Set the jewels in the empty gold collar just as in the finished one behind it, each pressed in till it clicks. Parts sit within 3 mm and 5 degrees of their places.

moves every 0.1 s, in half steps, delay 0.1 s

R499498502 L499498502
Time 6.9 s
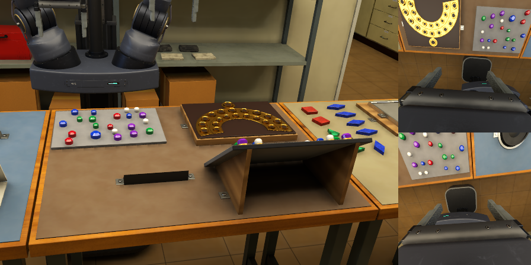C527 R407586553500600500402500480110e348509601 L487570557500600500402500480110e489510636

B500501496
B501503486
B502506472
B503509458
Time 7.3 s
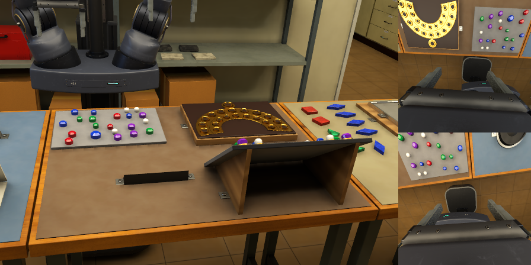C527 R406585553500600500402500482110e348509602 L485570555500600500401500483110e490510634

B504511445
B505513437
B506514428
B506515424
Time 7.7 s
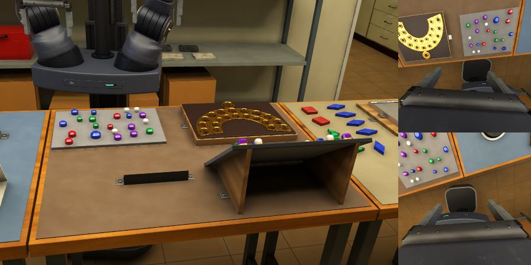C527 R395585554500600500400500499110e346509611 L474570543500600500400500499110e491510622

B506515425
B506516424
R500500503 B506514430
B505513437
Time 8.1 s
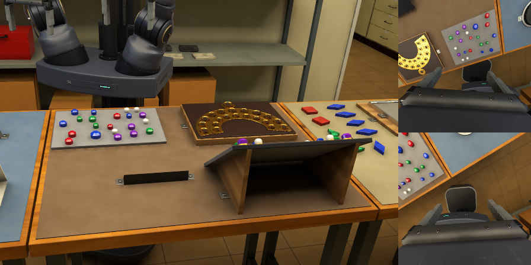C527 R382585558500600500402500521110e347509624 L456570530500600500402500522110e490510603

B504511448
B503509457
B502506471
B501503485
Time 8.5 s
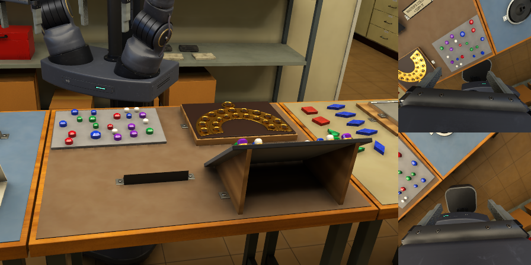C527 R373586562500600500406500535110e349509634 L443570523500600500407500536110e487510589

hold
hold
hold
hold
L512520504
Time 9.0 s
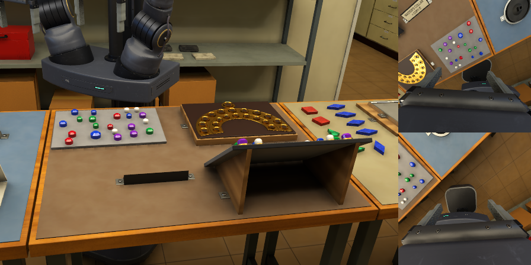C527 R373586563500600500407500537110e349509635 L441570523500600500407500537110e486510587

L525542503
L539566504500492500500
L546582504500484500460
L553592506500482500460
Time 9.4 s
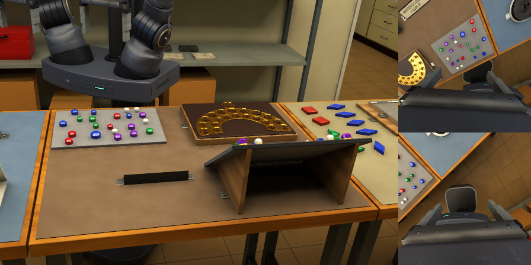C527 R373586563500600500407500537110e349509635 L446578523500600500406500535110e488510588

L554590504500482500460
L551588505500482500500
L553592506500482500460
L551592505498482499460
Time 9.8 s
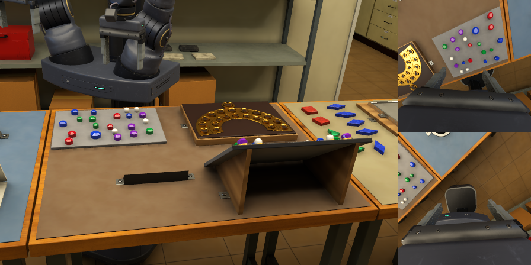C527 R373586563500600500407500537110e349509635 L457597523500600501403500522080e489511589

L549592504498482499460
L545592506500482500472
L539588504499482502500
L526574504
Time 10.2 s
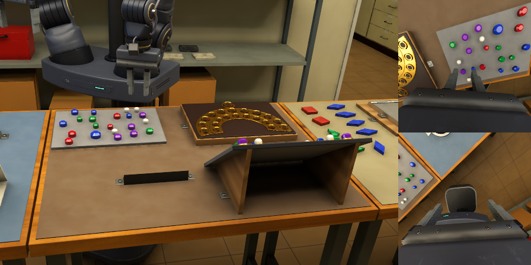C527 R373586563500600500407500537110e349509635 L467617524500600501400500509025e488512583

L515554503498496499500
L503528502
hold
L500498503500500500500
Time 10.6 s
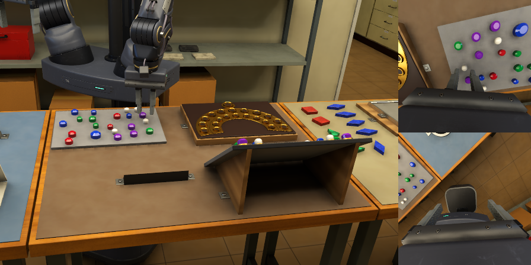C527 R373586563500600500407500537110e349509635 L471630524500600500400500504025e487514576

hold
L500500500
L500516500
L500530500
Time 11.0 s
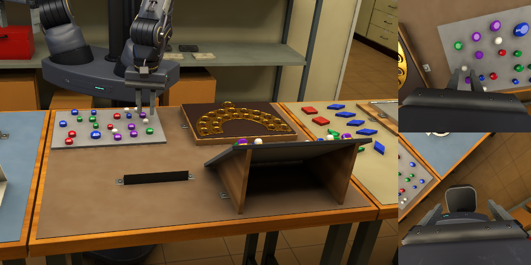C527 R373586563500600500407500537110e349509635 L471630524500600500400500504025e487514576

L502532501
L502522501
L500510503
L499506502
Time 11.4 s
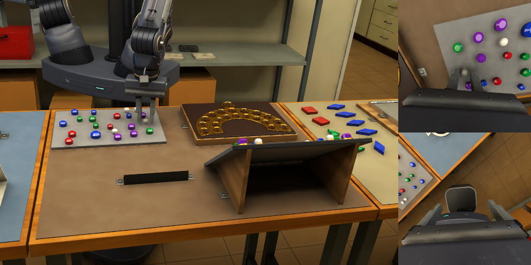C527 R373586563500600500407500537110e349509635 L471636524500600500400500504025e485516571

hold
hold
L500498503500500500475
hold
hold
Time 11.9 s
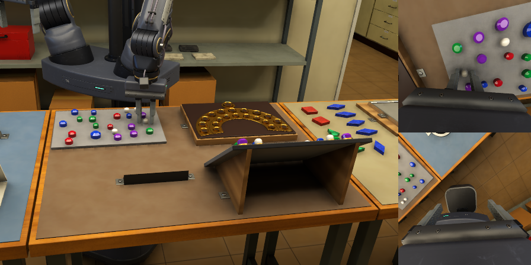C527 R373586563500600500407500537110e349509635 L471637524500600500400500504025e485516570

hold
hold
hold
L499494502
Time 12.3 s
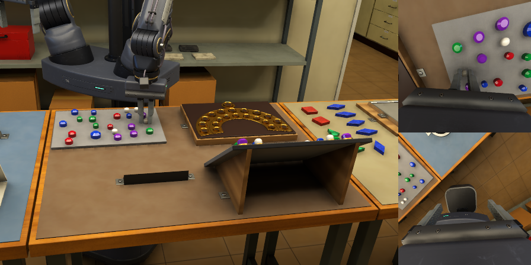C527 R373586563500600500407500537110e349509635 L471637524500600500400500504014e485516570

L502474501
L507450500
L532436501
L560438502
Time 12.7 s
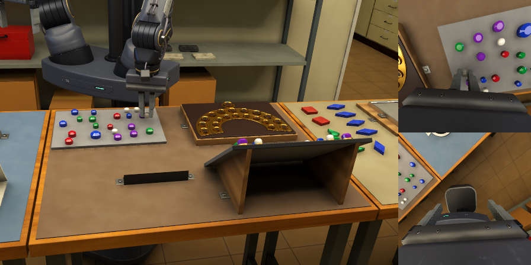C527 R373586563500600500407500537110e349509635 L472630524500600500400500504014e487515574

L588458502
L602480500
L607494499
L609498500
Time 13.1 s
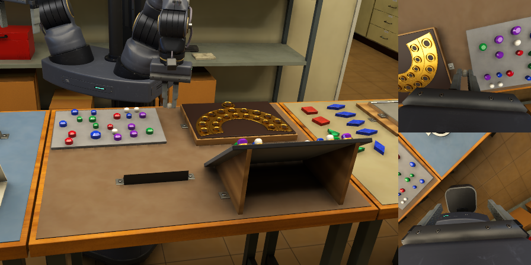C527 R373586563500600500407500537110e349509635 L494623523499600500400499504014e492513583

L606500500
L606500500
L606498500
L609498500
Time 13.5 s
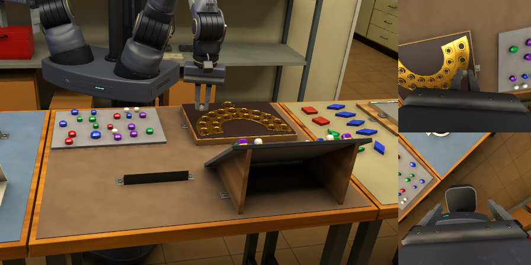C527 R373586563500600500407500537110e349509635 L514623523500600500400499504014e494514581

L609498500
L609500500
L609498500
L607498499
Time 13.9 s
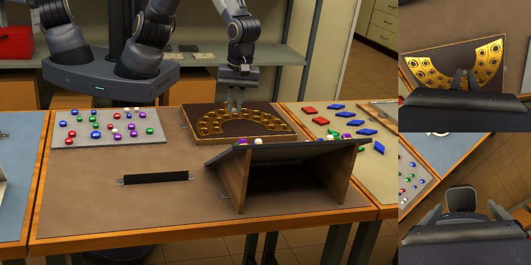C527 R373586563500600500407500537110e349509635 L537623522499600500400499504014e499519575

L604500499
L597502499
L576510501
L545516503
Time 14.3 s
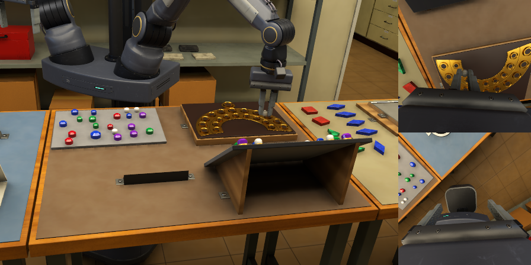C527 R373586563500600500407500537110e349509635 L559623521499600500400499504014e506527568

L518512503
L504502501
hold
hold
hold
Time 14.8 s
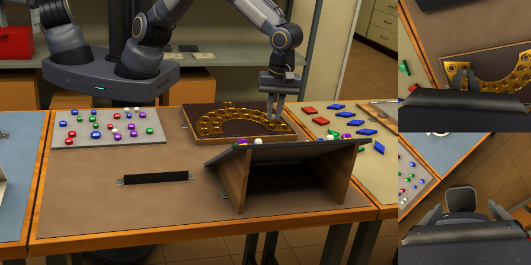C527 R373586563500600500407500537110e349509635 L563626521500600500400500504014e510531565

hold
L498496503
L496496505
hold
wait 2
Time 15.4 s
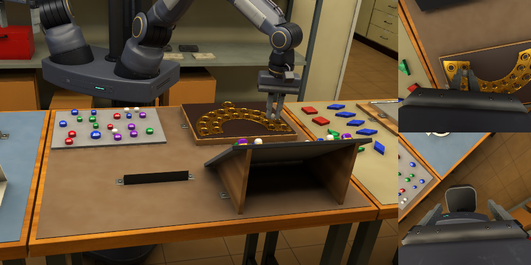C527 R373586563500600500407500537110e349509635 L563626521500600500400500504014e509530566

L500512500
L501526498
L501530498
L500520503
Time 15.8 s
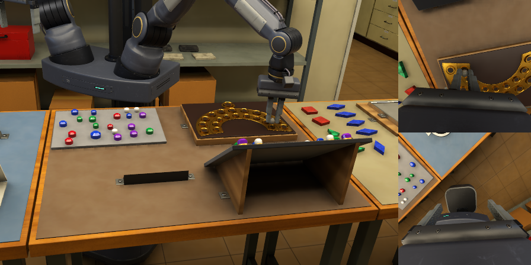C527 R373586562500600500407500537110e349509635 L563630521500600500400500504014e511532564

L499510504
hold
L499500502
hold
hold
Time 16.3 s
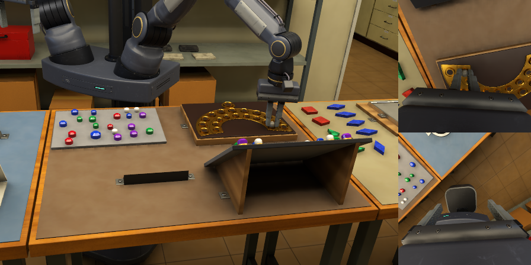C527 R373586563500600500407500537110e349509635 L563632521500600500400500504014e511533564

L499502502
L499504502
hold
hold
L499508502
hold
L498510503
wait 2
L498512503
L498514503
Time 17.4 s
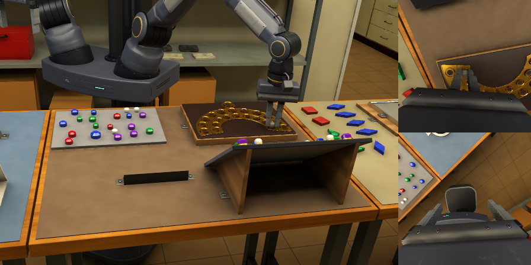C527 R373586563500600500407500537110e349509635 L563632521500600500400500504014e511533564

hold
hold
L499504502
L499496502
L499494502
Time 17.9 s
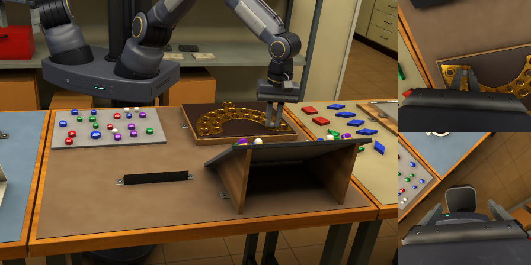C527 R373586563500600500407500537110e349509635 L563632521500600500400500504014e511533563

hold
hold
L499492502499500502510
L499492502499500502507
hold
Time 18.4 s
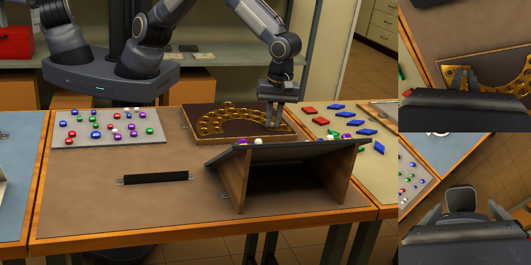C527 R373586562500600500407500537110e349509635 L563632521499600500400499504014e511533564

L499492502498500499500
hold
hold
L495490504
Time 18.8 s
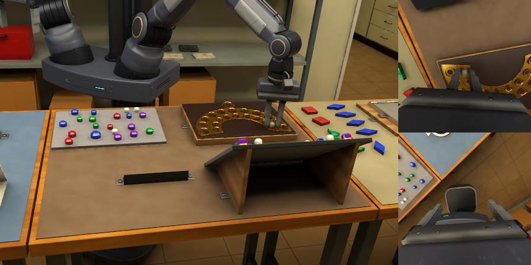C527 R373586563500600500407500537110e349509635 L563631521500600500400500504021e511532564

L489466505
L464454506
L427460509
L399478510500500500504
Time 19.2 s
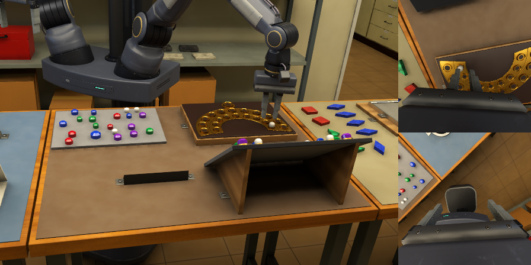C527 R373586563500600500407500537110e349509635 L558625521500600500400500504021e508529567

L390490512
L386496511
L387498512
L387498512
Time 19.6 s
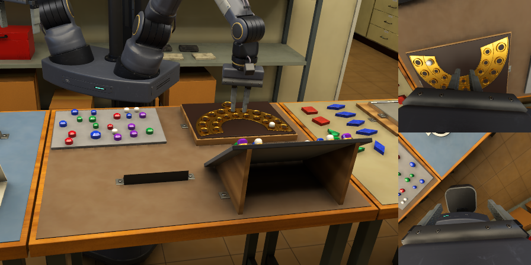C527 R373586562500600500407500537110e349509635 L535623523500600500400500504025e499519575

L390498512
L390498512
L387498512
L389498513
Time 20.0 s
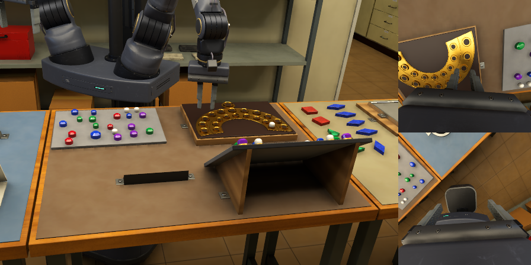C527 R373586563500600500407500537110e349509635 L511623526500600500400500504025e494514583

L387498512
L387498512
L389498511
L390498512
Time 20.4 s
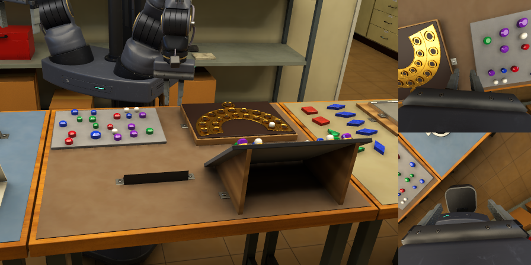C527 R373586563500600500407500537110e349509635 L488623528501600500400501504025e492512587

L390500512
L389500513
L387498512
L390498512
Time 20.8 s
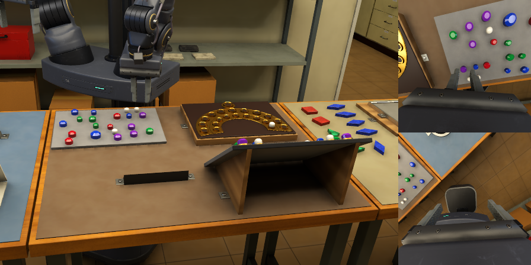C527 R373586563500600500407500537110e349509635 L464623530501600500400501504025e489512584

L390498512
L391504510
L396512511
L413524511
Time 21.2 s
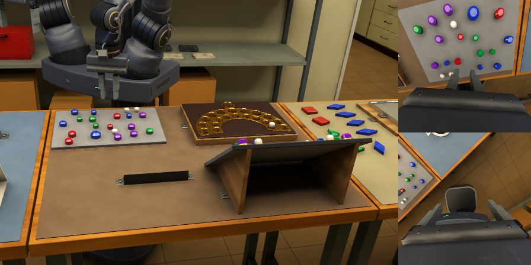C527 R373586563500600500407500537110e349509635 L441624533501600500400501504025e481512577

L450534508
L479532505
L494518501
hold
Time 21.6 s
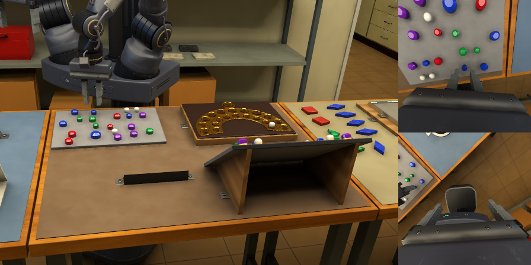C527 R373586563500600500407500537110e349509635 L431630534500600500400500504025e472515570

L502498501
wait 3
L502500501
hold
hold
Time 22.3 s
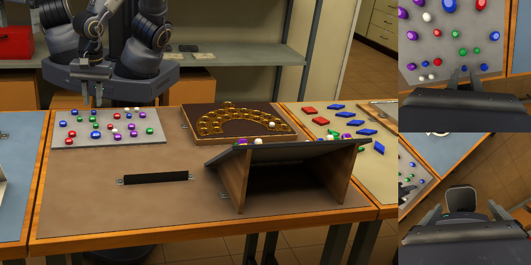C527 R373586563500600500407500537110e349509635 L431630534500600500400500504025e472515569

hold
L502516501
L502530501
L502530501
L502520501
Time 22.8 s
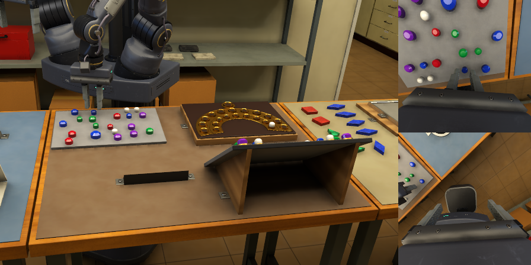C527 R373586563500600500407500537110e349509635 L431633534500600500400500504025e471516567

L502512501
L502506501
hold
L499500502
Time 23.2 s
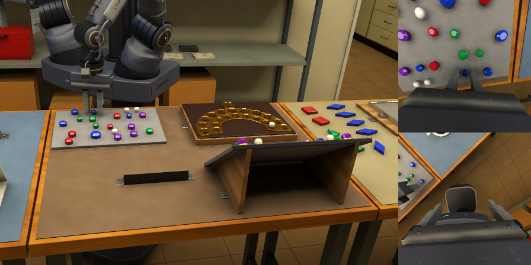C527 R373586563500600500407500537110e349509635 L432637533500600500400500504025e469517565

L499500502500500500475
hold
hold
hold
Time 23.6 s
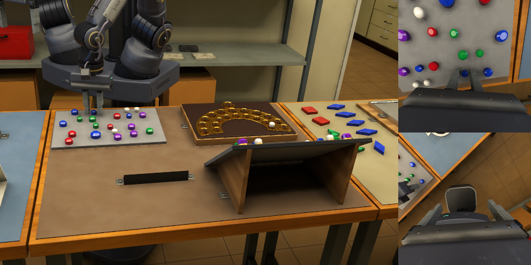C527 R373586563500600500407500537110e349509635 L431637533500600500400500504025e469517565

hold
hold
L500494503
L502472501
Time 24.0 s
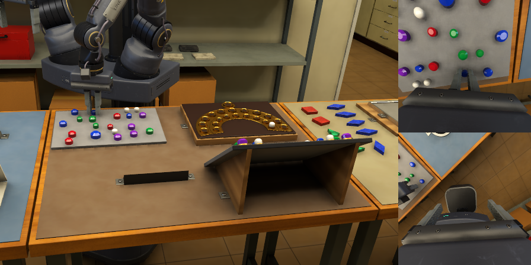C527 R373586563500600500407500537110e349509635 L431637533500600500400500504014e469517565

L507450500
L534436500
L564438500
L592458500
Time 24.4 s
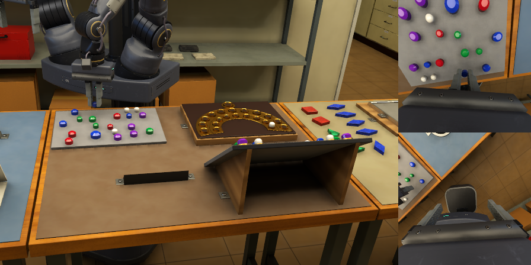C527 R372586563500600500407500537110e349509635 L434628533500600500400500504014e475514571

L604482499
L609496500
L610498498
L608500497
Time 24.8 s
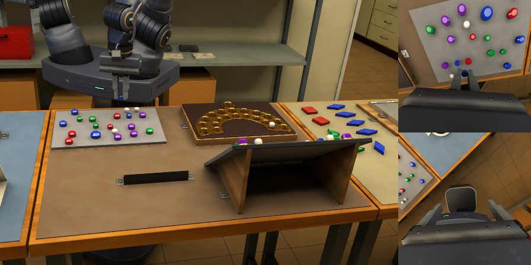C527 R373586563500600500407500537110e349509635 L455623532500600500400500504014e486512582

L613500498
L610498498
L609498500
L610498498
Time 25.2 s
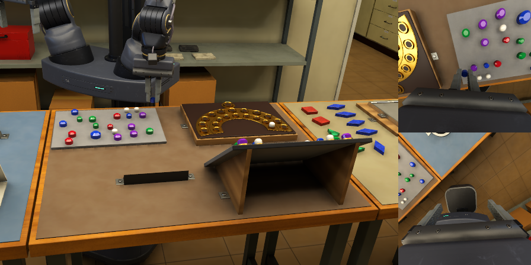C527 R373586563500600500407500537110e349509635 L478623532500600500400500504014e491511588

L608500497
L608498497
L610498498
L610498498
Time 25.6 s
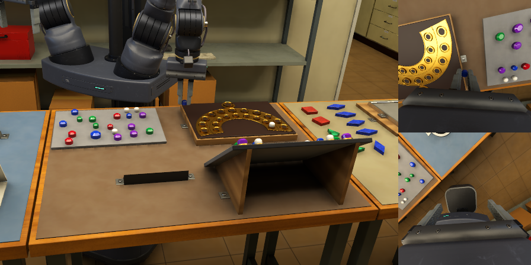C527 R373586563500600500407500537110e349509635 L501623531500600500400500504014e493512588

L609500500
L607498499
L610498498
L610498498
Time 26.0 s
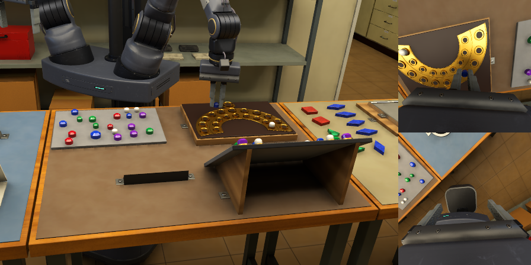C527 R373586563500600500407500537110e349509635 L525623530500600500400500504014e495514583

L612500499
L607500499
L602502500
L574510500
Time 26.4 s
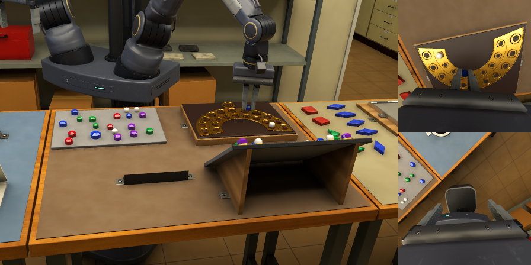C527 R373586563500600500407500537110e349509635 L548623529500600500400500504014e502521574

L546516501
L520512500
hold
hold
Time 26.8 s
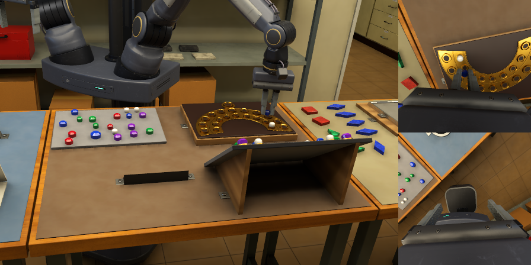C527 R373586562500600500407500537110e349509635 L560626528500600500400500504014e507526569

L498498503
hold
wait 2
L498496503
hold
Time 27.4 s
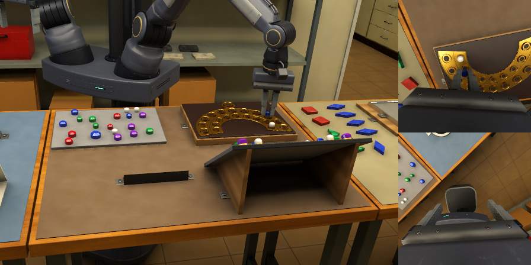C527 R373586562500600500407500537110e349509635 L560626528500600500400500504014e507526569

hold
hold
L499512502
L498524503
L498526503
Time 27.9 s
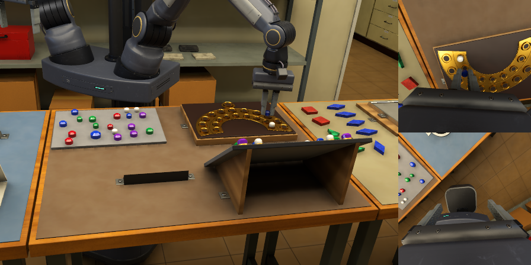C527 R373586563500600500407500537110e349509635 L560627528500600500400500504014e507527569

L499520502
L499518502
L498518503
L498518503
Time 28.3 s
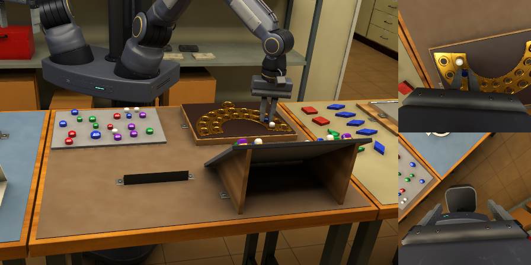C527 R373586563500600500407500537110e349509635 L560632528500600500400500504014e508528567

L498518503
L498506503
L498494503
L499492504
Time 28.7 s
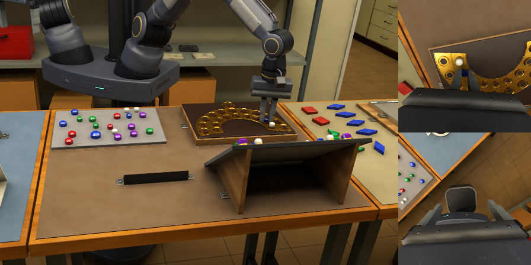C527 R373586563500600500407500537110e349509635 L559632528500600500400500504014e508528567

hold
hold
L499504502
L499512502
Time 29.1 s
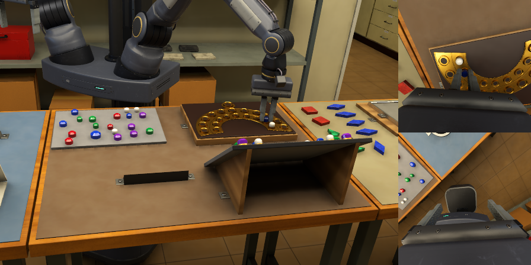C527 R373586562500600500407500537110e349509635 L560631528500600500400500504014e508528567

L499516502
L499520502
L498520503
hold
hold
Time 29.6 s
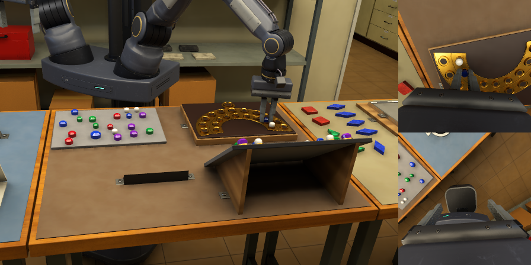C527 R372586563500600500407500537110e349509635 L560632528500600500400500504014e508529567

L498508503
L499496502
L499494502
hold
hold
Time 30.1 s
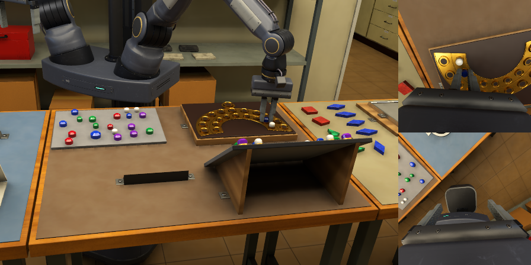C527 R373586562500600500407500537110e349509635 L560632528500600500400500504014e508528567

L498498503500500500510
L498498503500500500507
hold
hold
L500494503
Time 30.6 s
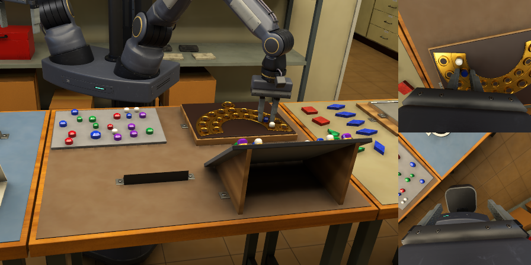C527 R373586562500600500407500537110e349509635 L559632528500600500400500504024e508528567

L500484503
L499476504
L498478503
L499486502
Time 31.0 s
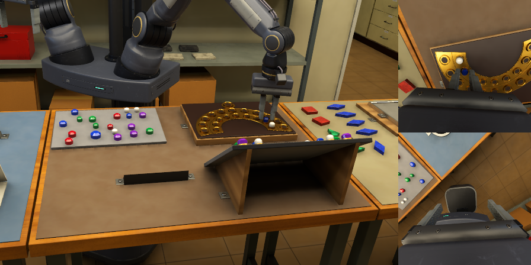C527 R373586563500600500407500537110e349509635 L560629528500600500400500504021e507527568

hold
hold
L498498503500500500479
hold
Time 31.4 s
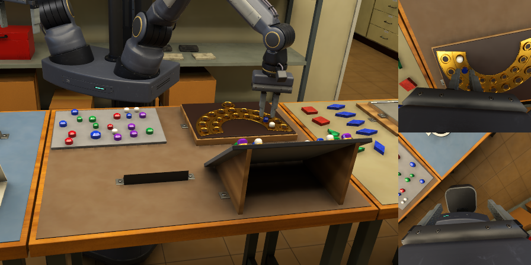C527 R373586562500600500407500537110e349509635 L560628528500600500400500504021e507527568

hold
hold
L500498503
L500504503
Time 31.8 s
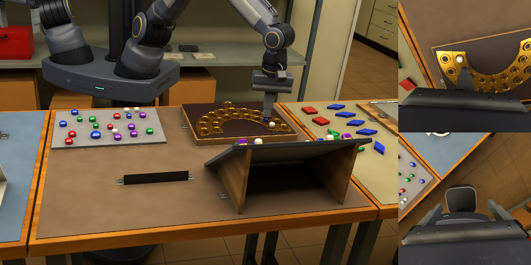C527 R373586562500600500407500537110e349509635 L559628528500600500400500504000e507527568

L499510502
L499508502
L499502502
hold
hold
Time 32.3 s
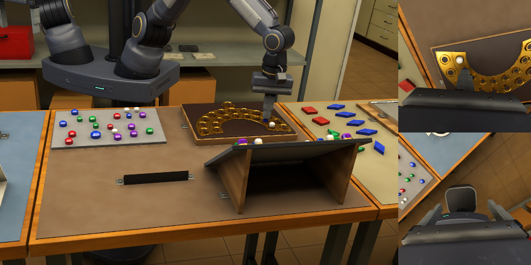C527 R373586563500600500407500537110e349509635 L560629528500600500400500504000e507527568

L498504503
L498506503
hold
hold
L499508502
L499510502
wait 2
L498512503
L498514503
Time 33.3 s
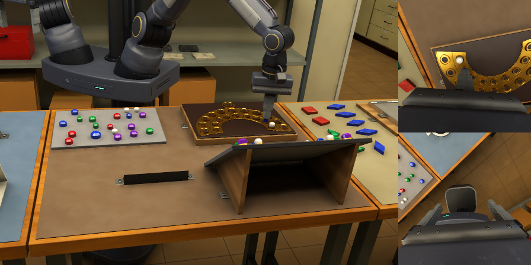C527 R373586563500600500407500537110e349509635 L560629528500600500400500504000e507527568

L498516503
hold
hold
L492490501
L480470498
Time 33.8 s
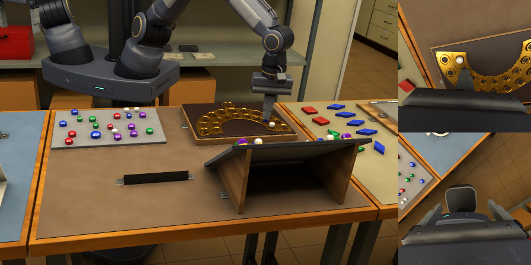C527 R373586563500600500407500537110e349509635 L560629528500600500400500504000e507528568

L445460490
L410468484500500500525
L394482480
L390492477
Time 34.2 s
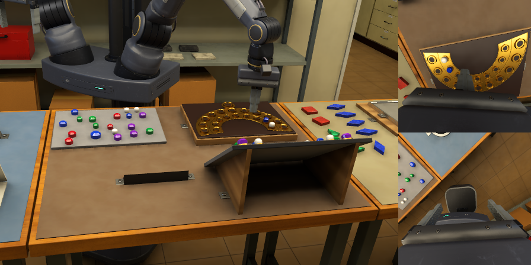C527 R373586563500600500407500537110e349509635 L546623525500600500400500504000e502522572

L389498476
L389498476
L388498478
L390498477
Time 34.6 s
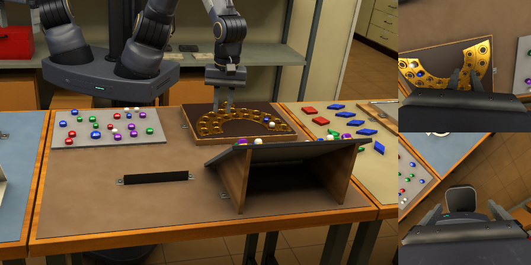C527 R373586562500600500407500537110e349509635 L523623520500600500400500504025e495517576

L392498478
L390498477
L389498476
L389498476
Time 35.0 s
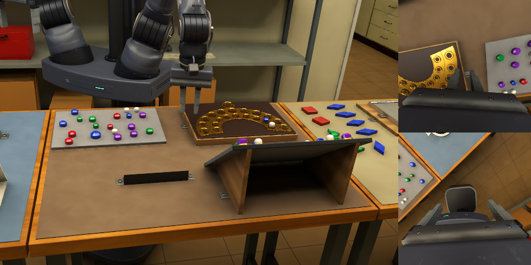C527 R373586563500600500407500537110e349509635 L500623515500600500400500504025e491515576

L388500478
L392498478
L393498477
L392500476
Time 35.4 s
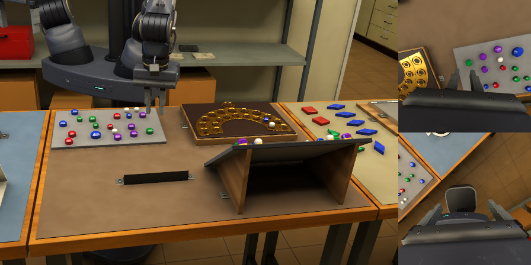C527 R373586563500600500407500537110e349509635 L473623509500600500400500504025e483516570

L390508477
L398516480
L431530487
L465538494
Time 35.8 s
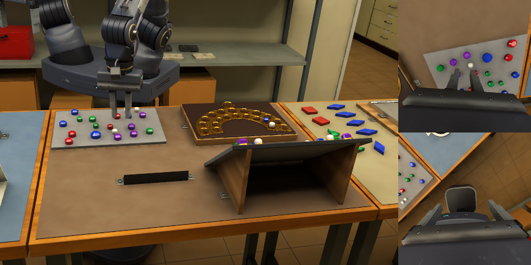C527 R373586563500600500407500537110e349509635 L454625505500600500400500504025e476518565

L488526499
L497508500
hold
hold
hold
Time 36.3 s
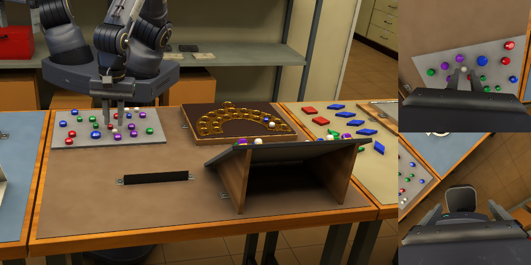C527 R373586563500600500407500537110e349509635 L452630505500600500400500504025e472520560

hold
L502498501
hold
L502498501
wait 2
L500516503
L502530504
L502532504
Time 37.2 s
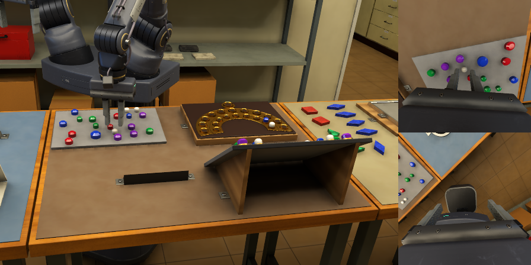C527 R373586563500600500407500537110e349509635 L452631505500600500400500504025e472520560

L500522503
L500512503
L500504503
hold
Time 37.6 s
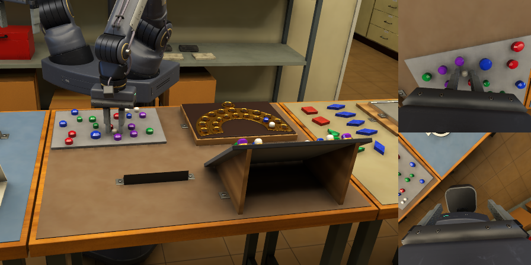C527 R373586563500600500407500537110e349509635 L452637505500600500400500504025e471522557

hold
L499498502500500500475
hold
hold
hold
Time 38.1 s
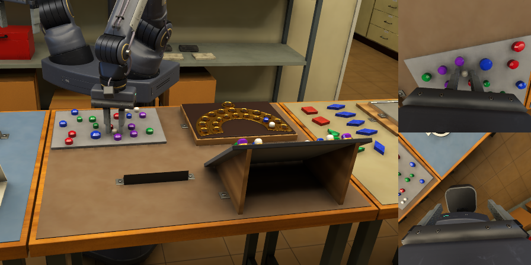C527 R373586563500600500407500537110e349509635 L452637505500600500400500504021e471522557

hold
hold
L500496503
L502474501
L508450503
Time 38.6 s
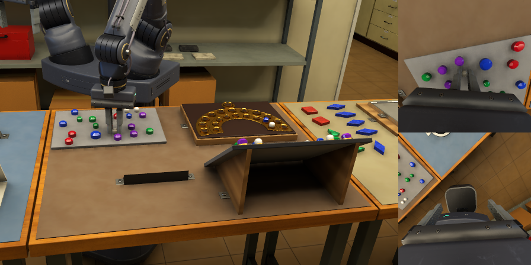C527 R373586563500600500407500537110e349509635 L452636505500600500400500504015e471522557

L533436512
L564438521
L586458528
L599482530
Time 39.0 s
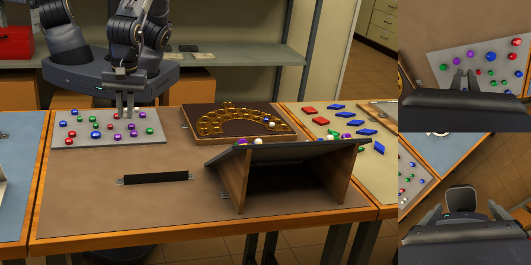C527 R373586563500600500407500537110e349509635 L461624508500600500400500504015e477517566

L607494533
L607498533
L603498532
L607500533
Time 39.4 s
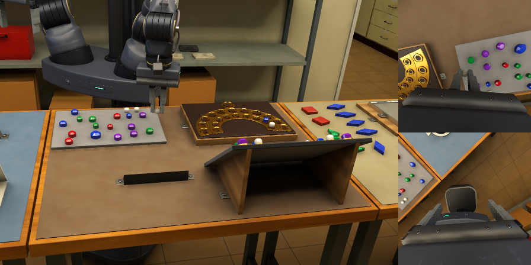C527 R373586563500600500407500537110e349509635 L486623515500600500400500504015e488515575

L607498533
L603498532
L604498534
L607500533
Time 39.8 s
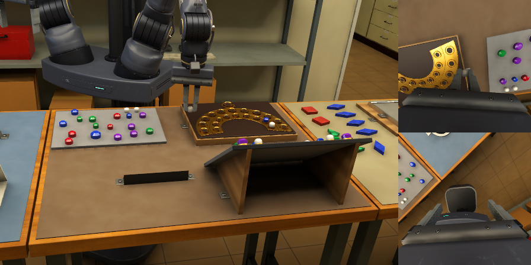C527 R373586563500600500407500537110e349509635 L506623520500600500400500504015e492514579

L605498532
L607498533
L603498532
L603498532
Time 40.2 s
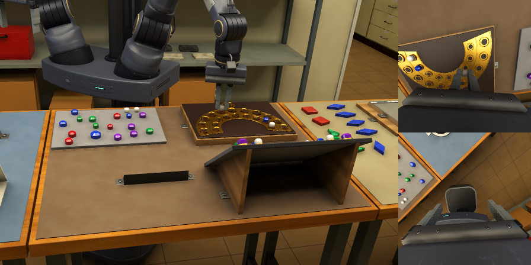C527 R373586563500600500407500537110e349509635 L529623527500600500400500504015e495516579

L603500532
L600504533
L574512524
L545516516
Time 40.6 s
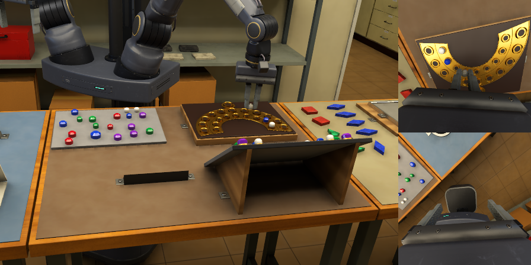C527 R373586563500600500407500537110e349509635 L550624533500600500400500504015e501519575

L517510507
L505502504
L499498502
hold
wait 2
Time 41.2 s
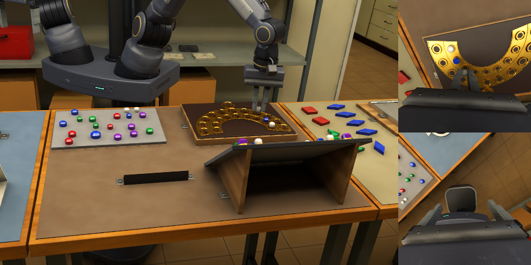C527 R373586563500600500407500537110e349509635 L554626534500600500400500504015e503522573

hold
L496498502
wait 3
L500510503
L500522503
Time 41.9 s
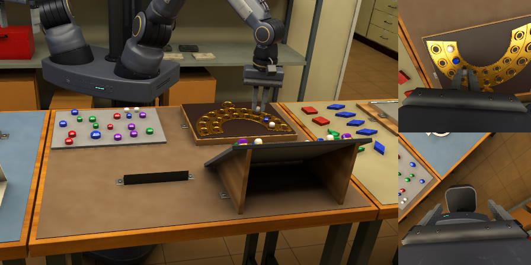C527 R373586563500600500407500537110e349509635 L554626534500600500400500504015e503522573

L499526502
L499520502
L500518503
L499518504
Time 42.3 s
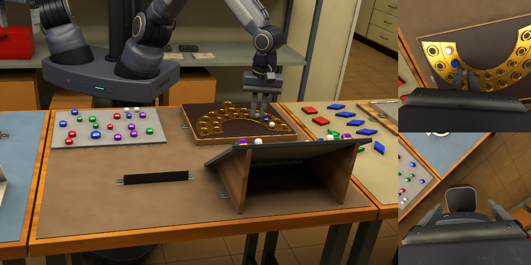C527 R373586562500600500407500537110e349509635 L554632534500600500400500504015e505524571

L499520504
hold
L499506502
L498494503
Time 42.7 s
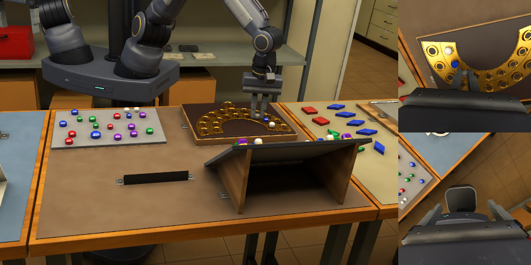C527 R372586563500600500407500537110e349509635 L554632534500600500400500504015e505524571

L499492504
hold
hold
hold
L500492503500500500510
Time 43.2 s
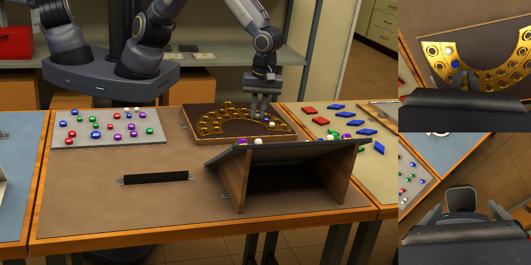C527 R373586562500600500407500537110e349509635 L554632534500600500400500504015e505524571

L499492502500500500507
hold
hold
hold
hold
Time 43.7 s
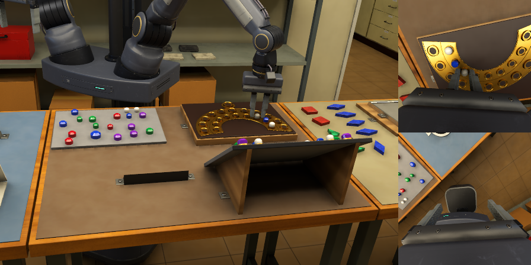C527 R373586563500600500407500537110e349509635 L554631534500600500400500504022e505524571

L496488502
L489464502
L465454497
L429464488
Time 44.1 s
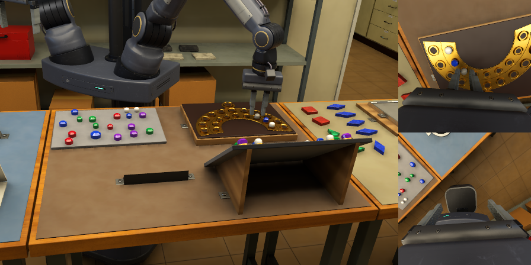C527 R373586562500600500407500537110e349509635 L553628534500600500400500504022e503522573

L401478483500500500504
L392490481
L390496482
L391498483
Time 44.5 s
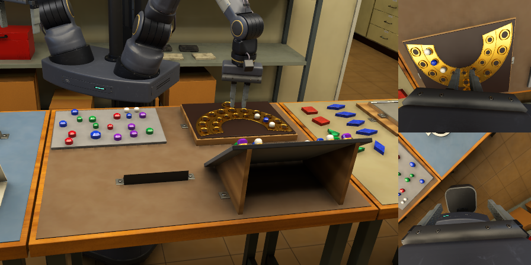C527 R373586563500600500407500537110e349509635 L535623530500600500400500504026e497516580

L392498481
L392498481
L392498481
L392498481
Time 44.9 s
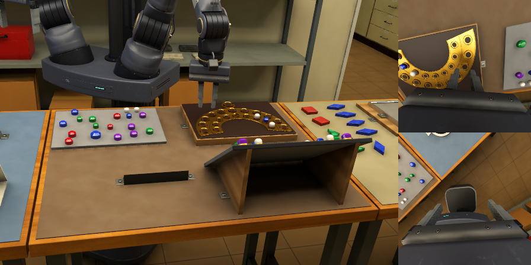C527 R373586563500600500407500537110e349509635 L512623526501600500400501504026e493513583

L394500482
L392500481
L392498481
L391498483
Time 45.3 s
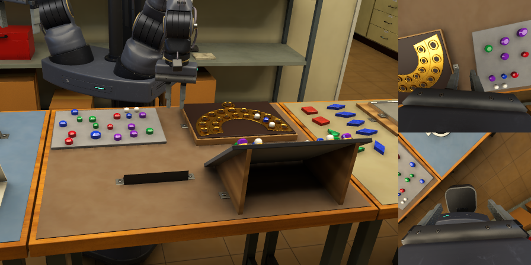C527 R373586563500600500407500537110e349509635 L486623521501600500400501504026e489513580

L394498482
L391498480
L394498480
L391498480
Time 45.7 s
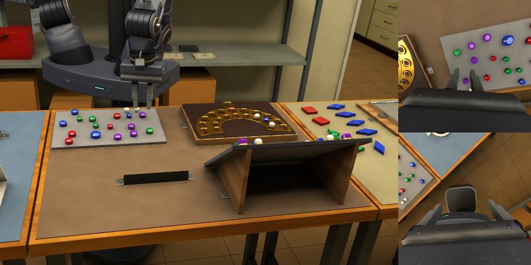C527 R373586563500600500407500537110e349509635 L467623518501600500400501504026e484514575

L397504482
L395512481
L416524486
L451534492
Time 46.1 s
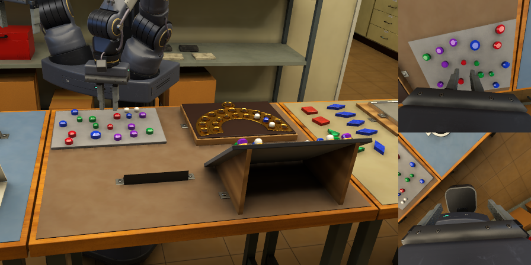C527 R373586563500600500407500537110e349509635 L444624513500600500400500504026e474516567

L481532499
hold
hold
L502498501
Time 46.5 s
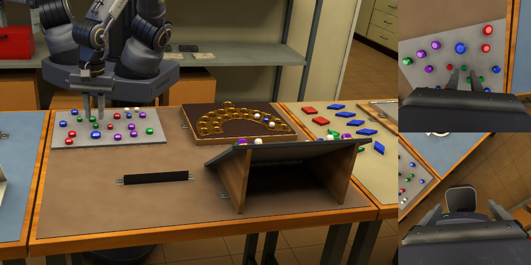C527 R373586563500600500407500537110e349509635 L437630512500600500400500504026e468519562

hold
L500508500
L503524500
L503532500
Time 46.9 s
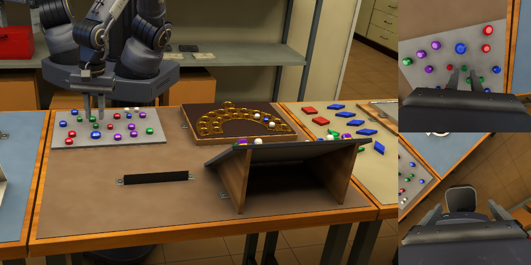C527 R373586563500600500407500537110e349509635 L437630512500600500400500504026e468519561

L502528501
L500516503
L500508503
hold
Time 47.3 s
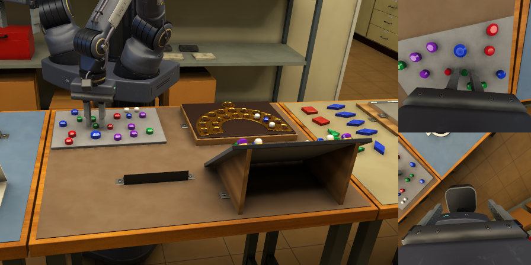C527 R373586563500600500407500537110e349509635 L437636512500600500400500504026e467521558

hold
L502500501500500500475
hold
hold
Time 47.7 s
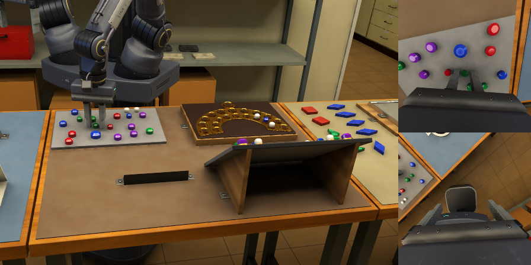C527 R373586563500600500407500537110e349509635 L438637512500600500400500504026e467522558

L499498502
hold
hold
L500494503
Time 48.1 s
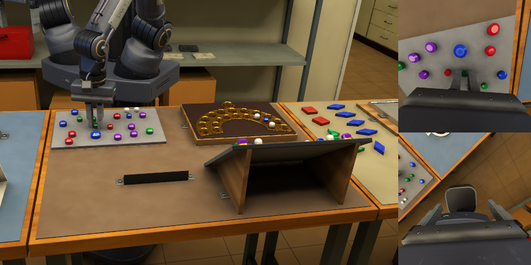C527 R373586563500600500407500537110e349509635 L437637512500600500400500504014e466522558

L503472502
L509446504
L536434511
L569438518
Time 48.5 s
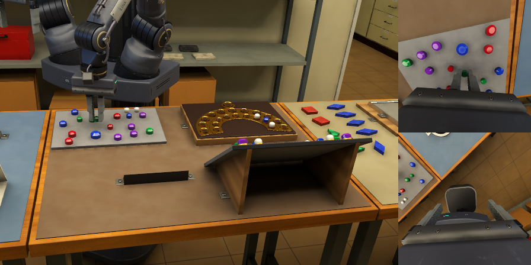C527 R372586563500600500407500537110e349509635 L441628513500600500400500504014e471518564

L596460525
L609482527
L613496528500500500500
L613500528
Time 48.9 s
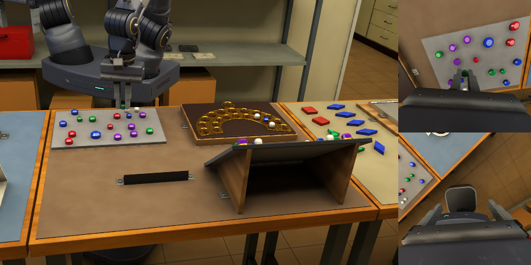C527 R373586563500600500407500537110e349509635 L459623517500600500400500504014e480514572

L610500528
L610498528
L610498528
L610500528
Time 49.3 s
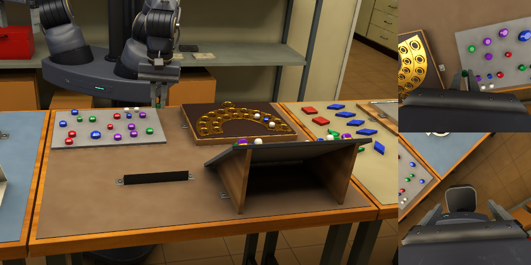C527 R373586563500600500407500537110e349509635 L483623522499600500400499504014e489513581

L613500528
L613498528
L612498529
L610498528
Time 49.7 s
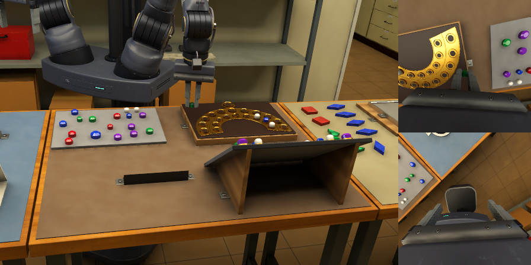C527 R373586563500600500407500537110e349509635 L510623528499600500400499504014e493513585

L613498528
L610498528
L610500528
L606502528
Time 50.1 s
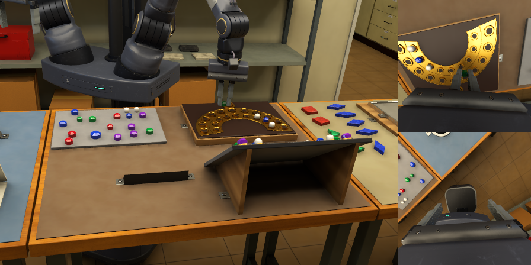C527 R373586563500600500407500537110e349509635 L531623533499600500400499504014e496514583

L581510522
L551518515
L523514506
hold
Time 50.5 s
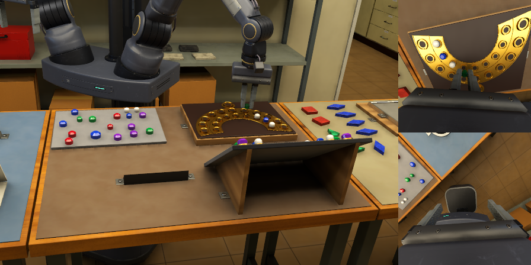C527 R373586562500600500407500537110e349509635 L546626537500600500400500504014e500519577

hold
hold
L498510503
L496522505
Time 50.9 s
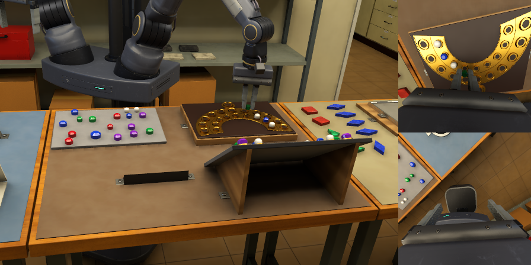C527 R373586563500600500407500537110e349509635 L546626536500600500400500504014e500519577

L496524505
L498520503
L499520502
L499520502
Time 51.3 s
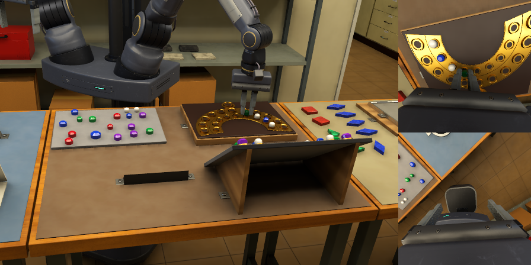C527 R373586562500600500407500537110e349509635 L546632537500600500400500504014e502520574

L498516503
L498516503
L498504503
L498492503
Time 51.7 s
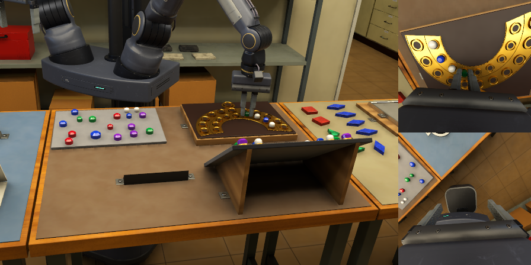C527 R373586563500600500407500537110e349509635 L546632537500600500400500504014e502521574

L498490503
hold
hold
hold
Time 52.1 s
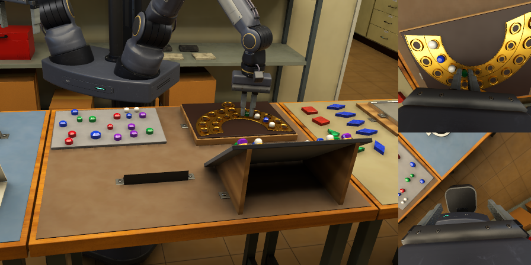C527 R373586562500600500407500537110e349509635 L546632537500600500400500504014e501521574

L498490503500500500510
L498490503500500500507
hold
hold
L499494502
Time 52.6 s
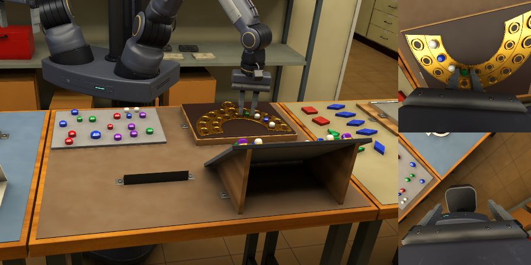C527 R373586563500600500407500537110e349509635 L546631537500600500400500504024e501520575

L492476501
L478454496
L442456488
L408472480499500502504
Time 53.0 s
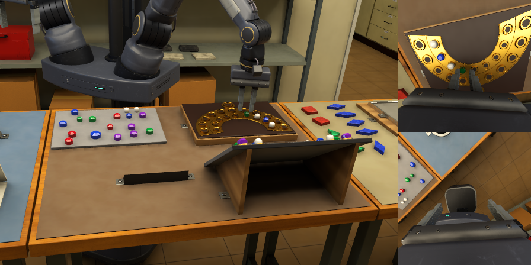C527 R373586562500600500407500537110e349509635 L544626536500600500400500504021e499518578

L388488473
L387494472
L387498472
L386498474
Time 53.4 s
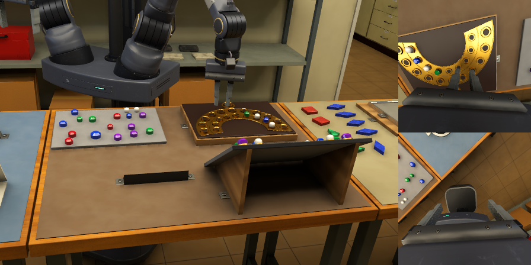C527 R373586563500600500407500537110e349509635 L523623531500600500400500504026e495514584

L388498473
L388498473
L388498473
L387498475
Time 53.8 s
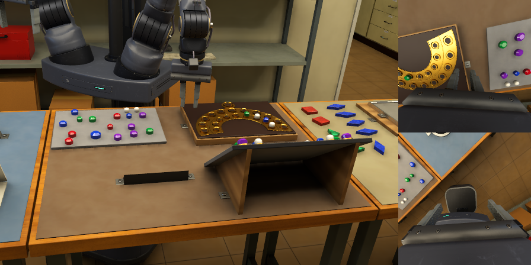C527 R373586563500600500407500537110e349509635 L496623524500600500400500504025e491513583

L390498475
L388498473
L385498471500500500500
L388500473
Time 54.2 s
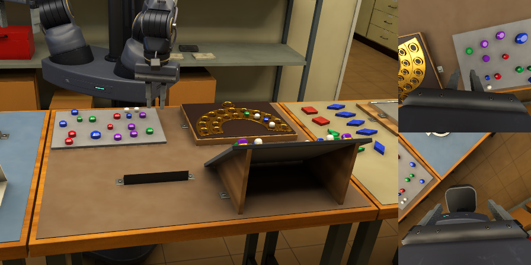C527 R373586563500600500407500537110e349509635 L472623518500600500400500504025e485514576

L391508473
L397516475
L429530483
L463538493
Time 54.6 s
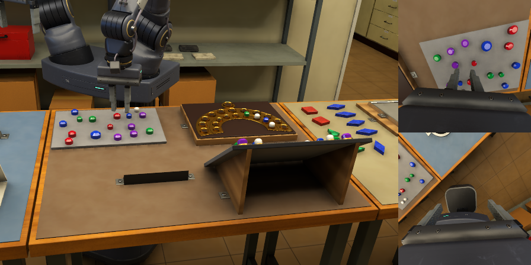C527 R373586563500600500407500537110e349509635 L452624513500600500400500504025e477516568

L488526499
L499508502
hold
hold
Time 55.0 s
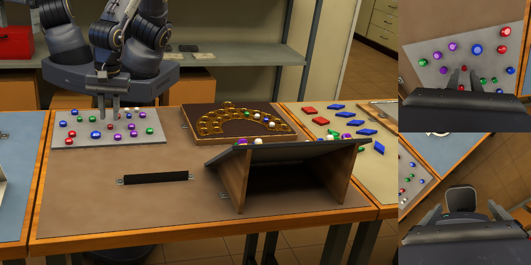C527 R373586563500600500407500537110e349509635 L447630512500600500400500504025e473518564

hold
hold
hold
L502498501
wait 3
L500516503
L500530503
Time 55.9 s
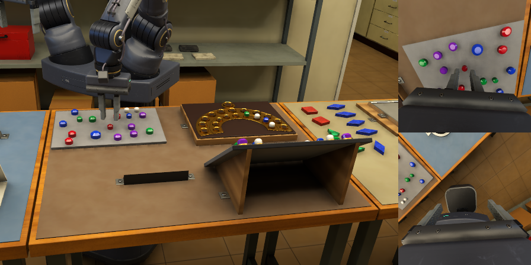C527 R373586563500600500407500537110e349509635 L448630512500600500400500504025e474518564

L502530501
L500520500
L500512503
L500506503
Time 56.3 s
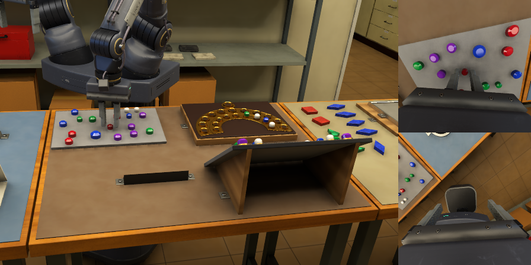C527 R373586563500600500407500537110e349509635 L448636512500600500400500504025e472520560

hold
L500500500
L500498500500500500475
hold
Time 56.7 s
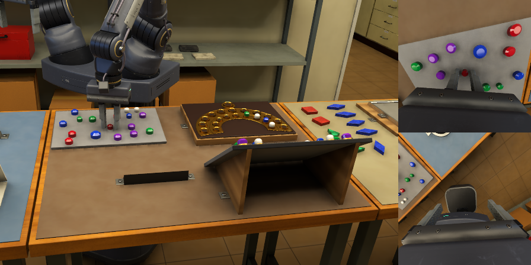C527 R373586563500600500407500537110e349509635 L448637512500600500400500504025e472521560

hold
hold
hold
hold
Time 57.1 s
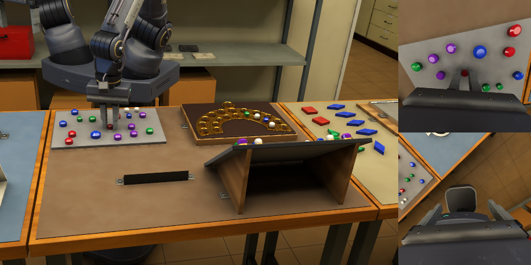C527 R373586563500600500407500537110e349509635 L448637512500600500400500504015e472521560

L500494503
L500474503
L506452505
L532438511
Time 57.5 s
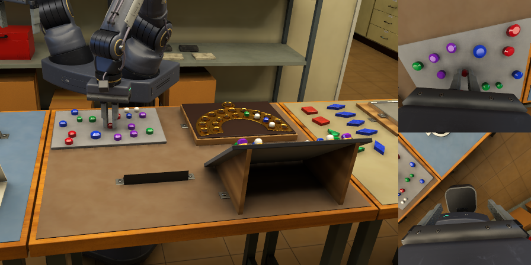C527 R373586563500600500407500537110e349509635 L448635512500600500400500504015e472520561

L563438519
L587458526
L599480530
L605496532
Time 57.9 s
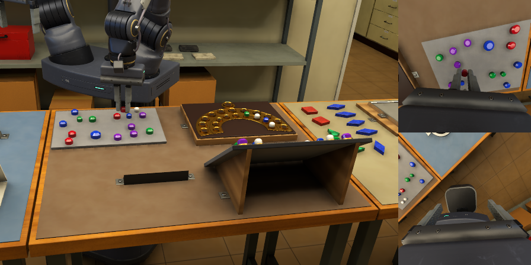C527 R373586563500600500407500537110e349509635 L459623515500600500400500504015e481515572

L608500532
L608500532
L607498533
L605498532
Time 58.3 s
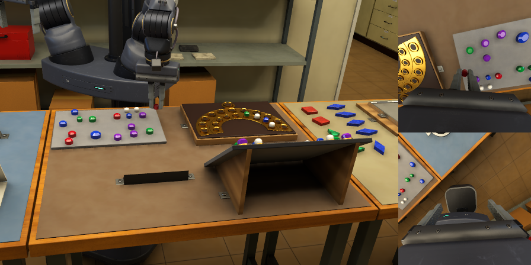C527 R373586563500600500407500537110e349509635 L484623522500600500400500504015e490513582

L608498532
L604498531
L602498530
L604498531
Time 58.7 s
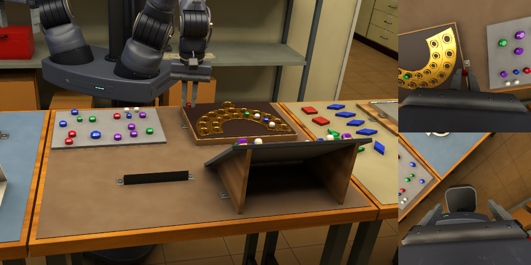C527 R373586563500600500407500537110e349509635 L504623527500600500400500504015e493512585

L608500532
L605500532
L599502530
L574510524
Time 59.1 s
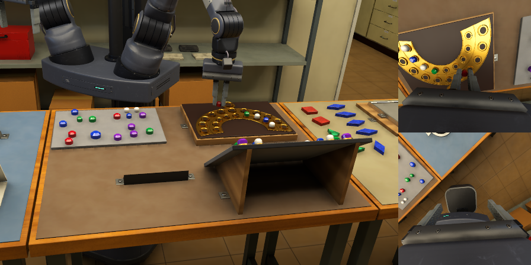C527 R373586563500600500407500537110e349509635 L530623534500600500400500504015e496514583

L544518515
L521512508
hold
hold
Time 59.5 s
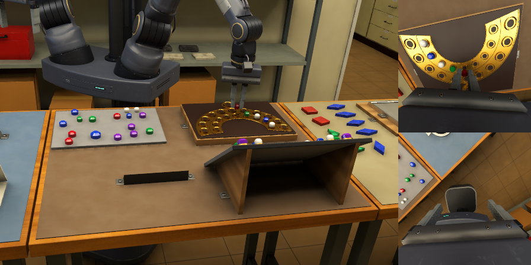C527 R373586562500600500407500537110e349509635 L538626536500600500400500504015e498516580

hold
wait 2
L496498502
hold
hold
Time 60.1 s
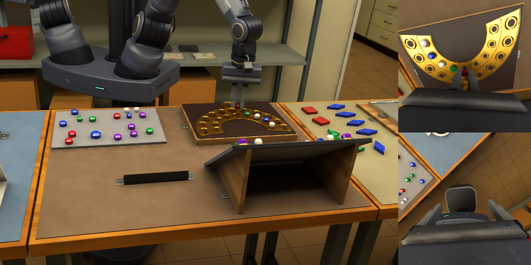C527 R373586563500600500407500537110e349509635 L538626537500600500400500504015e498516580

hold
L499512502
L500524503
L500528503
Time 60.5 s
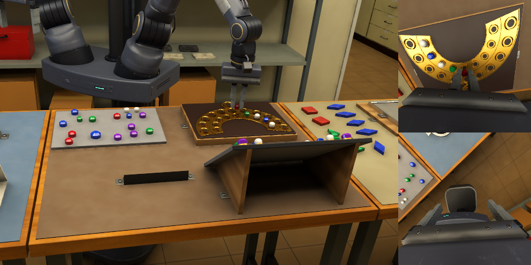C527 R373586563500600500407500537110e349509635 L538627536500600500400500504015e498516580

L499522502
L499518502
L500518503
L500520503
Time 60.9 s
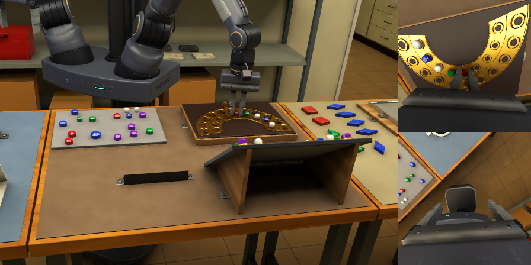C527 R373586563500600500407500537110e349509635 L538632536500600500400500504014e499518576

hold
L499508502
L499494502
L499492502
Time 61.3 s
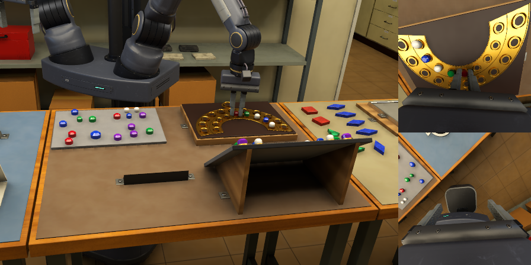C527 R373586563500600500407500537110e349509635 L538632536500600500400500504014e499518576

hold
L500490503
hold
L500490503500500500510
L500490503500500500507
hold
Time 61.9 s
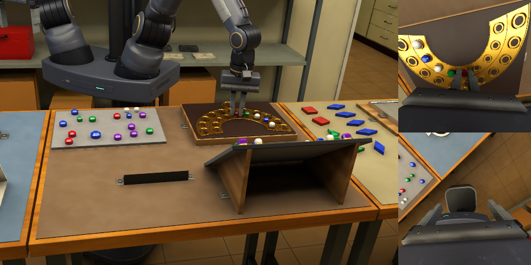C527 R373586562500600500407500537110e349509635 L538632536500600500400500504015e499518577

hold
L496494502
L492480501
L482460501
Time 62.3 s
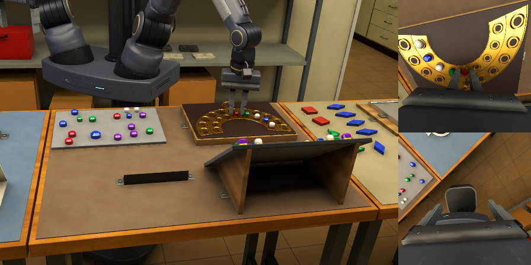C527 R373586563500600500407500537110e349509635 L538631536500600500400500504022e499518577

L450458498500506500500
L415470491500512500504
L396486486500514500500
L393494487500514500500
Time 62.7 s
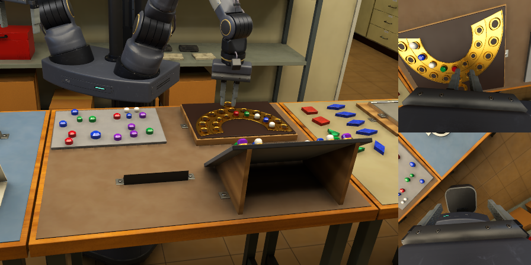C527 R373586563500600500407500537110e349509635 L528623535500600500400500508022e495514585

L393498487499514502500
L393498487499514502500
L393498487500514500500
L395498488500514500500
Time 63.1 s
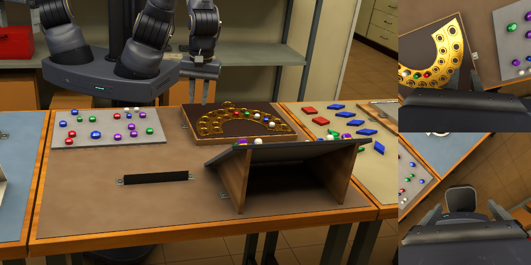C527 R373586563500600500407500537110e349509635 L503623532500600500402500520026e493512589

L395498488502514501500
L396498486500514503500
L396500486499514502500
L395500488499514502500
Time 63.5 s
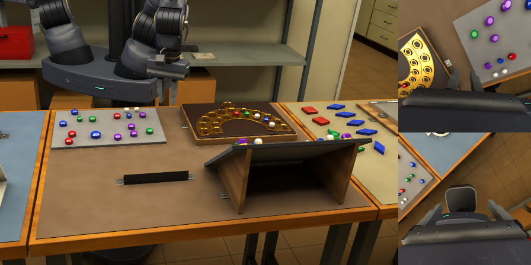C527 R373586563500600500407500537110e349509635 L483623529500600500404500529026e491512586

L392498488500514500500
L393498487500514500500
L395498485500514500500
L395498485499514502500
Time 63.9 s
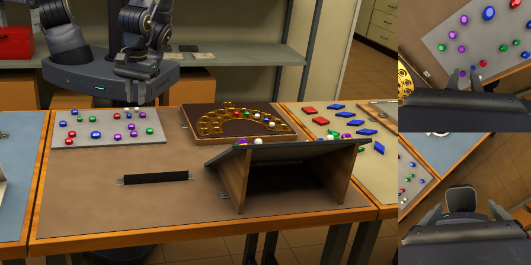C527 R373586563500600500407500537110e349509635 L461623526500600500408500538026e486513579

L393498487499514502500
L395500488499514502500
L398508488500514500500
L405518488500514500500
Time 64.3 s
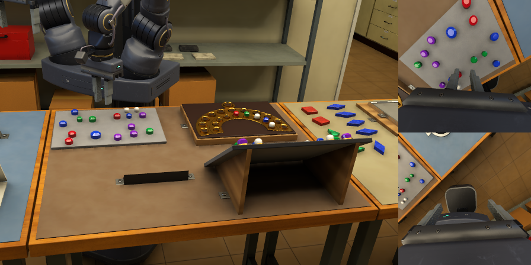C527 R373586563500600500407500537110e349509635 L438623523500600500412500548026e477515570

L437530491
L470536498499504502500
L492524501
L500508500
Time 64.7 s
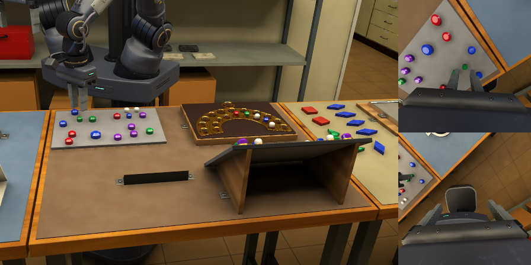C527 R372586563500600500407500537110e349509635 L424629521501600500416500554026e466519562

L502500501
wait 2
L502498501
hold
L504498501
hold
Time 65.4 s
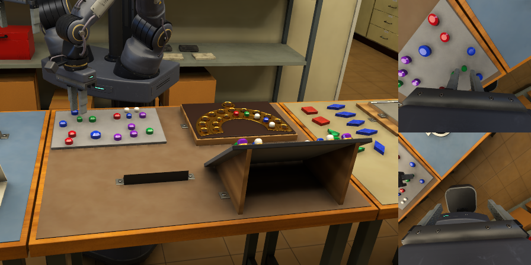C527 R373586563500600500407500537110e349509635 L424630521500600500416500554026e466519562

hold
hold
L499516502
L499532502
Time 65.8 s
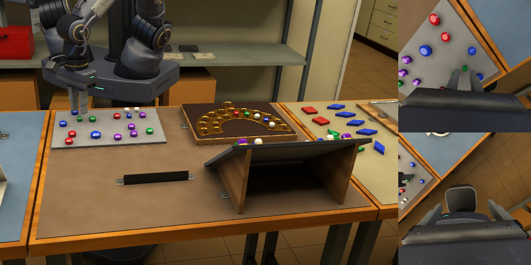C527 R373586563500600500407500537110e349509635 L424630521500600500416500554026e466519562

L499532502
L499520502
L500510503
L500506503
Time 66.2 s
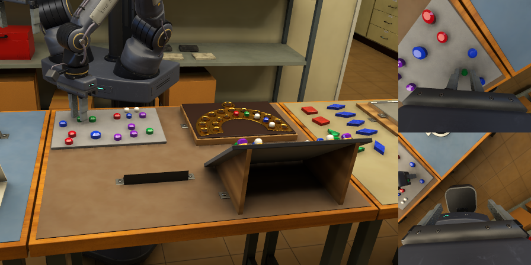C527 R372586563500600500407500537110e349509635 L424636521500600500416500554026e464521559

hold
hold
L500498500500500500475
hold
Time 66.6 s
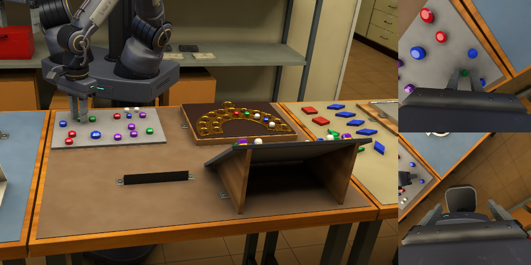C527 R373586563500600500407500537110e349509635 L424637521500600500416500554026e464522558

hold
hold
hold
hold
L500494503
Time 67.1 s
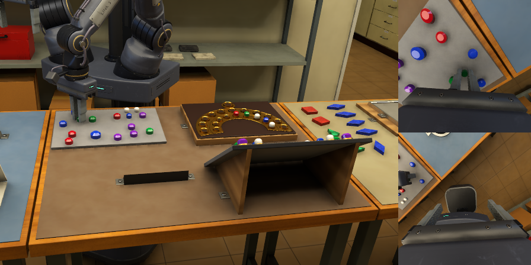C527 R373586563500600500407500537110e349509635 L424637521500600500416500554015e464522558

L502474504
L508450503
L535436506
L567438509
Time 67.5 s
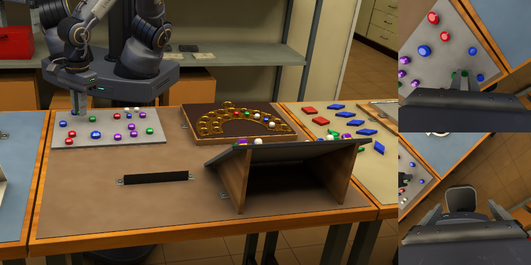C527 R372586563500600500407500537110e349509635 L425630521500600500416500554015e466519561

L594458514
L605482515
L613496515
L613498515
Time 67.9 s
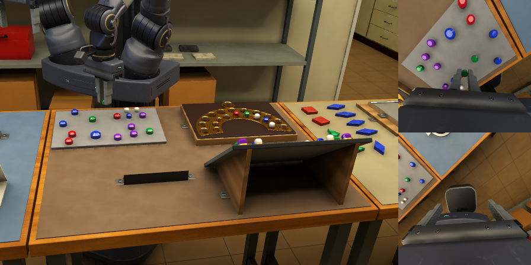C527 R373586563500600500407500537110e349509635 L445623523500600500416500554015e479514572

L608498514
L610500515
L611500517
L610498515
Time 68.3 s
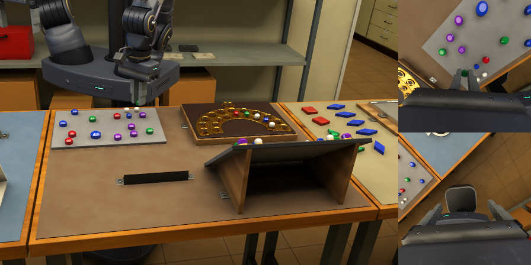C527 R373586563500600500407500537110e349509635 L469623526500600500416500554015e488513581

L611498514
L613498515
L611498517
L610498515
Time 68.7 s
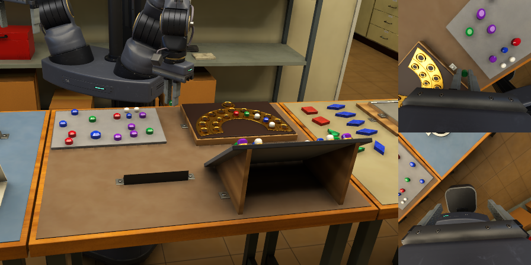C527 R373586563500600500407500537110e349509635 L495623529500600500416500554015e493512588

L610500515
L611500517500500500500
L608500514
L605502515
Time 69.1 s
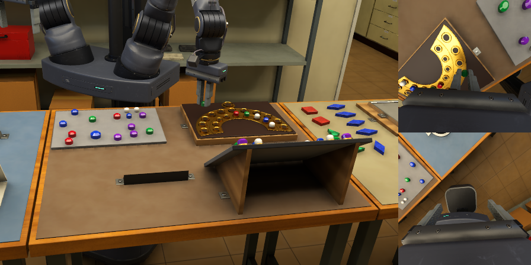C527 R373586563500600500407500537110e349509635 L516623531499600500416499553015e494513587

L578510512
L550516509
L522512504
L506504502
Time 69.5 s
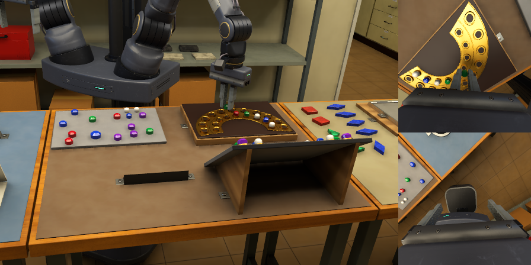C527 R373586563500600500407500537110e349509635 L531626533499600500416499554015e497515582

hold
hold
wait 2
L496498502
L495498504
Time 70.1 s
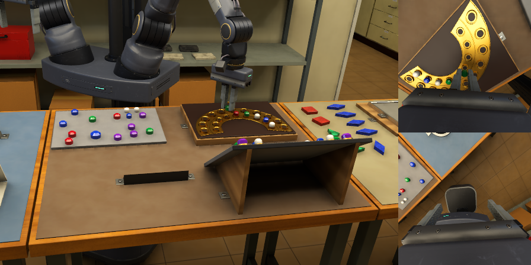C527 R373586563500600500407500537110e349509635 L531626533500600500416500554015e497515581

hold
hold
hold
L502510501
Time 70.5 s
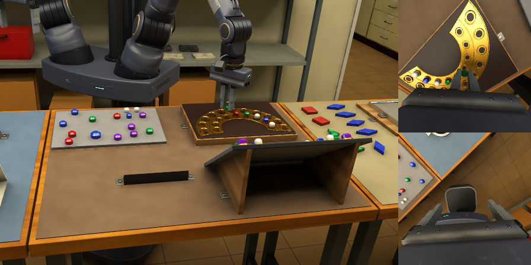C527 R373586563500600500407500537110e349509635 L530626533500600500416500554015e497515582

L502522501
L502524501
L500520500
L499520502
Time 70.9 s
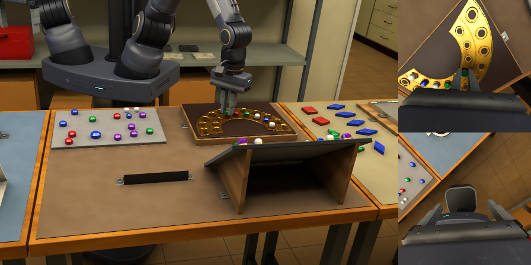C527 R373586562500600500407500537110e349509635 L531630533500600500416500554015e498517579

L499520502
L500518503
hold
L500506503
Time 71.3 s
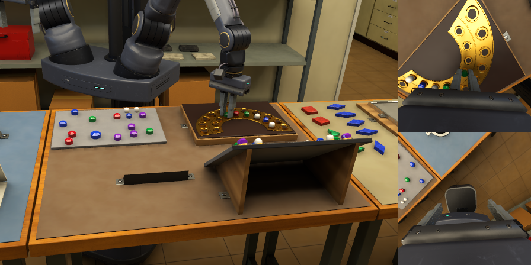C527 R372586563500600500407500537110e349509635 L530632533500600500416500554015e499517577

L500494503
L500490503
hold
hold
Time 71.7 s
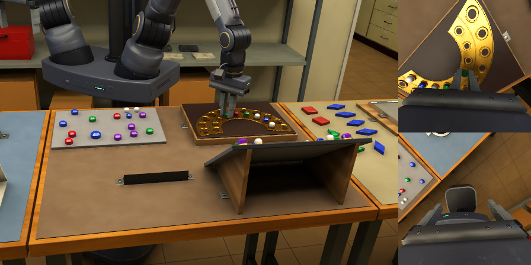C527 R373586562500600500407500537110e349509635 L530632533500600500416500554015e498517578

hold
L500490503500500500510
L500490503500500500507
hold
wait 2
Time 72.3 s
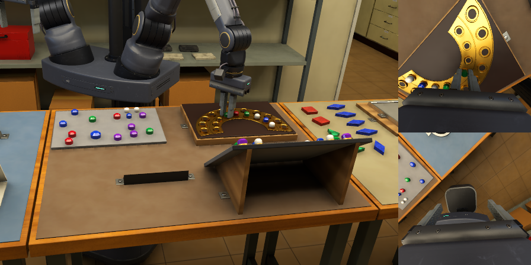C527 R373586562500600500407500537110e349509635 L531632533499600500416500554017e498517578

hold
L497496500
L493478503
L482460504
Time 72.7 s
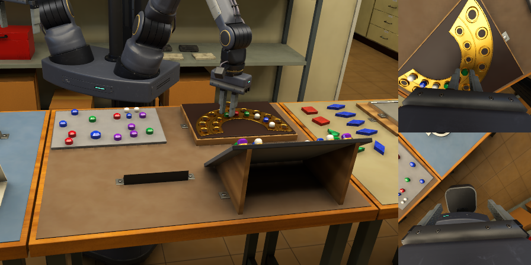C527 R373586562500600500407500537110e349509635 L531630533499600500416499554022e498517579

L450458511
L418470514500500500503
L399484516
L391494517
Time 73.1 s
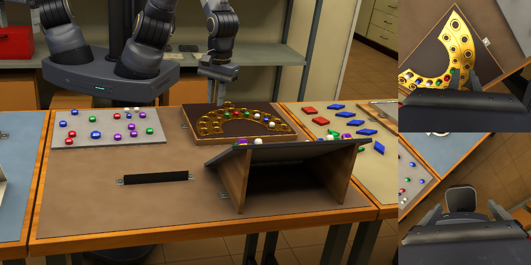C527 R373586563500600500407500537110e349509635 L518623535500600500416500554022e495513587

L394498517
L395498515
L394498517
L393498518
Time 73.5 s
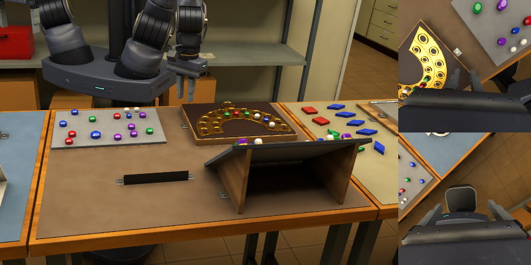C527 R373586563500600500407500537110e349509635 L493623538500600500416500554025e494510596

L394500517
L394502517
L398508515
L403518514
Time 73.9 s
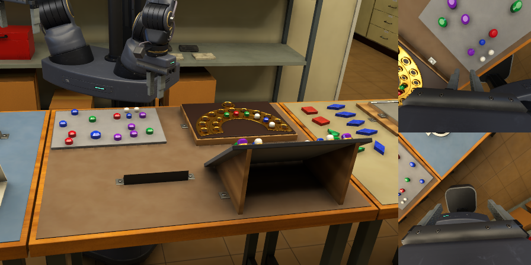C527 R373586563500600500407500537110e349509635 L474623541500600500416500554025e493510595

L436530510
L468536507
L489526505
hold
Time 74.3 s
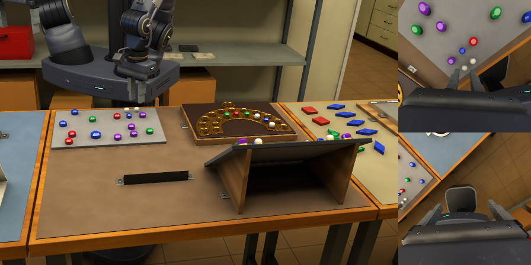C527 R373586562500600500407500537110e349509635 L462630543500600500416500554025e490511587

hold
hold
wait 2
L502498501
L503498500
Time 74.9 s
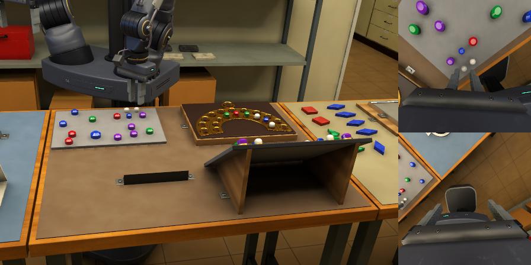C527 R373586563500600500407500537110e349509635 L462630543499600500416500554025e490512586

hold
hold
hold
L499516502
L499532502
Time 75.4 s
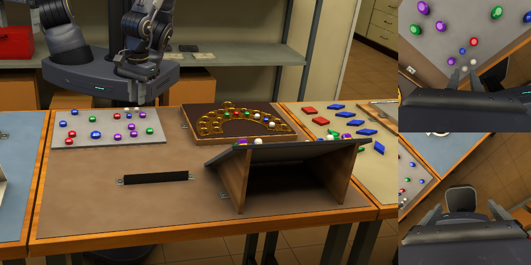C527 R373586563500600500407500537110e349509635 L462630543499600500416500554025e490512586

L499532502
L500522503
L499512504
L499506502
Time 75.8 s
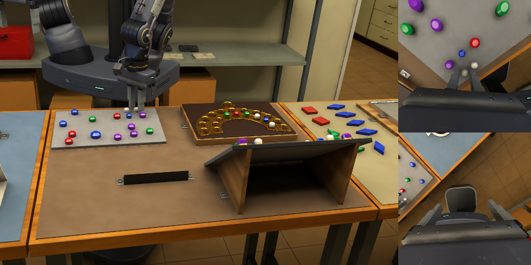C527 R373586562500600500407500537110e349509635 L462636543500600500416500554025e488513579

hold
hold
L500498503
L500498503500500500476
hold
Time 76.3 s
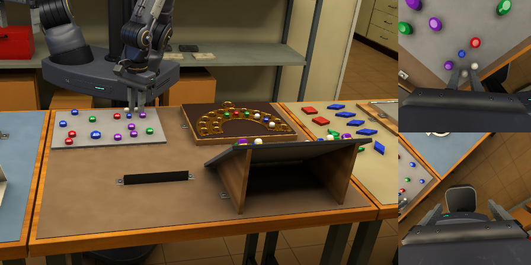C527 R373586563500600500407500537110e349509635 L462637543499600500416500554025e488513578

hold
hold
hold
hold
L500486503
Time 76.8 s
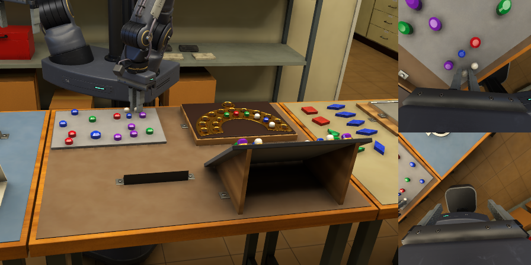C527 R373586563500600500407500537110e349509635 L462637543499600500416499554014e488513578

L500464503
L514446498
L540436492
L568446485
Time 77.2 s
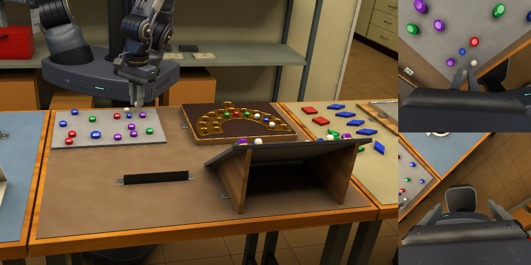C527 R373586563500600500407500537110e349509635 L463631543500600500416500554014e490512585

L589468480
L598488477
L602496478
L601498480
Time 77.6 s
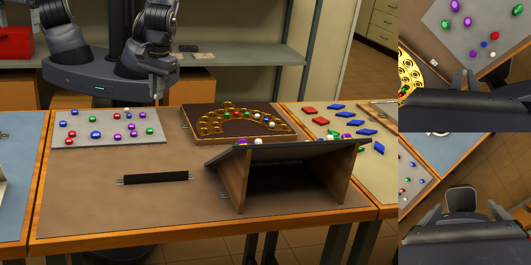C527 R373586563500600500407500537110e349509635 L480623538499600500416499554014e493511594

L602500478
L602500478
L602498478
L598498477
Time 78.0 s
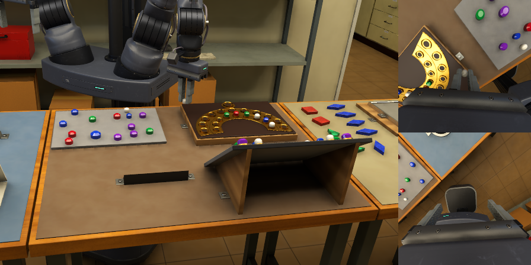C527 R373586563500600500407500537110e349509635 L502623533499600500416499554014e494512590

L598500477
L582508483
L553516492
L528516496
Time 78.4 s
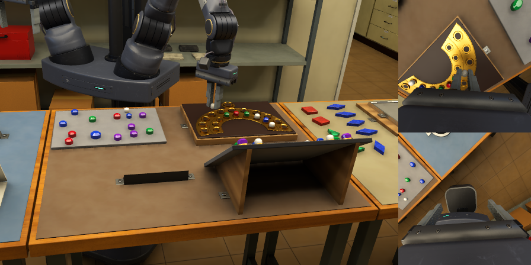C527 R373586562500600500407500537110e349509635 L521624528499600500416499554014e496515582

hold
L502498501
hold
L499498502
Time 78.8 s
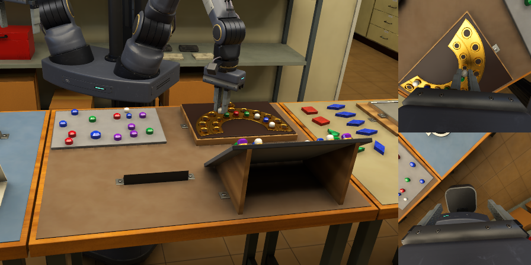C527 R373586563500600500407500537110e349509635 L525626527499600500416499554014e497516579

hold
hold
L498498503
hold
L498498503
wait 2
L499510502
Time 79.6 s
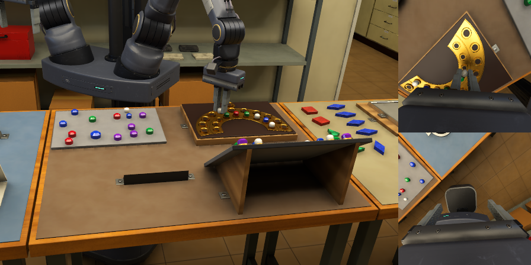C527 R373586563500600500407500537110e349509635 L525626527500600500416499554014e497516579

L500524500
L500526500
L500522503
L499518504
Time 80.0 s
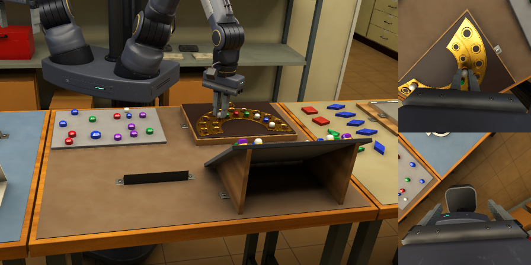C527 R373586562500600500407500537110e349509635 L525631527500600500416499554014e498518576

L498518503
L499520502
L499518502500500500500
L499506502
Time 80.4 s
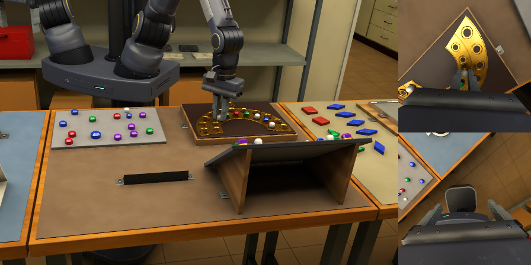C527 R372586563500600500407500537110e349509635 L525632527500600500416500554014e498518575

L499494502
L499490502
hold
hold
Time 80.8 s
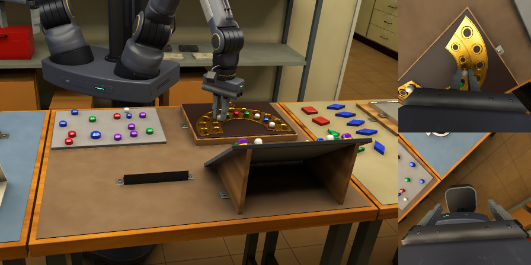C527 R373586562500600500407500537110e349509635 L525632527500600500416500553014e498518576

hold
L499490502500500500510
L499490502500500500507
hold
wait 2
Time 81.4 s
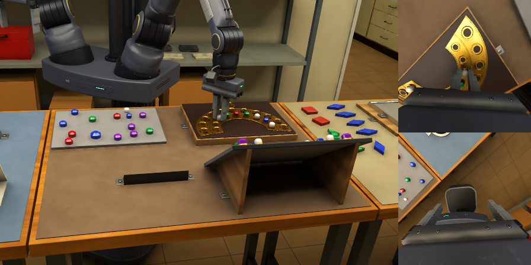C527 R373586563500600500407500537110e349509635 L525632527500600500416500553020e498518576

hold
L498498503
L495480504
L485460504
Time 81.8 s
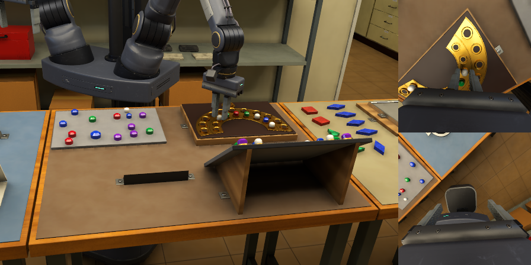C527 R373586562500600500407500537110e349509635 L525631527500600500415500553021e498518576

L452458505
L418470507500500500504
L400484509
L395492508
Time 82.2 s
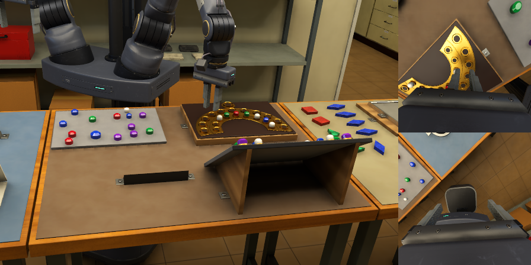C527 R373586563500600500407500537110e349509635 L516624528500600500416500553021e495514583

L395496508
L395498508
L395498508
L395498508
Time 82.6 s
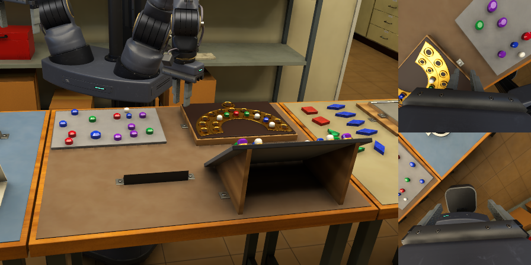C527 R373586563500600500407500537110e349509635 L491623529500600500415500553025e492512588

L395500508
L398502508
L401508507
L408518507
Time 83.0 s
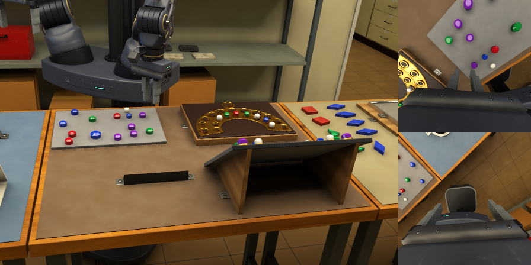C527 R373586563500600500407500537110e349509635 L472623530500600500415500553025e490512585

L436530506
L468536504
L490524503
hold
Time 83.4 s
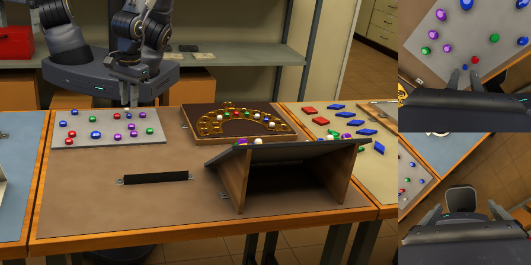C527 R373586563500600500407500537110e349509635 L458630531500600500415500553025e485513577

hold
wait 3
L502500501
hold
hold
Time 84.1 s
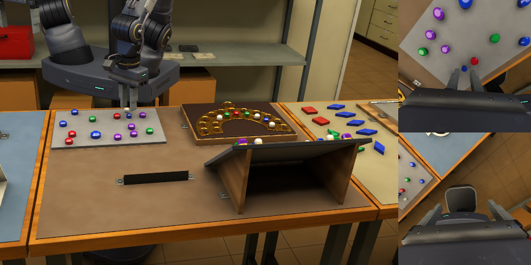C527 R373586563500600500407500537110e349509635 L458630531500600500415500553025e485513577

hold
L500514503
L500530503
L500530503
L500522503
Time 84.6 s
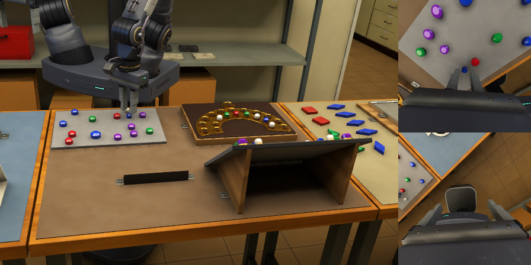C527 R373586563500600500407500537110e349509635 L458633531500600500416500554025e484514574

L500512503
L500506503
hold
hold
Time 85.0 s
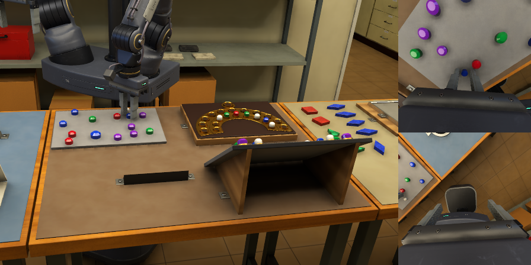C527 R373586563500600500407500537110e349509635 L458637531500600500415500553025e483515571

L502498501500500500475
hold
hold
L499500502
hold
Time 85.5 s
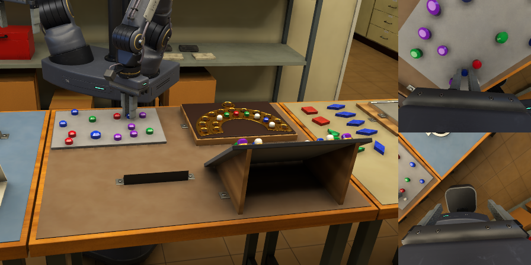C527 R373586563500600500407500537110e349509635 L458637531500600500415500553015e483515571

hold
L499496502
L499476502
L506454502
L530438497
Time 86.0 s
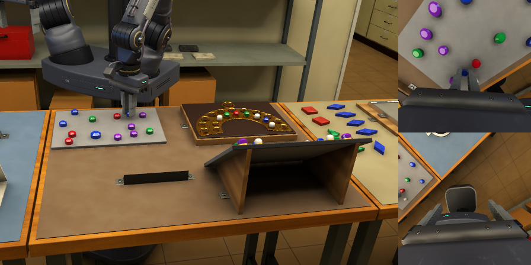C527 R373586563500600500407500537110e349509635 L458632531500600500415500553014e485514575

L556436491
L581454487
L595478485
L603494484
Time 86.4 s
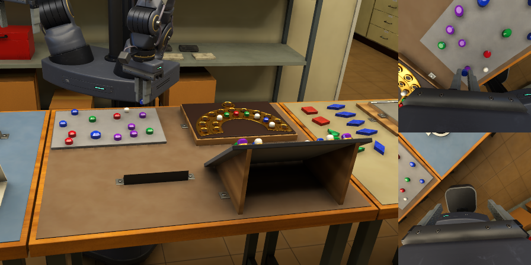C527 R373586563500600500407500537110e349509635 L471623529499600500416499554014e490512584

L603498484
L602500485
L605498485
L603498484
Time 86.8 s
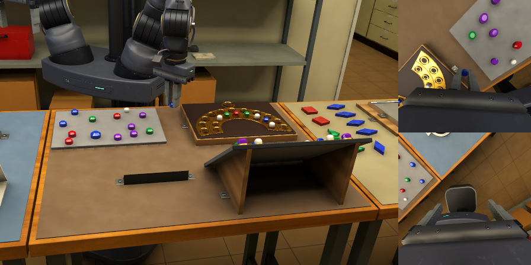C527 R373586563500600500407500537110e349509635 L493623525499600501415499553014e492513584

L601500484
L601502484
L595504485498500499500
L570510489
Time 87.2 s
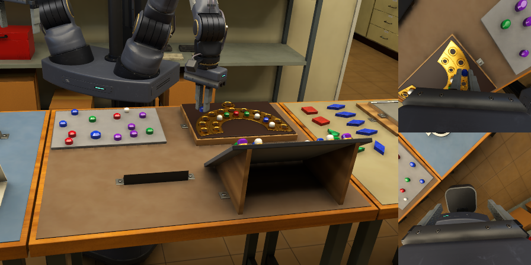C527 R373586563500600500407500537110e349509635 L514623521499600501415499553014e495515580

L544516495
L518512499
hold
hold
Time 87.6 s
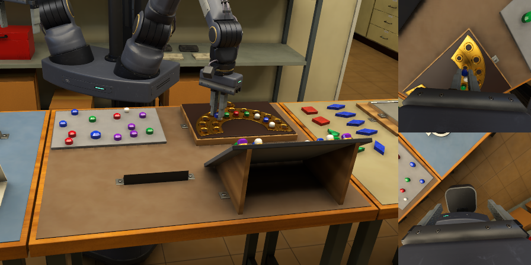C527 R373586563500600500407500537110e349509635 L523626519500600500415500553014e497518575

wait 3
L498496503
hold
L498498503
hold
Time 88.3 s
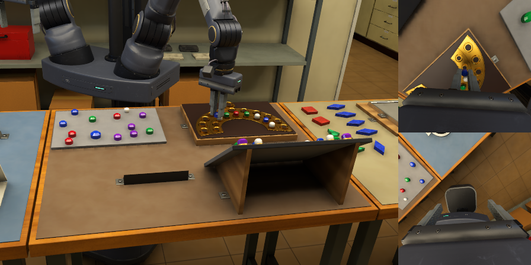C527 R373586563500600500407500537110e349509635 L522626520500600500415500553014e497518575

hold
L499512502
L499526502
L499528502
L499522502
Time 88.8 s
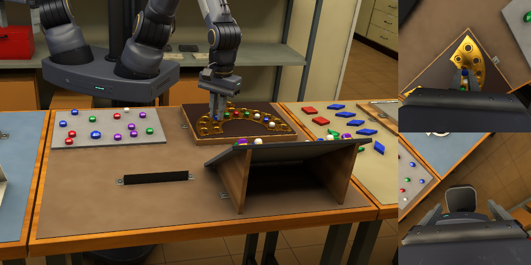C527 R373586563500600500407500537110e349509635 L522629520500600500415500553014e497519574

L500518503
L500518503
L499522502
hold
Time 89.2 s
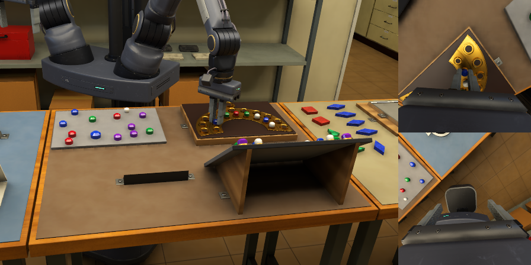C527 R372586563500600500407500537110e349509635 L522632520500600499416500554014e498520572

L499508502
L499496502
L499492502
hold
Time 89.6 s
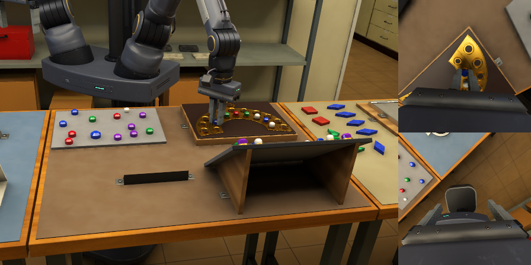C527 R373586563500600500407500537110e349509635 L522632520500600500416500554014e498520572

hold
hold
L499492502500500500510
L499492502500500500507
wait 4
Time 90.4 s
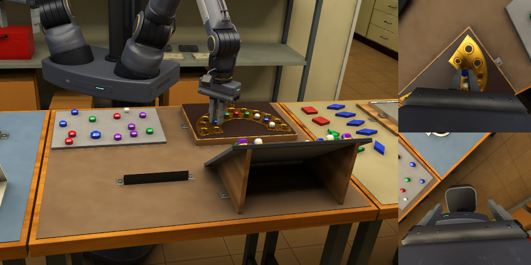C527 R373586563500600500407500537110e349509635 L522632520500600500416500554014e498520572

hold
hold
L498494503
L494478505
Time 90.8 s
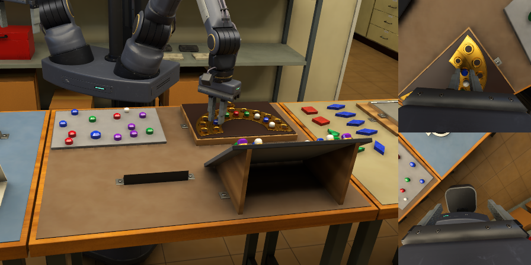C527 R373586563500600500407500537110e349509635 L522631519500600500416500554021e498520572

L484460508500498500500
L450458518500490500500
L418470527500482500504
L399484533500478500500
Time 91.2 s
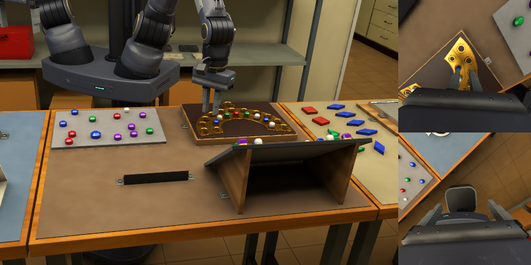C527 R373586563500600500407500537110e349509635 L515624522500600500413500549021e496516578

L395494535500476500500
L395498535500476500500
L397498534500476500500
L397498534502476501500
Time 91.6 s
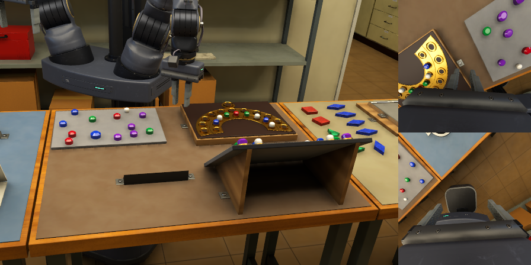C527 R373586563500600500407500537110e349509635 L491623530500600500405501532025e492512588

L398500532502476501500
L397500534499476502500
L395500535499474502500
L398506535500474500500
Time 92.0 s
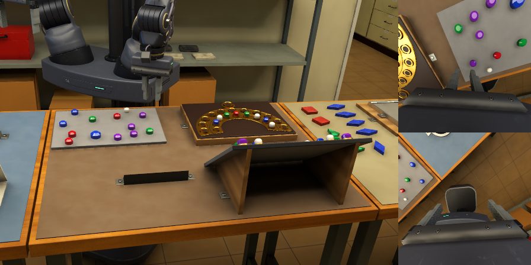C527 R373586562500600500407500537110e349509635 L472623535500600499402500517025e491511589

L406518531502478501500
L436532520502486501500
L469536512
L489524505499498502500
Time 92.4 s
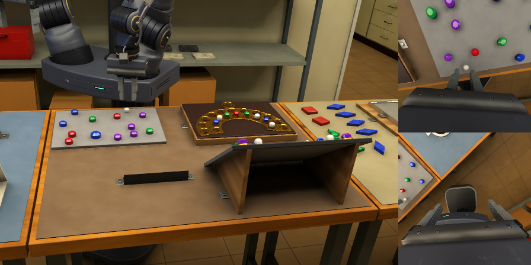C527 R372586563500600500407500537110e349509635 L455628541500600500400500504025e487511584

L498508503
hold
hold
hold
hold
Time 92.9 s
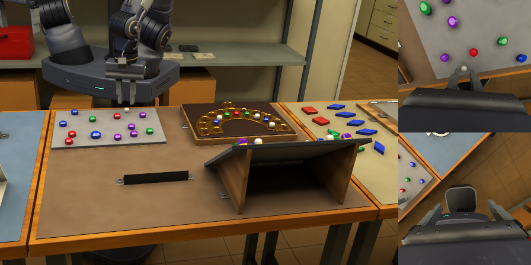C527 R373586563500600500407500537110e349509635 L454630541500600500400500504025e486512581

L502498501
L503498500
hold
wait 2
L499516502
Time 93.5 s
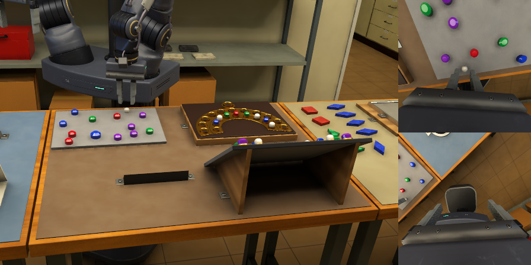C527 R373586563500600500407500537110e349509635 L455630541500600500400500504025e486512581

L499530502
L500530503
L500522503
L500512503
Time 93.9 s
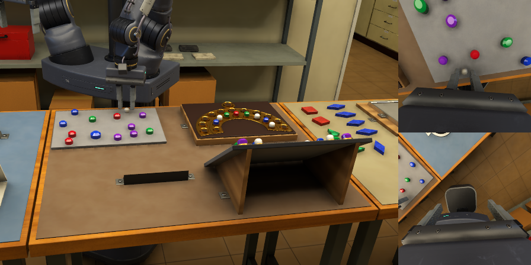C527 R373586562500600500407500537110e349509635 L455635541500600500400500504025e484513577

L500506503
hold
hold
L500498500500500500475
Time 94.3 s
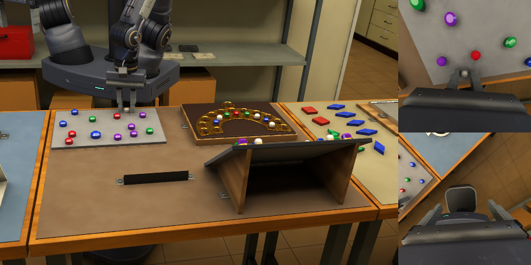C527 R373586563500600500407500537110e349509635 L455637541500600500400500504025e483514575

hold
hold
hold
hold
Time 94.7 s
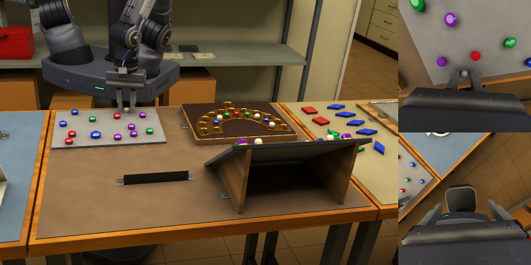C527 R373586563500600500407500537110e349509635 L455637541500600500400500504021e483514575

L500498503
L500494503
L500472503
L508448499
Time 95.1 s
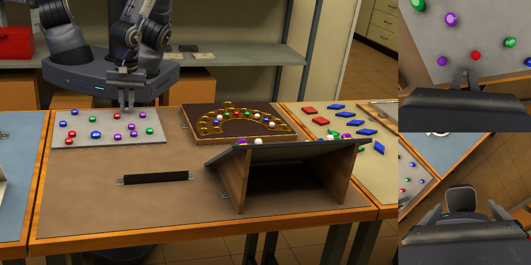C527 R373586563500600500407500537110e349509635 L455636541500600500400500504014e483513575

L534436487
L563440474
L589460463
L601484460
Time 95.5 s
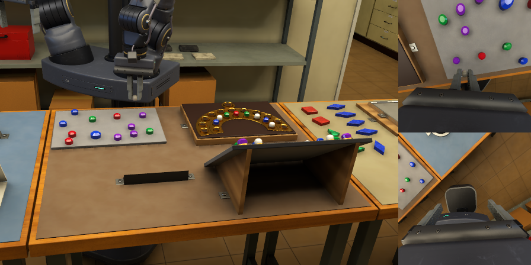C527 R373586563500600500407500537110e349509635 L466623536499600500400499504014e490511588

L605496458
L605498458
L606498456
L607500459
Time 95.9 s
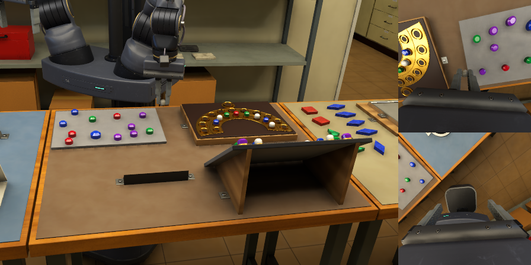C527 R373586563500600500407500537110e349509635 L486623527499600500400499504014e491512586

L605500458
L605500458
L605500458
L598502460
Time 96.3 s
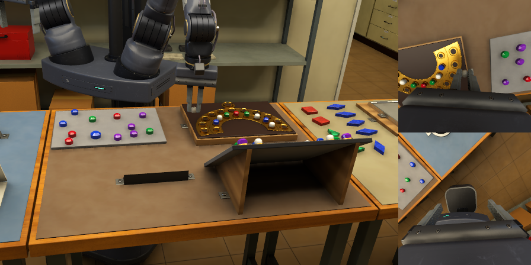C527 R373586563500600500407500537110e349509635 L508623518499600500400499504014e493515578

L573510471
L547516482
L520512492
hold
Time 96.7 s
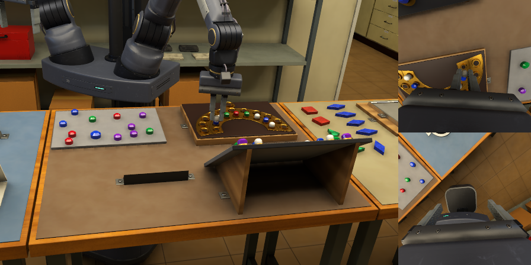C527 R373586563500600500407500537110e349509635 L522626512499600500400499504014e497520570

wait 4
L498498503
hold
L498496503
hold
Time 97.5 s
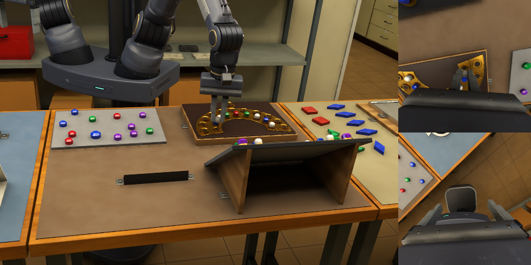C527 R373586563500600500407500537110e349509635 L522626512500600500400500504014e497521569

hold
L499512502
L499524502
L499526502
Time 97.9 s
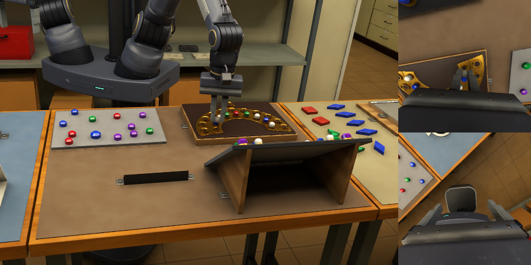C527 R373586563500600500407500537110e349509635 L522627512500600500400500504014e497521569

L500522503
L500520503
L499518502
L499518504
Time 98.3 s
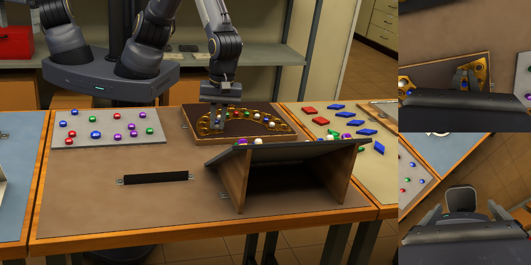C527 R373586563500600500407500537110e349509635 L522632511500600500400500504014e497523566

L499518504
L499506504
L499494504
L499492504
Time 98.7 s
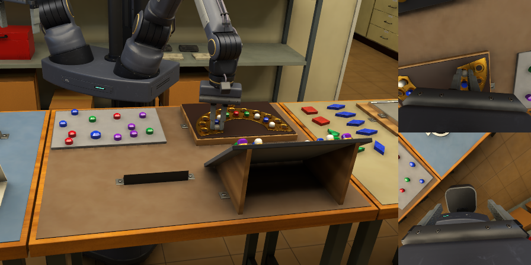C527 R372586563500600500407500537110e349509635 L522632511500600500400500504014e497523566

hold
hold
hold
L499492504500500500510
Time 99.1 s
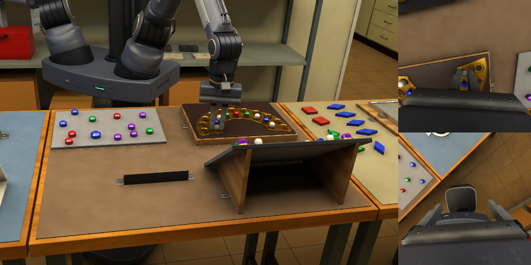C527 R373586562500600500407500537110e349509635 L522632511500600500400500504014e497523567

L499492504500500500507
hold
hold
L498492503
L493476503
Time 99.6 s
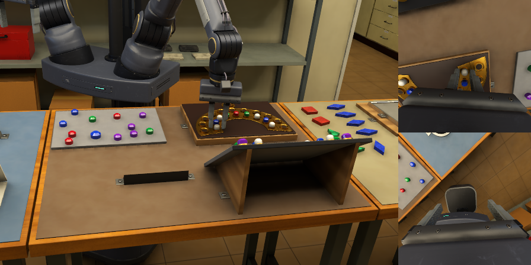C527 R373586563500600500407500537110e349509635 L523631512500600500400500504022e497522567

L483458507
L451458519
L421470534500500500509
L401484542
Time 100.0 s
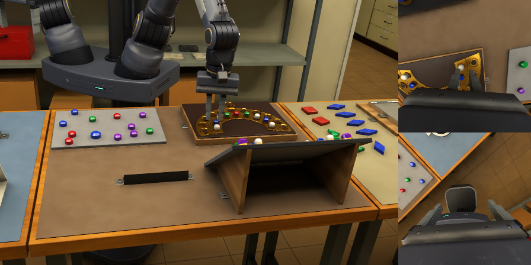C527 R373586563500600500407500537110e349509635 L518625513500600500400500504021e495519572

L399494543
L399498543
L399498543
L398498542
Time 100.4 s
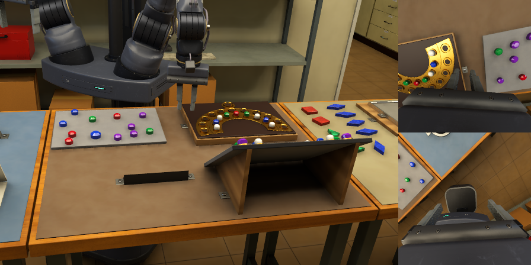C527 R373586563500600500407500537110e349509635 L497623522500600500400500504030e492513582

L398500542
L403508541
L413518538
L438530527
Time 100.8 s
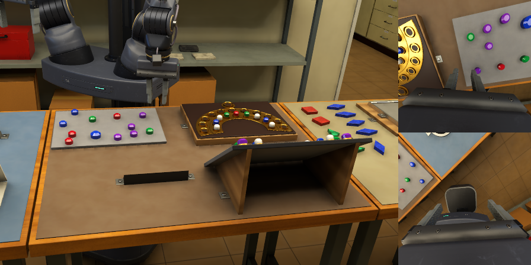C527 R373586563500600500407500537110e349509635 L476624530500600499400500504030e491511586

L467536515
L491524506
hold
hold
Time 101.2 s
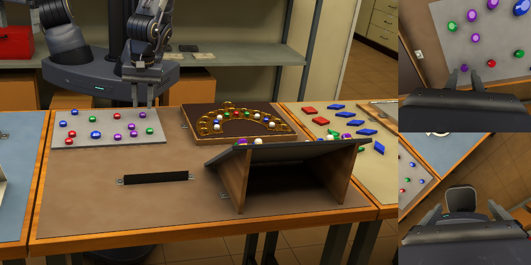C527 R373586562500600500407500537110e349509635 L468630534500600500400500504030e488512582

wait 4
L502500501
hold
hold
hold
L499514502
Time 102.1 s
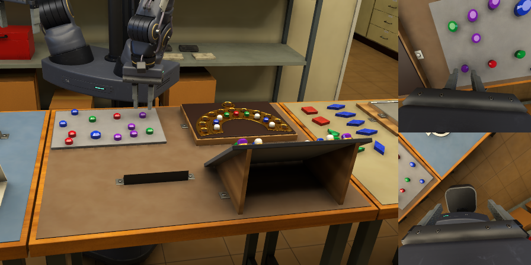C527 R373586563500600500407500537110e349509635 L468630534500600500400500504030e488512582

L499528502
L499530502
L499522502
L499512502
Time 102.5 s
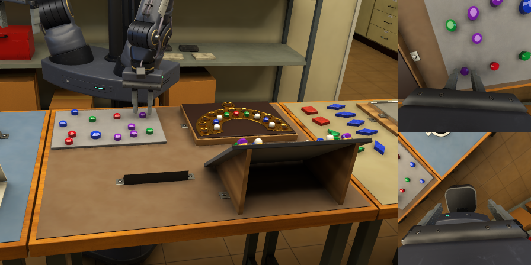C527 R373586562500600500407500537110e349509635 L468635534500600500400500504030e486514576

L500504503
hold
hold
L499500502500500500470
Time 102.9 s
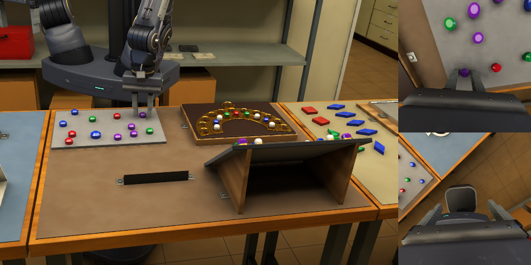C527 R373586563500600500407500537110e349509635 L468637534500600500400500504030e486514576

hold
hold
hold
hold
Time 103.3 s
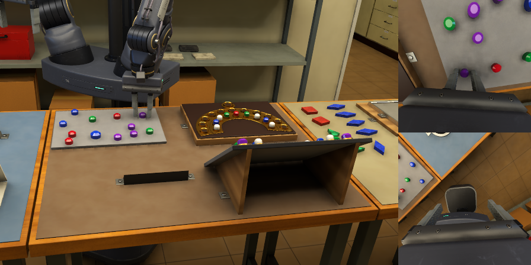C527 R373586563500600500407500537110e349509635 L468637534500600500400500504024e486514575

hold
L500494500
L502472501
L506450502
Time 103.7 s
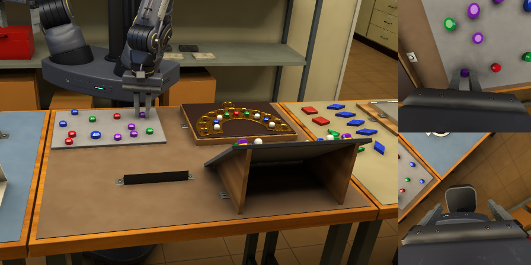C527 R373586563500600500407500537110e349509635 L468636534500600500400500504020e486514576

L533438499
L564438494
L590458491
L602482492
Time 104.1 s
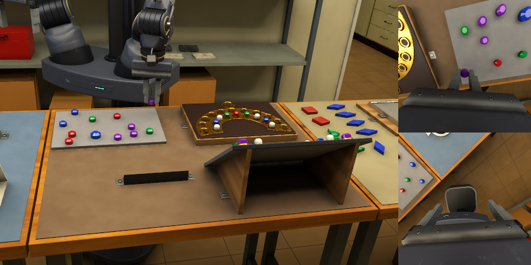C527 R373586563500600500407500537110e349509635 L477624533499600500400499504020e491511587

L610496491
L609498490
L611498489
L609500490
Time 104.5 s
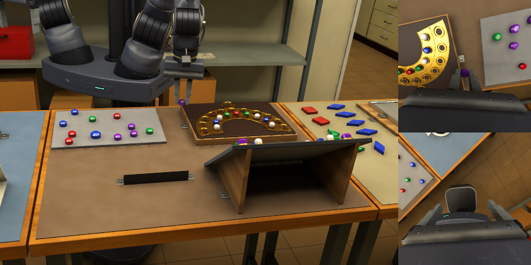C527 R373586563500600500407500537110e349509635 L500623530499600500400499504020e493512589

L607500492
L607498492
L609498490
L609498490
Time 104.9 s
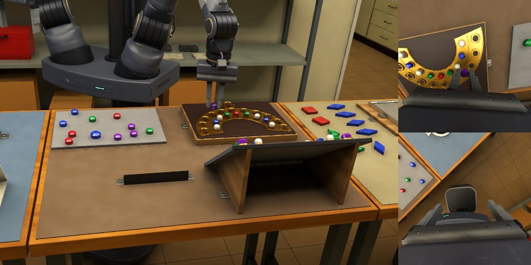C527 R373586563500600500407500537110e349509635 L526623527499600500400499504020e496515580

L610498491
L610498491
L609500490
L609500490
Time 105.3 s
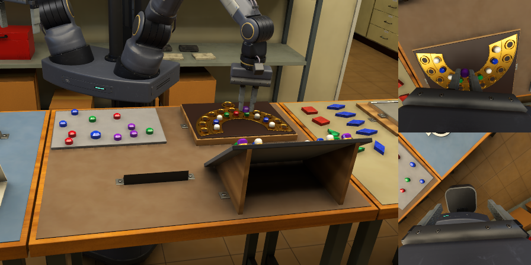C527 R373586563500600500407500537110e349509635 L546623525499600500400499504020e500520573

L607500492
L600502491
L576510494
L547516497
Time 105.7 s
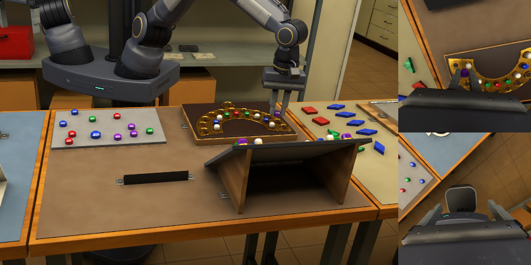C527 R373586563500600500407500537110e349509635 L568624522499600500400499504020e510531565

L518510499
hold
hold
L498498503
L498500503
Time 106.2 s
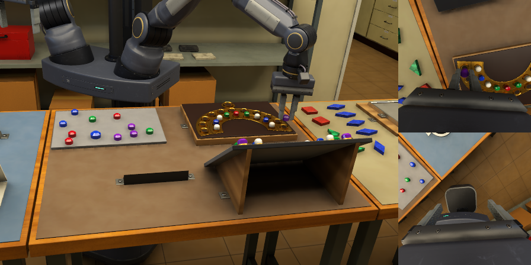C527 R373586563500600500407500537110e349509635 L572626522500600500400500504020e513536563

L498512503
L499524502
L500526503
L500522503
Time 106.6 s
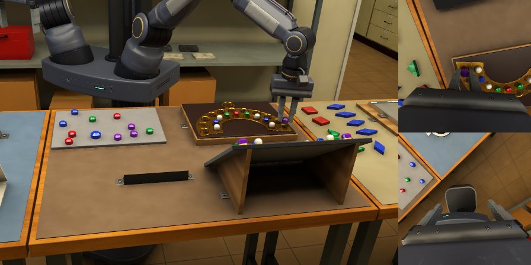C527 R373586563500600500407500537110e349509635 L572629522500600500400500504020e514537562

L498518503
L498518503
L498520503
hold
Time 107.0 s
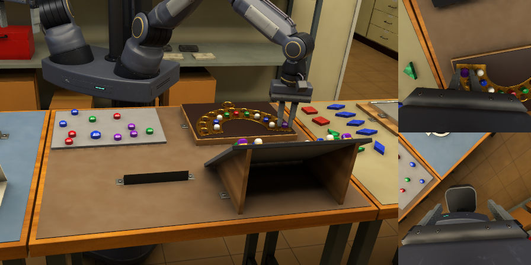C527 R373586563500600500407500537110e349509635 L572632522500600500400500504020e515538562

L498508503
L498496503
L498492503
hold
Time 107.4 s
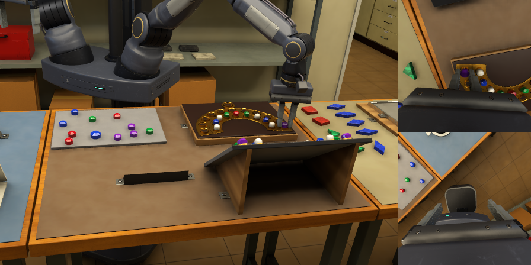C527 R373586562500600500407500537110e349509635 L572632522500600500400500504020e514538562

hold
hold
L498492503500500500510
L498492503500500500506
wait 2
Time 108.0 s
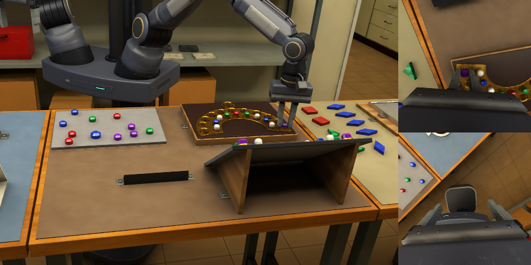C527 R373586562500600500407500537110e349509635 L572632522500600500400500504020e514537562

hold
hold
L499498502
L494476501
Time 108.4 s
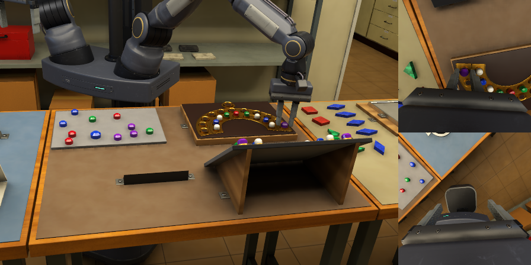C527 R373586563500600500407500537110e349509635 L572631522500600500400500504026e514537562

L480456500
L445458494
L411472490500500500505
L392484486
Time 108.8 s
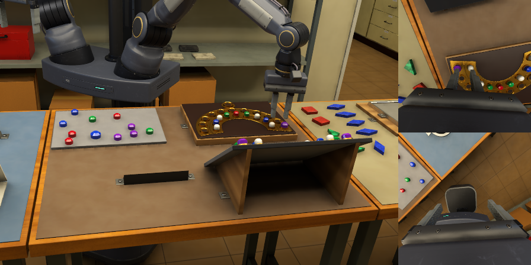C527 R373586563500600500407500537110e349509635 L564624521500600500400500504026e510532564

L389492486
L389498486
L391498487
L386498487
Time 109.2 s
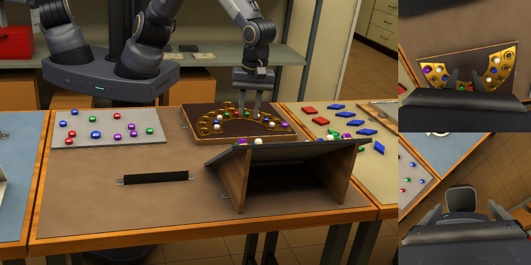C527 R373586563500600500407500537110e349509635 L541623518500600500400500504031e501523569

L391498487
L389498486
L386498487
L388498488
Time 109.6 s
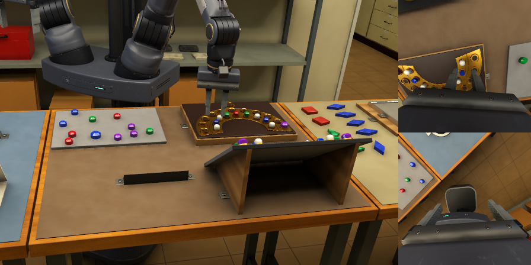C527 R373586563500600500407500537110e349509635 L515623514500600500400500504031e493517573

L388498488
L389498486
L391500487
L393506487
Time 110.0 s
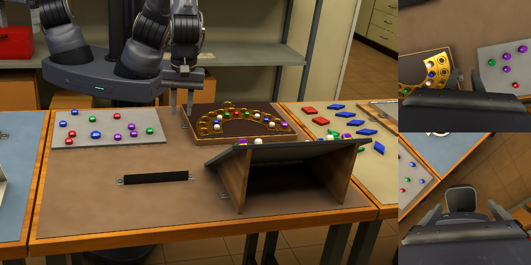C527 R373586563500600500407500537110e349509635 L494623512500600500400500504031e489516573

L399516489
L429530493
L465536497
L488526499
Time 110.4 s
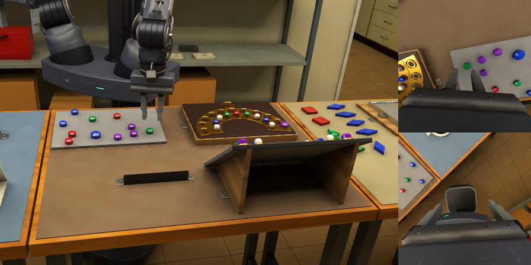C527 R372586563500600500407500537110e349509635 L477628509500600500400500504031e483517569

hold
hold
hold
hold
L499514502
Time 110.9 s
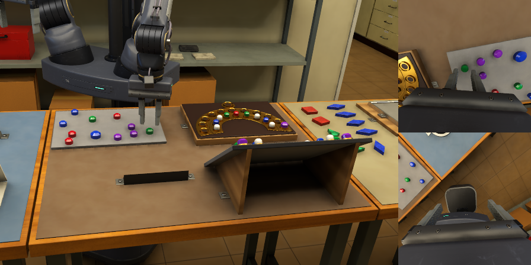C527 R373586563500600500407500537110e349509635 L476630509500600500400500504031e482518566

L499528502
L499530502
L499520502
L502510501
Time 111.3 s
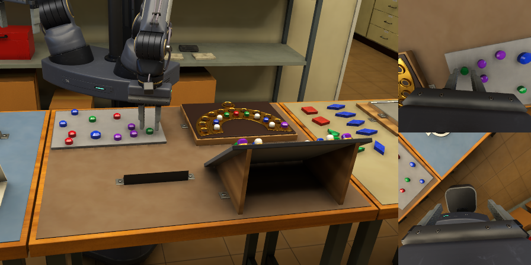C527 R373586563500600500407500537110e349509635 L476635509500600500400500504031e481520563

L500506503
hold
hold
L500498500500500500470
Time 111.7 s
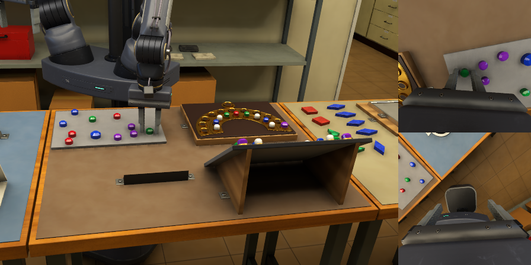C527 R373586563500600500407500537110e349509635 L476637509500600500400500504031e481520562

hold
hold
hold
L500494503
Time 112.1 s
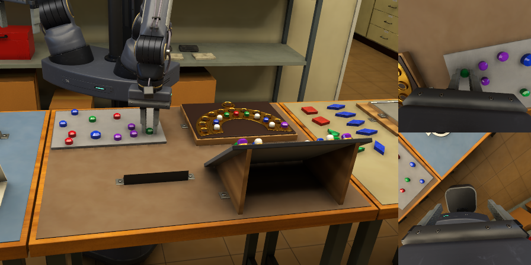C527 R373586563500600500407500537110e349509635 L476637509500600500400500504020e481520562

L500472503
L506448505
L535434510
L566438518
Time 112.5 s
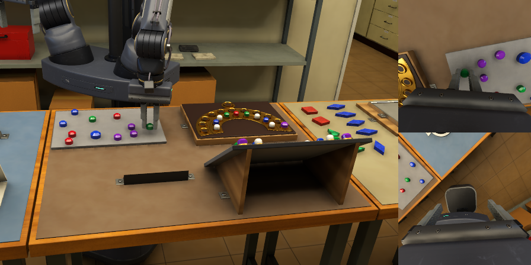C527 R373586563500600500407500537110e349509635 L476632509500600500400500504020e482518565

L591458524
L602482527
L610496528
L609498527
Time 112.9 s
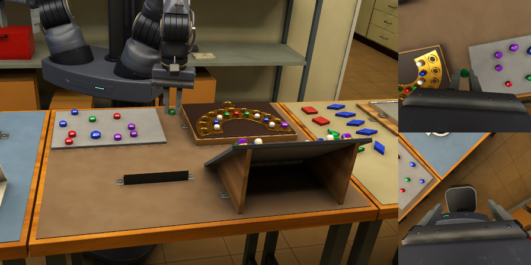C527 R373586563500600500407500537110e349509635 L493623513500600500400500504020e489515574

L608498529
L606500530
L610500528
L606498528
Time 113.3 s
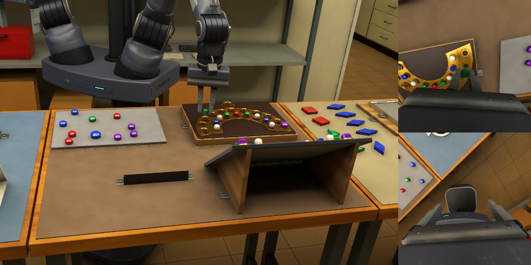C527 R373586563500600500407500537110e349509635 L517623519500600500400500504020e494516576

L608498529
L608498529
L608498529
L606498528
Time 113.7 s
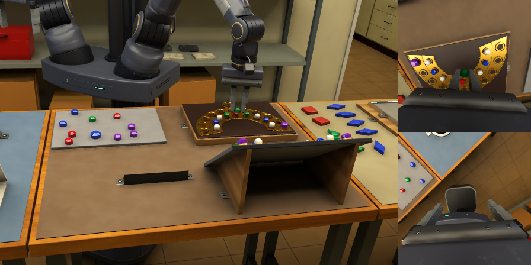C527 R373586563500600500407500537110e349509635 L540623524500600500400500504020e499520574

L609500530
L603502528
L576510521
L545516513
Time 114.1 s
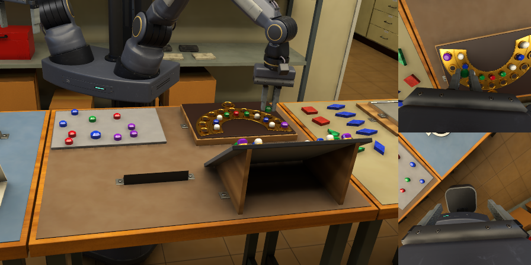C527 R373586563500600500407500537110e349509635 L563623530499600500400499504020e507526569

L520512507
L505504504
L500498503
hold
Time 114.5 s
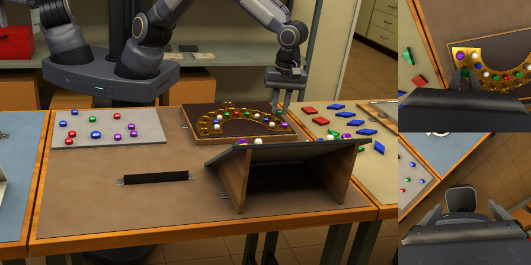C527 R373586563500600500407500537110e349509635 L569626531500600500400500504020e511530568

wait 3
L498496503
hold
hold
L499498502
hold
L499506502
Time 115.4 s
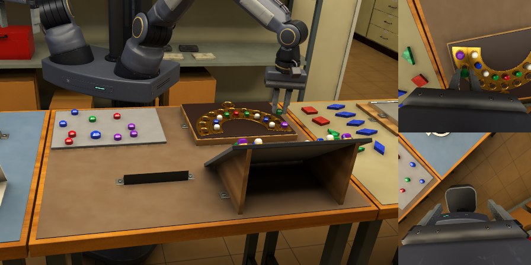C527 R373586563500600500407500537110e349509635 L569626531500600500400500504020e510530568

L499520502
L499528502
L499524502
L499520502
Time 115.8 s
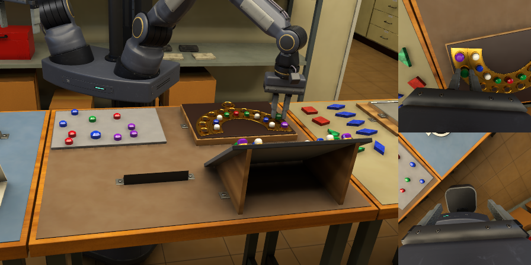C527 R373586563500600500407500537110e349509635 L569630531500600500400500504020e511531567

L499520502
L499518502
L499522502
L499514502
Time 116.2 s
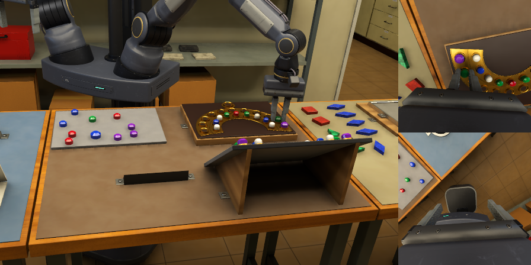C527 R372586563500600500407500537110e349509635 L569632531500600500400500504020e512532566

L499502502
L499494502
hold
hold
hold
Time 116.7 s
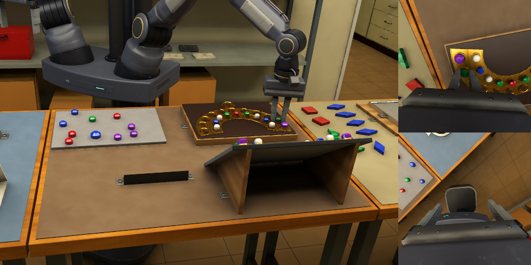C527 R373586562500600500407500537110e349509635 L569632531500600500400500504020e512532566

L499492502500500500510
L499492502500500500506
hold
hold
L498494503
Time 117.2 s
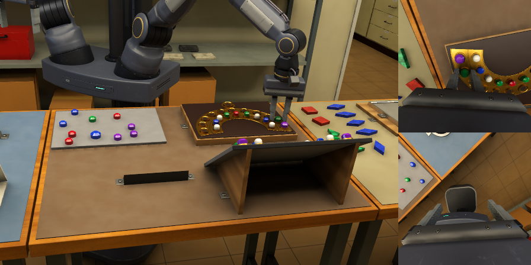C527 R373586563500600500407500537110e349509635 L569631531500600500400500504026e512532566

L492478504
L480458503
L444458502
L411470500500500500505
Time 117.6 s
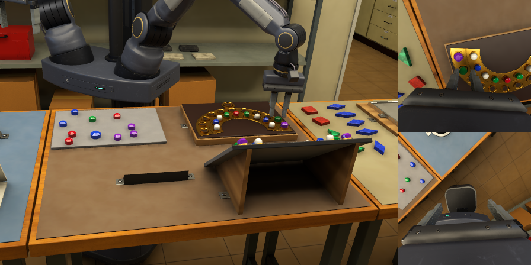C527 R373586563500600500407500537110e349509635 L567627531500600500400500504026e510529568

L393486501
L388494501
L387498499
L391498500
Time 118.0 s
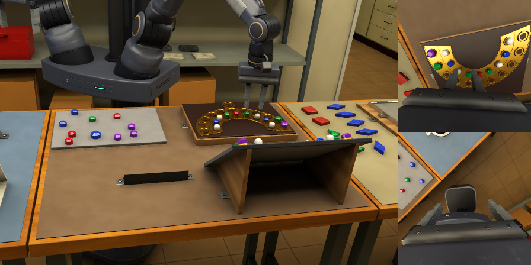C527 R373586563500600500407500537110e349509635 L544623530500600500400500504031e499518577

L386498501
L387498502
L388498501
L391498500
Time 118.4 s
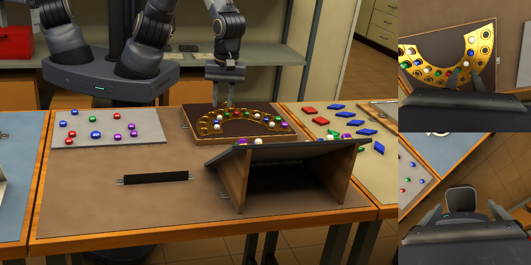C527 R373586563500600500407500537110e349509635 L523623530501600500400500504031e495514583

L387498499
L387498499
L391498500
L390498502
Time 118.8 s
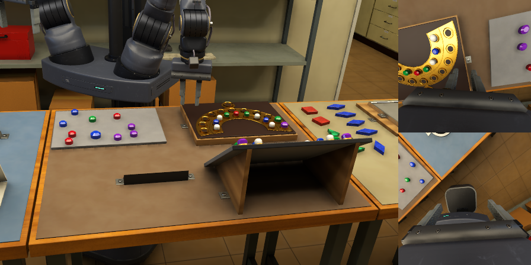C527 R373586563500600500407500537110e349509635 L500623530501600500400501504031e493512588

L388498501
L388498501
L391498500
L388500501
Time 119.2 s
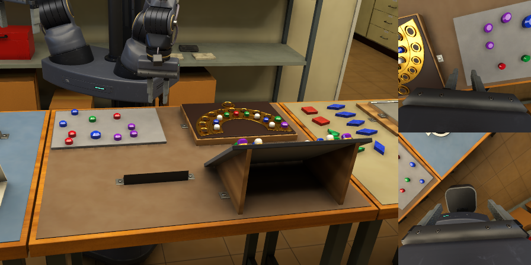C527 R373586563500600500407500537110e349509635 L476623530501600500400501504031e490511586

L393508501
L398518500
L431530499
L467536501
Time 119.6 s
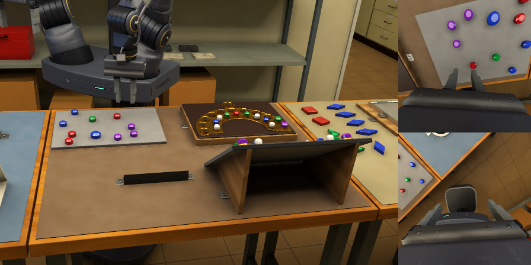C527 R373586563500600500407500537110e349509635 L453625530501600500400501504031e483512578

L490524503
L499508502
hold
hold
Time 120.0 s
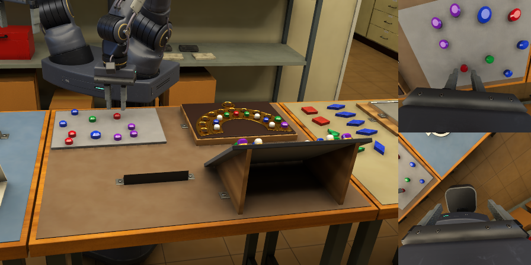C527 R373586563500600500407500537110e349509635 L449630530500600500400500504031e480514573

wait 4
L502500501
hold
hold
hold
L500514503
L500530503
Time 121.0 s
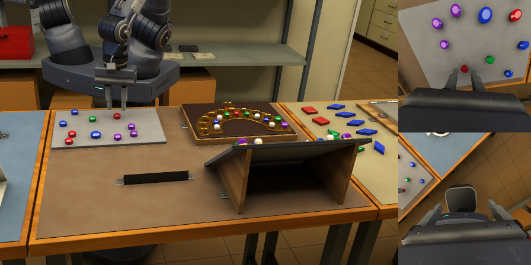C527 R373586563500600500407500537110e349509635 L449630529500600500400500504031e480514573

L500530503
L500520503
L500512503
hold
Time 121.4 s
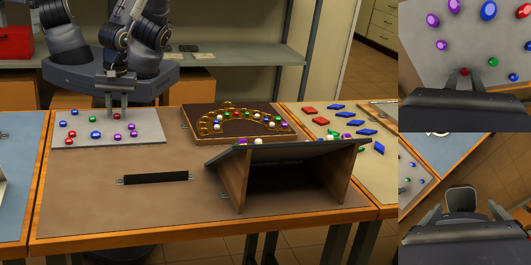C527 R373586563500600500407500537110e349509635 L449636530500600500400500504031e478516569

L500502500
hold
L500498500500500500470
L500498503
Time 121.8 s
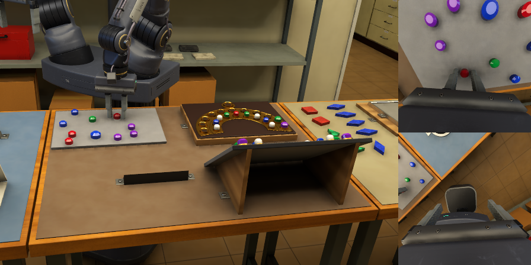C527 R373586563500600500407500537110e349509635 L449637530500600500400500504031e477516568

hold
hold
hold
hold
L499486502
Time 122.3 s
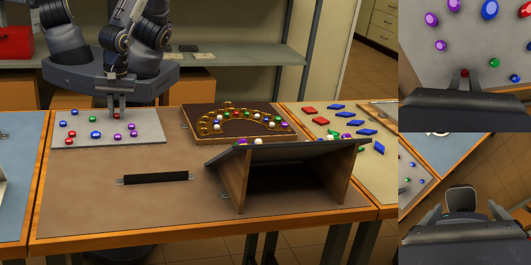C527 R373586563500600500407500537110e349509635 L449637530500600500400500504019e477516568

L502462501
L518444503
L547434507
L575446510
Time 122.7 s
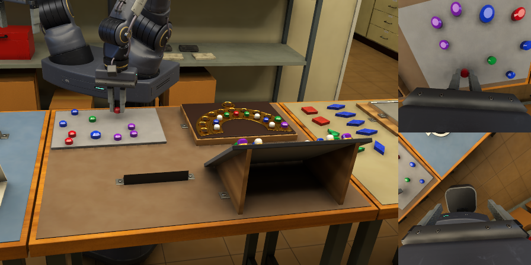C527 R372586563500600500407500537110e349509635 L451630530500600500400500504019e481514573

L595470509500500500500
L605490509
L608496512
L605498512
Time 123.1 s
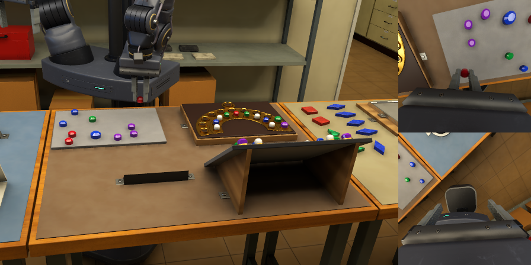C527 R373586563500600500407500537110e349509635 L469623531499600500400499504019e489511585

L608500512
L606500510
L606498510
L608498512
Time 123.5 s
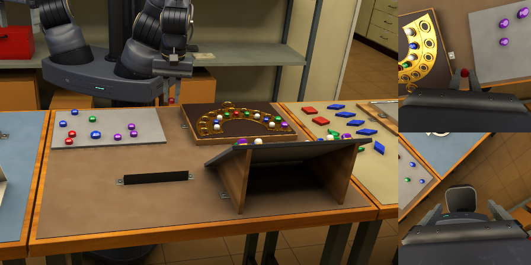C527 R373586563500600500407500537110e349509635 L492623533499600500400499504019e493511590

L606498510
L608500512
L608500512
L606498510
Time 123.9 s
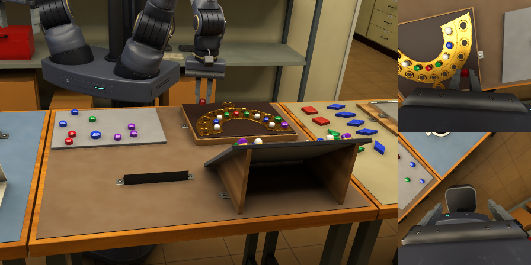C527 R373586563500600500407500537110e349509635 L515623535500600500400499504019e494512589

L605498512
L605498512
L609498513
L605500509
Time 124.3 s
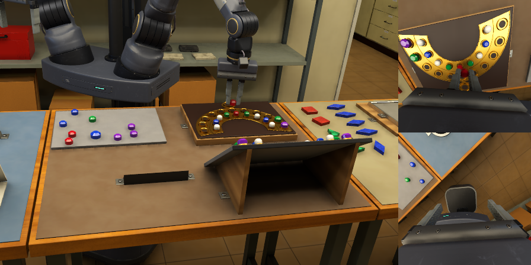C527 R373586563500600500407500537110e349509635 L540623537499600500400499504019e498517580

L603500511
L586506511
L559514508
L531516505
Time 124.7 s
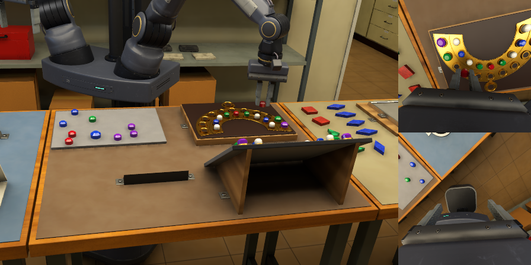C527 R373586562500600500407500537110e349509635 L559624538499600500400499504019e504522574

hold
hold
hold
hold
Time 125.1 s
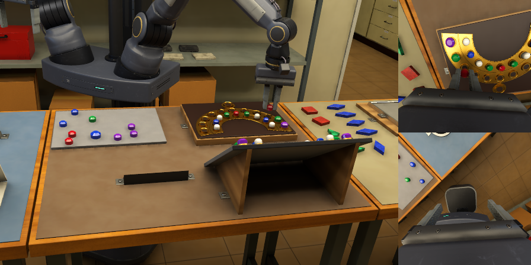C527 R373586563500600500407500537110e349509635 L563626539500600500400500504019e506524572

hold
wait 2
L498510503
L499524502
L499526502
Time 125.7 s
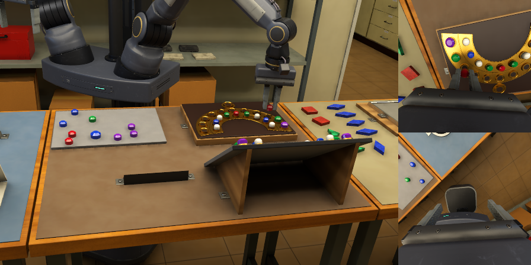C527 R373586563500600500407500537110e349509635 L563627539500600500400500504019e507525571

L499520502
L498518503
L498518503
L498518503
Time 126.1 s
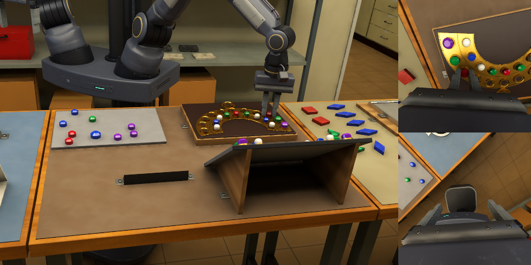C527 R373586563500600500407500537110e349509635 L563632538500600500400500504019e508527570

L498518503
L498506503
L498494503
L498492503
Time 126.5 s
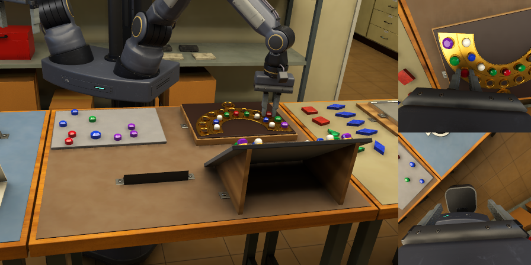C527 R373586563500600500407500537110e349509635 L563632538500600500400500504019e508527570

hold
hold
hold
L498492503500500500510
L498492503500500500507
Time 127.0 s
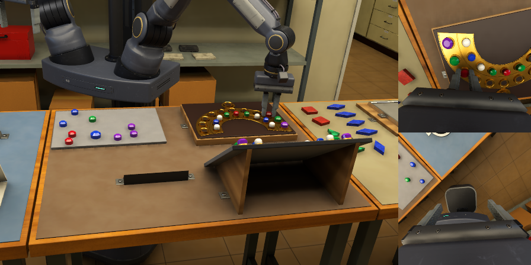C527 R373586562500600500407500537110e349509635 L563632538500600500400500504019e508527570

hold
hold
L499494502
L493476500
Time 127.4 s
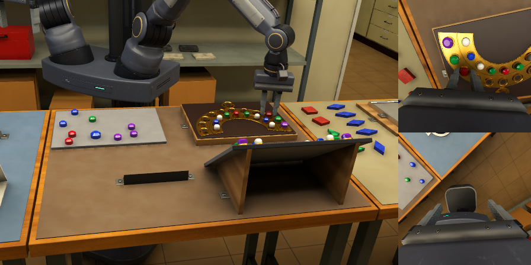C527 R373586563500600500407500537110e349509635 L563631539500600500400500504026e508526570

L480456500
L443458500
L410472499500500500504
L389486496
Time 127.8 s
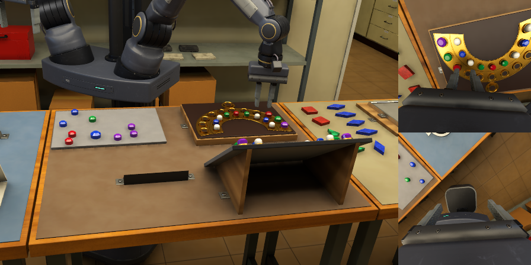C527 R373586563500600500407500537110e349509635 L552624538500600500400500504026e501519577

L389494496
L386498497
L388498498
L385498498
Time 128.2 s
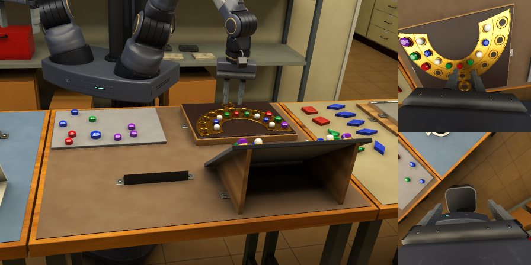C527 R373586563500600500407500537110e349509635 L531623537500600500400500504030e496514584

L389498496
L389498496
L388498495499500502500
L385498495
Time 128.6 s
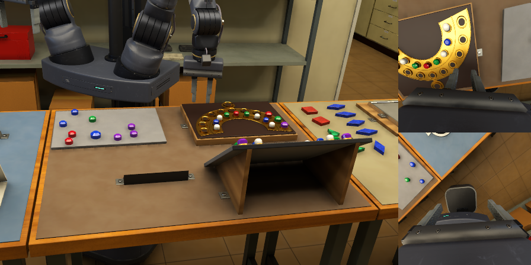C527 R373586563500600500407500537110e349509635 L507623536500600500400500504030e494511591

L386498497
L388498498
L389498496
L388498498
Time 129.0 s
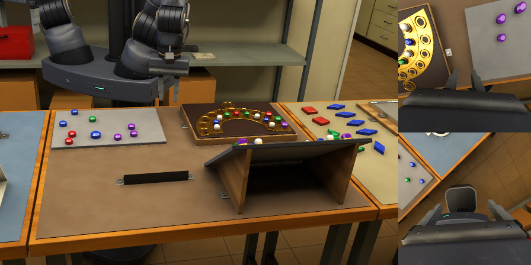C527 R373586563500600500407500537110e349509635 L484623535500600500400500504030e493511592

L386498497
L386498497
L388498495
L389500496
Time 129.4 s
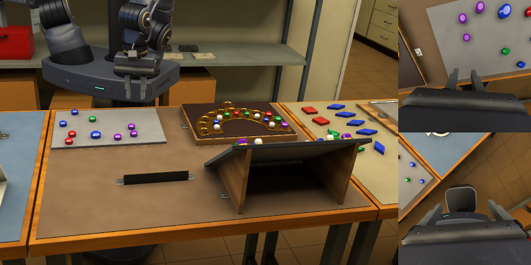C527 R373586563500600500407500537110e349509635 L460623534500600500400500504030e489511586

L389498496
L388498498
L389500496
L390508495
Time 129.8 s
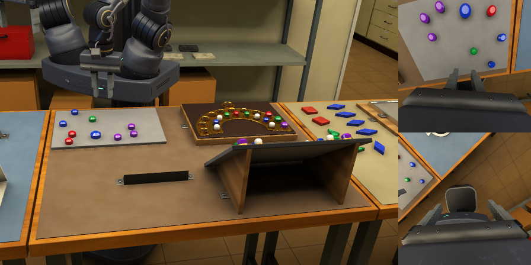C527 R373586563500600500407500537110e349509635 L436623533500600500400500504030e479512576

L399518496
L432530498
L463536500
L490524500
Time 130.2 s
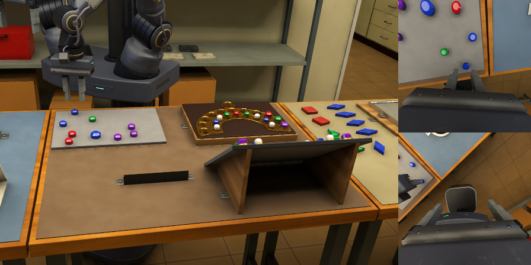C527 R372586563500600500407500537110e349509635 L418628532500600500400500504030e466516567

hold
L502500501
hold
hold
hold
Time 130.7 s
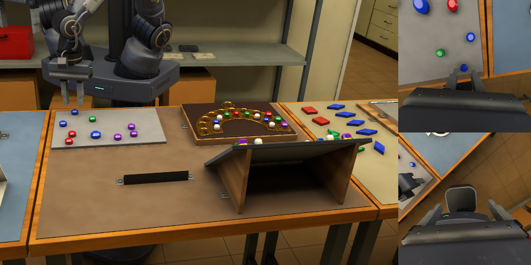C527 R372586563500600500407500537110e349509635 L417630532500600500400500504030e463517565

L502498501
hold
L502500501
L502500501
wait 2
L502514501
L503530500
L503532500
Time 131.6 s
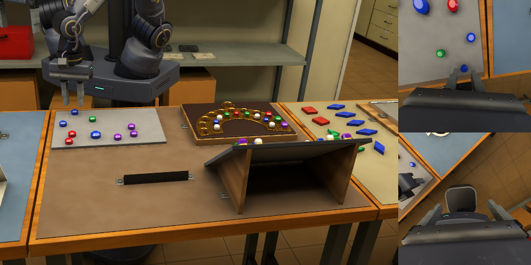C527 R373586563500600500407500537110e349509635 L417631532500600500400500504030e463517565

L502522501
L500512503
L500506503
hold
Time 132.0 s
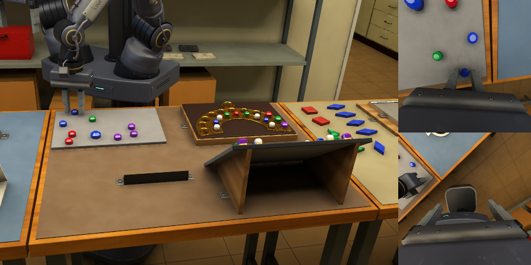C527 R372586563500600500407500537110e349509635 L418636532500600500400500504030e461519562

hold
L502498501500500500470
hold
hold
hold
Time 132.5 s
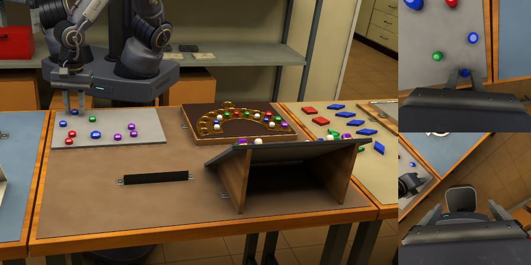C527 R372586563500600500407500537110e349509635 L418637532500600500400500504029e461519562

hold
hold
L500496503
L502476501
L506452502
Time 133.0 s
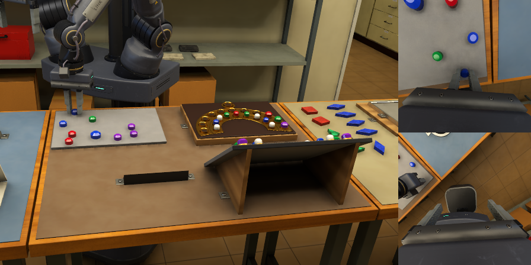C527 R372586563500600500407500537110e349509635 L418635532500600500400500504020e461519563

L532436503
L563436509
L589458510
L603480511
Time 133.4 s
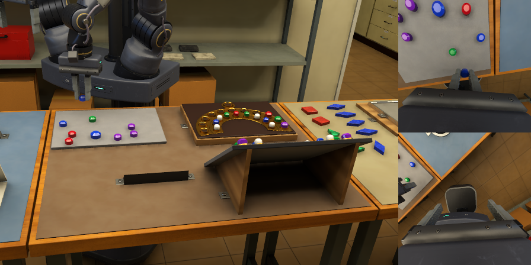C527 R372586563500600500407500537110e349509635 L426624533499600499400499504020e470514570

L608496512
L605498512
L608498512
L606498510
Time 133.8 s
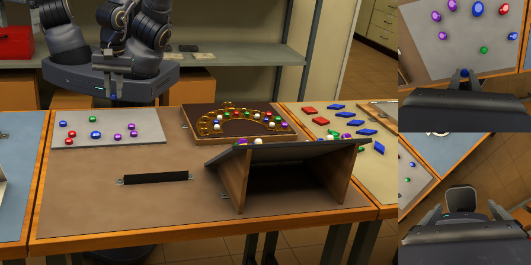C527 R373586563500600500407500537110e349509635 L449623535499600500400499504020e483512580

L608500512
L609500513
L609498513
L608498512
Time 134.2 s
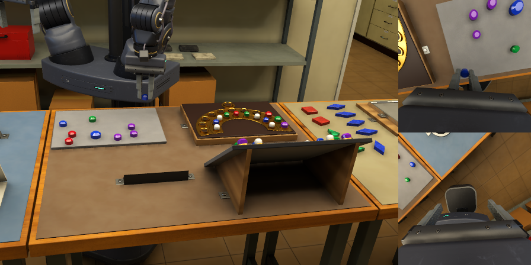C527 R373586563500600500407500537110e349509635 L472623537499600500400499504020e491511590

L605500512
L605500512
L608498512
L609498513
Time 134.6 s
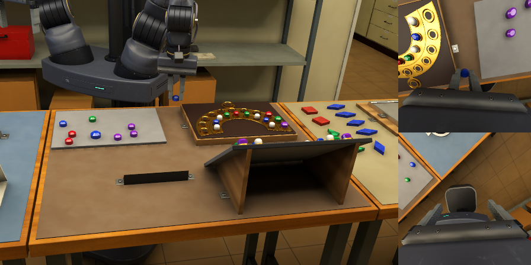C527 R373586563500600500407500537110e349509635 L498623539499600500400499504020e493510596

L609498513
L608498512
L609498510
L608500512
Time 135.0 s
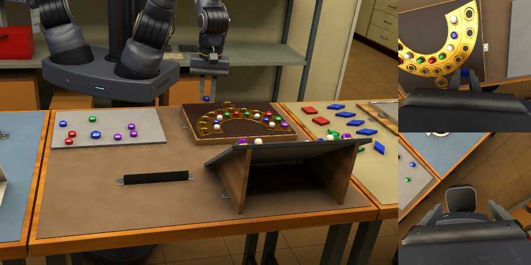C527 R373586563500600500407500537110e349509635 L521623541499600500400499504020e494511592

L608500512
L609498513
L605500512
L601502511
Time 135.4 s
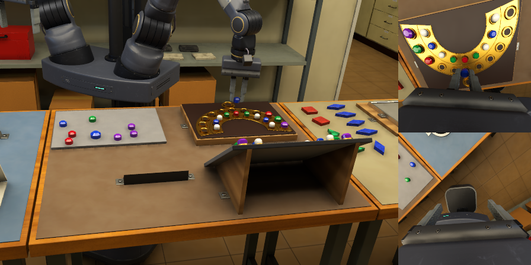C527 R373586563500600500407500537110e349509635 L541623542499600500400499504020e496514585

L575510510
L547516507
L519512504
L503504502
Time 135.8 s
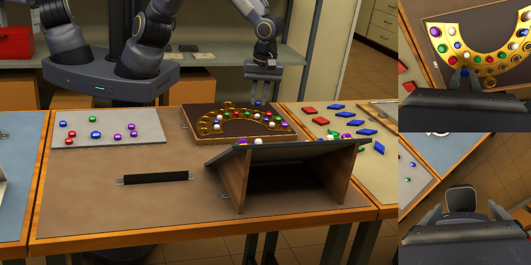C527 R373586563500600500407500537110e349509635 L555626544499600500400499504020e501519576

hold
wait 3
L498496503
L496496502
hold
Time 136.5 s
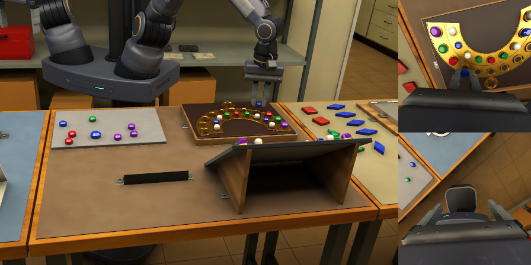C527 R373586563500600500407500537110e349509635 L555626544500600500400500504020e502520576

hold
hold
L499512504
L499526504
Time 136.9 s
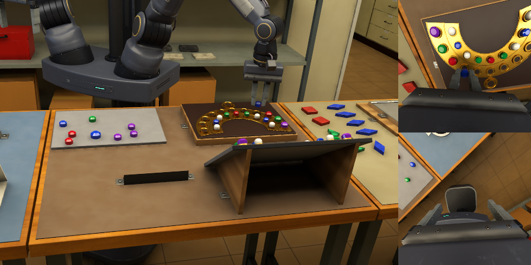C527 R373586563500600500407500537110e349509635 L555626544500600500400500504020e502520576

L499528502
L499520502
L499518502
L499518502
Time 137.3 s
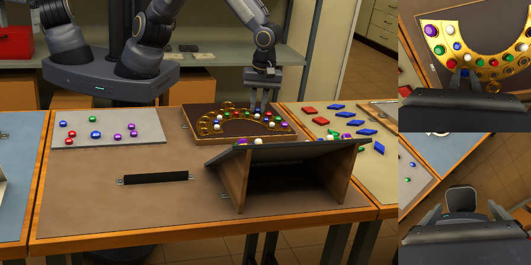C527 R373586563500600500407500537110e349509635 L555632544500600500400500504020e503522573

L499522502
hold
L499508504
L499496504
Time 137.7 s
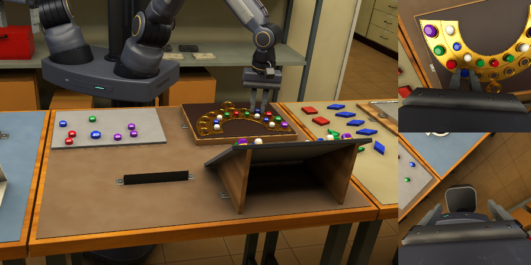C527 R372586563500600500407500537110e349509635 L555632544500600500400500504020e504522573

L499494504
hold
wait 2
L499494504500500500510
L499494504500500500506
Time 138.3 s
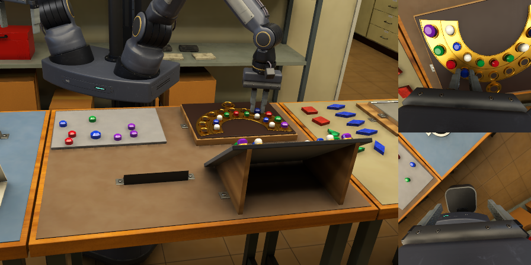C527 R373586562500600500407500537110e349509635 L555632544500600500400500504020e503522573

hold
hold
L496486499
L490464497
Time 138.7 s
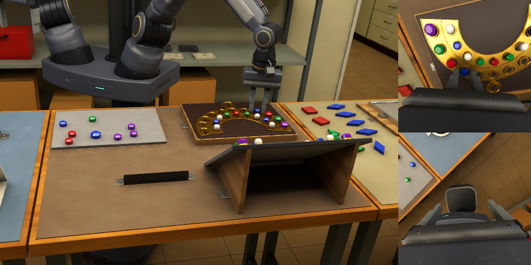C527 R373586563500600500407500537110e349509635 L555631544500600500400500504026e503522574

L465454490
L428462480
L402478471500500500505
L393490467
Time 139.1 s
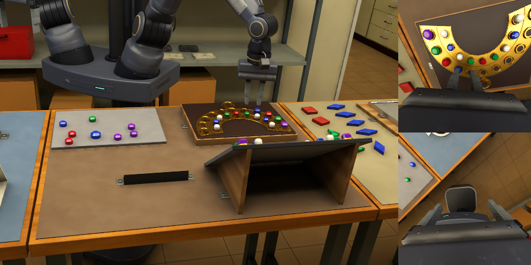C527 R373586563500600500407500537110e349509635 L548624541500600500400500504026e499517579

L393496467
L395498468
L393498467
L392498468
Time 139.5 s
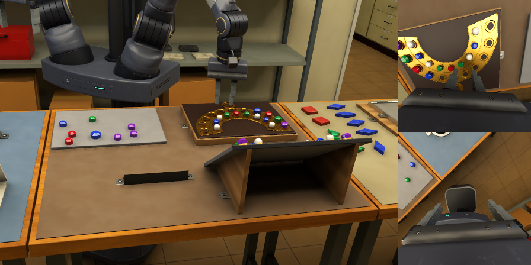C527 R373586563500600500407500537110e349509635 L525623534500600500400500504031e494513585

L390498467
L392498468
L395500468
L395498468
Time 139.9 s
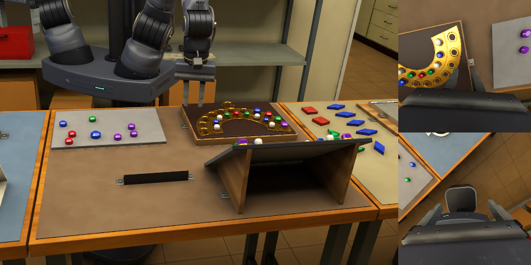C527 R373586563500600500407500537110e349509635 L502623527500600500400500504031e491512585

L393498467
L396498469
L396504469
L397512468
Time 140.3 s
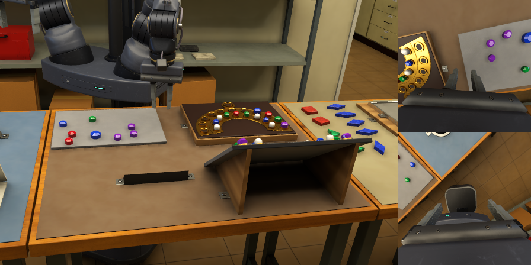C527 R373586563500600500407500537110e349509635 L480623520500600500400500504031e487513579

L416524473
L449536485
L478532496
L494516501
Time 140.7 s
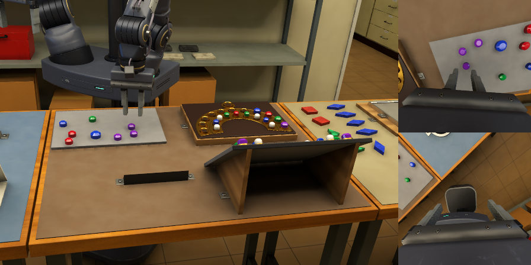C527 R372586563500600500407500537110e349509635 L463628514500600500400500504031e479516569

hold
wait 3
L502498501
hold
L502498501
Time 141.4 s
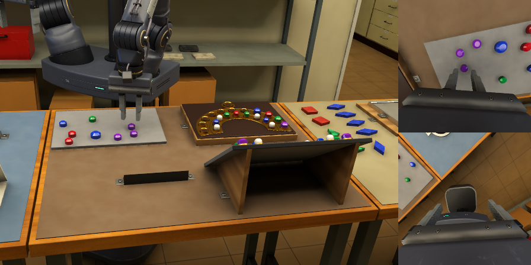C527 R373586563500600500407500537110e349509635 L462630514500600500400500504031e478516568

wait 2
L502516501
L502530501
L502532501
L500520503
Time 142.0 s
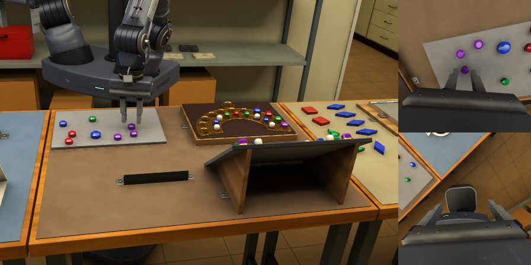C527 R373586563500600500407500537110e349509635 L462633514500600500400500504031e478517566

L500512503
L499506502
hold
hold
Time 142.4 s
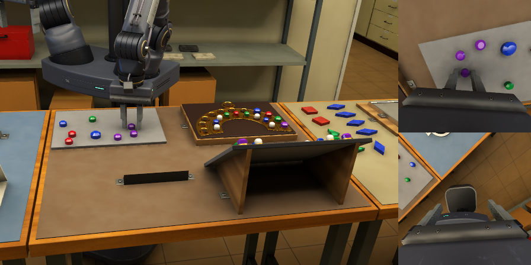C527 R373586563500600500407500537110e349509635 L462637514500600500400500504031e477519563

L502498501500500500470
hold
hold
L499498502
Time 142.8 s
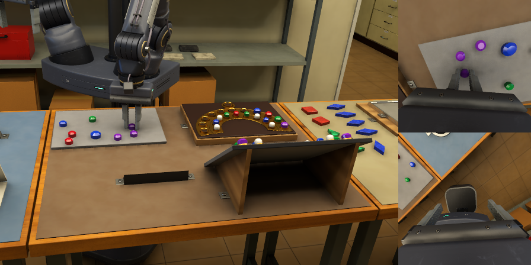C527 R373586563500600500407500537110e349509635 L463637514500600500400500504020e477519563

L499494502
L500476503
L506454505
L528438513
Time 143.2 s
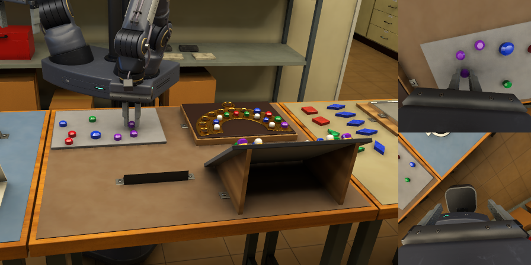C527 R373586563500600500407500537110e349509635 L463634514500600500400500504020e477518565

L554436524
L579456535
L591480539
L597494540
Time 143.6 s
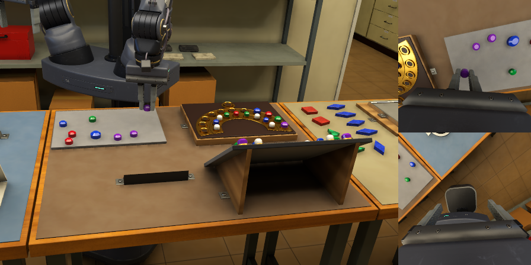C527 R373586563500600500407500537110e349509635 L475623519500600499400500504020e485513576

L599498540
L599500540
L599498540
L597498540
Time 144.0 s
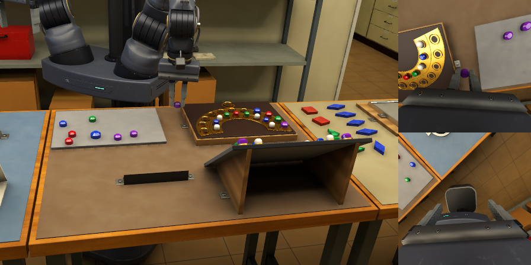C527 R373586563500600500407500537110e349509635 L496623527500600500400500504020e491512585

L598498542
L599498540
L599500540
L597500540
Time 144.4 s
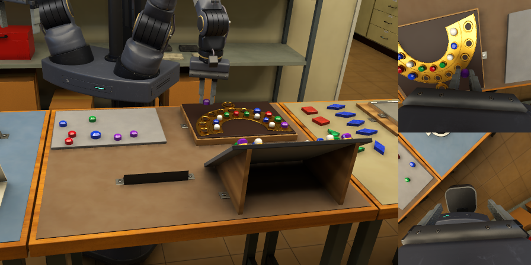C527 R373586563500600500407500537110e349509635 L517623535500600500400500504020e493512588

L595498539
L597500540
L592504540
L569510531
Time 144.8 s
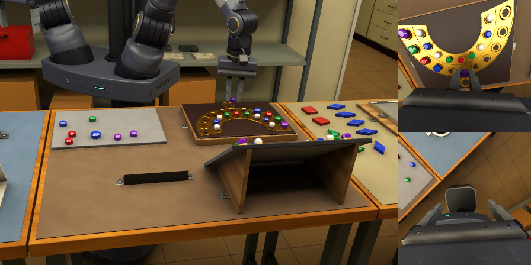C527 R373586563500600500407500537110e349509635 L538623543500600500400500504020e495513586

L541516518
L517512510
hold
hold
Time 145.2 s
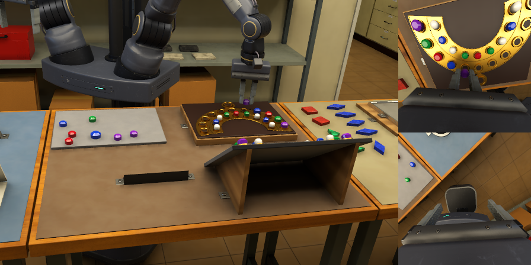C527 R373586563500600500407500537110e349509635 L546626546500600500400500504020e498516581

hold
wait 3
L497498500
hold
hold
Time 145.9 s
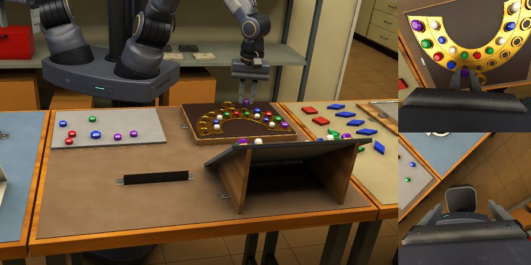C527 R373586563500600500407500537110e349509635 L546626546500600500400500504020e498516581

hold
L499512504
L499524504
L499526502
L499522502
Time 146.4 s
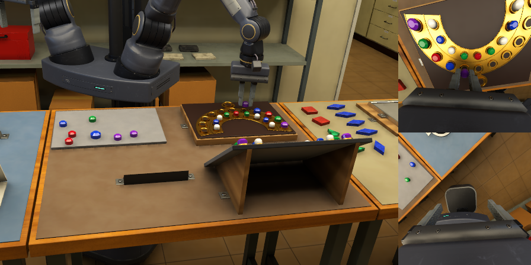C527 R373586563500600500407500537110e349509635 L545629546500600500400500504020e499517580

L498520503
L500518503
L498520503
hold
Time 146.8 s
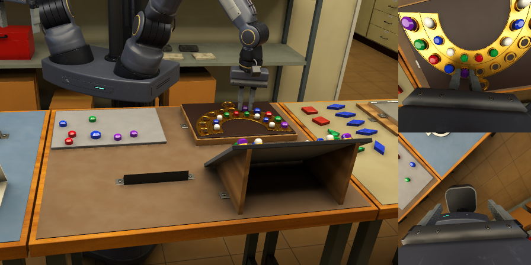C527 R372586563500600500407500537110e349509635 L545632546500600499400500504020e500518577

L498508503
L499496504
L499492504
hold
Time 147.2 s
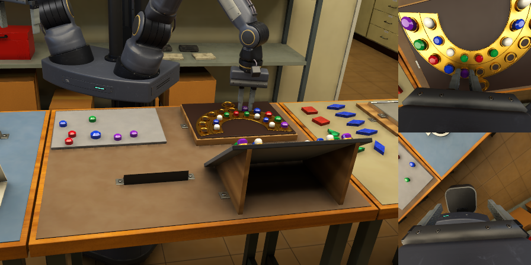C527 R373586563500600500407500537110e349509635 L545632546500600500400500504020e500518578

hold
hold
L499492504502500501510
L499492504502500501507
hold
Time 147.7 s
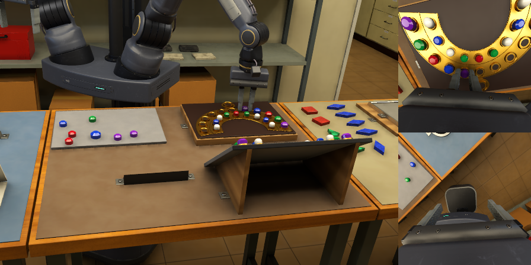C527 R373586562500600500407500537110e349509635 L545632546500600500400500504020e500518578

hold
L497494500
L492476497
L482458494
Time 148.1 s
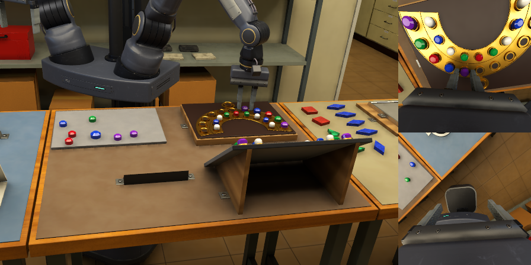C527 R373586563500600500407500537110e349509635 L545631546500600500400500504027e499518578

L450458484
L418470470500500500504
L403486464
L398494460
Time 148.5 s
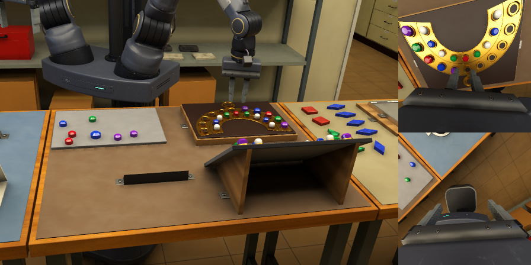C527 R373586563500600500407500537110e349509635 L536624542500600500400500504027e495513585

L398498460
L398498460
L399498462
L396498459
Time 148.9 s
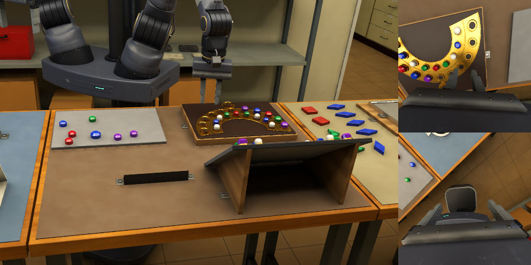C527 R373586563500600500407500537110e349509635 L514623534500600500400500504031e493512588

L398500460
L399500462
L401498463
L399498462
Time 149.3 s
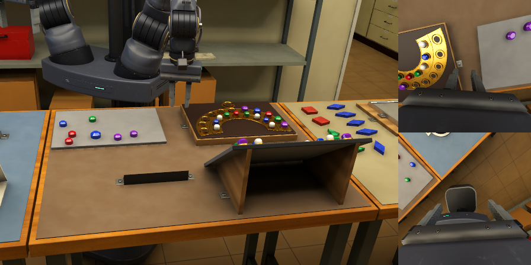C527 R373586563500600500407500537110e349509635 L493623525500600501400500504031e490512583

L399498462e462506460
L396498459
L399498462
L398498460
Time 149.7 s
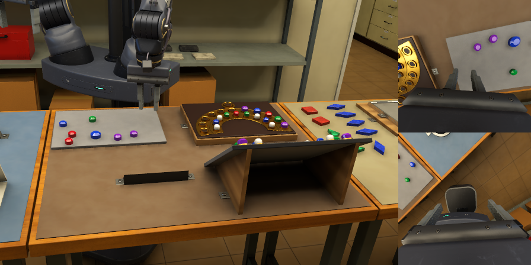C527 R373586563500600500407500537110e349509635 L471623516500600501400500504031e483514575

L398498460
L401498460
L399498462
L398500460
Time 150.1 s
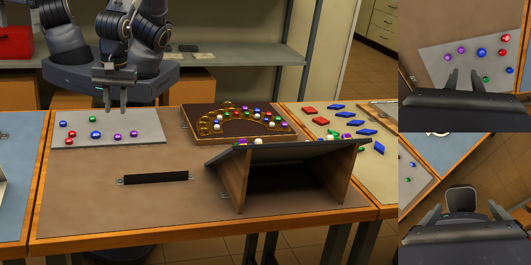C527 R373586563500600500407500537110e349509635 L450623508500600501400500504031e472517566

L402508461
L408518463
L436530476
L470536490
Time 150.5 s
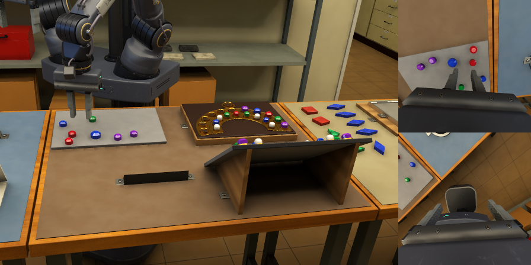C527 R373586563500600500407500537110e349509635 L429625499500600501400500504031e459523557

L491524499
L499510502
hold
L502498501
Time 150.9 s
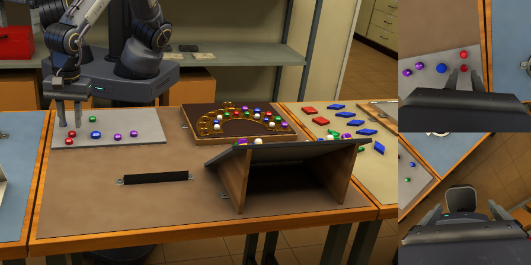C527 R373586563500600500407500537110e349509635 L424630498500600500400500504031e455526554

hold
hold
L502498501
hold
L502498501
L502498501
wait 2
L502516501
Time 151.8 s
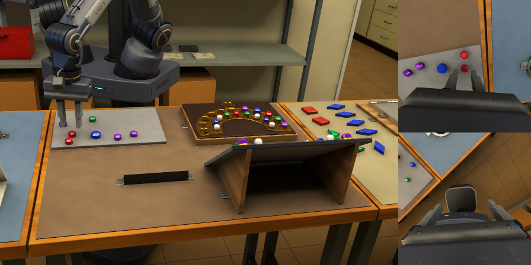C527 R373586563500600500407500537110e349509635 L425630498500600500400500504031e456526554

L502530501
L500530503
L500522503
L500512503
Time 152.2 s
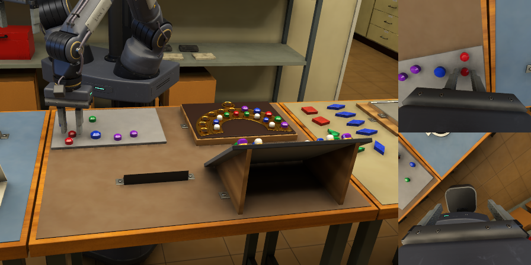C527 R372586563500600500407500537110e349509635 L425636498500600500400500504031e455528552

L500506503
hold
hold
L502498501498500499470
hold
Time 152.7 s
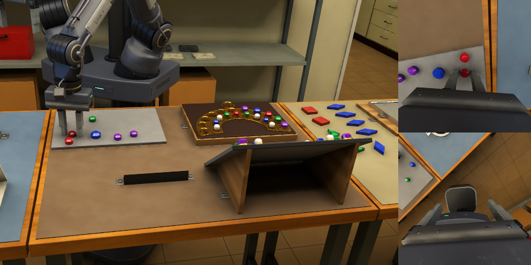C527 R373586563500600500407500537110e349509635 L425637498500600500400500504031e454528551

L499498502500500500500
hold
L500496503
L503474502
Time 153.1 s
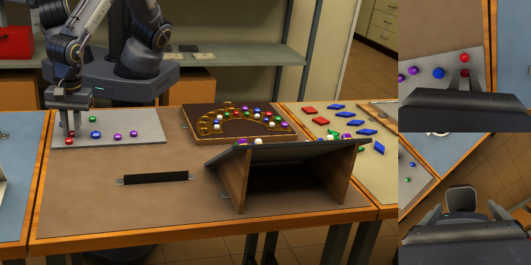C527 R373586563500600500407500537110e349509635 L425637498500600500400500504020e454528551

L508448506
L533434516
L563438529
L589458537
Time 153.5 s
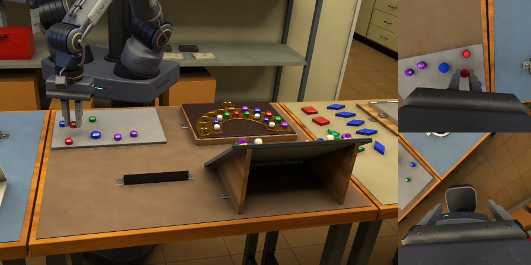C527 R372586563500600500407500537110e349509635 L427628499500600500400500504020e458524556

L602482544
L604496548
L602498547
L604498548
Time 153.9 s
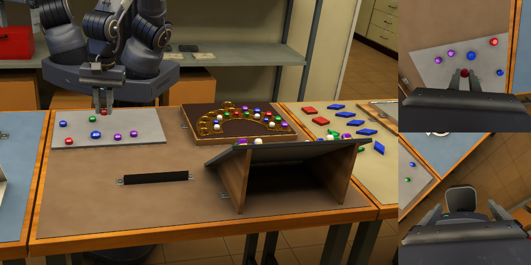C527 R373586563500600500407500537110e349509635 L447623508500600500400500504020e471517566

L604498548
L602498547
L602500547
L602500547
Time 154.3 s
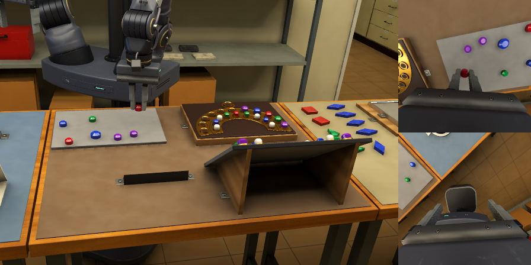C527 R373586563500600500407500537110e349509635 L470623517500600500400500504020e483513576

L606498548
L600498546
L602498547
L605498549
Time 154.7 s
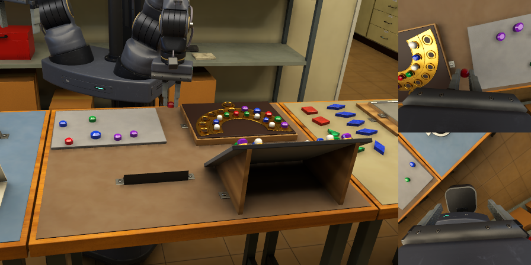C527 R373586563500600500407500537110e349509635 L494623528500600500400500504020e491512587

L605498546
L602500544
L602500547
L602500547
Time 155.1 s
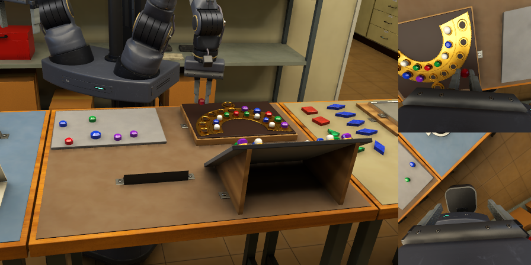C527 R373586563500600500407500537110e349509635 L514623536500600500400500504020e493511590

L596502545
L573510533
L546516521
L522512511
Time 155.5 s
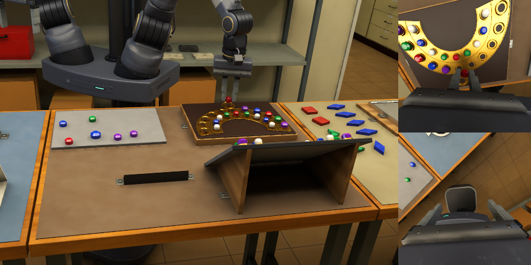C527 R373586563500600500407500537110e349509635 L533624544500600500400500504020e495513587

L506504505
hold
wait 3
L496498502
hold
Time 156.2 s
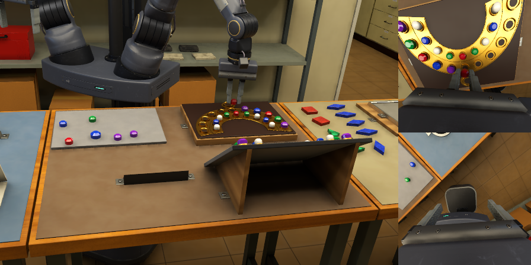C527 R373586563500600500407500537110e349509635 L536626545500600500400500504020e495514585

hold
hold
L499512502
L500524503
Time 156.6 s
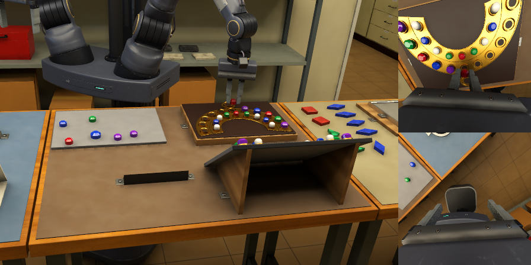C527 R373586563500600500407500537110e349509635 L536626545500600500400500504020e495513585

L500528503
L498522503
L498518503
L498518503
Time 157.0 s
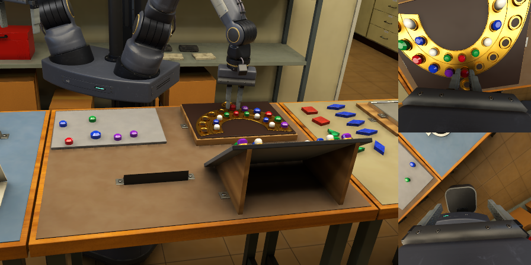C527 R373586563500600500407500537110e349509635 L536632545500600500400500504020e496515581

L498520503
hold
L498508503
L498496503
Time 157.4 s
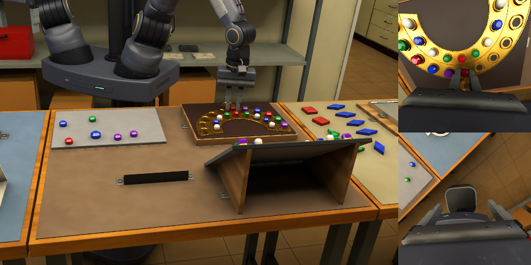C527 R372586563500600500407500537110e349509635 L536632545501600500400501504020e496515580

L499494504
hold
hold
hold
L498492503500500500510
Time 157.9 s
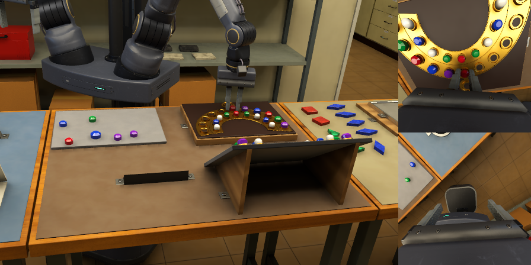C527 R373586562500600500407500537110e349509635 L536632545500600500400500504020e496515581

L498492503500500500507
hold
hold
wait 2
L498488499
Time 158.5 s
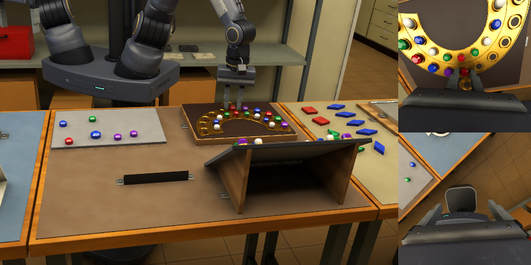C527 R373586563500600500407500537110e349509635 L536631546500600500400500504027e496515582

L492466497
L471456486
L439464468
L416478452500500500504
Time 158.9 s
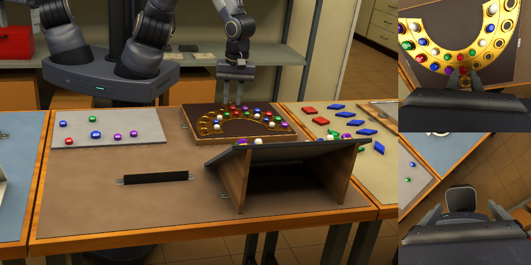C527 R373586563500600500407500537110e349509635 L533626544500600500400500504027e495513586

L408490446
L407498445
L407500447
L407498447
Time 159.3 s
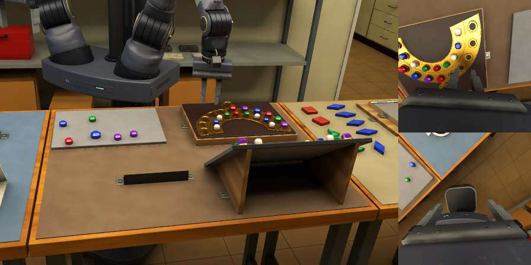C527 R373586563500600500407500537110e349509635 L515623533501600500400501504030e493512587

L406498446
L410498447
L407498447
L408498446
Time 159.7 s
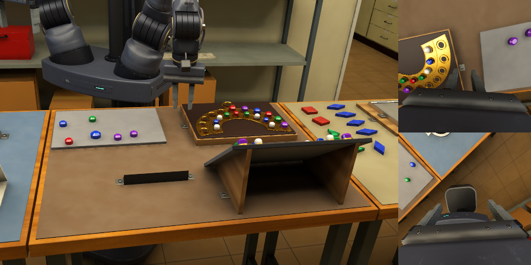C527 R373586563500600500407500537110e349509635 L495623521501600500400501504031e489513580

L408498446
L410504450
L410514450e450518446
L429524458e453520449
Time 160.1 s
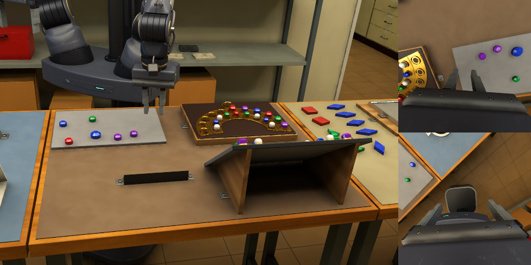C527 R373586563500600500407500537110e349509635 L476623510501600500400501504031e482515571

L456534475499500502500
L484532491
L496516499
hold
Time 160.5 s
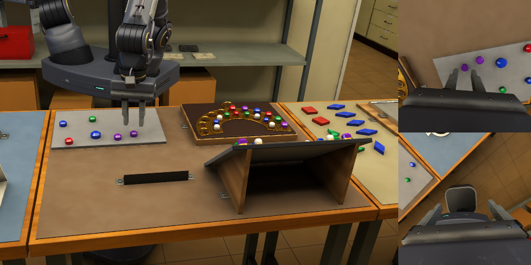C527 R373586563500600500407500537110e349509635 L465630504500600500400500504031e474519562

L500498503
hold
L502508501
L502522501
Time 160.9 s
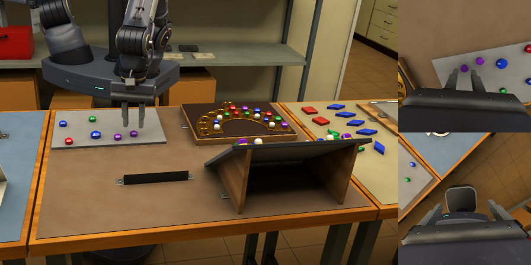C527 R373586563500600500407500537110e349509635 L465630504500600500400500504031e474519562

L500528503
L500524503
L499516502
L499508502
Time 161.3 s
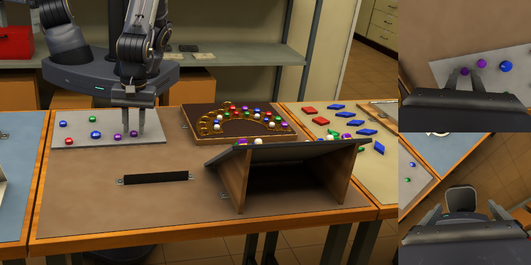C527 R373586563500600500407500537110e349509635 L465635504500600500400500504031e474521559

L500504503
hold
hold
L499498502500500500470
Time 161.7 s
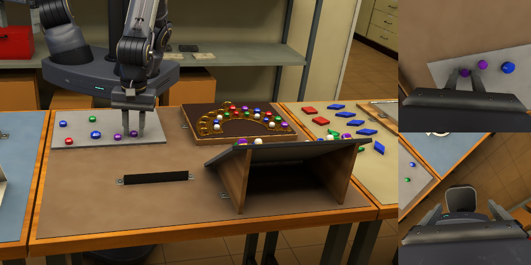C527 R373586563500600500407500537110e349509635 L465637504500600500400500504031e473522558

hold
hold
hold
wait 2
L502494501
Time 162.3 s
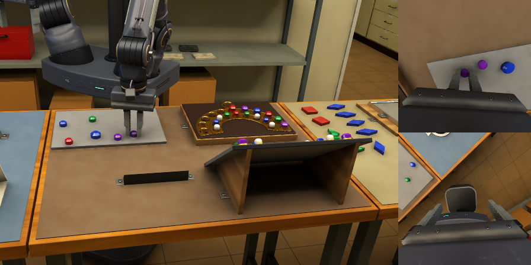C527 R373586563500600500407500537110e349509635 L465637504500600500400500504019e473522558

L502472501
L506448505
L531436522
L558438539
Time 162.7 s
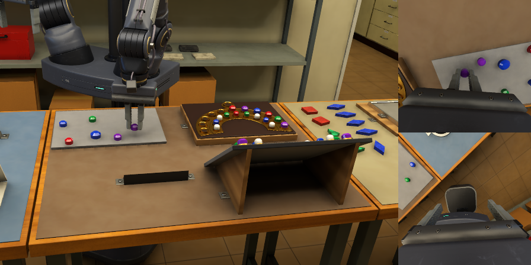C527 R373586563500600500407500537110e349509635 L466630504500600500400500504019e475520561

L580458553
L590482560
L594496561
L596498562
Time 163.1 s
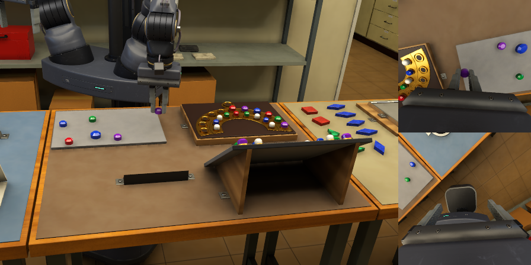C527 R373586563500600500407500537110e349509635 L484623515500600500400500504019e484514574

L594498561
L596498562
L593500563
L593500563
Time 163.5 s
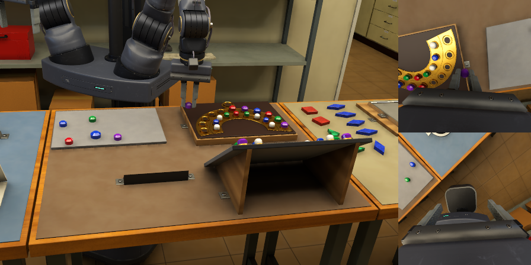C527 R373586563500600500407500537110e349509635 L504623527499600500400499504019e491512584

L594500561
L589502557
L569510545
L542516528
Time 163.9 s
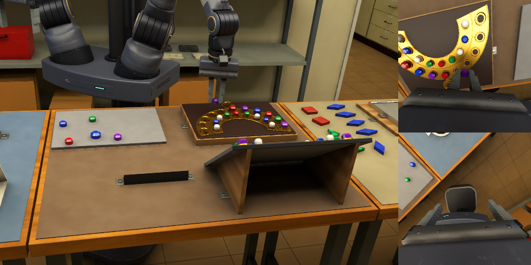C527 R373586563500600500407500537110e349509635 L523624540499600500400499504019e493512589

L519514514
hold
hold
hold
L498510503
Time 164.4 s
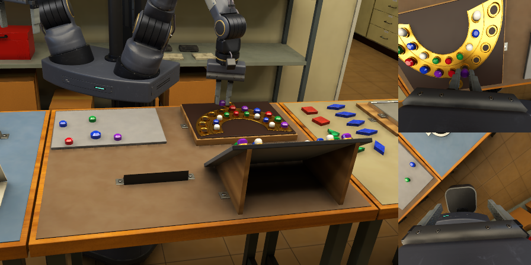C527 R373586563500600500407500537110e349509635 L527626542500600500400500504019e494512587

L498524503
L499526502
L499520502
L498518503
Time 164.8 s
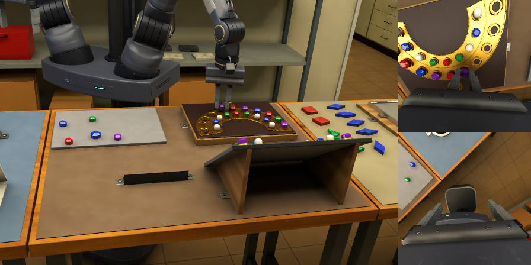C527 R373586563500600500407500537110e349509635 L527630542500600500400500504019e494514583

L499520502
L499518502
hold
L499506502
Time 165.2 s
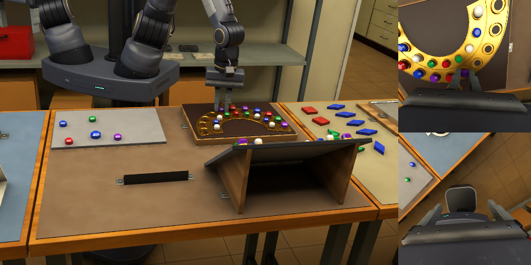C527 R372586563500600500407500537110e349509635 L527632542500600500400500504019e495514581

L499494502
L499492502
hold
hold
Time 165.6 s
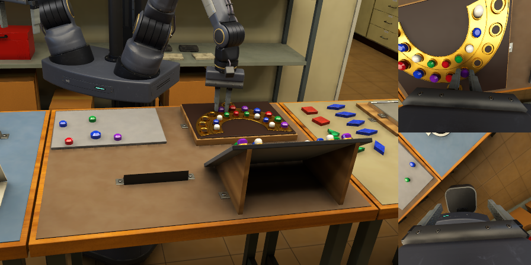C527 R373586562500600500407500537110e349509635 L527632542500600500400500504019e495514582

hold
L499492502500500500510
L499492502500500500507
hold
hold
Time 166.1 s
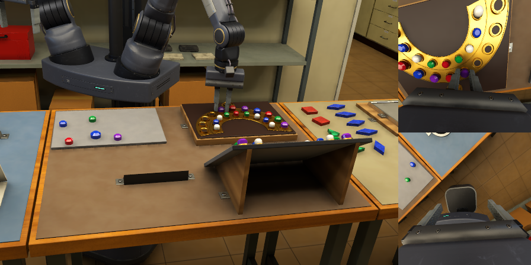C527 R373586562500600500407500537110e349509635 L527631542500600500400500504028e495514582

L498494503
L493478503
L483458500
L450458491
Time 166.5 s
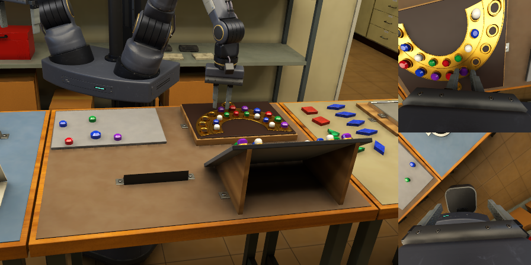C527 R373586562500600500407500537110e349509635 L525627541500600500400500504026e494512587

L418472480500500500504
L400486474
L396494474
L394498475
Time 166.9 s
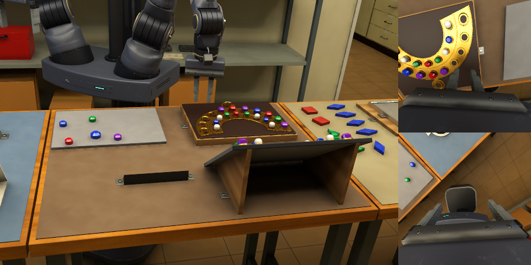C527 R373586563500600500407500537110e349509635 L509623537500600500400500504030e493511592

L394498475
L393498474
L398498473
L394498472
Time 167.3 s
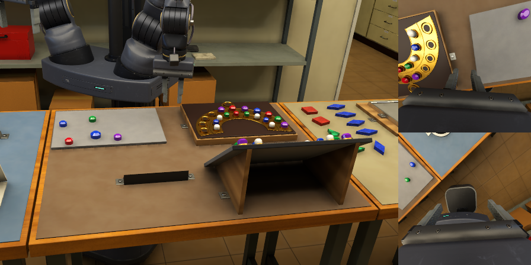C527 R373586563500600500407500537110e349509635 L487623531500600500400500504030e491511590

L394498472
L397500475
L396500474
L396498474
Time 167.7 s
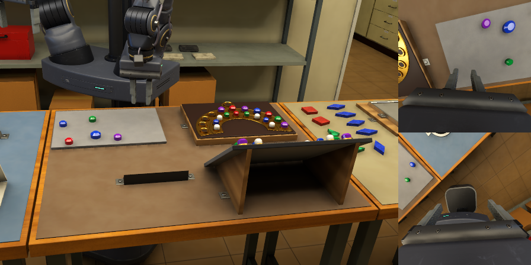C527 R373586563500600500407500537110e349509635 L465623526500600500400500504030e486512581

L396498474
L397498475
L396498474e437512461
L397498475
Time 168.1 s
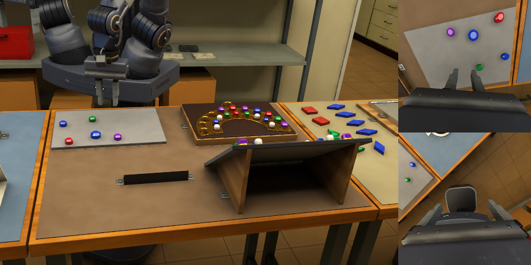C527 R373586563500600500407500537110e349509635 L442623520500600500400500504030e475514572

L397500475
L400508474
L406518476
L436532483
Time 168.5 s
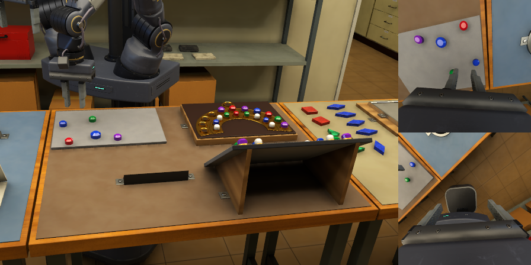C527 R373586563500600500407500537110e349509635 L421624514500600500400500504030e461517565

L469536492
L491524499
L499508502
hold
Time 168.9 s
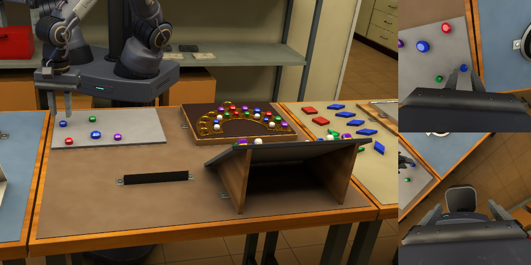C527 R373586563500600500407500537110e349509635 L414630512500600500400500504030e453522559

hold
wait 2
L503500502
hold
hold
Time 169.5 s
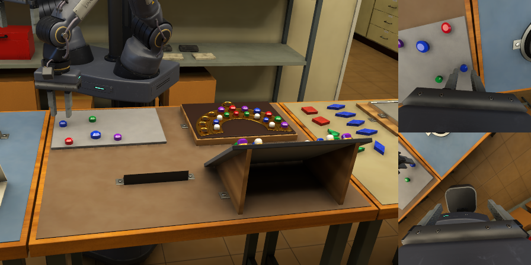C527 R372586563500600500407500537110e349509635 L414630512500600500400500504030e453522559

L502498501
hold
L502500501
L502514501
L501528498
L501530498
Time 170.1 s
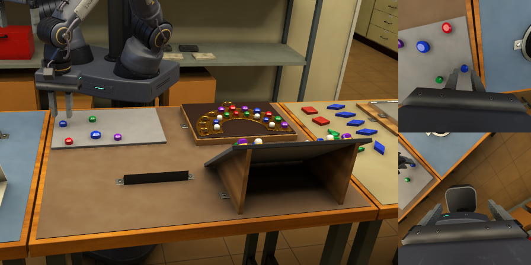C527 R373586563500600500407500537110e349509635 L415631512500600500400500504030e453522559

L500522500
L500512503
L502506501
hold
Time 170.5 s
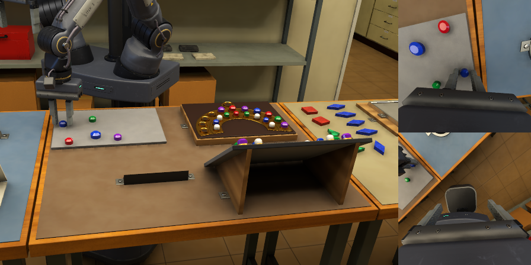C527 R372586563500600500407500537110e349509635 L415636512500600500400500504030e451524557

hold
L500498503500500500470
hold
hold
hold
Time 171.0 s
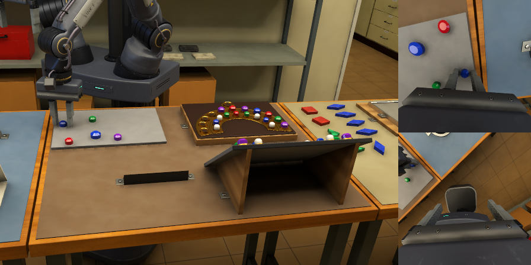C527 R372586563500600500407500537110e349509635 L415637512500600500400500504030e451525556

hold
hold
L502494501
L502474501
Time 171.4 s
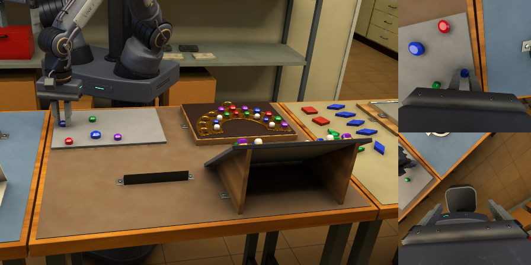C527 R372586563500600500407500537110e349509635 L415637512500600500400500504019e451525556

L508450503
L535434510
L566438518
L592458523
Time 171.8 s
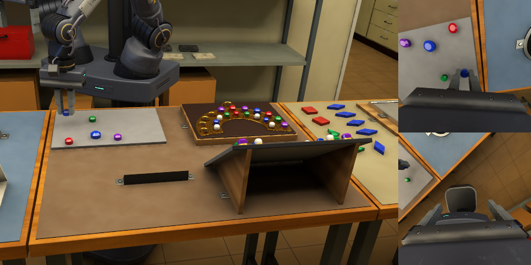C527 R372586563500600500407500537110e349509635 L420626513500600500400500504019e456520561

L603484525
L609496527
L612498527
L609498527
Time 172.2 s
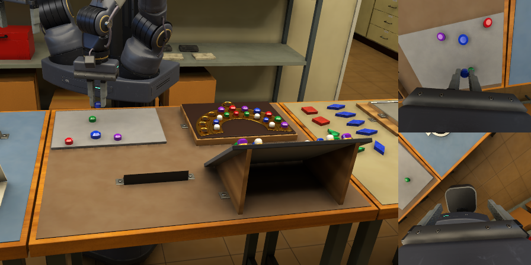C527 R373586563500600500407500537110e349509635 L441623518499600500400499504019e471515569

L609500527
L609500527
L612498527
L607498526
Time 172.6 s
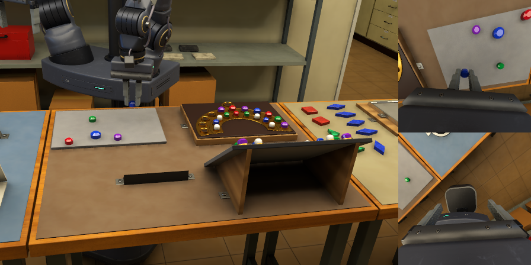C527 R373586563500600500407500537110e349509635 L465623523499600500400499504019e482512578

L609498527
L609500527
L609500527
L607498526
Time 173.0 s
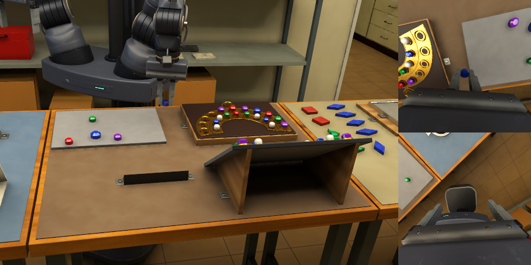C527 R373586563500600500407500537110e349509635 L491623529499600500400499504019e491511587

L607498526
L609500527
L603502525
L575510520
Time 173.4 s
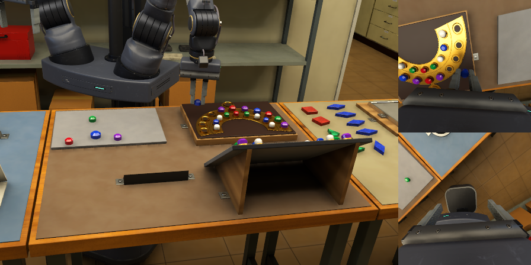C527 R373586563500600500407500537110e349509635 L511623533499600500400499504019e492511588

L545518513
L523512506
L508504503
hold
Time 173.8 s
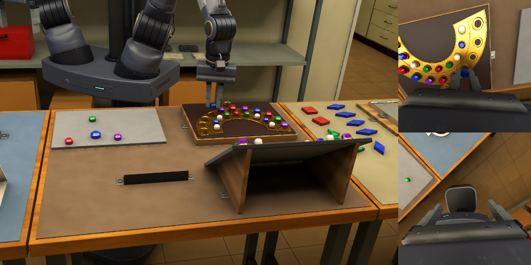C527 R373586562500600500407500537110e349509635 L520626535500600500400500504019e493513585

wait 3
L498498503
L496498502
hold
hold
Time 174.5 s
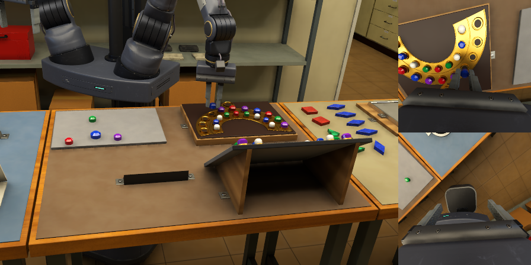C527 R373586563500600500407500537110e349509635 L520626535500600500400500504019e493513585

hold
L499510504
L499524504
L500526503
L499522502
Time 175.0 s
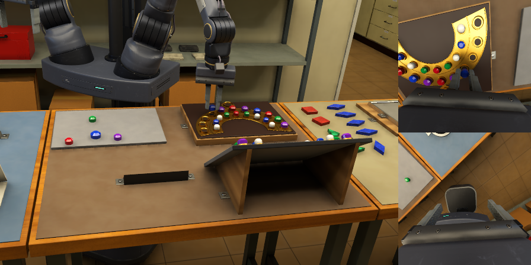C527 R373586563500600500407500537110e349509635 L520629536500600500400500504019e493513583

L499518502
L500518503
L499518504
hold
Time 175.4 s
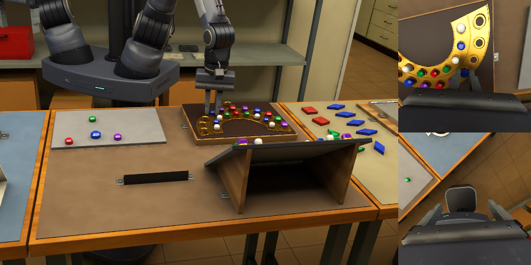C527 R372586563500600500407500537110e349509635 L520632535500600500400500504019e494514580

L499508504
L499496504
L499492504
hold
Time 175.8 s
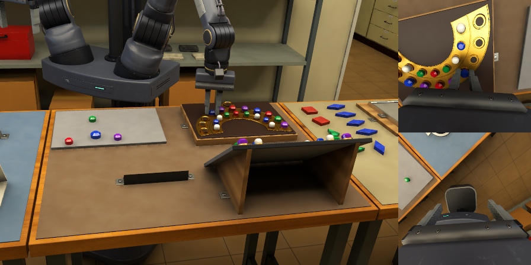C527 R373586563500600500407500537110e349509635 L520632535500600500400500504019e494514581

hold
hold
L499492504500500500510
L499492504500500500507
hold
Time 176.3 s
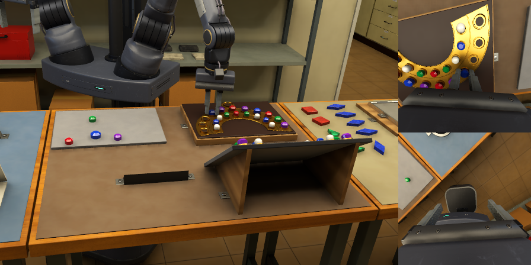C527 R373586562500600500407500537110e349509635 L520632535500600499400500504019e494514581

hold
hold
hold
L498496499
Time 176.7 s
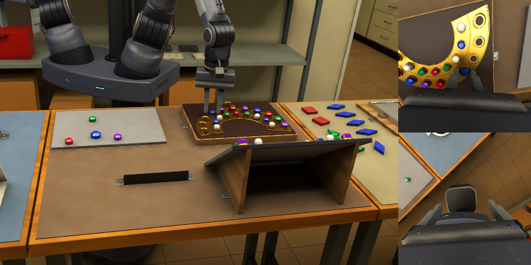C527 R373586563500600500407500537110e349509635 L520631536500600500400500504026e494514581

L494476498
L484458495
L454458479
L424472462500500500504
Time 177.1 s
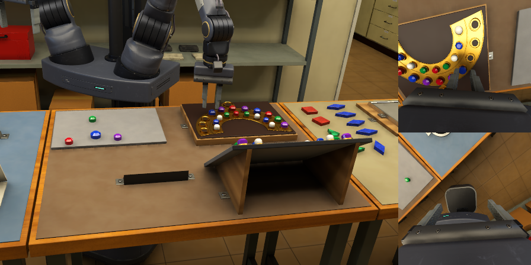C527 R373586563500600500407500537110e349509635 L515625533500600500400500504026e493512586

L407484455
L401494453
L402498454
L404498452
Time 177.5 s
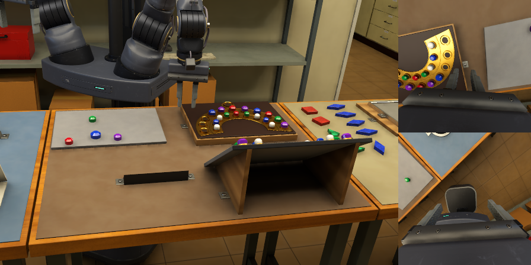C527 R373586563500600500407500537110e349509635 L498623524500600500400500504030e491512584

L402498454
L401498453
L402498451
L405498453
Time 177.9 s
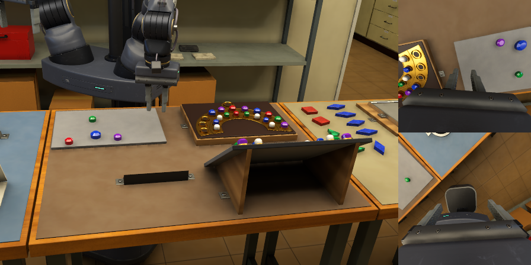C527 R373586563500600500407500537110e349509635 L475623513500600500400500504030e483514573

L402500451
L404498452
L404498452
L404498452
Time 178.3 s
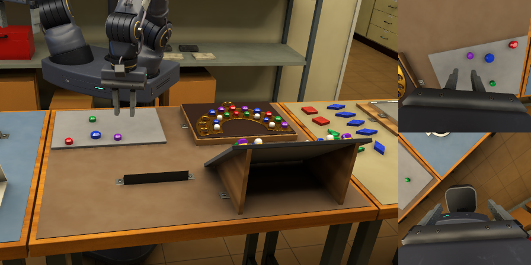C527 R373586563500600500407500537110e349509635 L457623504500600500400500504030e475517566

L404500455
L405500453
L407508455
L415518458
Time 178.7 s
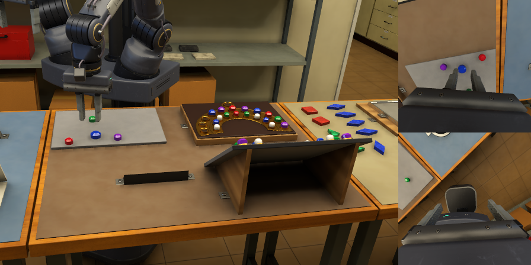C527 R373586563500600500407500537110e349509635 L436623494500600500400500504030e463523557

L441530472
L472536487
L492524497
hold
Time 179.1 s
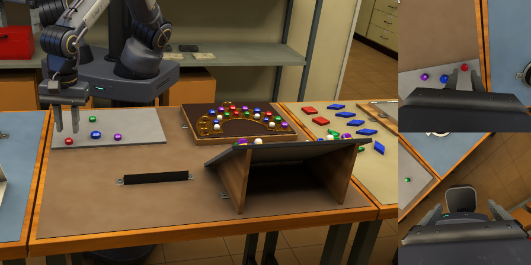C527 R372586563500600500407500537110e349509635 L425630488500600500400500504030e454530550

hold
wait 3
L502498501
L503498502
hold
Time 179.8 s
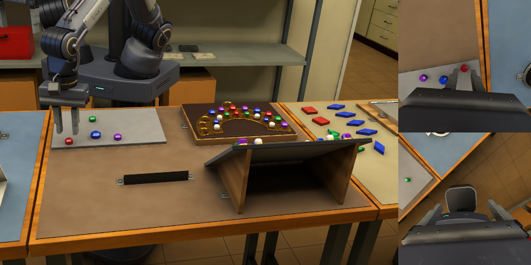C527 R373586563500600500407500537110e349509635 L425630488500600500400500504030e454530549

hold
hold
L500516500
L498530499
L500532500
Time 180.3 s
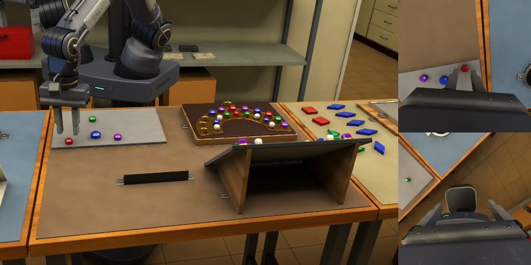C527 R373586563500600500407500537110e349509635 L425631488500600500400500504030e454531549

L500522500
L500512503
L500506503
hold
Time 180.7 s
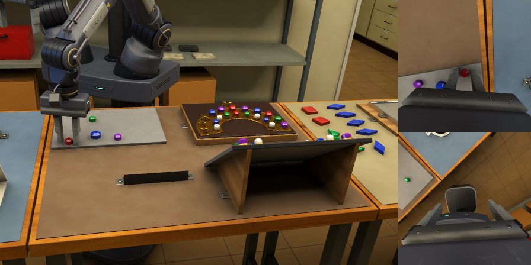C527 R373586563500600500407500537110e349509635 L425637488500600500400500504030e453533547

hold
L502498501500500500470
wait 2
L499498502
hold
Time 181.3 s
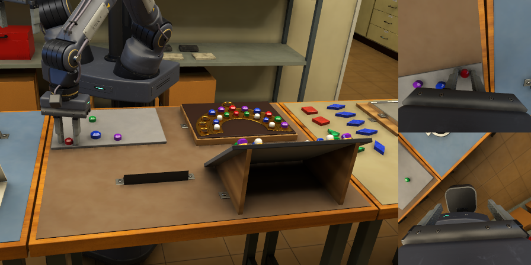C527 R373586563500600500407500537110e349509635 L425637488500600500400500504026e453533547

hold
L500494503
L503472502
L509446504
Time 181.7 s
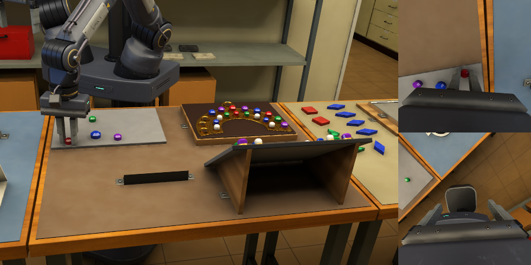C527 R373586563500600500407500537110e349509635 L425637488500600500400500504019e453533547

L534434517
L564438531
L587460541
L600482546
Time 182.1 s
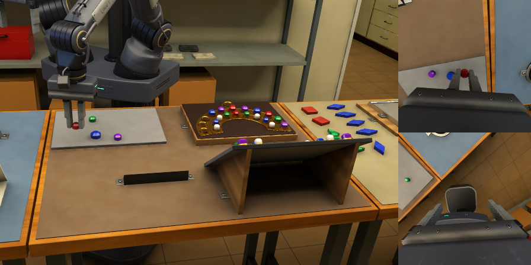C527 R372586563500600500407500537110e349509635 L432625491500600500400500504019e459526553

L605496549
L602498547
L602498547
L604500548
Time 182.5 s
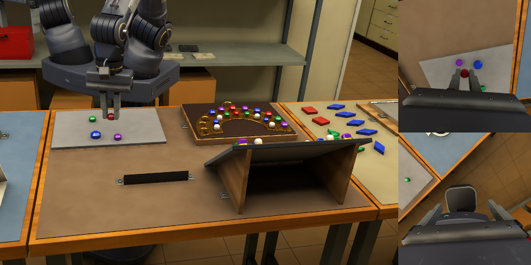C527 R373586563500600500407500537110e349509635 L454623500500600500400500504019e472519562

L605500549
L605498549
L604498548
L602498547
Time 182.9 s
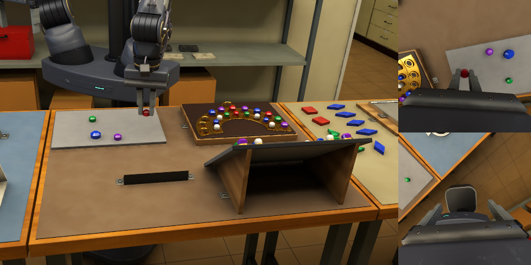C527 R373586563500600500407500537110e349509635 L476623510500600500400500504019e483515571

L602498547
L601498548
L601500548
L598504546
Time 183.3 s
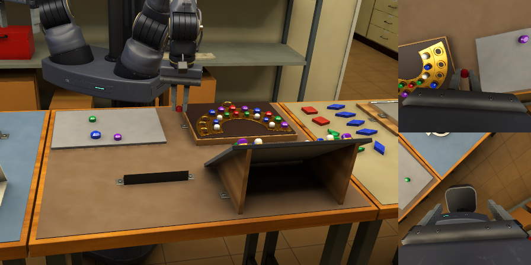C527 R373586563500600500407500537110e349509635 L498623520500600500400500504019e490514579

L574510534
L546516521
L519512511
hold
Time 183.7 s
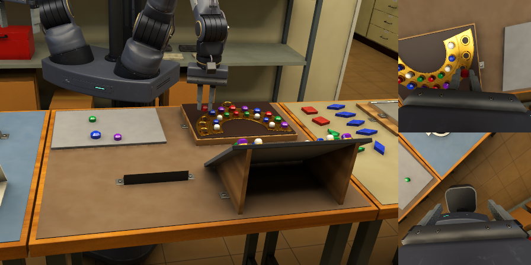C527 R373586563500600500407500537110e349509635 L515626527500600500400500504019e493514580

hold
L499498502
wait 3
L497498500
hold
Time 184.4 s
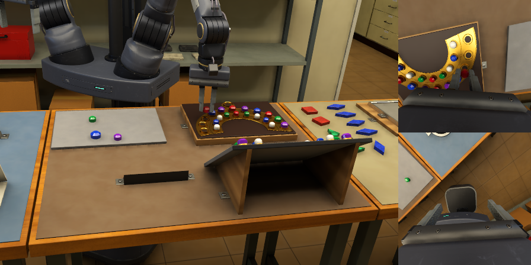C527 R373586563500600500407500537110e349509635 L515626527500600500400500504019e493514580

hold
hold
L500512503
L502526504
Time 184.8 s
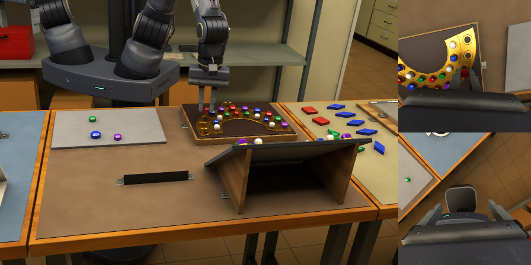C527 R373586563500600500407500537110e349509635 L515626527500600500400500504019e493514580

L499526504
L500520503
L499518502
L499520502
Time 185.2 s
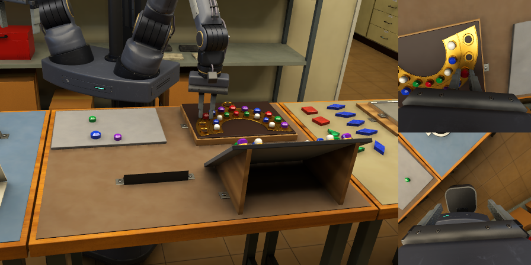C527 R373586563500600500407500537110e349509635 L515632527500600500400500504019e493516577

L499518504
L500518503
L499508504
L499496504
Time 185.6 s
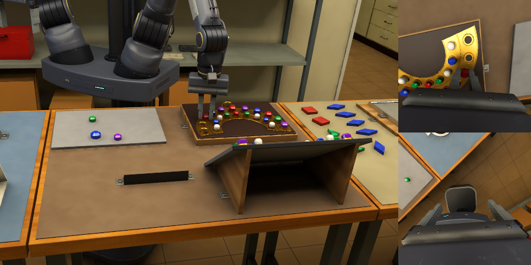C527 R372586563500600500407500537110e349509635 L515632527500600500400500504019e493516576

L499492504
hold
hold
hold
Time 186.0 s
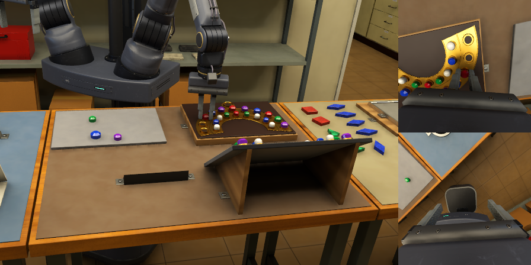C527 R373586562500600500407500537110e349509635 L515632527500600500400500504019e493516577

L500492503500500500510
L500492503500500500507
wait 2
L498492503
L493476503
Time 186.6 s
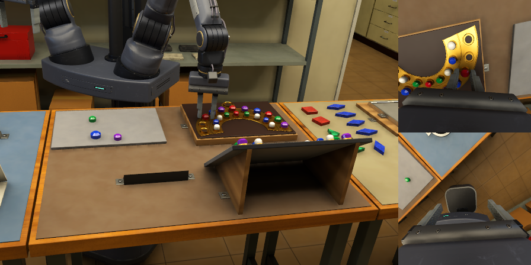C527 R373585563500600500407500537110e349509635 L515631527500600499400500504026e493516577

L482458501
L450458498
L415472495500500500504
L395484495
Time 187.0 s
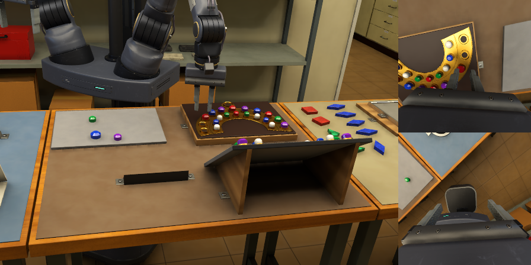C527 R373586563500600500407500537110e349509635 L510625527500600499400500504026e492513582

L392494496
L392498496
L392498496
L389498496
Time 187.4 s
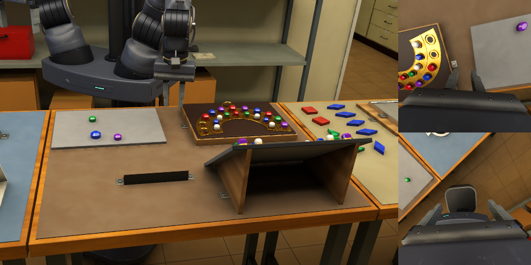C527 R373586563500600500407500537110e349509635 L485623525500600500400500504030e489512583

L393498494
L390498495
L390498495e455502470
L395500495
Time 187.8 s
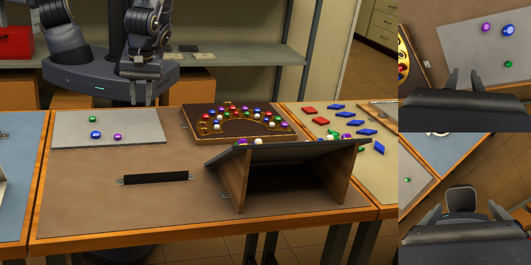C527 R373586563500600500407500537110e349509635 L465623524500600500400500504030e484512580

L391500493
L395508495
L405518495
L437530499
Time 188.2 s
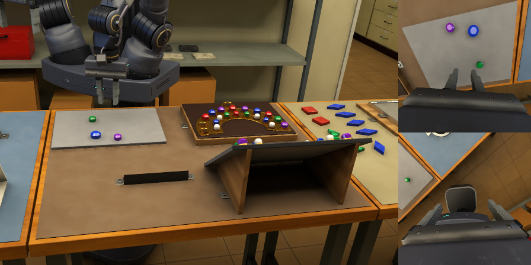C527 R373586563500600500407500537110e349509635 L439624523500600500400500504030e470514571

L468536499
L489524502
L499508502
hold
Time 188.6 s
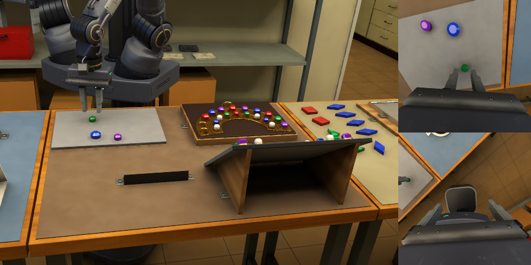C527 R372586563500600500407500537110e349509635 L433630522500600500400500504030e466516567

hold
hold
hold
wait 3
L502514501
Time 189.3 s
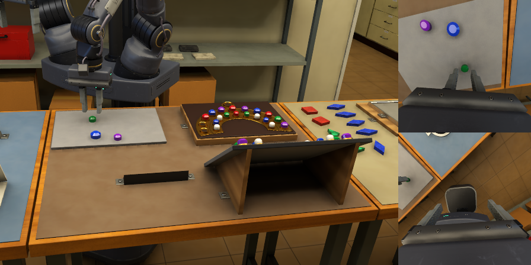C527 R373586563500600500407500537110e349509635 L433630522500600500400500504030e466516567

L500528500
L500530500
L499522502
L500512503
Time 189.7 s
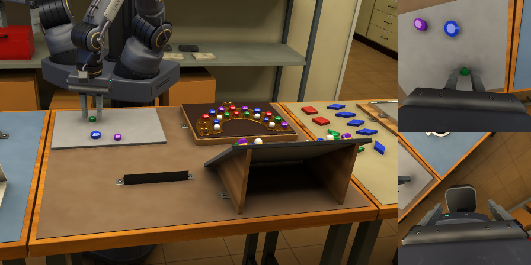C527 R372586563500600500407500537110e349509635 L433635522500600500400500504030e464517564

L500506503
hold
hold
L502498501500500500470
hold
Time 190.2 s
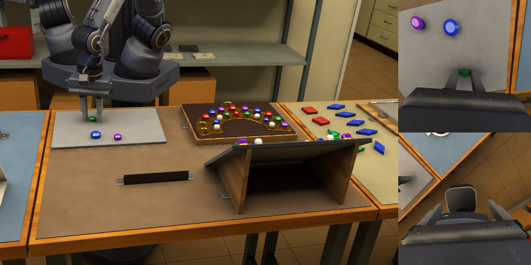C527 R373586563500600500407500537110e349509635 L433637522500600500400500504030e463518563

hold
hold
hold
hold
L499494502
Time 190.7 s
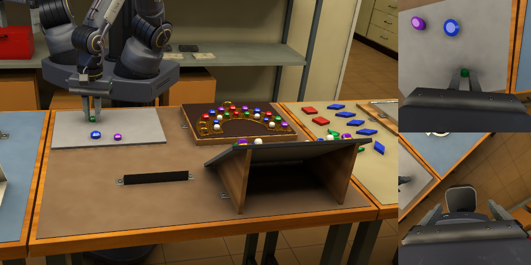C527 R373586563500600500407500537110e349509635 L433637522500600500400500504019e463518563

L500474503
L506452502
L533438499
L563438499
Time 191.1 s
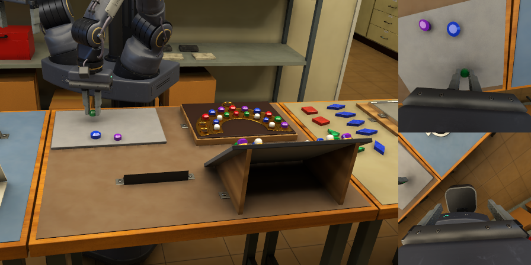C527 R372586563500600500407500537110e349509635 L435628522500600499400500504019e468515568

L588458497
L601480497
L608494497
L608498497
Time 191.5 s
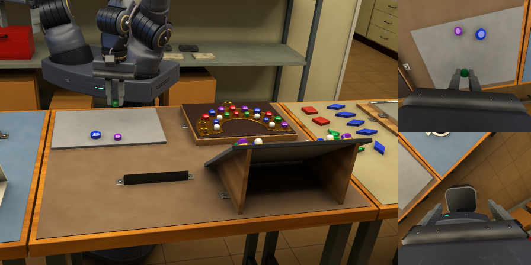C527 R373586563500600500407500537110e349509635 L453623521499600500400499504019e477513574

L608500497
L608500497
L607498496
L607498496
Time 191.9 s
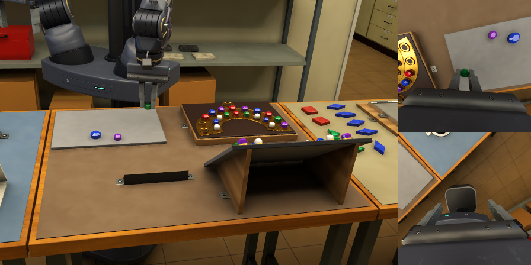C527 R373586563500600500407500537110e349509635 L479623520499600500400499504019e486513579

L610498495
L608500497
L607500496
L598502497
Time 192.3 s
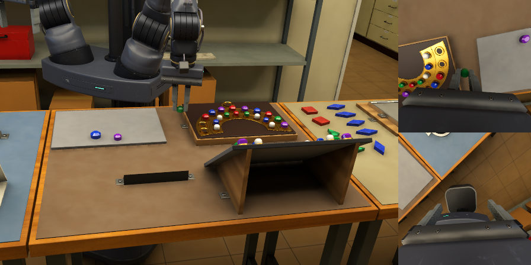C527 R373586563500600500407500537110e349509635 L499623519499600500400499504019e489514579

L577510499
L547518500
L520512500
L506504502
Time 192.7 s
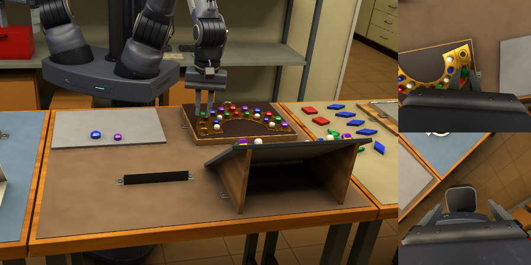C527 R373586563500600500407500537110e349509635 L513626518500600500400500504019e492516575

hold
hold
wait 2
L496496502
hold
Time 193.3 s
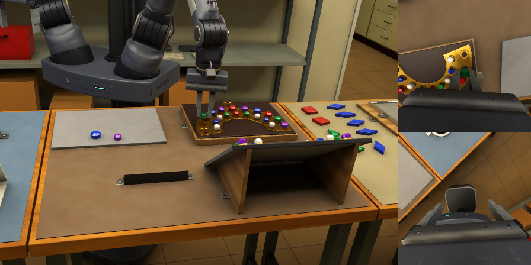C527 R373586563500600500407500537110e349509635 L513626518500600500400500504019e492517574

hold
hold
L499514502
L499526502
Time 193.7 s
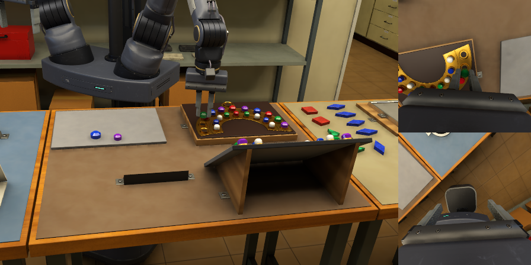C527 R373586563500600500407500537110e349509635 L513626518500600500400500504019e492516574

L499528502
L500520503
L500520503
L499520502
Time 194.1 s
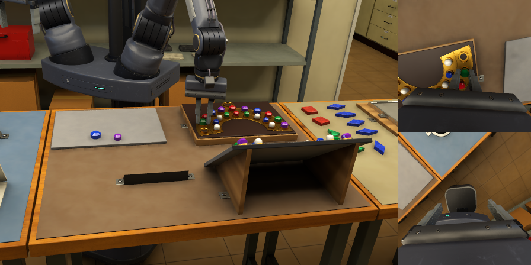C527 R373586563500600500407500537110e349509635 L513632518500600500400500504019e492518571

L499520502
hold
L499508502
L499496502
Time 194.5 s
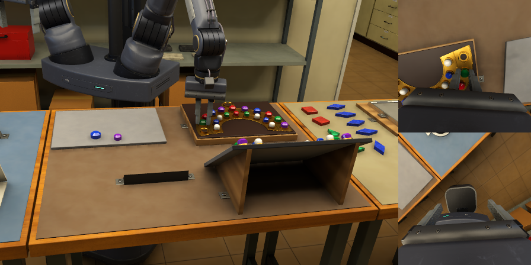C527 R372586563500600500407500537110e349509635 L513632518500600499400500504019e492519570

L499494502
hold
hold
hold
L499494502500500500510
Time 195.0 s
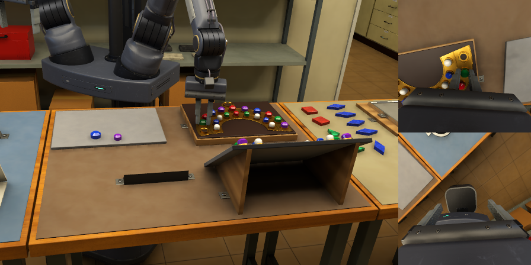C527 R373586563500600500407500537110e349509635 L513632518500600500400500504019e492518571

L499494502500500500507
hold
hold
L498494503
L494476501
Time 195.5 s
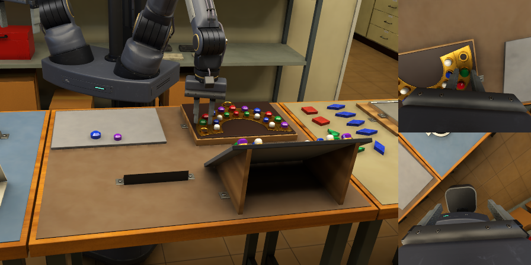C527 R373586563500600500407500537110e349509635 L513631518500600500400500504026e492518571

L482458497
L450458484
L418470473500500500504
L400486467
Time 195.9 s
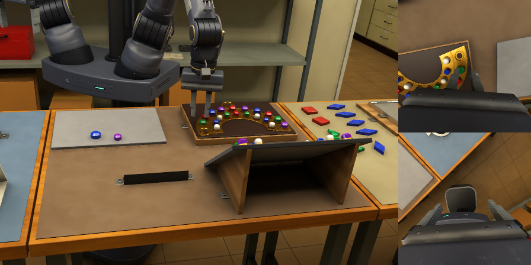C527 R373586563500600500407500537110e349509635 L508625516500600500400500504026e491516574

L396494466
L397498465
L395498464
L397500465
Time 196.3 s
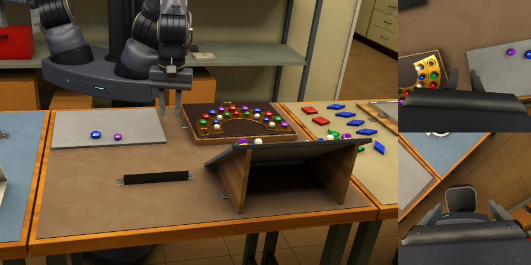C527 R373586563500600500407500537110e349509635 L486623508500600500400500504030e485516571

L396500466
L399508466
L409518469
L435530477
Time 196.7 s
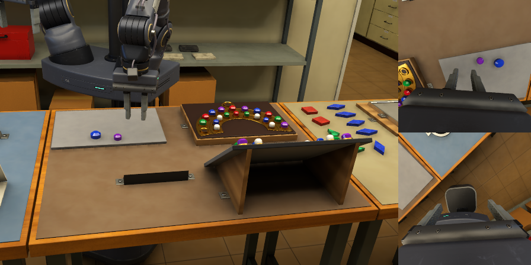C527 R373586563500600500407500537110e349509635 L465624501500600500400500504030e476519563

L465536490
L490524497
L499508502
hold
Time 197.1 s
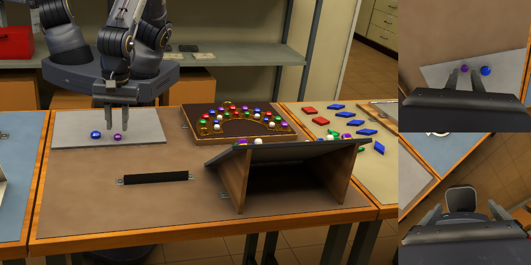C527 R373586563500600500407500537110e349509635 L455630497500600500400500504030e470522557

hold
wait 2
L503498502
hold
hold
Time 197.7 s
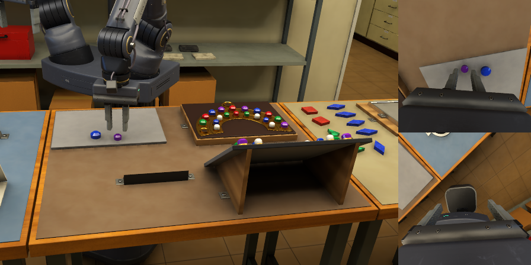C527 R373586563500600500407500537110e349509635 L456630497500600500400500504030e471522557

hold
L499514502
L499530502
L498530503
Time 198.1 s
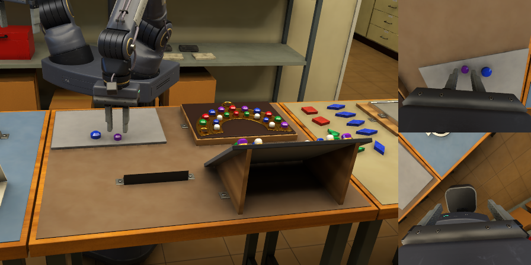C527 R373586563500600500407500537110e349509635 L455632497500600500400500504030e471523557

L499520502
L500512503
L500506503
hold
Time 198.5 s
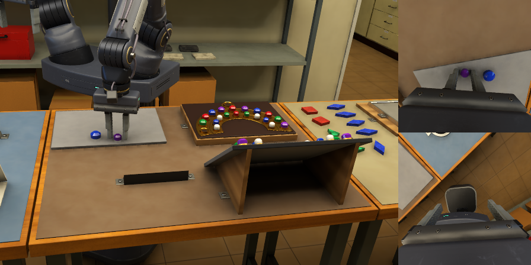C527 R373586563500600500407500537110e349509635 L455637498500600500400500504030e470525554

hold
L499498502500500500470
hold
hold
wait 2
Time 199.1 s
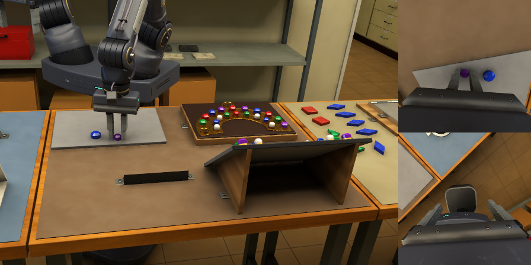C527 R373586563500600500407500537110e349509635 L455637498500600500400500504020e470525554

hold
L502494501
L502474501
L508450503
L533436509
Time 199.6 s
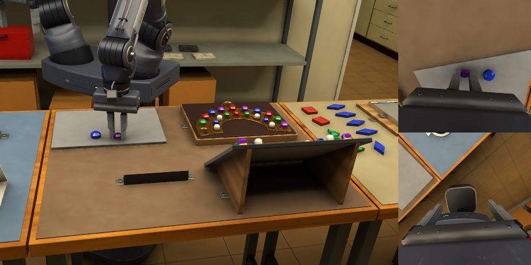C527 R373586563500600500407500537110e349509635 L456634497500600500400500504019e471523556

L565436515
L592458520
L604480521
L610496523
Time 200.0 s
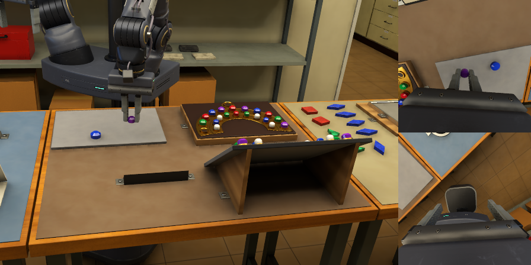C527 R373586563500600500407500537110e349509635 L467623500500600499400500504019e477519563

L610498523
L610498523
L610498523
L607500523
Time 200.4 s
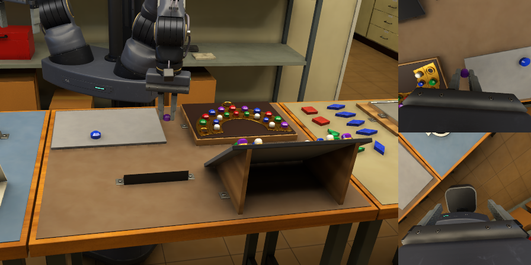C527 R373586563500600500407500537110e349509635 L491623504500600500400500504019e486518567

L601502521
L577510516
L549518511
L521514505
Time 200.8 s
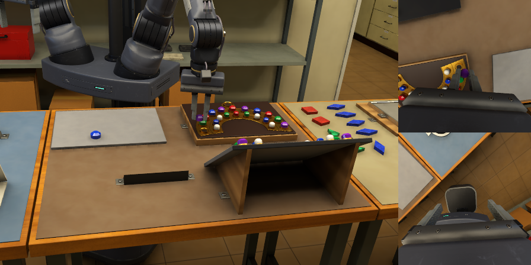C527 R373586563500600500407500537110e349509635 L511624508500600500400500504019e492519568

hold
hold
hold
hold
hold
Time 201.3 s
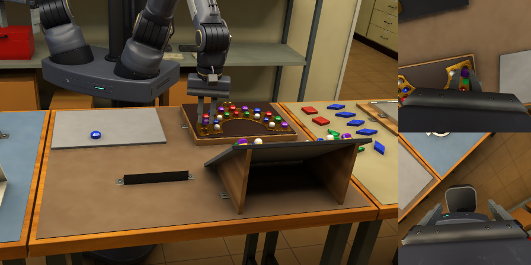C527 R373586563500600500407500537110e349509635 L514626508500600500400500504019e493520567

L496496502
hold
hold
hold
L499512502
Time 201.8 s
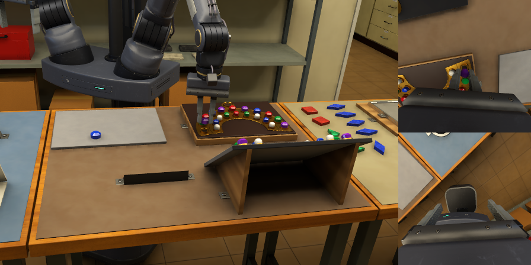C527 R373586563500600500407500537110e349509635 L514626508500600500400500504019e492520567

L500526503
L500528503
L500522503
L499518502
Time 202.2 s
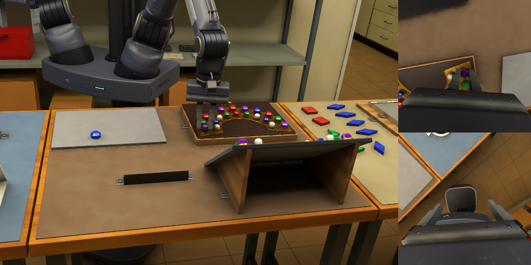C527 R373586563500600500407500537110e349509635 L514631508500600500400500504019e493522565

L499518502
L499520502
hold
L500508503
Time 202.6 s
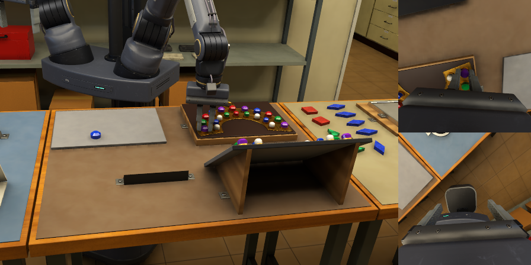C527 R372586563500600500407500537110e349509635 L514632508500600499400500504019e493522564

L500496503
L500492503
hold
hold
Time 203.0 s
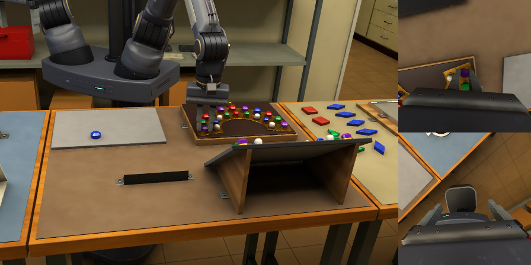C527 R373586562500600500407500537110e349509635 L514632508500600500400500504019e493522564

hold
L499492502500500500510
L499492502500500500507
hold
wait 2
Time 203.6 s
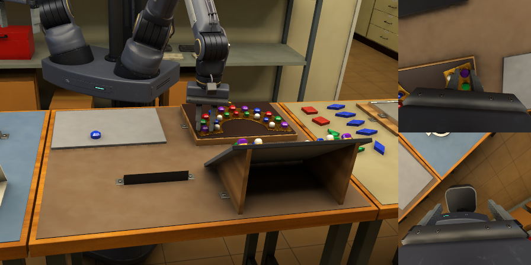C527 R373585563500600500407500537110e349509635 L514631508500600499400500504026e493522564

hold
L498496503
L492476504
L480456500
L445458494
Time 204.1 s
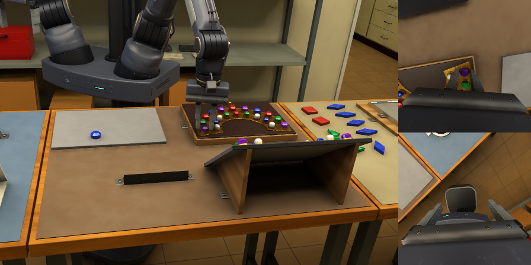C527 R373586562500600500407500537110e349509635 L513629508500600500400500504026e493521566

L408472490500500500511
L391486487
L391494487
L389498489
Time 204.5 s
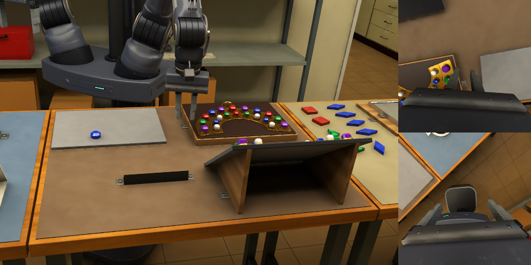C527 R373586563500600500407500537110e349509635 L497623506500600500400500504033e488518569

L388498488
L386498487
L386498487
L391498487
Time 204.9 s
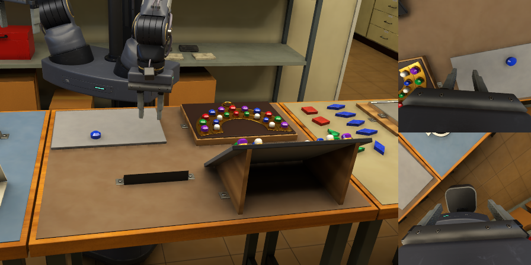C527 R373586563500600500407500537110e349509635 L473623503500600500400500504037e480518566

L389500486
L392508488
L398518488
L431530492
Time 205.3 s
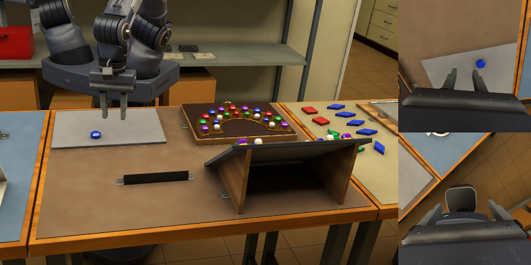C527 R373586563500600500407500537110e349509635 L447624500500600500400500504037e467521559

L465536497
L487524501
hold
hold
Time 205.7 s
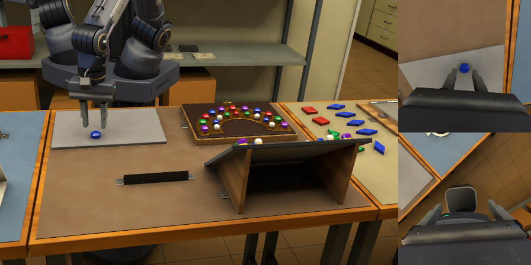C527 R373586563500600500407500537110e349509635 L440630499500600500400500504037e464523556

L502498501
L502500501
hold
L502508501
L503522502
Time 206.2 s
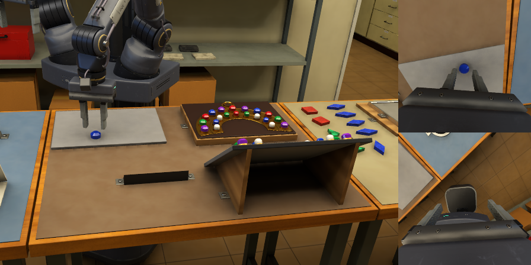C527 R373586563500600500407500537110e349509635 L440630499500600500400500504037e464523556

L503530502
L502526501
L500516500
L500508503
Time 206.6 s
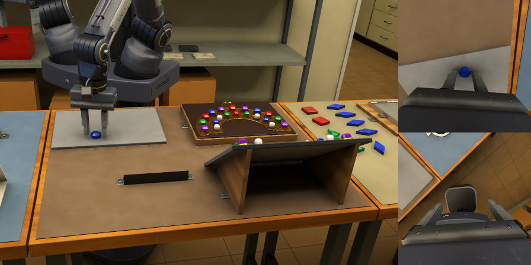C527 R373586563500600500407500537110e349509635 L440636499500600500400500504037e463525554

hold
L500500503
hold
L500498500500500500463
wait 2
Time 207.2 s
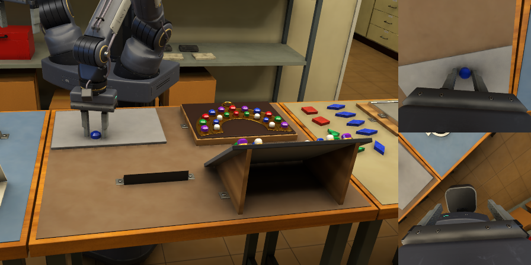C527 R373586563500600500407500537110e349509635 L440637499500600500400500504037e463526553

hold
hold
hold
L500486503
L502460504
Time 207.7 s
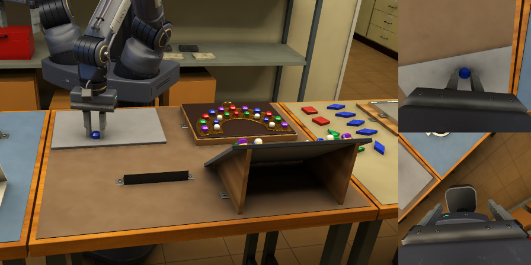C527 R373586563500600500407500537110e349509635 L441637499500600500400500504026e463526553

L518440513
L545432530
L572448547
L588472556
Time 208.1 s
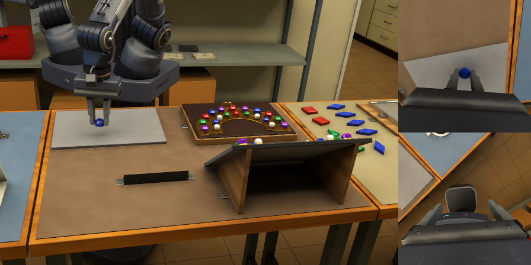C527 R372586563500600500407500537110e349509635 L445626501500600499400500504026e468520560

L593492560
L596498562
L596498562
L596498562
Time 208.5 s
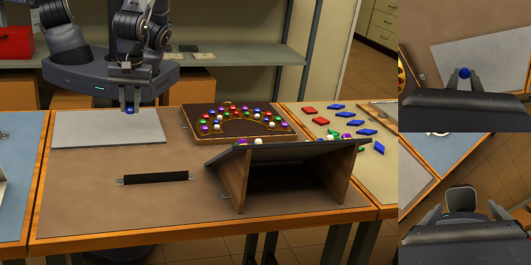C527 R373586563500600500407500537110e349509635 L464623513500600500400500504026e480514572

L596498562
L594498561
L594498561
L594500561
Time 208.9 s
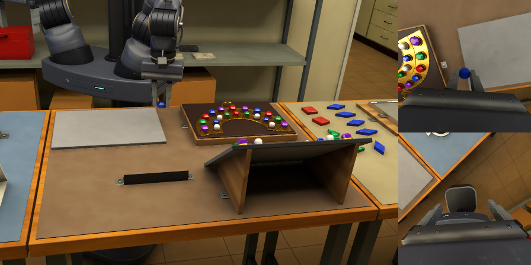C527 R373586563500600500407500537110e349509635 L485623526500600500400500504026e489512584

L597500563
L595498564
L596498562
L597498563
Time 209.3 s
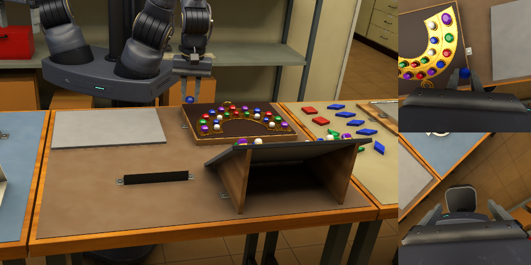C527 R373586563500600500407500537110e349509635 L505623538500600500400500504026e493510594

L596500562
L596500562
L578506552
L556514536
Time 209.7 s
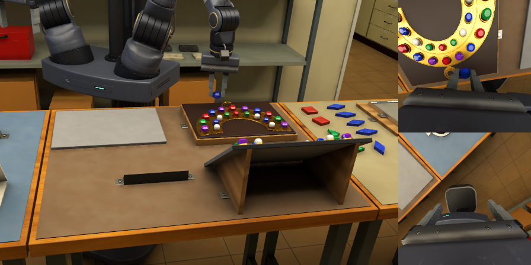C527 R373586563500600500407500537110e349509635 L528623553499600500400500504026e494510597

L530516520
hold
L502502504
hold
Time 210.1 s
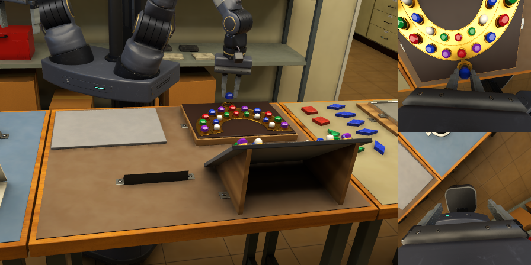C527 R373586563500600500407500537110e349509635 L534626556500600500400500504026e494511594

hold
L497510500
L497524500
L496526502
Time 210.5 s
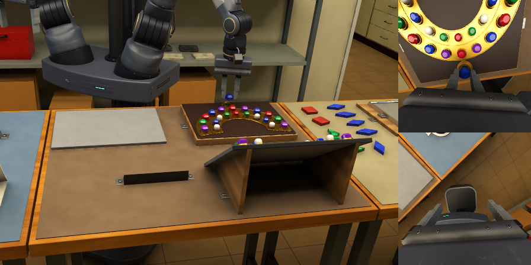C527 R373586563500600500407500537110e349509635 L533628556500600500400500504026e494511592

L499520502
L499518502
L499520502
L498518503
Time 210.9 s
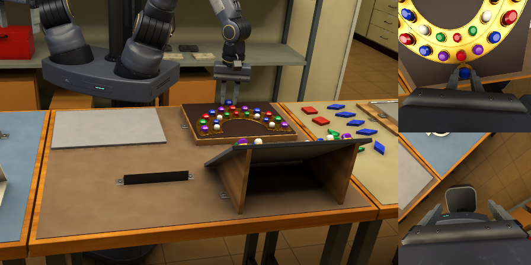C527 R373586563500600500407500537110e349509635 L533632556500600500400500504026e495513587

L498520503
L498508503
L498496503
L498492503
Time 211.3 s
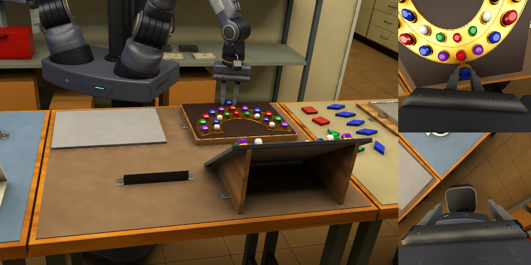C527 R373586563500600500407500537110e349509635 L533632556500600500400500504026e495513587

hold
hold
hold
L498492503502500501510
L498492503502500501507
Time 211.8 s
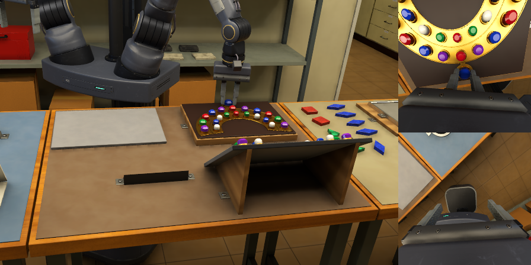C527 R373586562500600500407500537110e349509635 L533632556500600500400500504026e495512588

hold
hold
hold
hold
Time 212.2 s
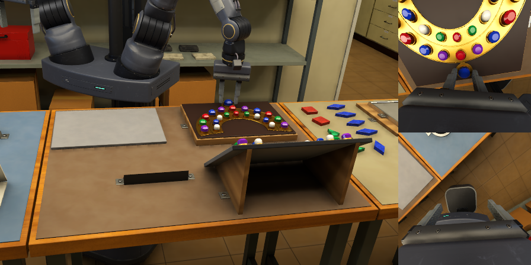C527 R373586563500600500407500537110e349509635 L533631556500600500400500504036e495512588

L499496502
L499480502
L499458502498500499527
L496434505
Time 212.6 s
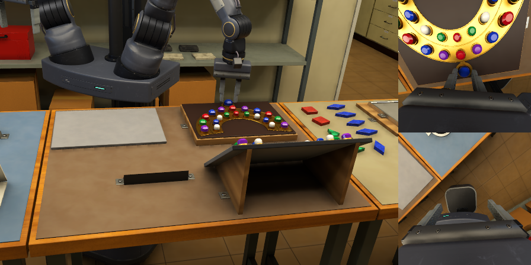C527 R373586562500600500407500537110e349509635 L533629556500600500400500504033e494512590

L490418510
L485410514
L482414514
L486434512e500506572
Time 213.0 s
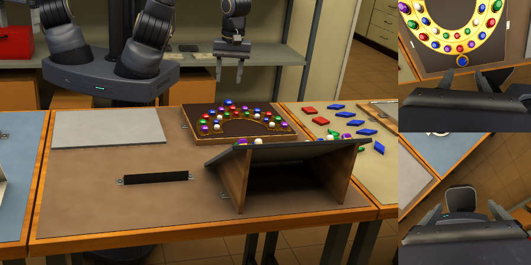C527 R373586563500600500407500537110e349509635 L531612558500600500400500504058e493509608

L489454509e503506547
L494476505
hold
hold
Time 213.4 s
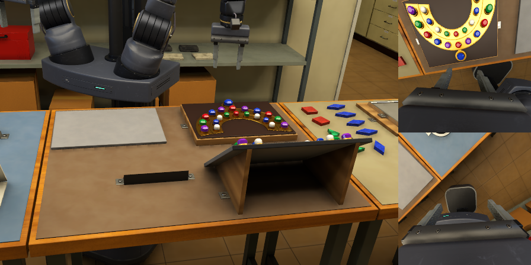C527 R373586563500600500407500537110e349509635 L529603559500600500400500504060e493510620

hold
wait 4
L500500500
hold
hold
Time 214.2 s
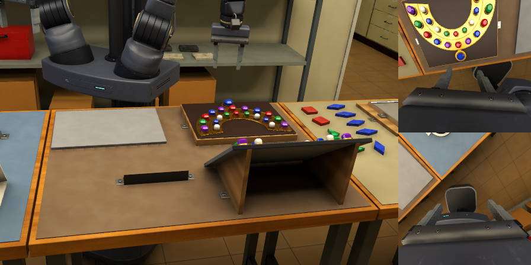C527 R373586563500600500407500537110e349509635 L529604559500600500400500504060e493510619

hold
hold
hold
hold
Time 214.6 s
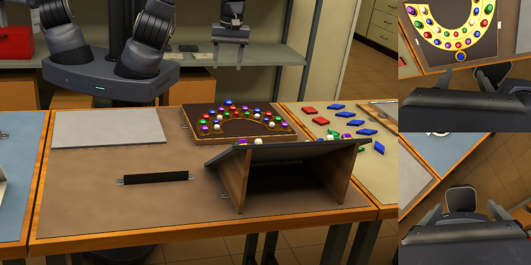C527 R373586563500600500407500537110e349509635 L529604559500600500400500504060e493510619

hold
hold
hold
hold
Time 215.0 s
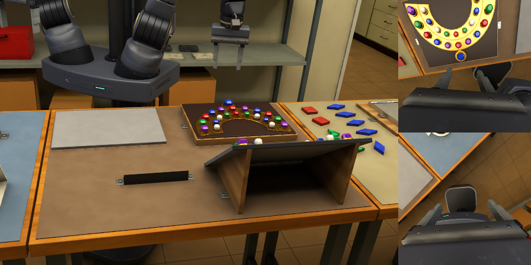C527 R373586563500600500407500537110e349509635 L529604559500600500400500504060e493510619

done
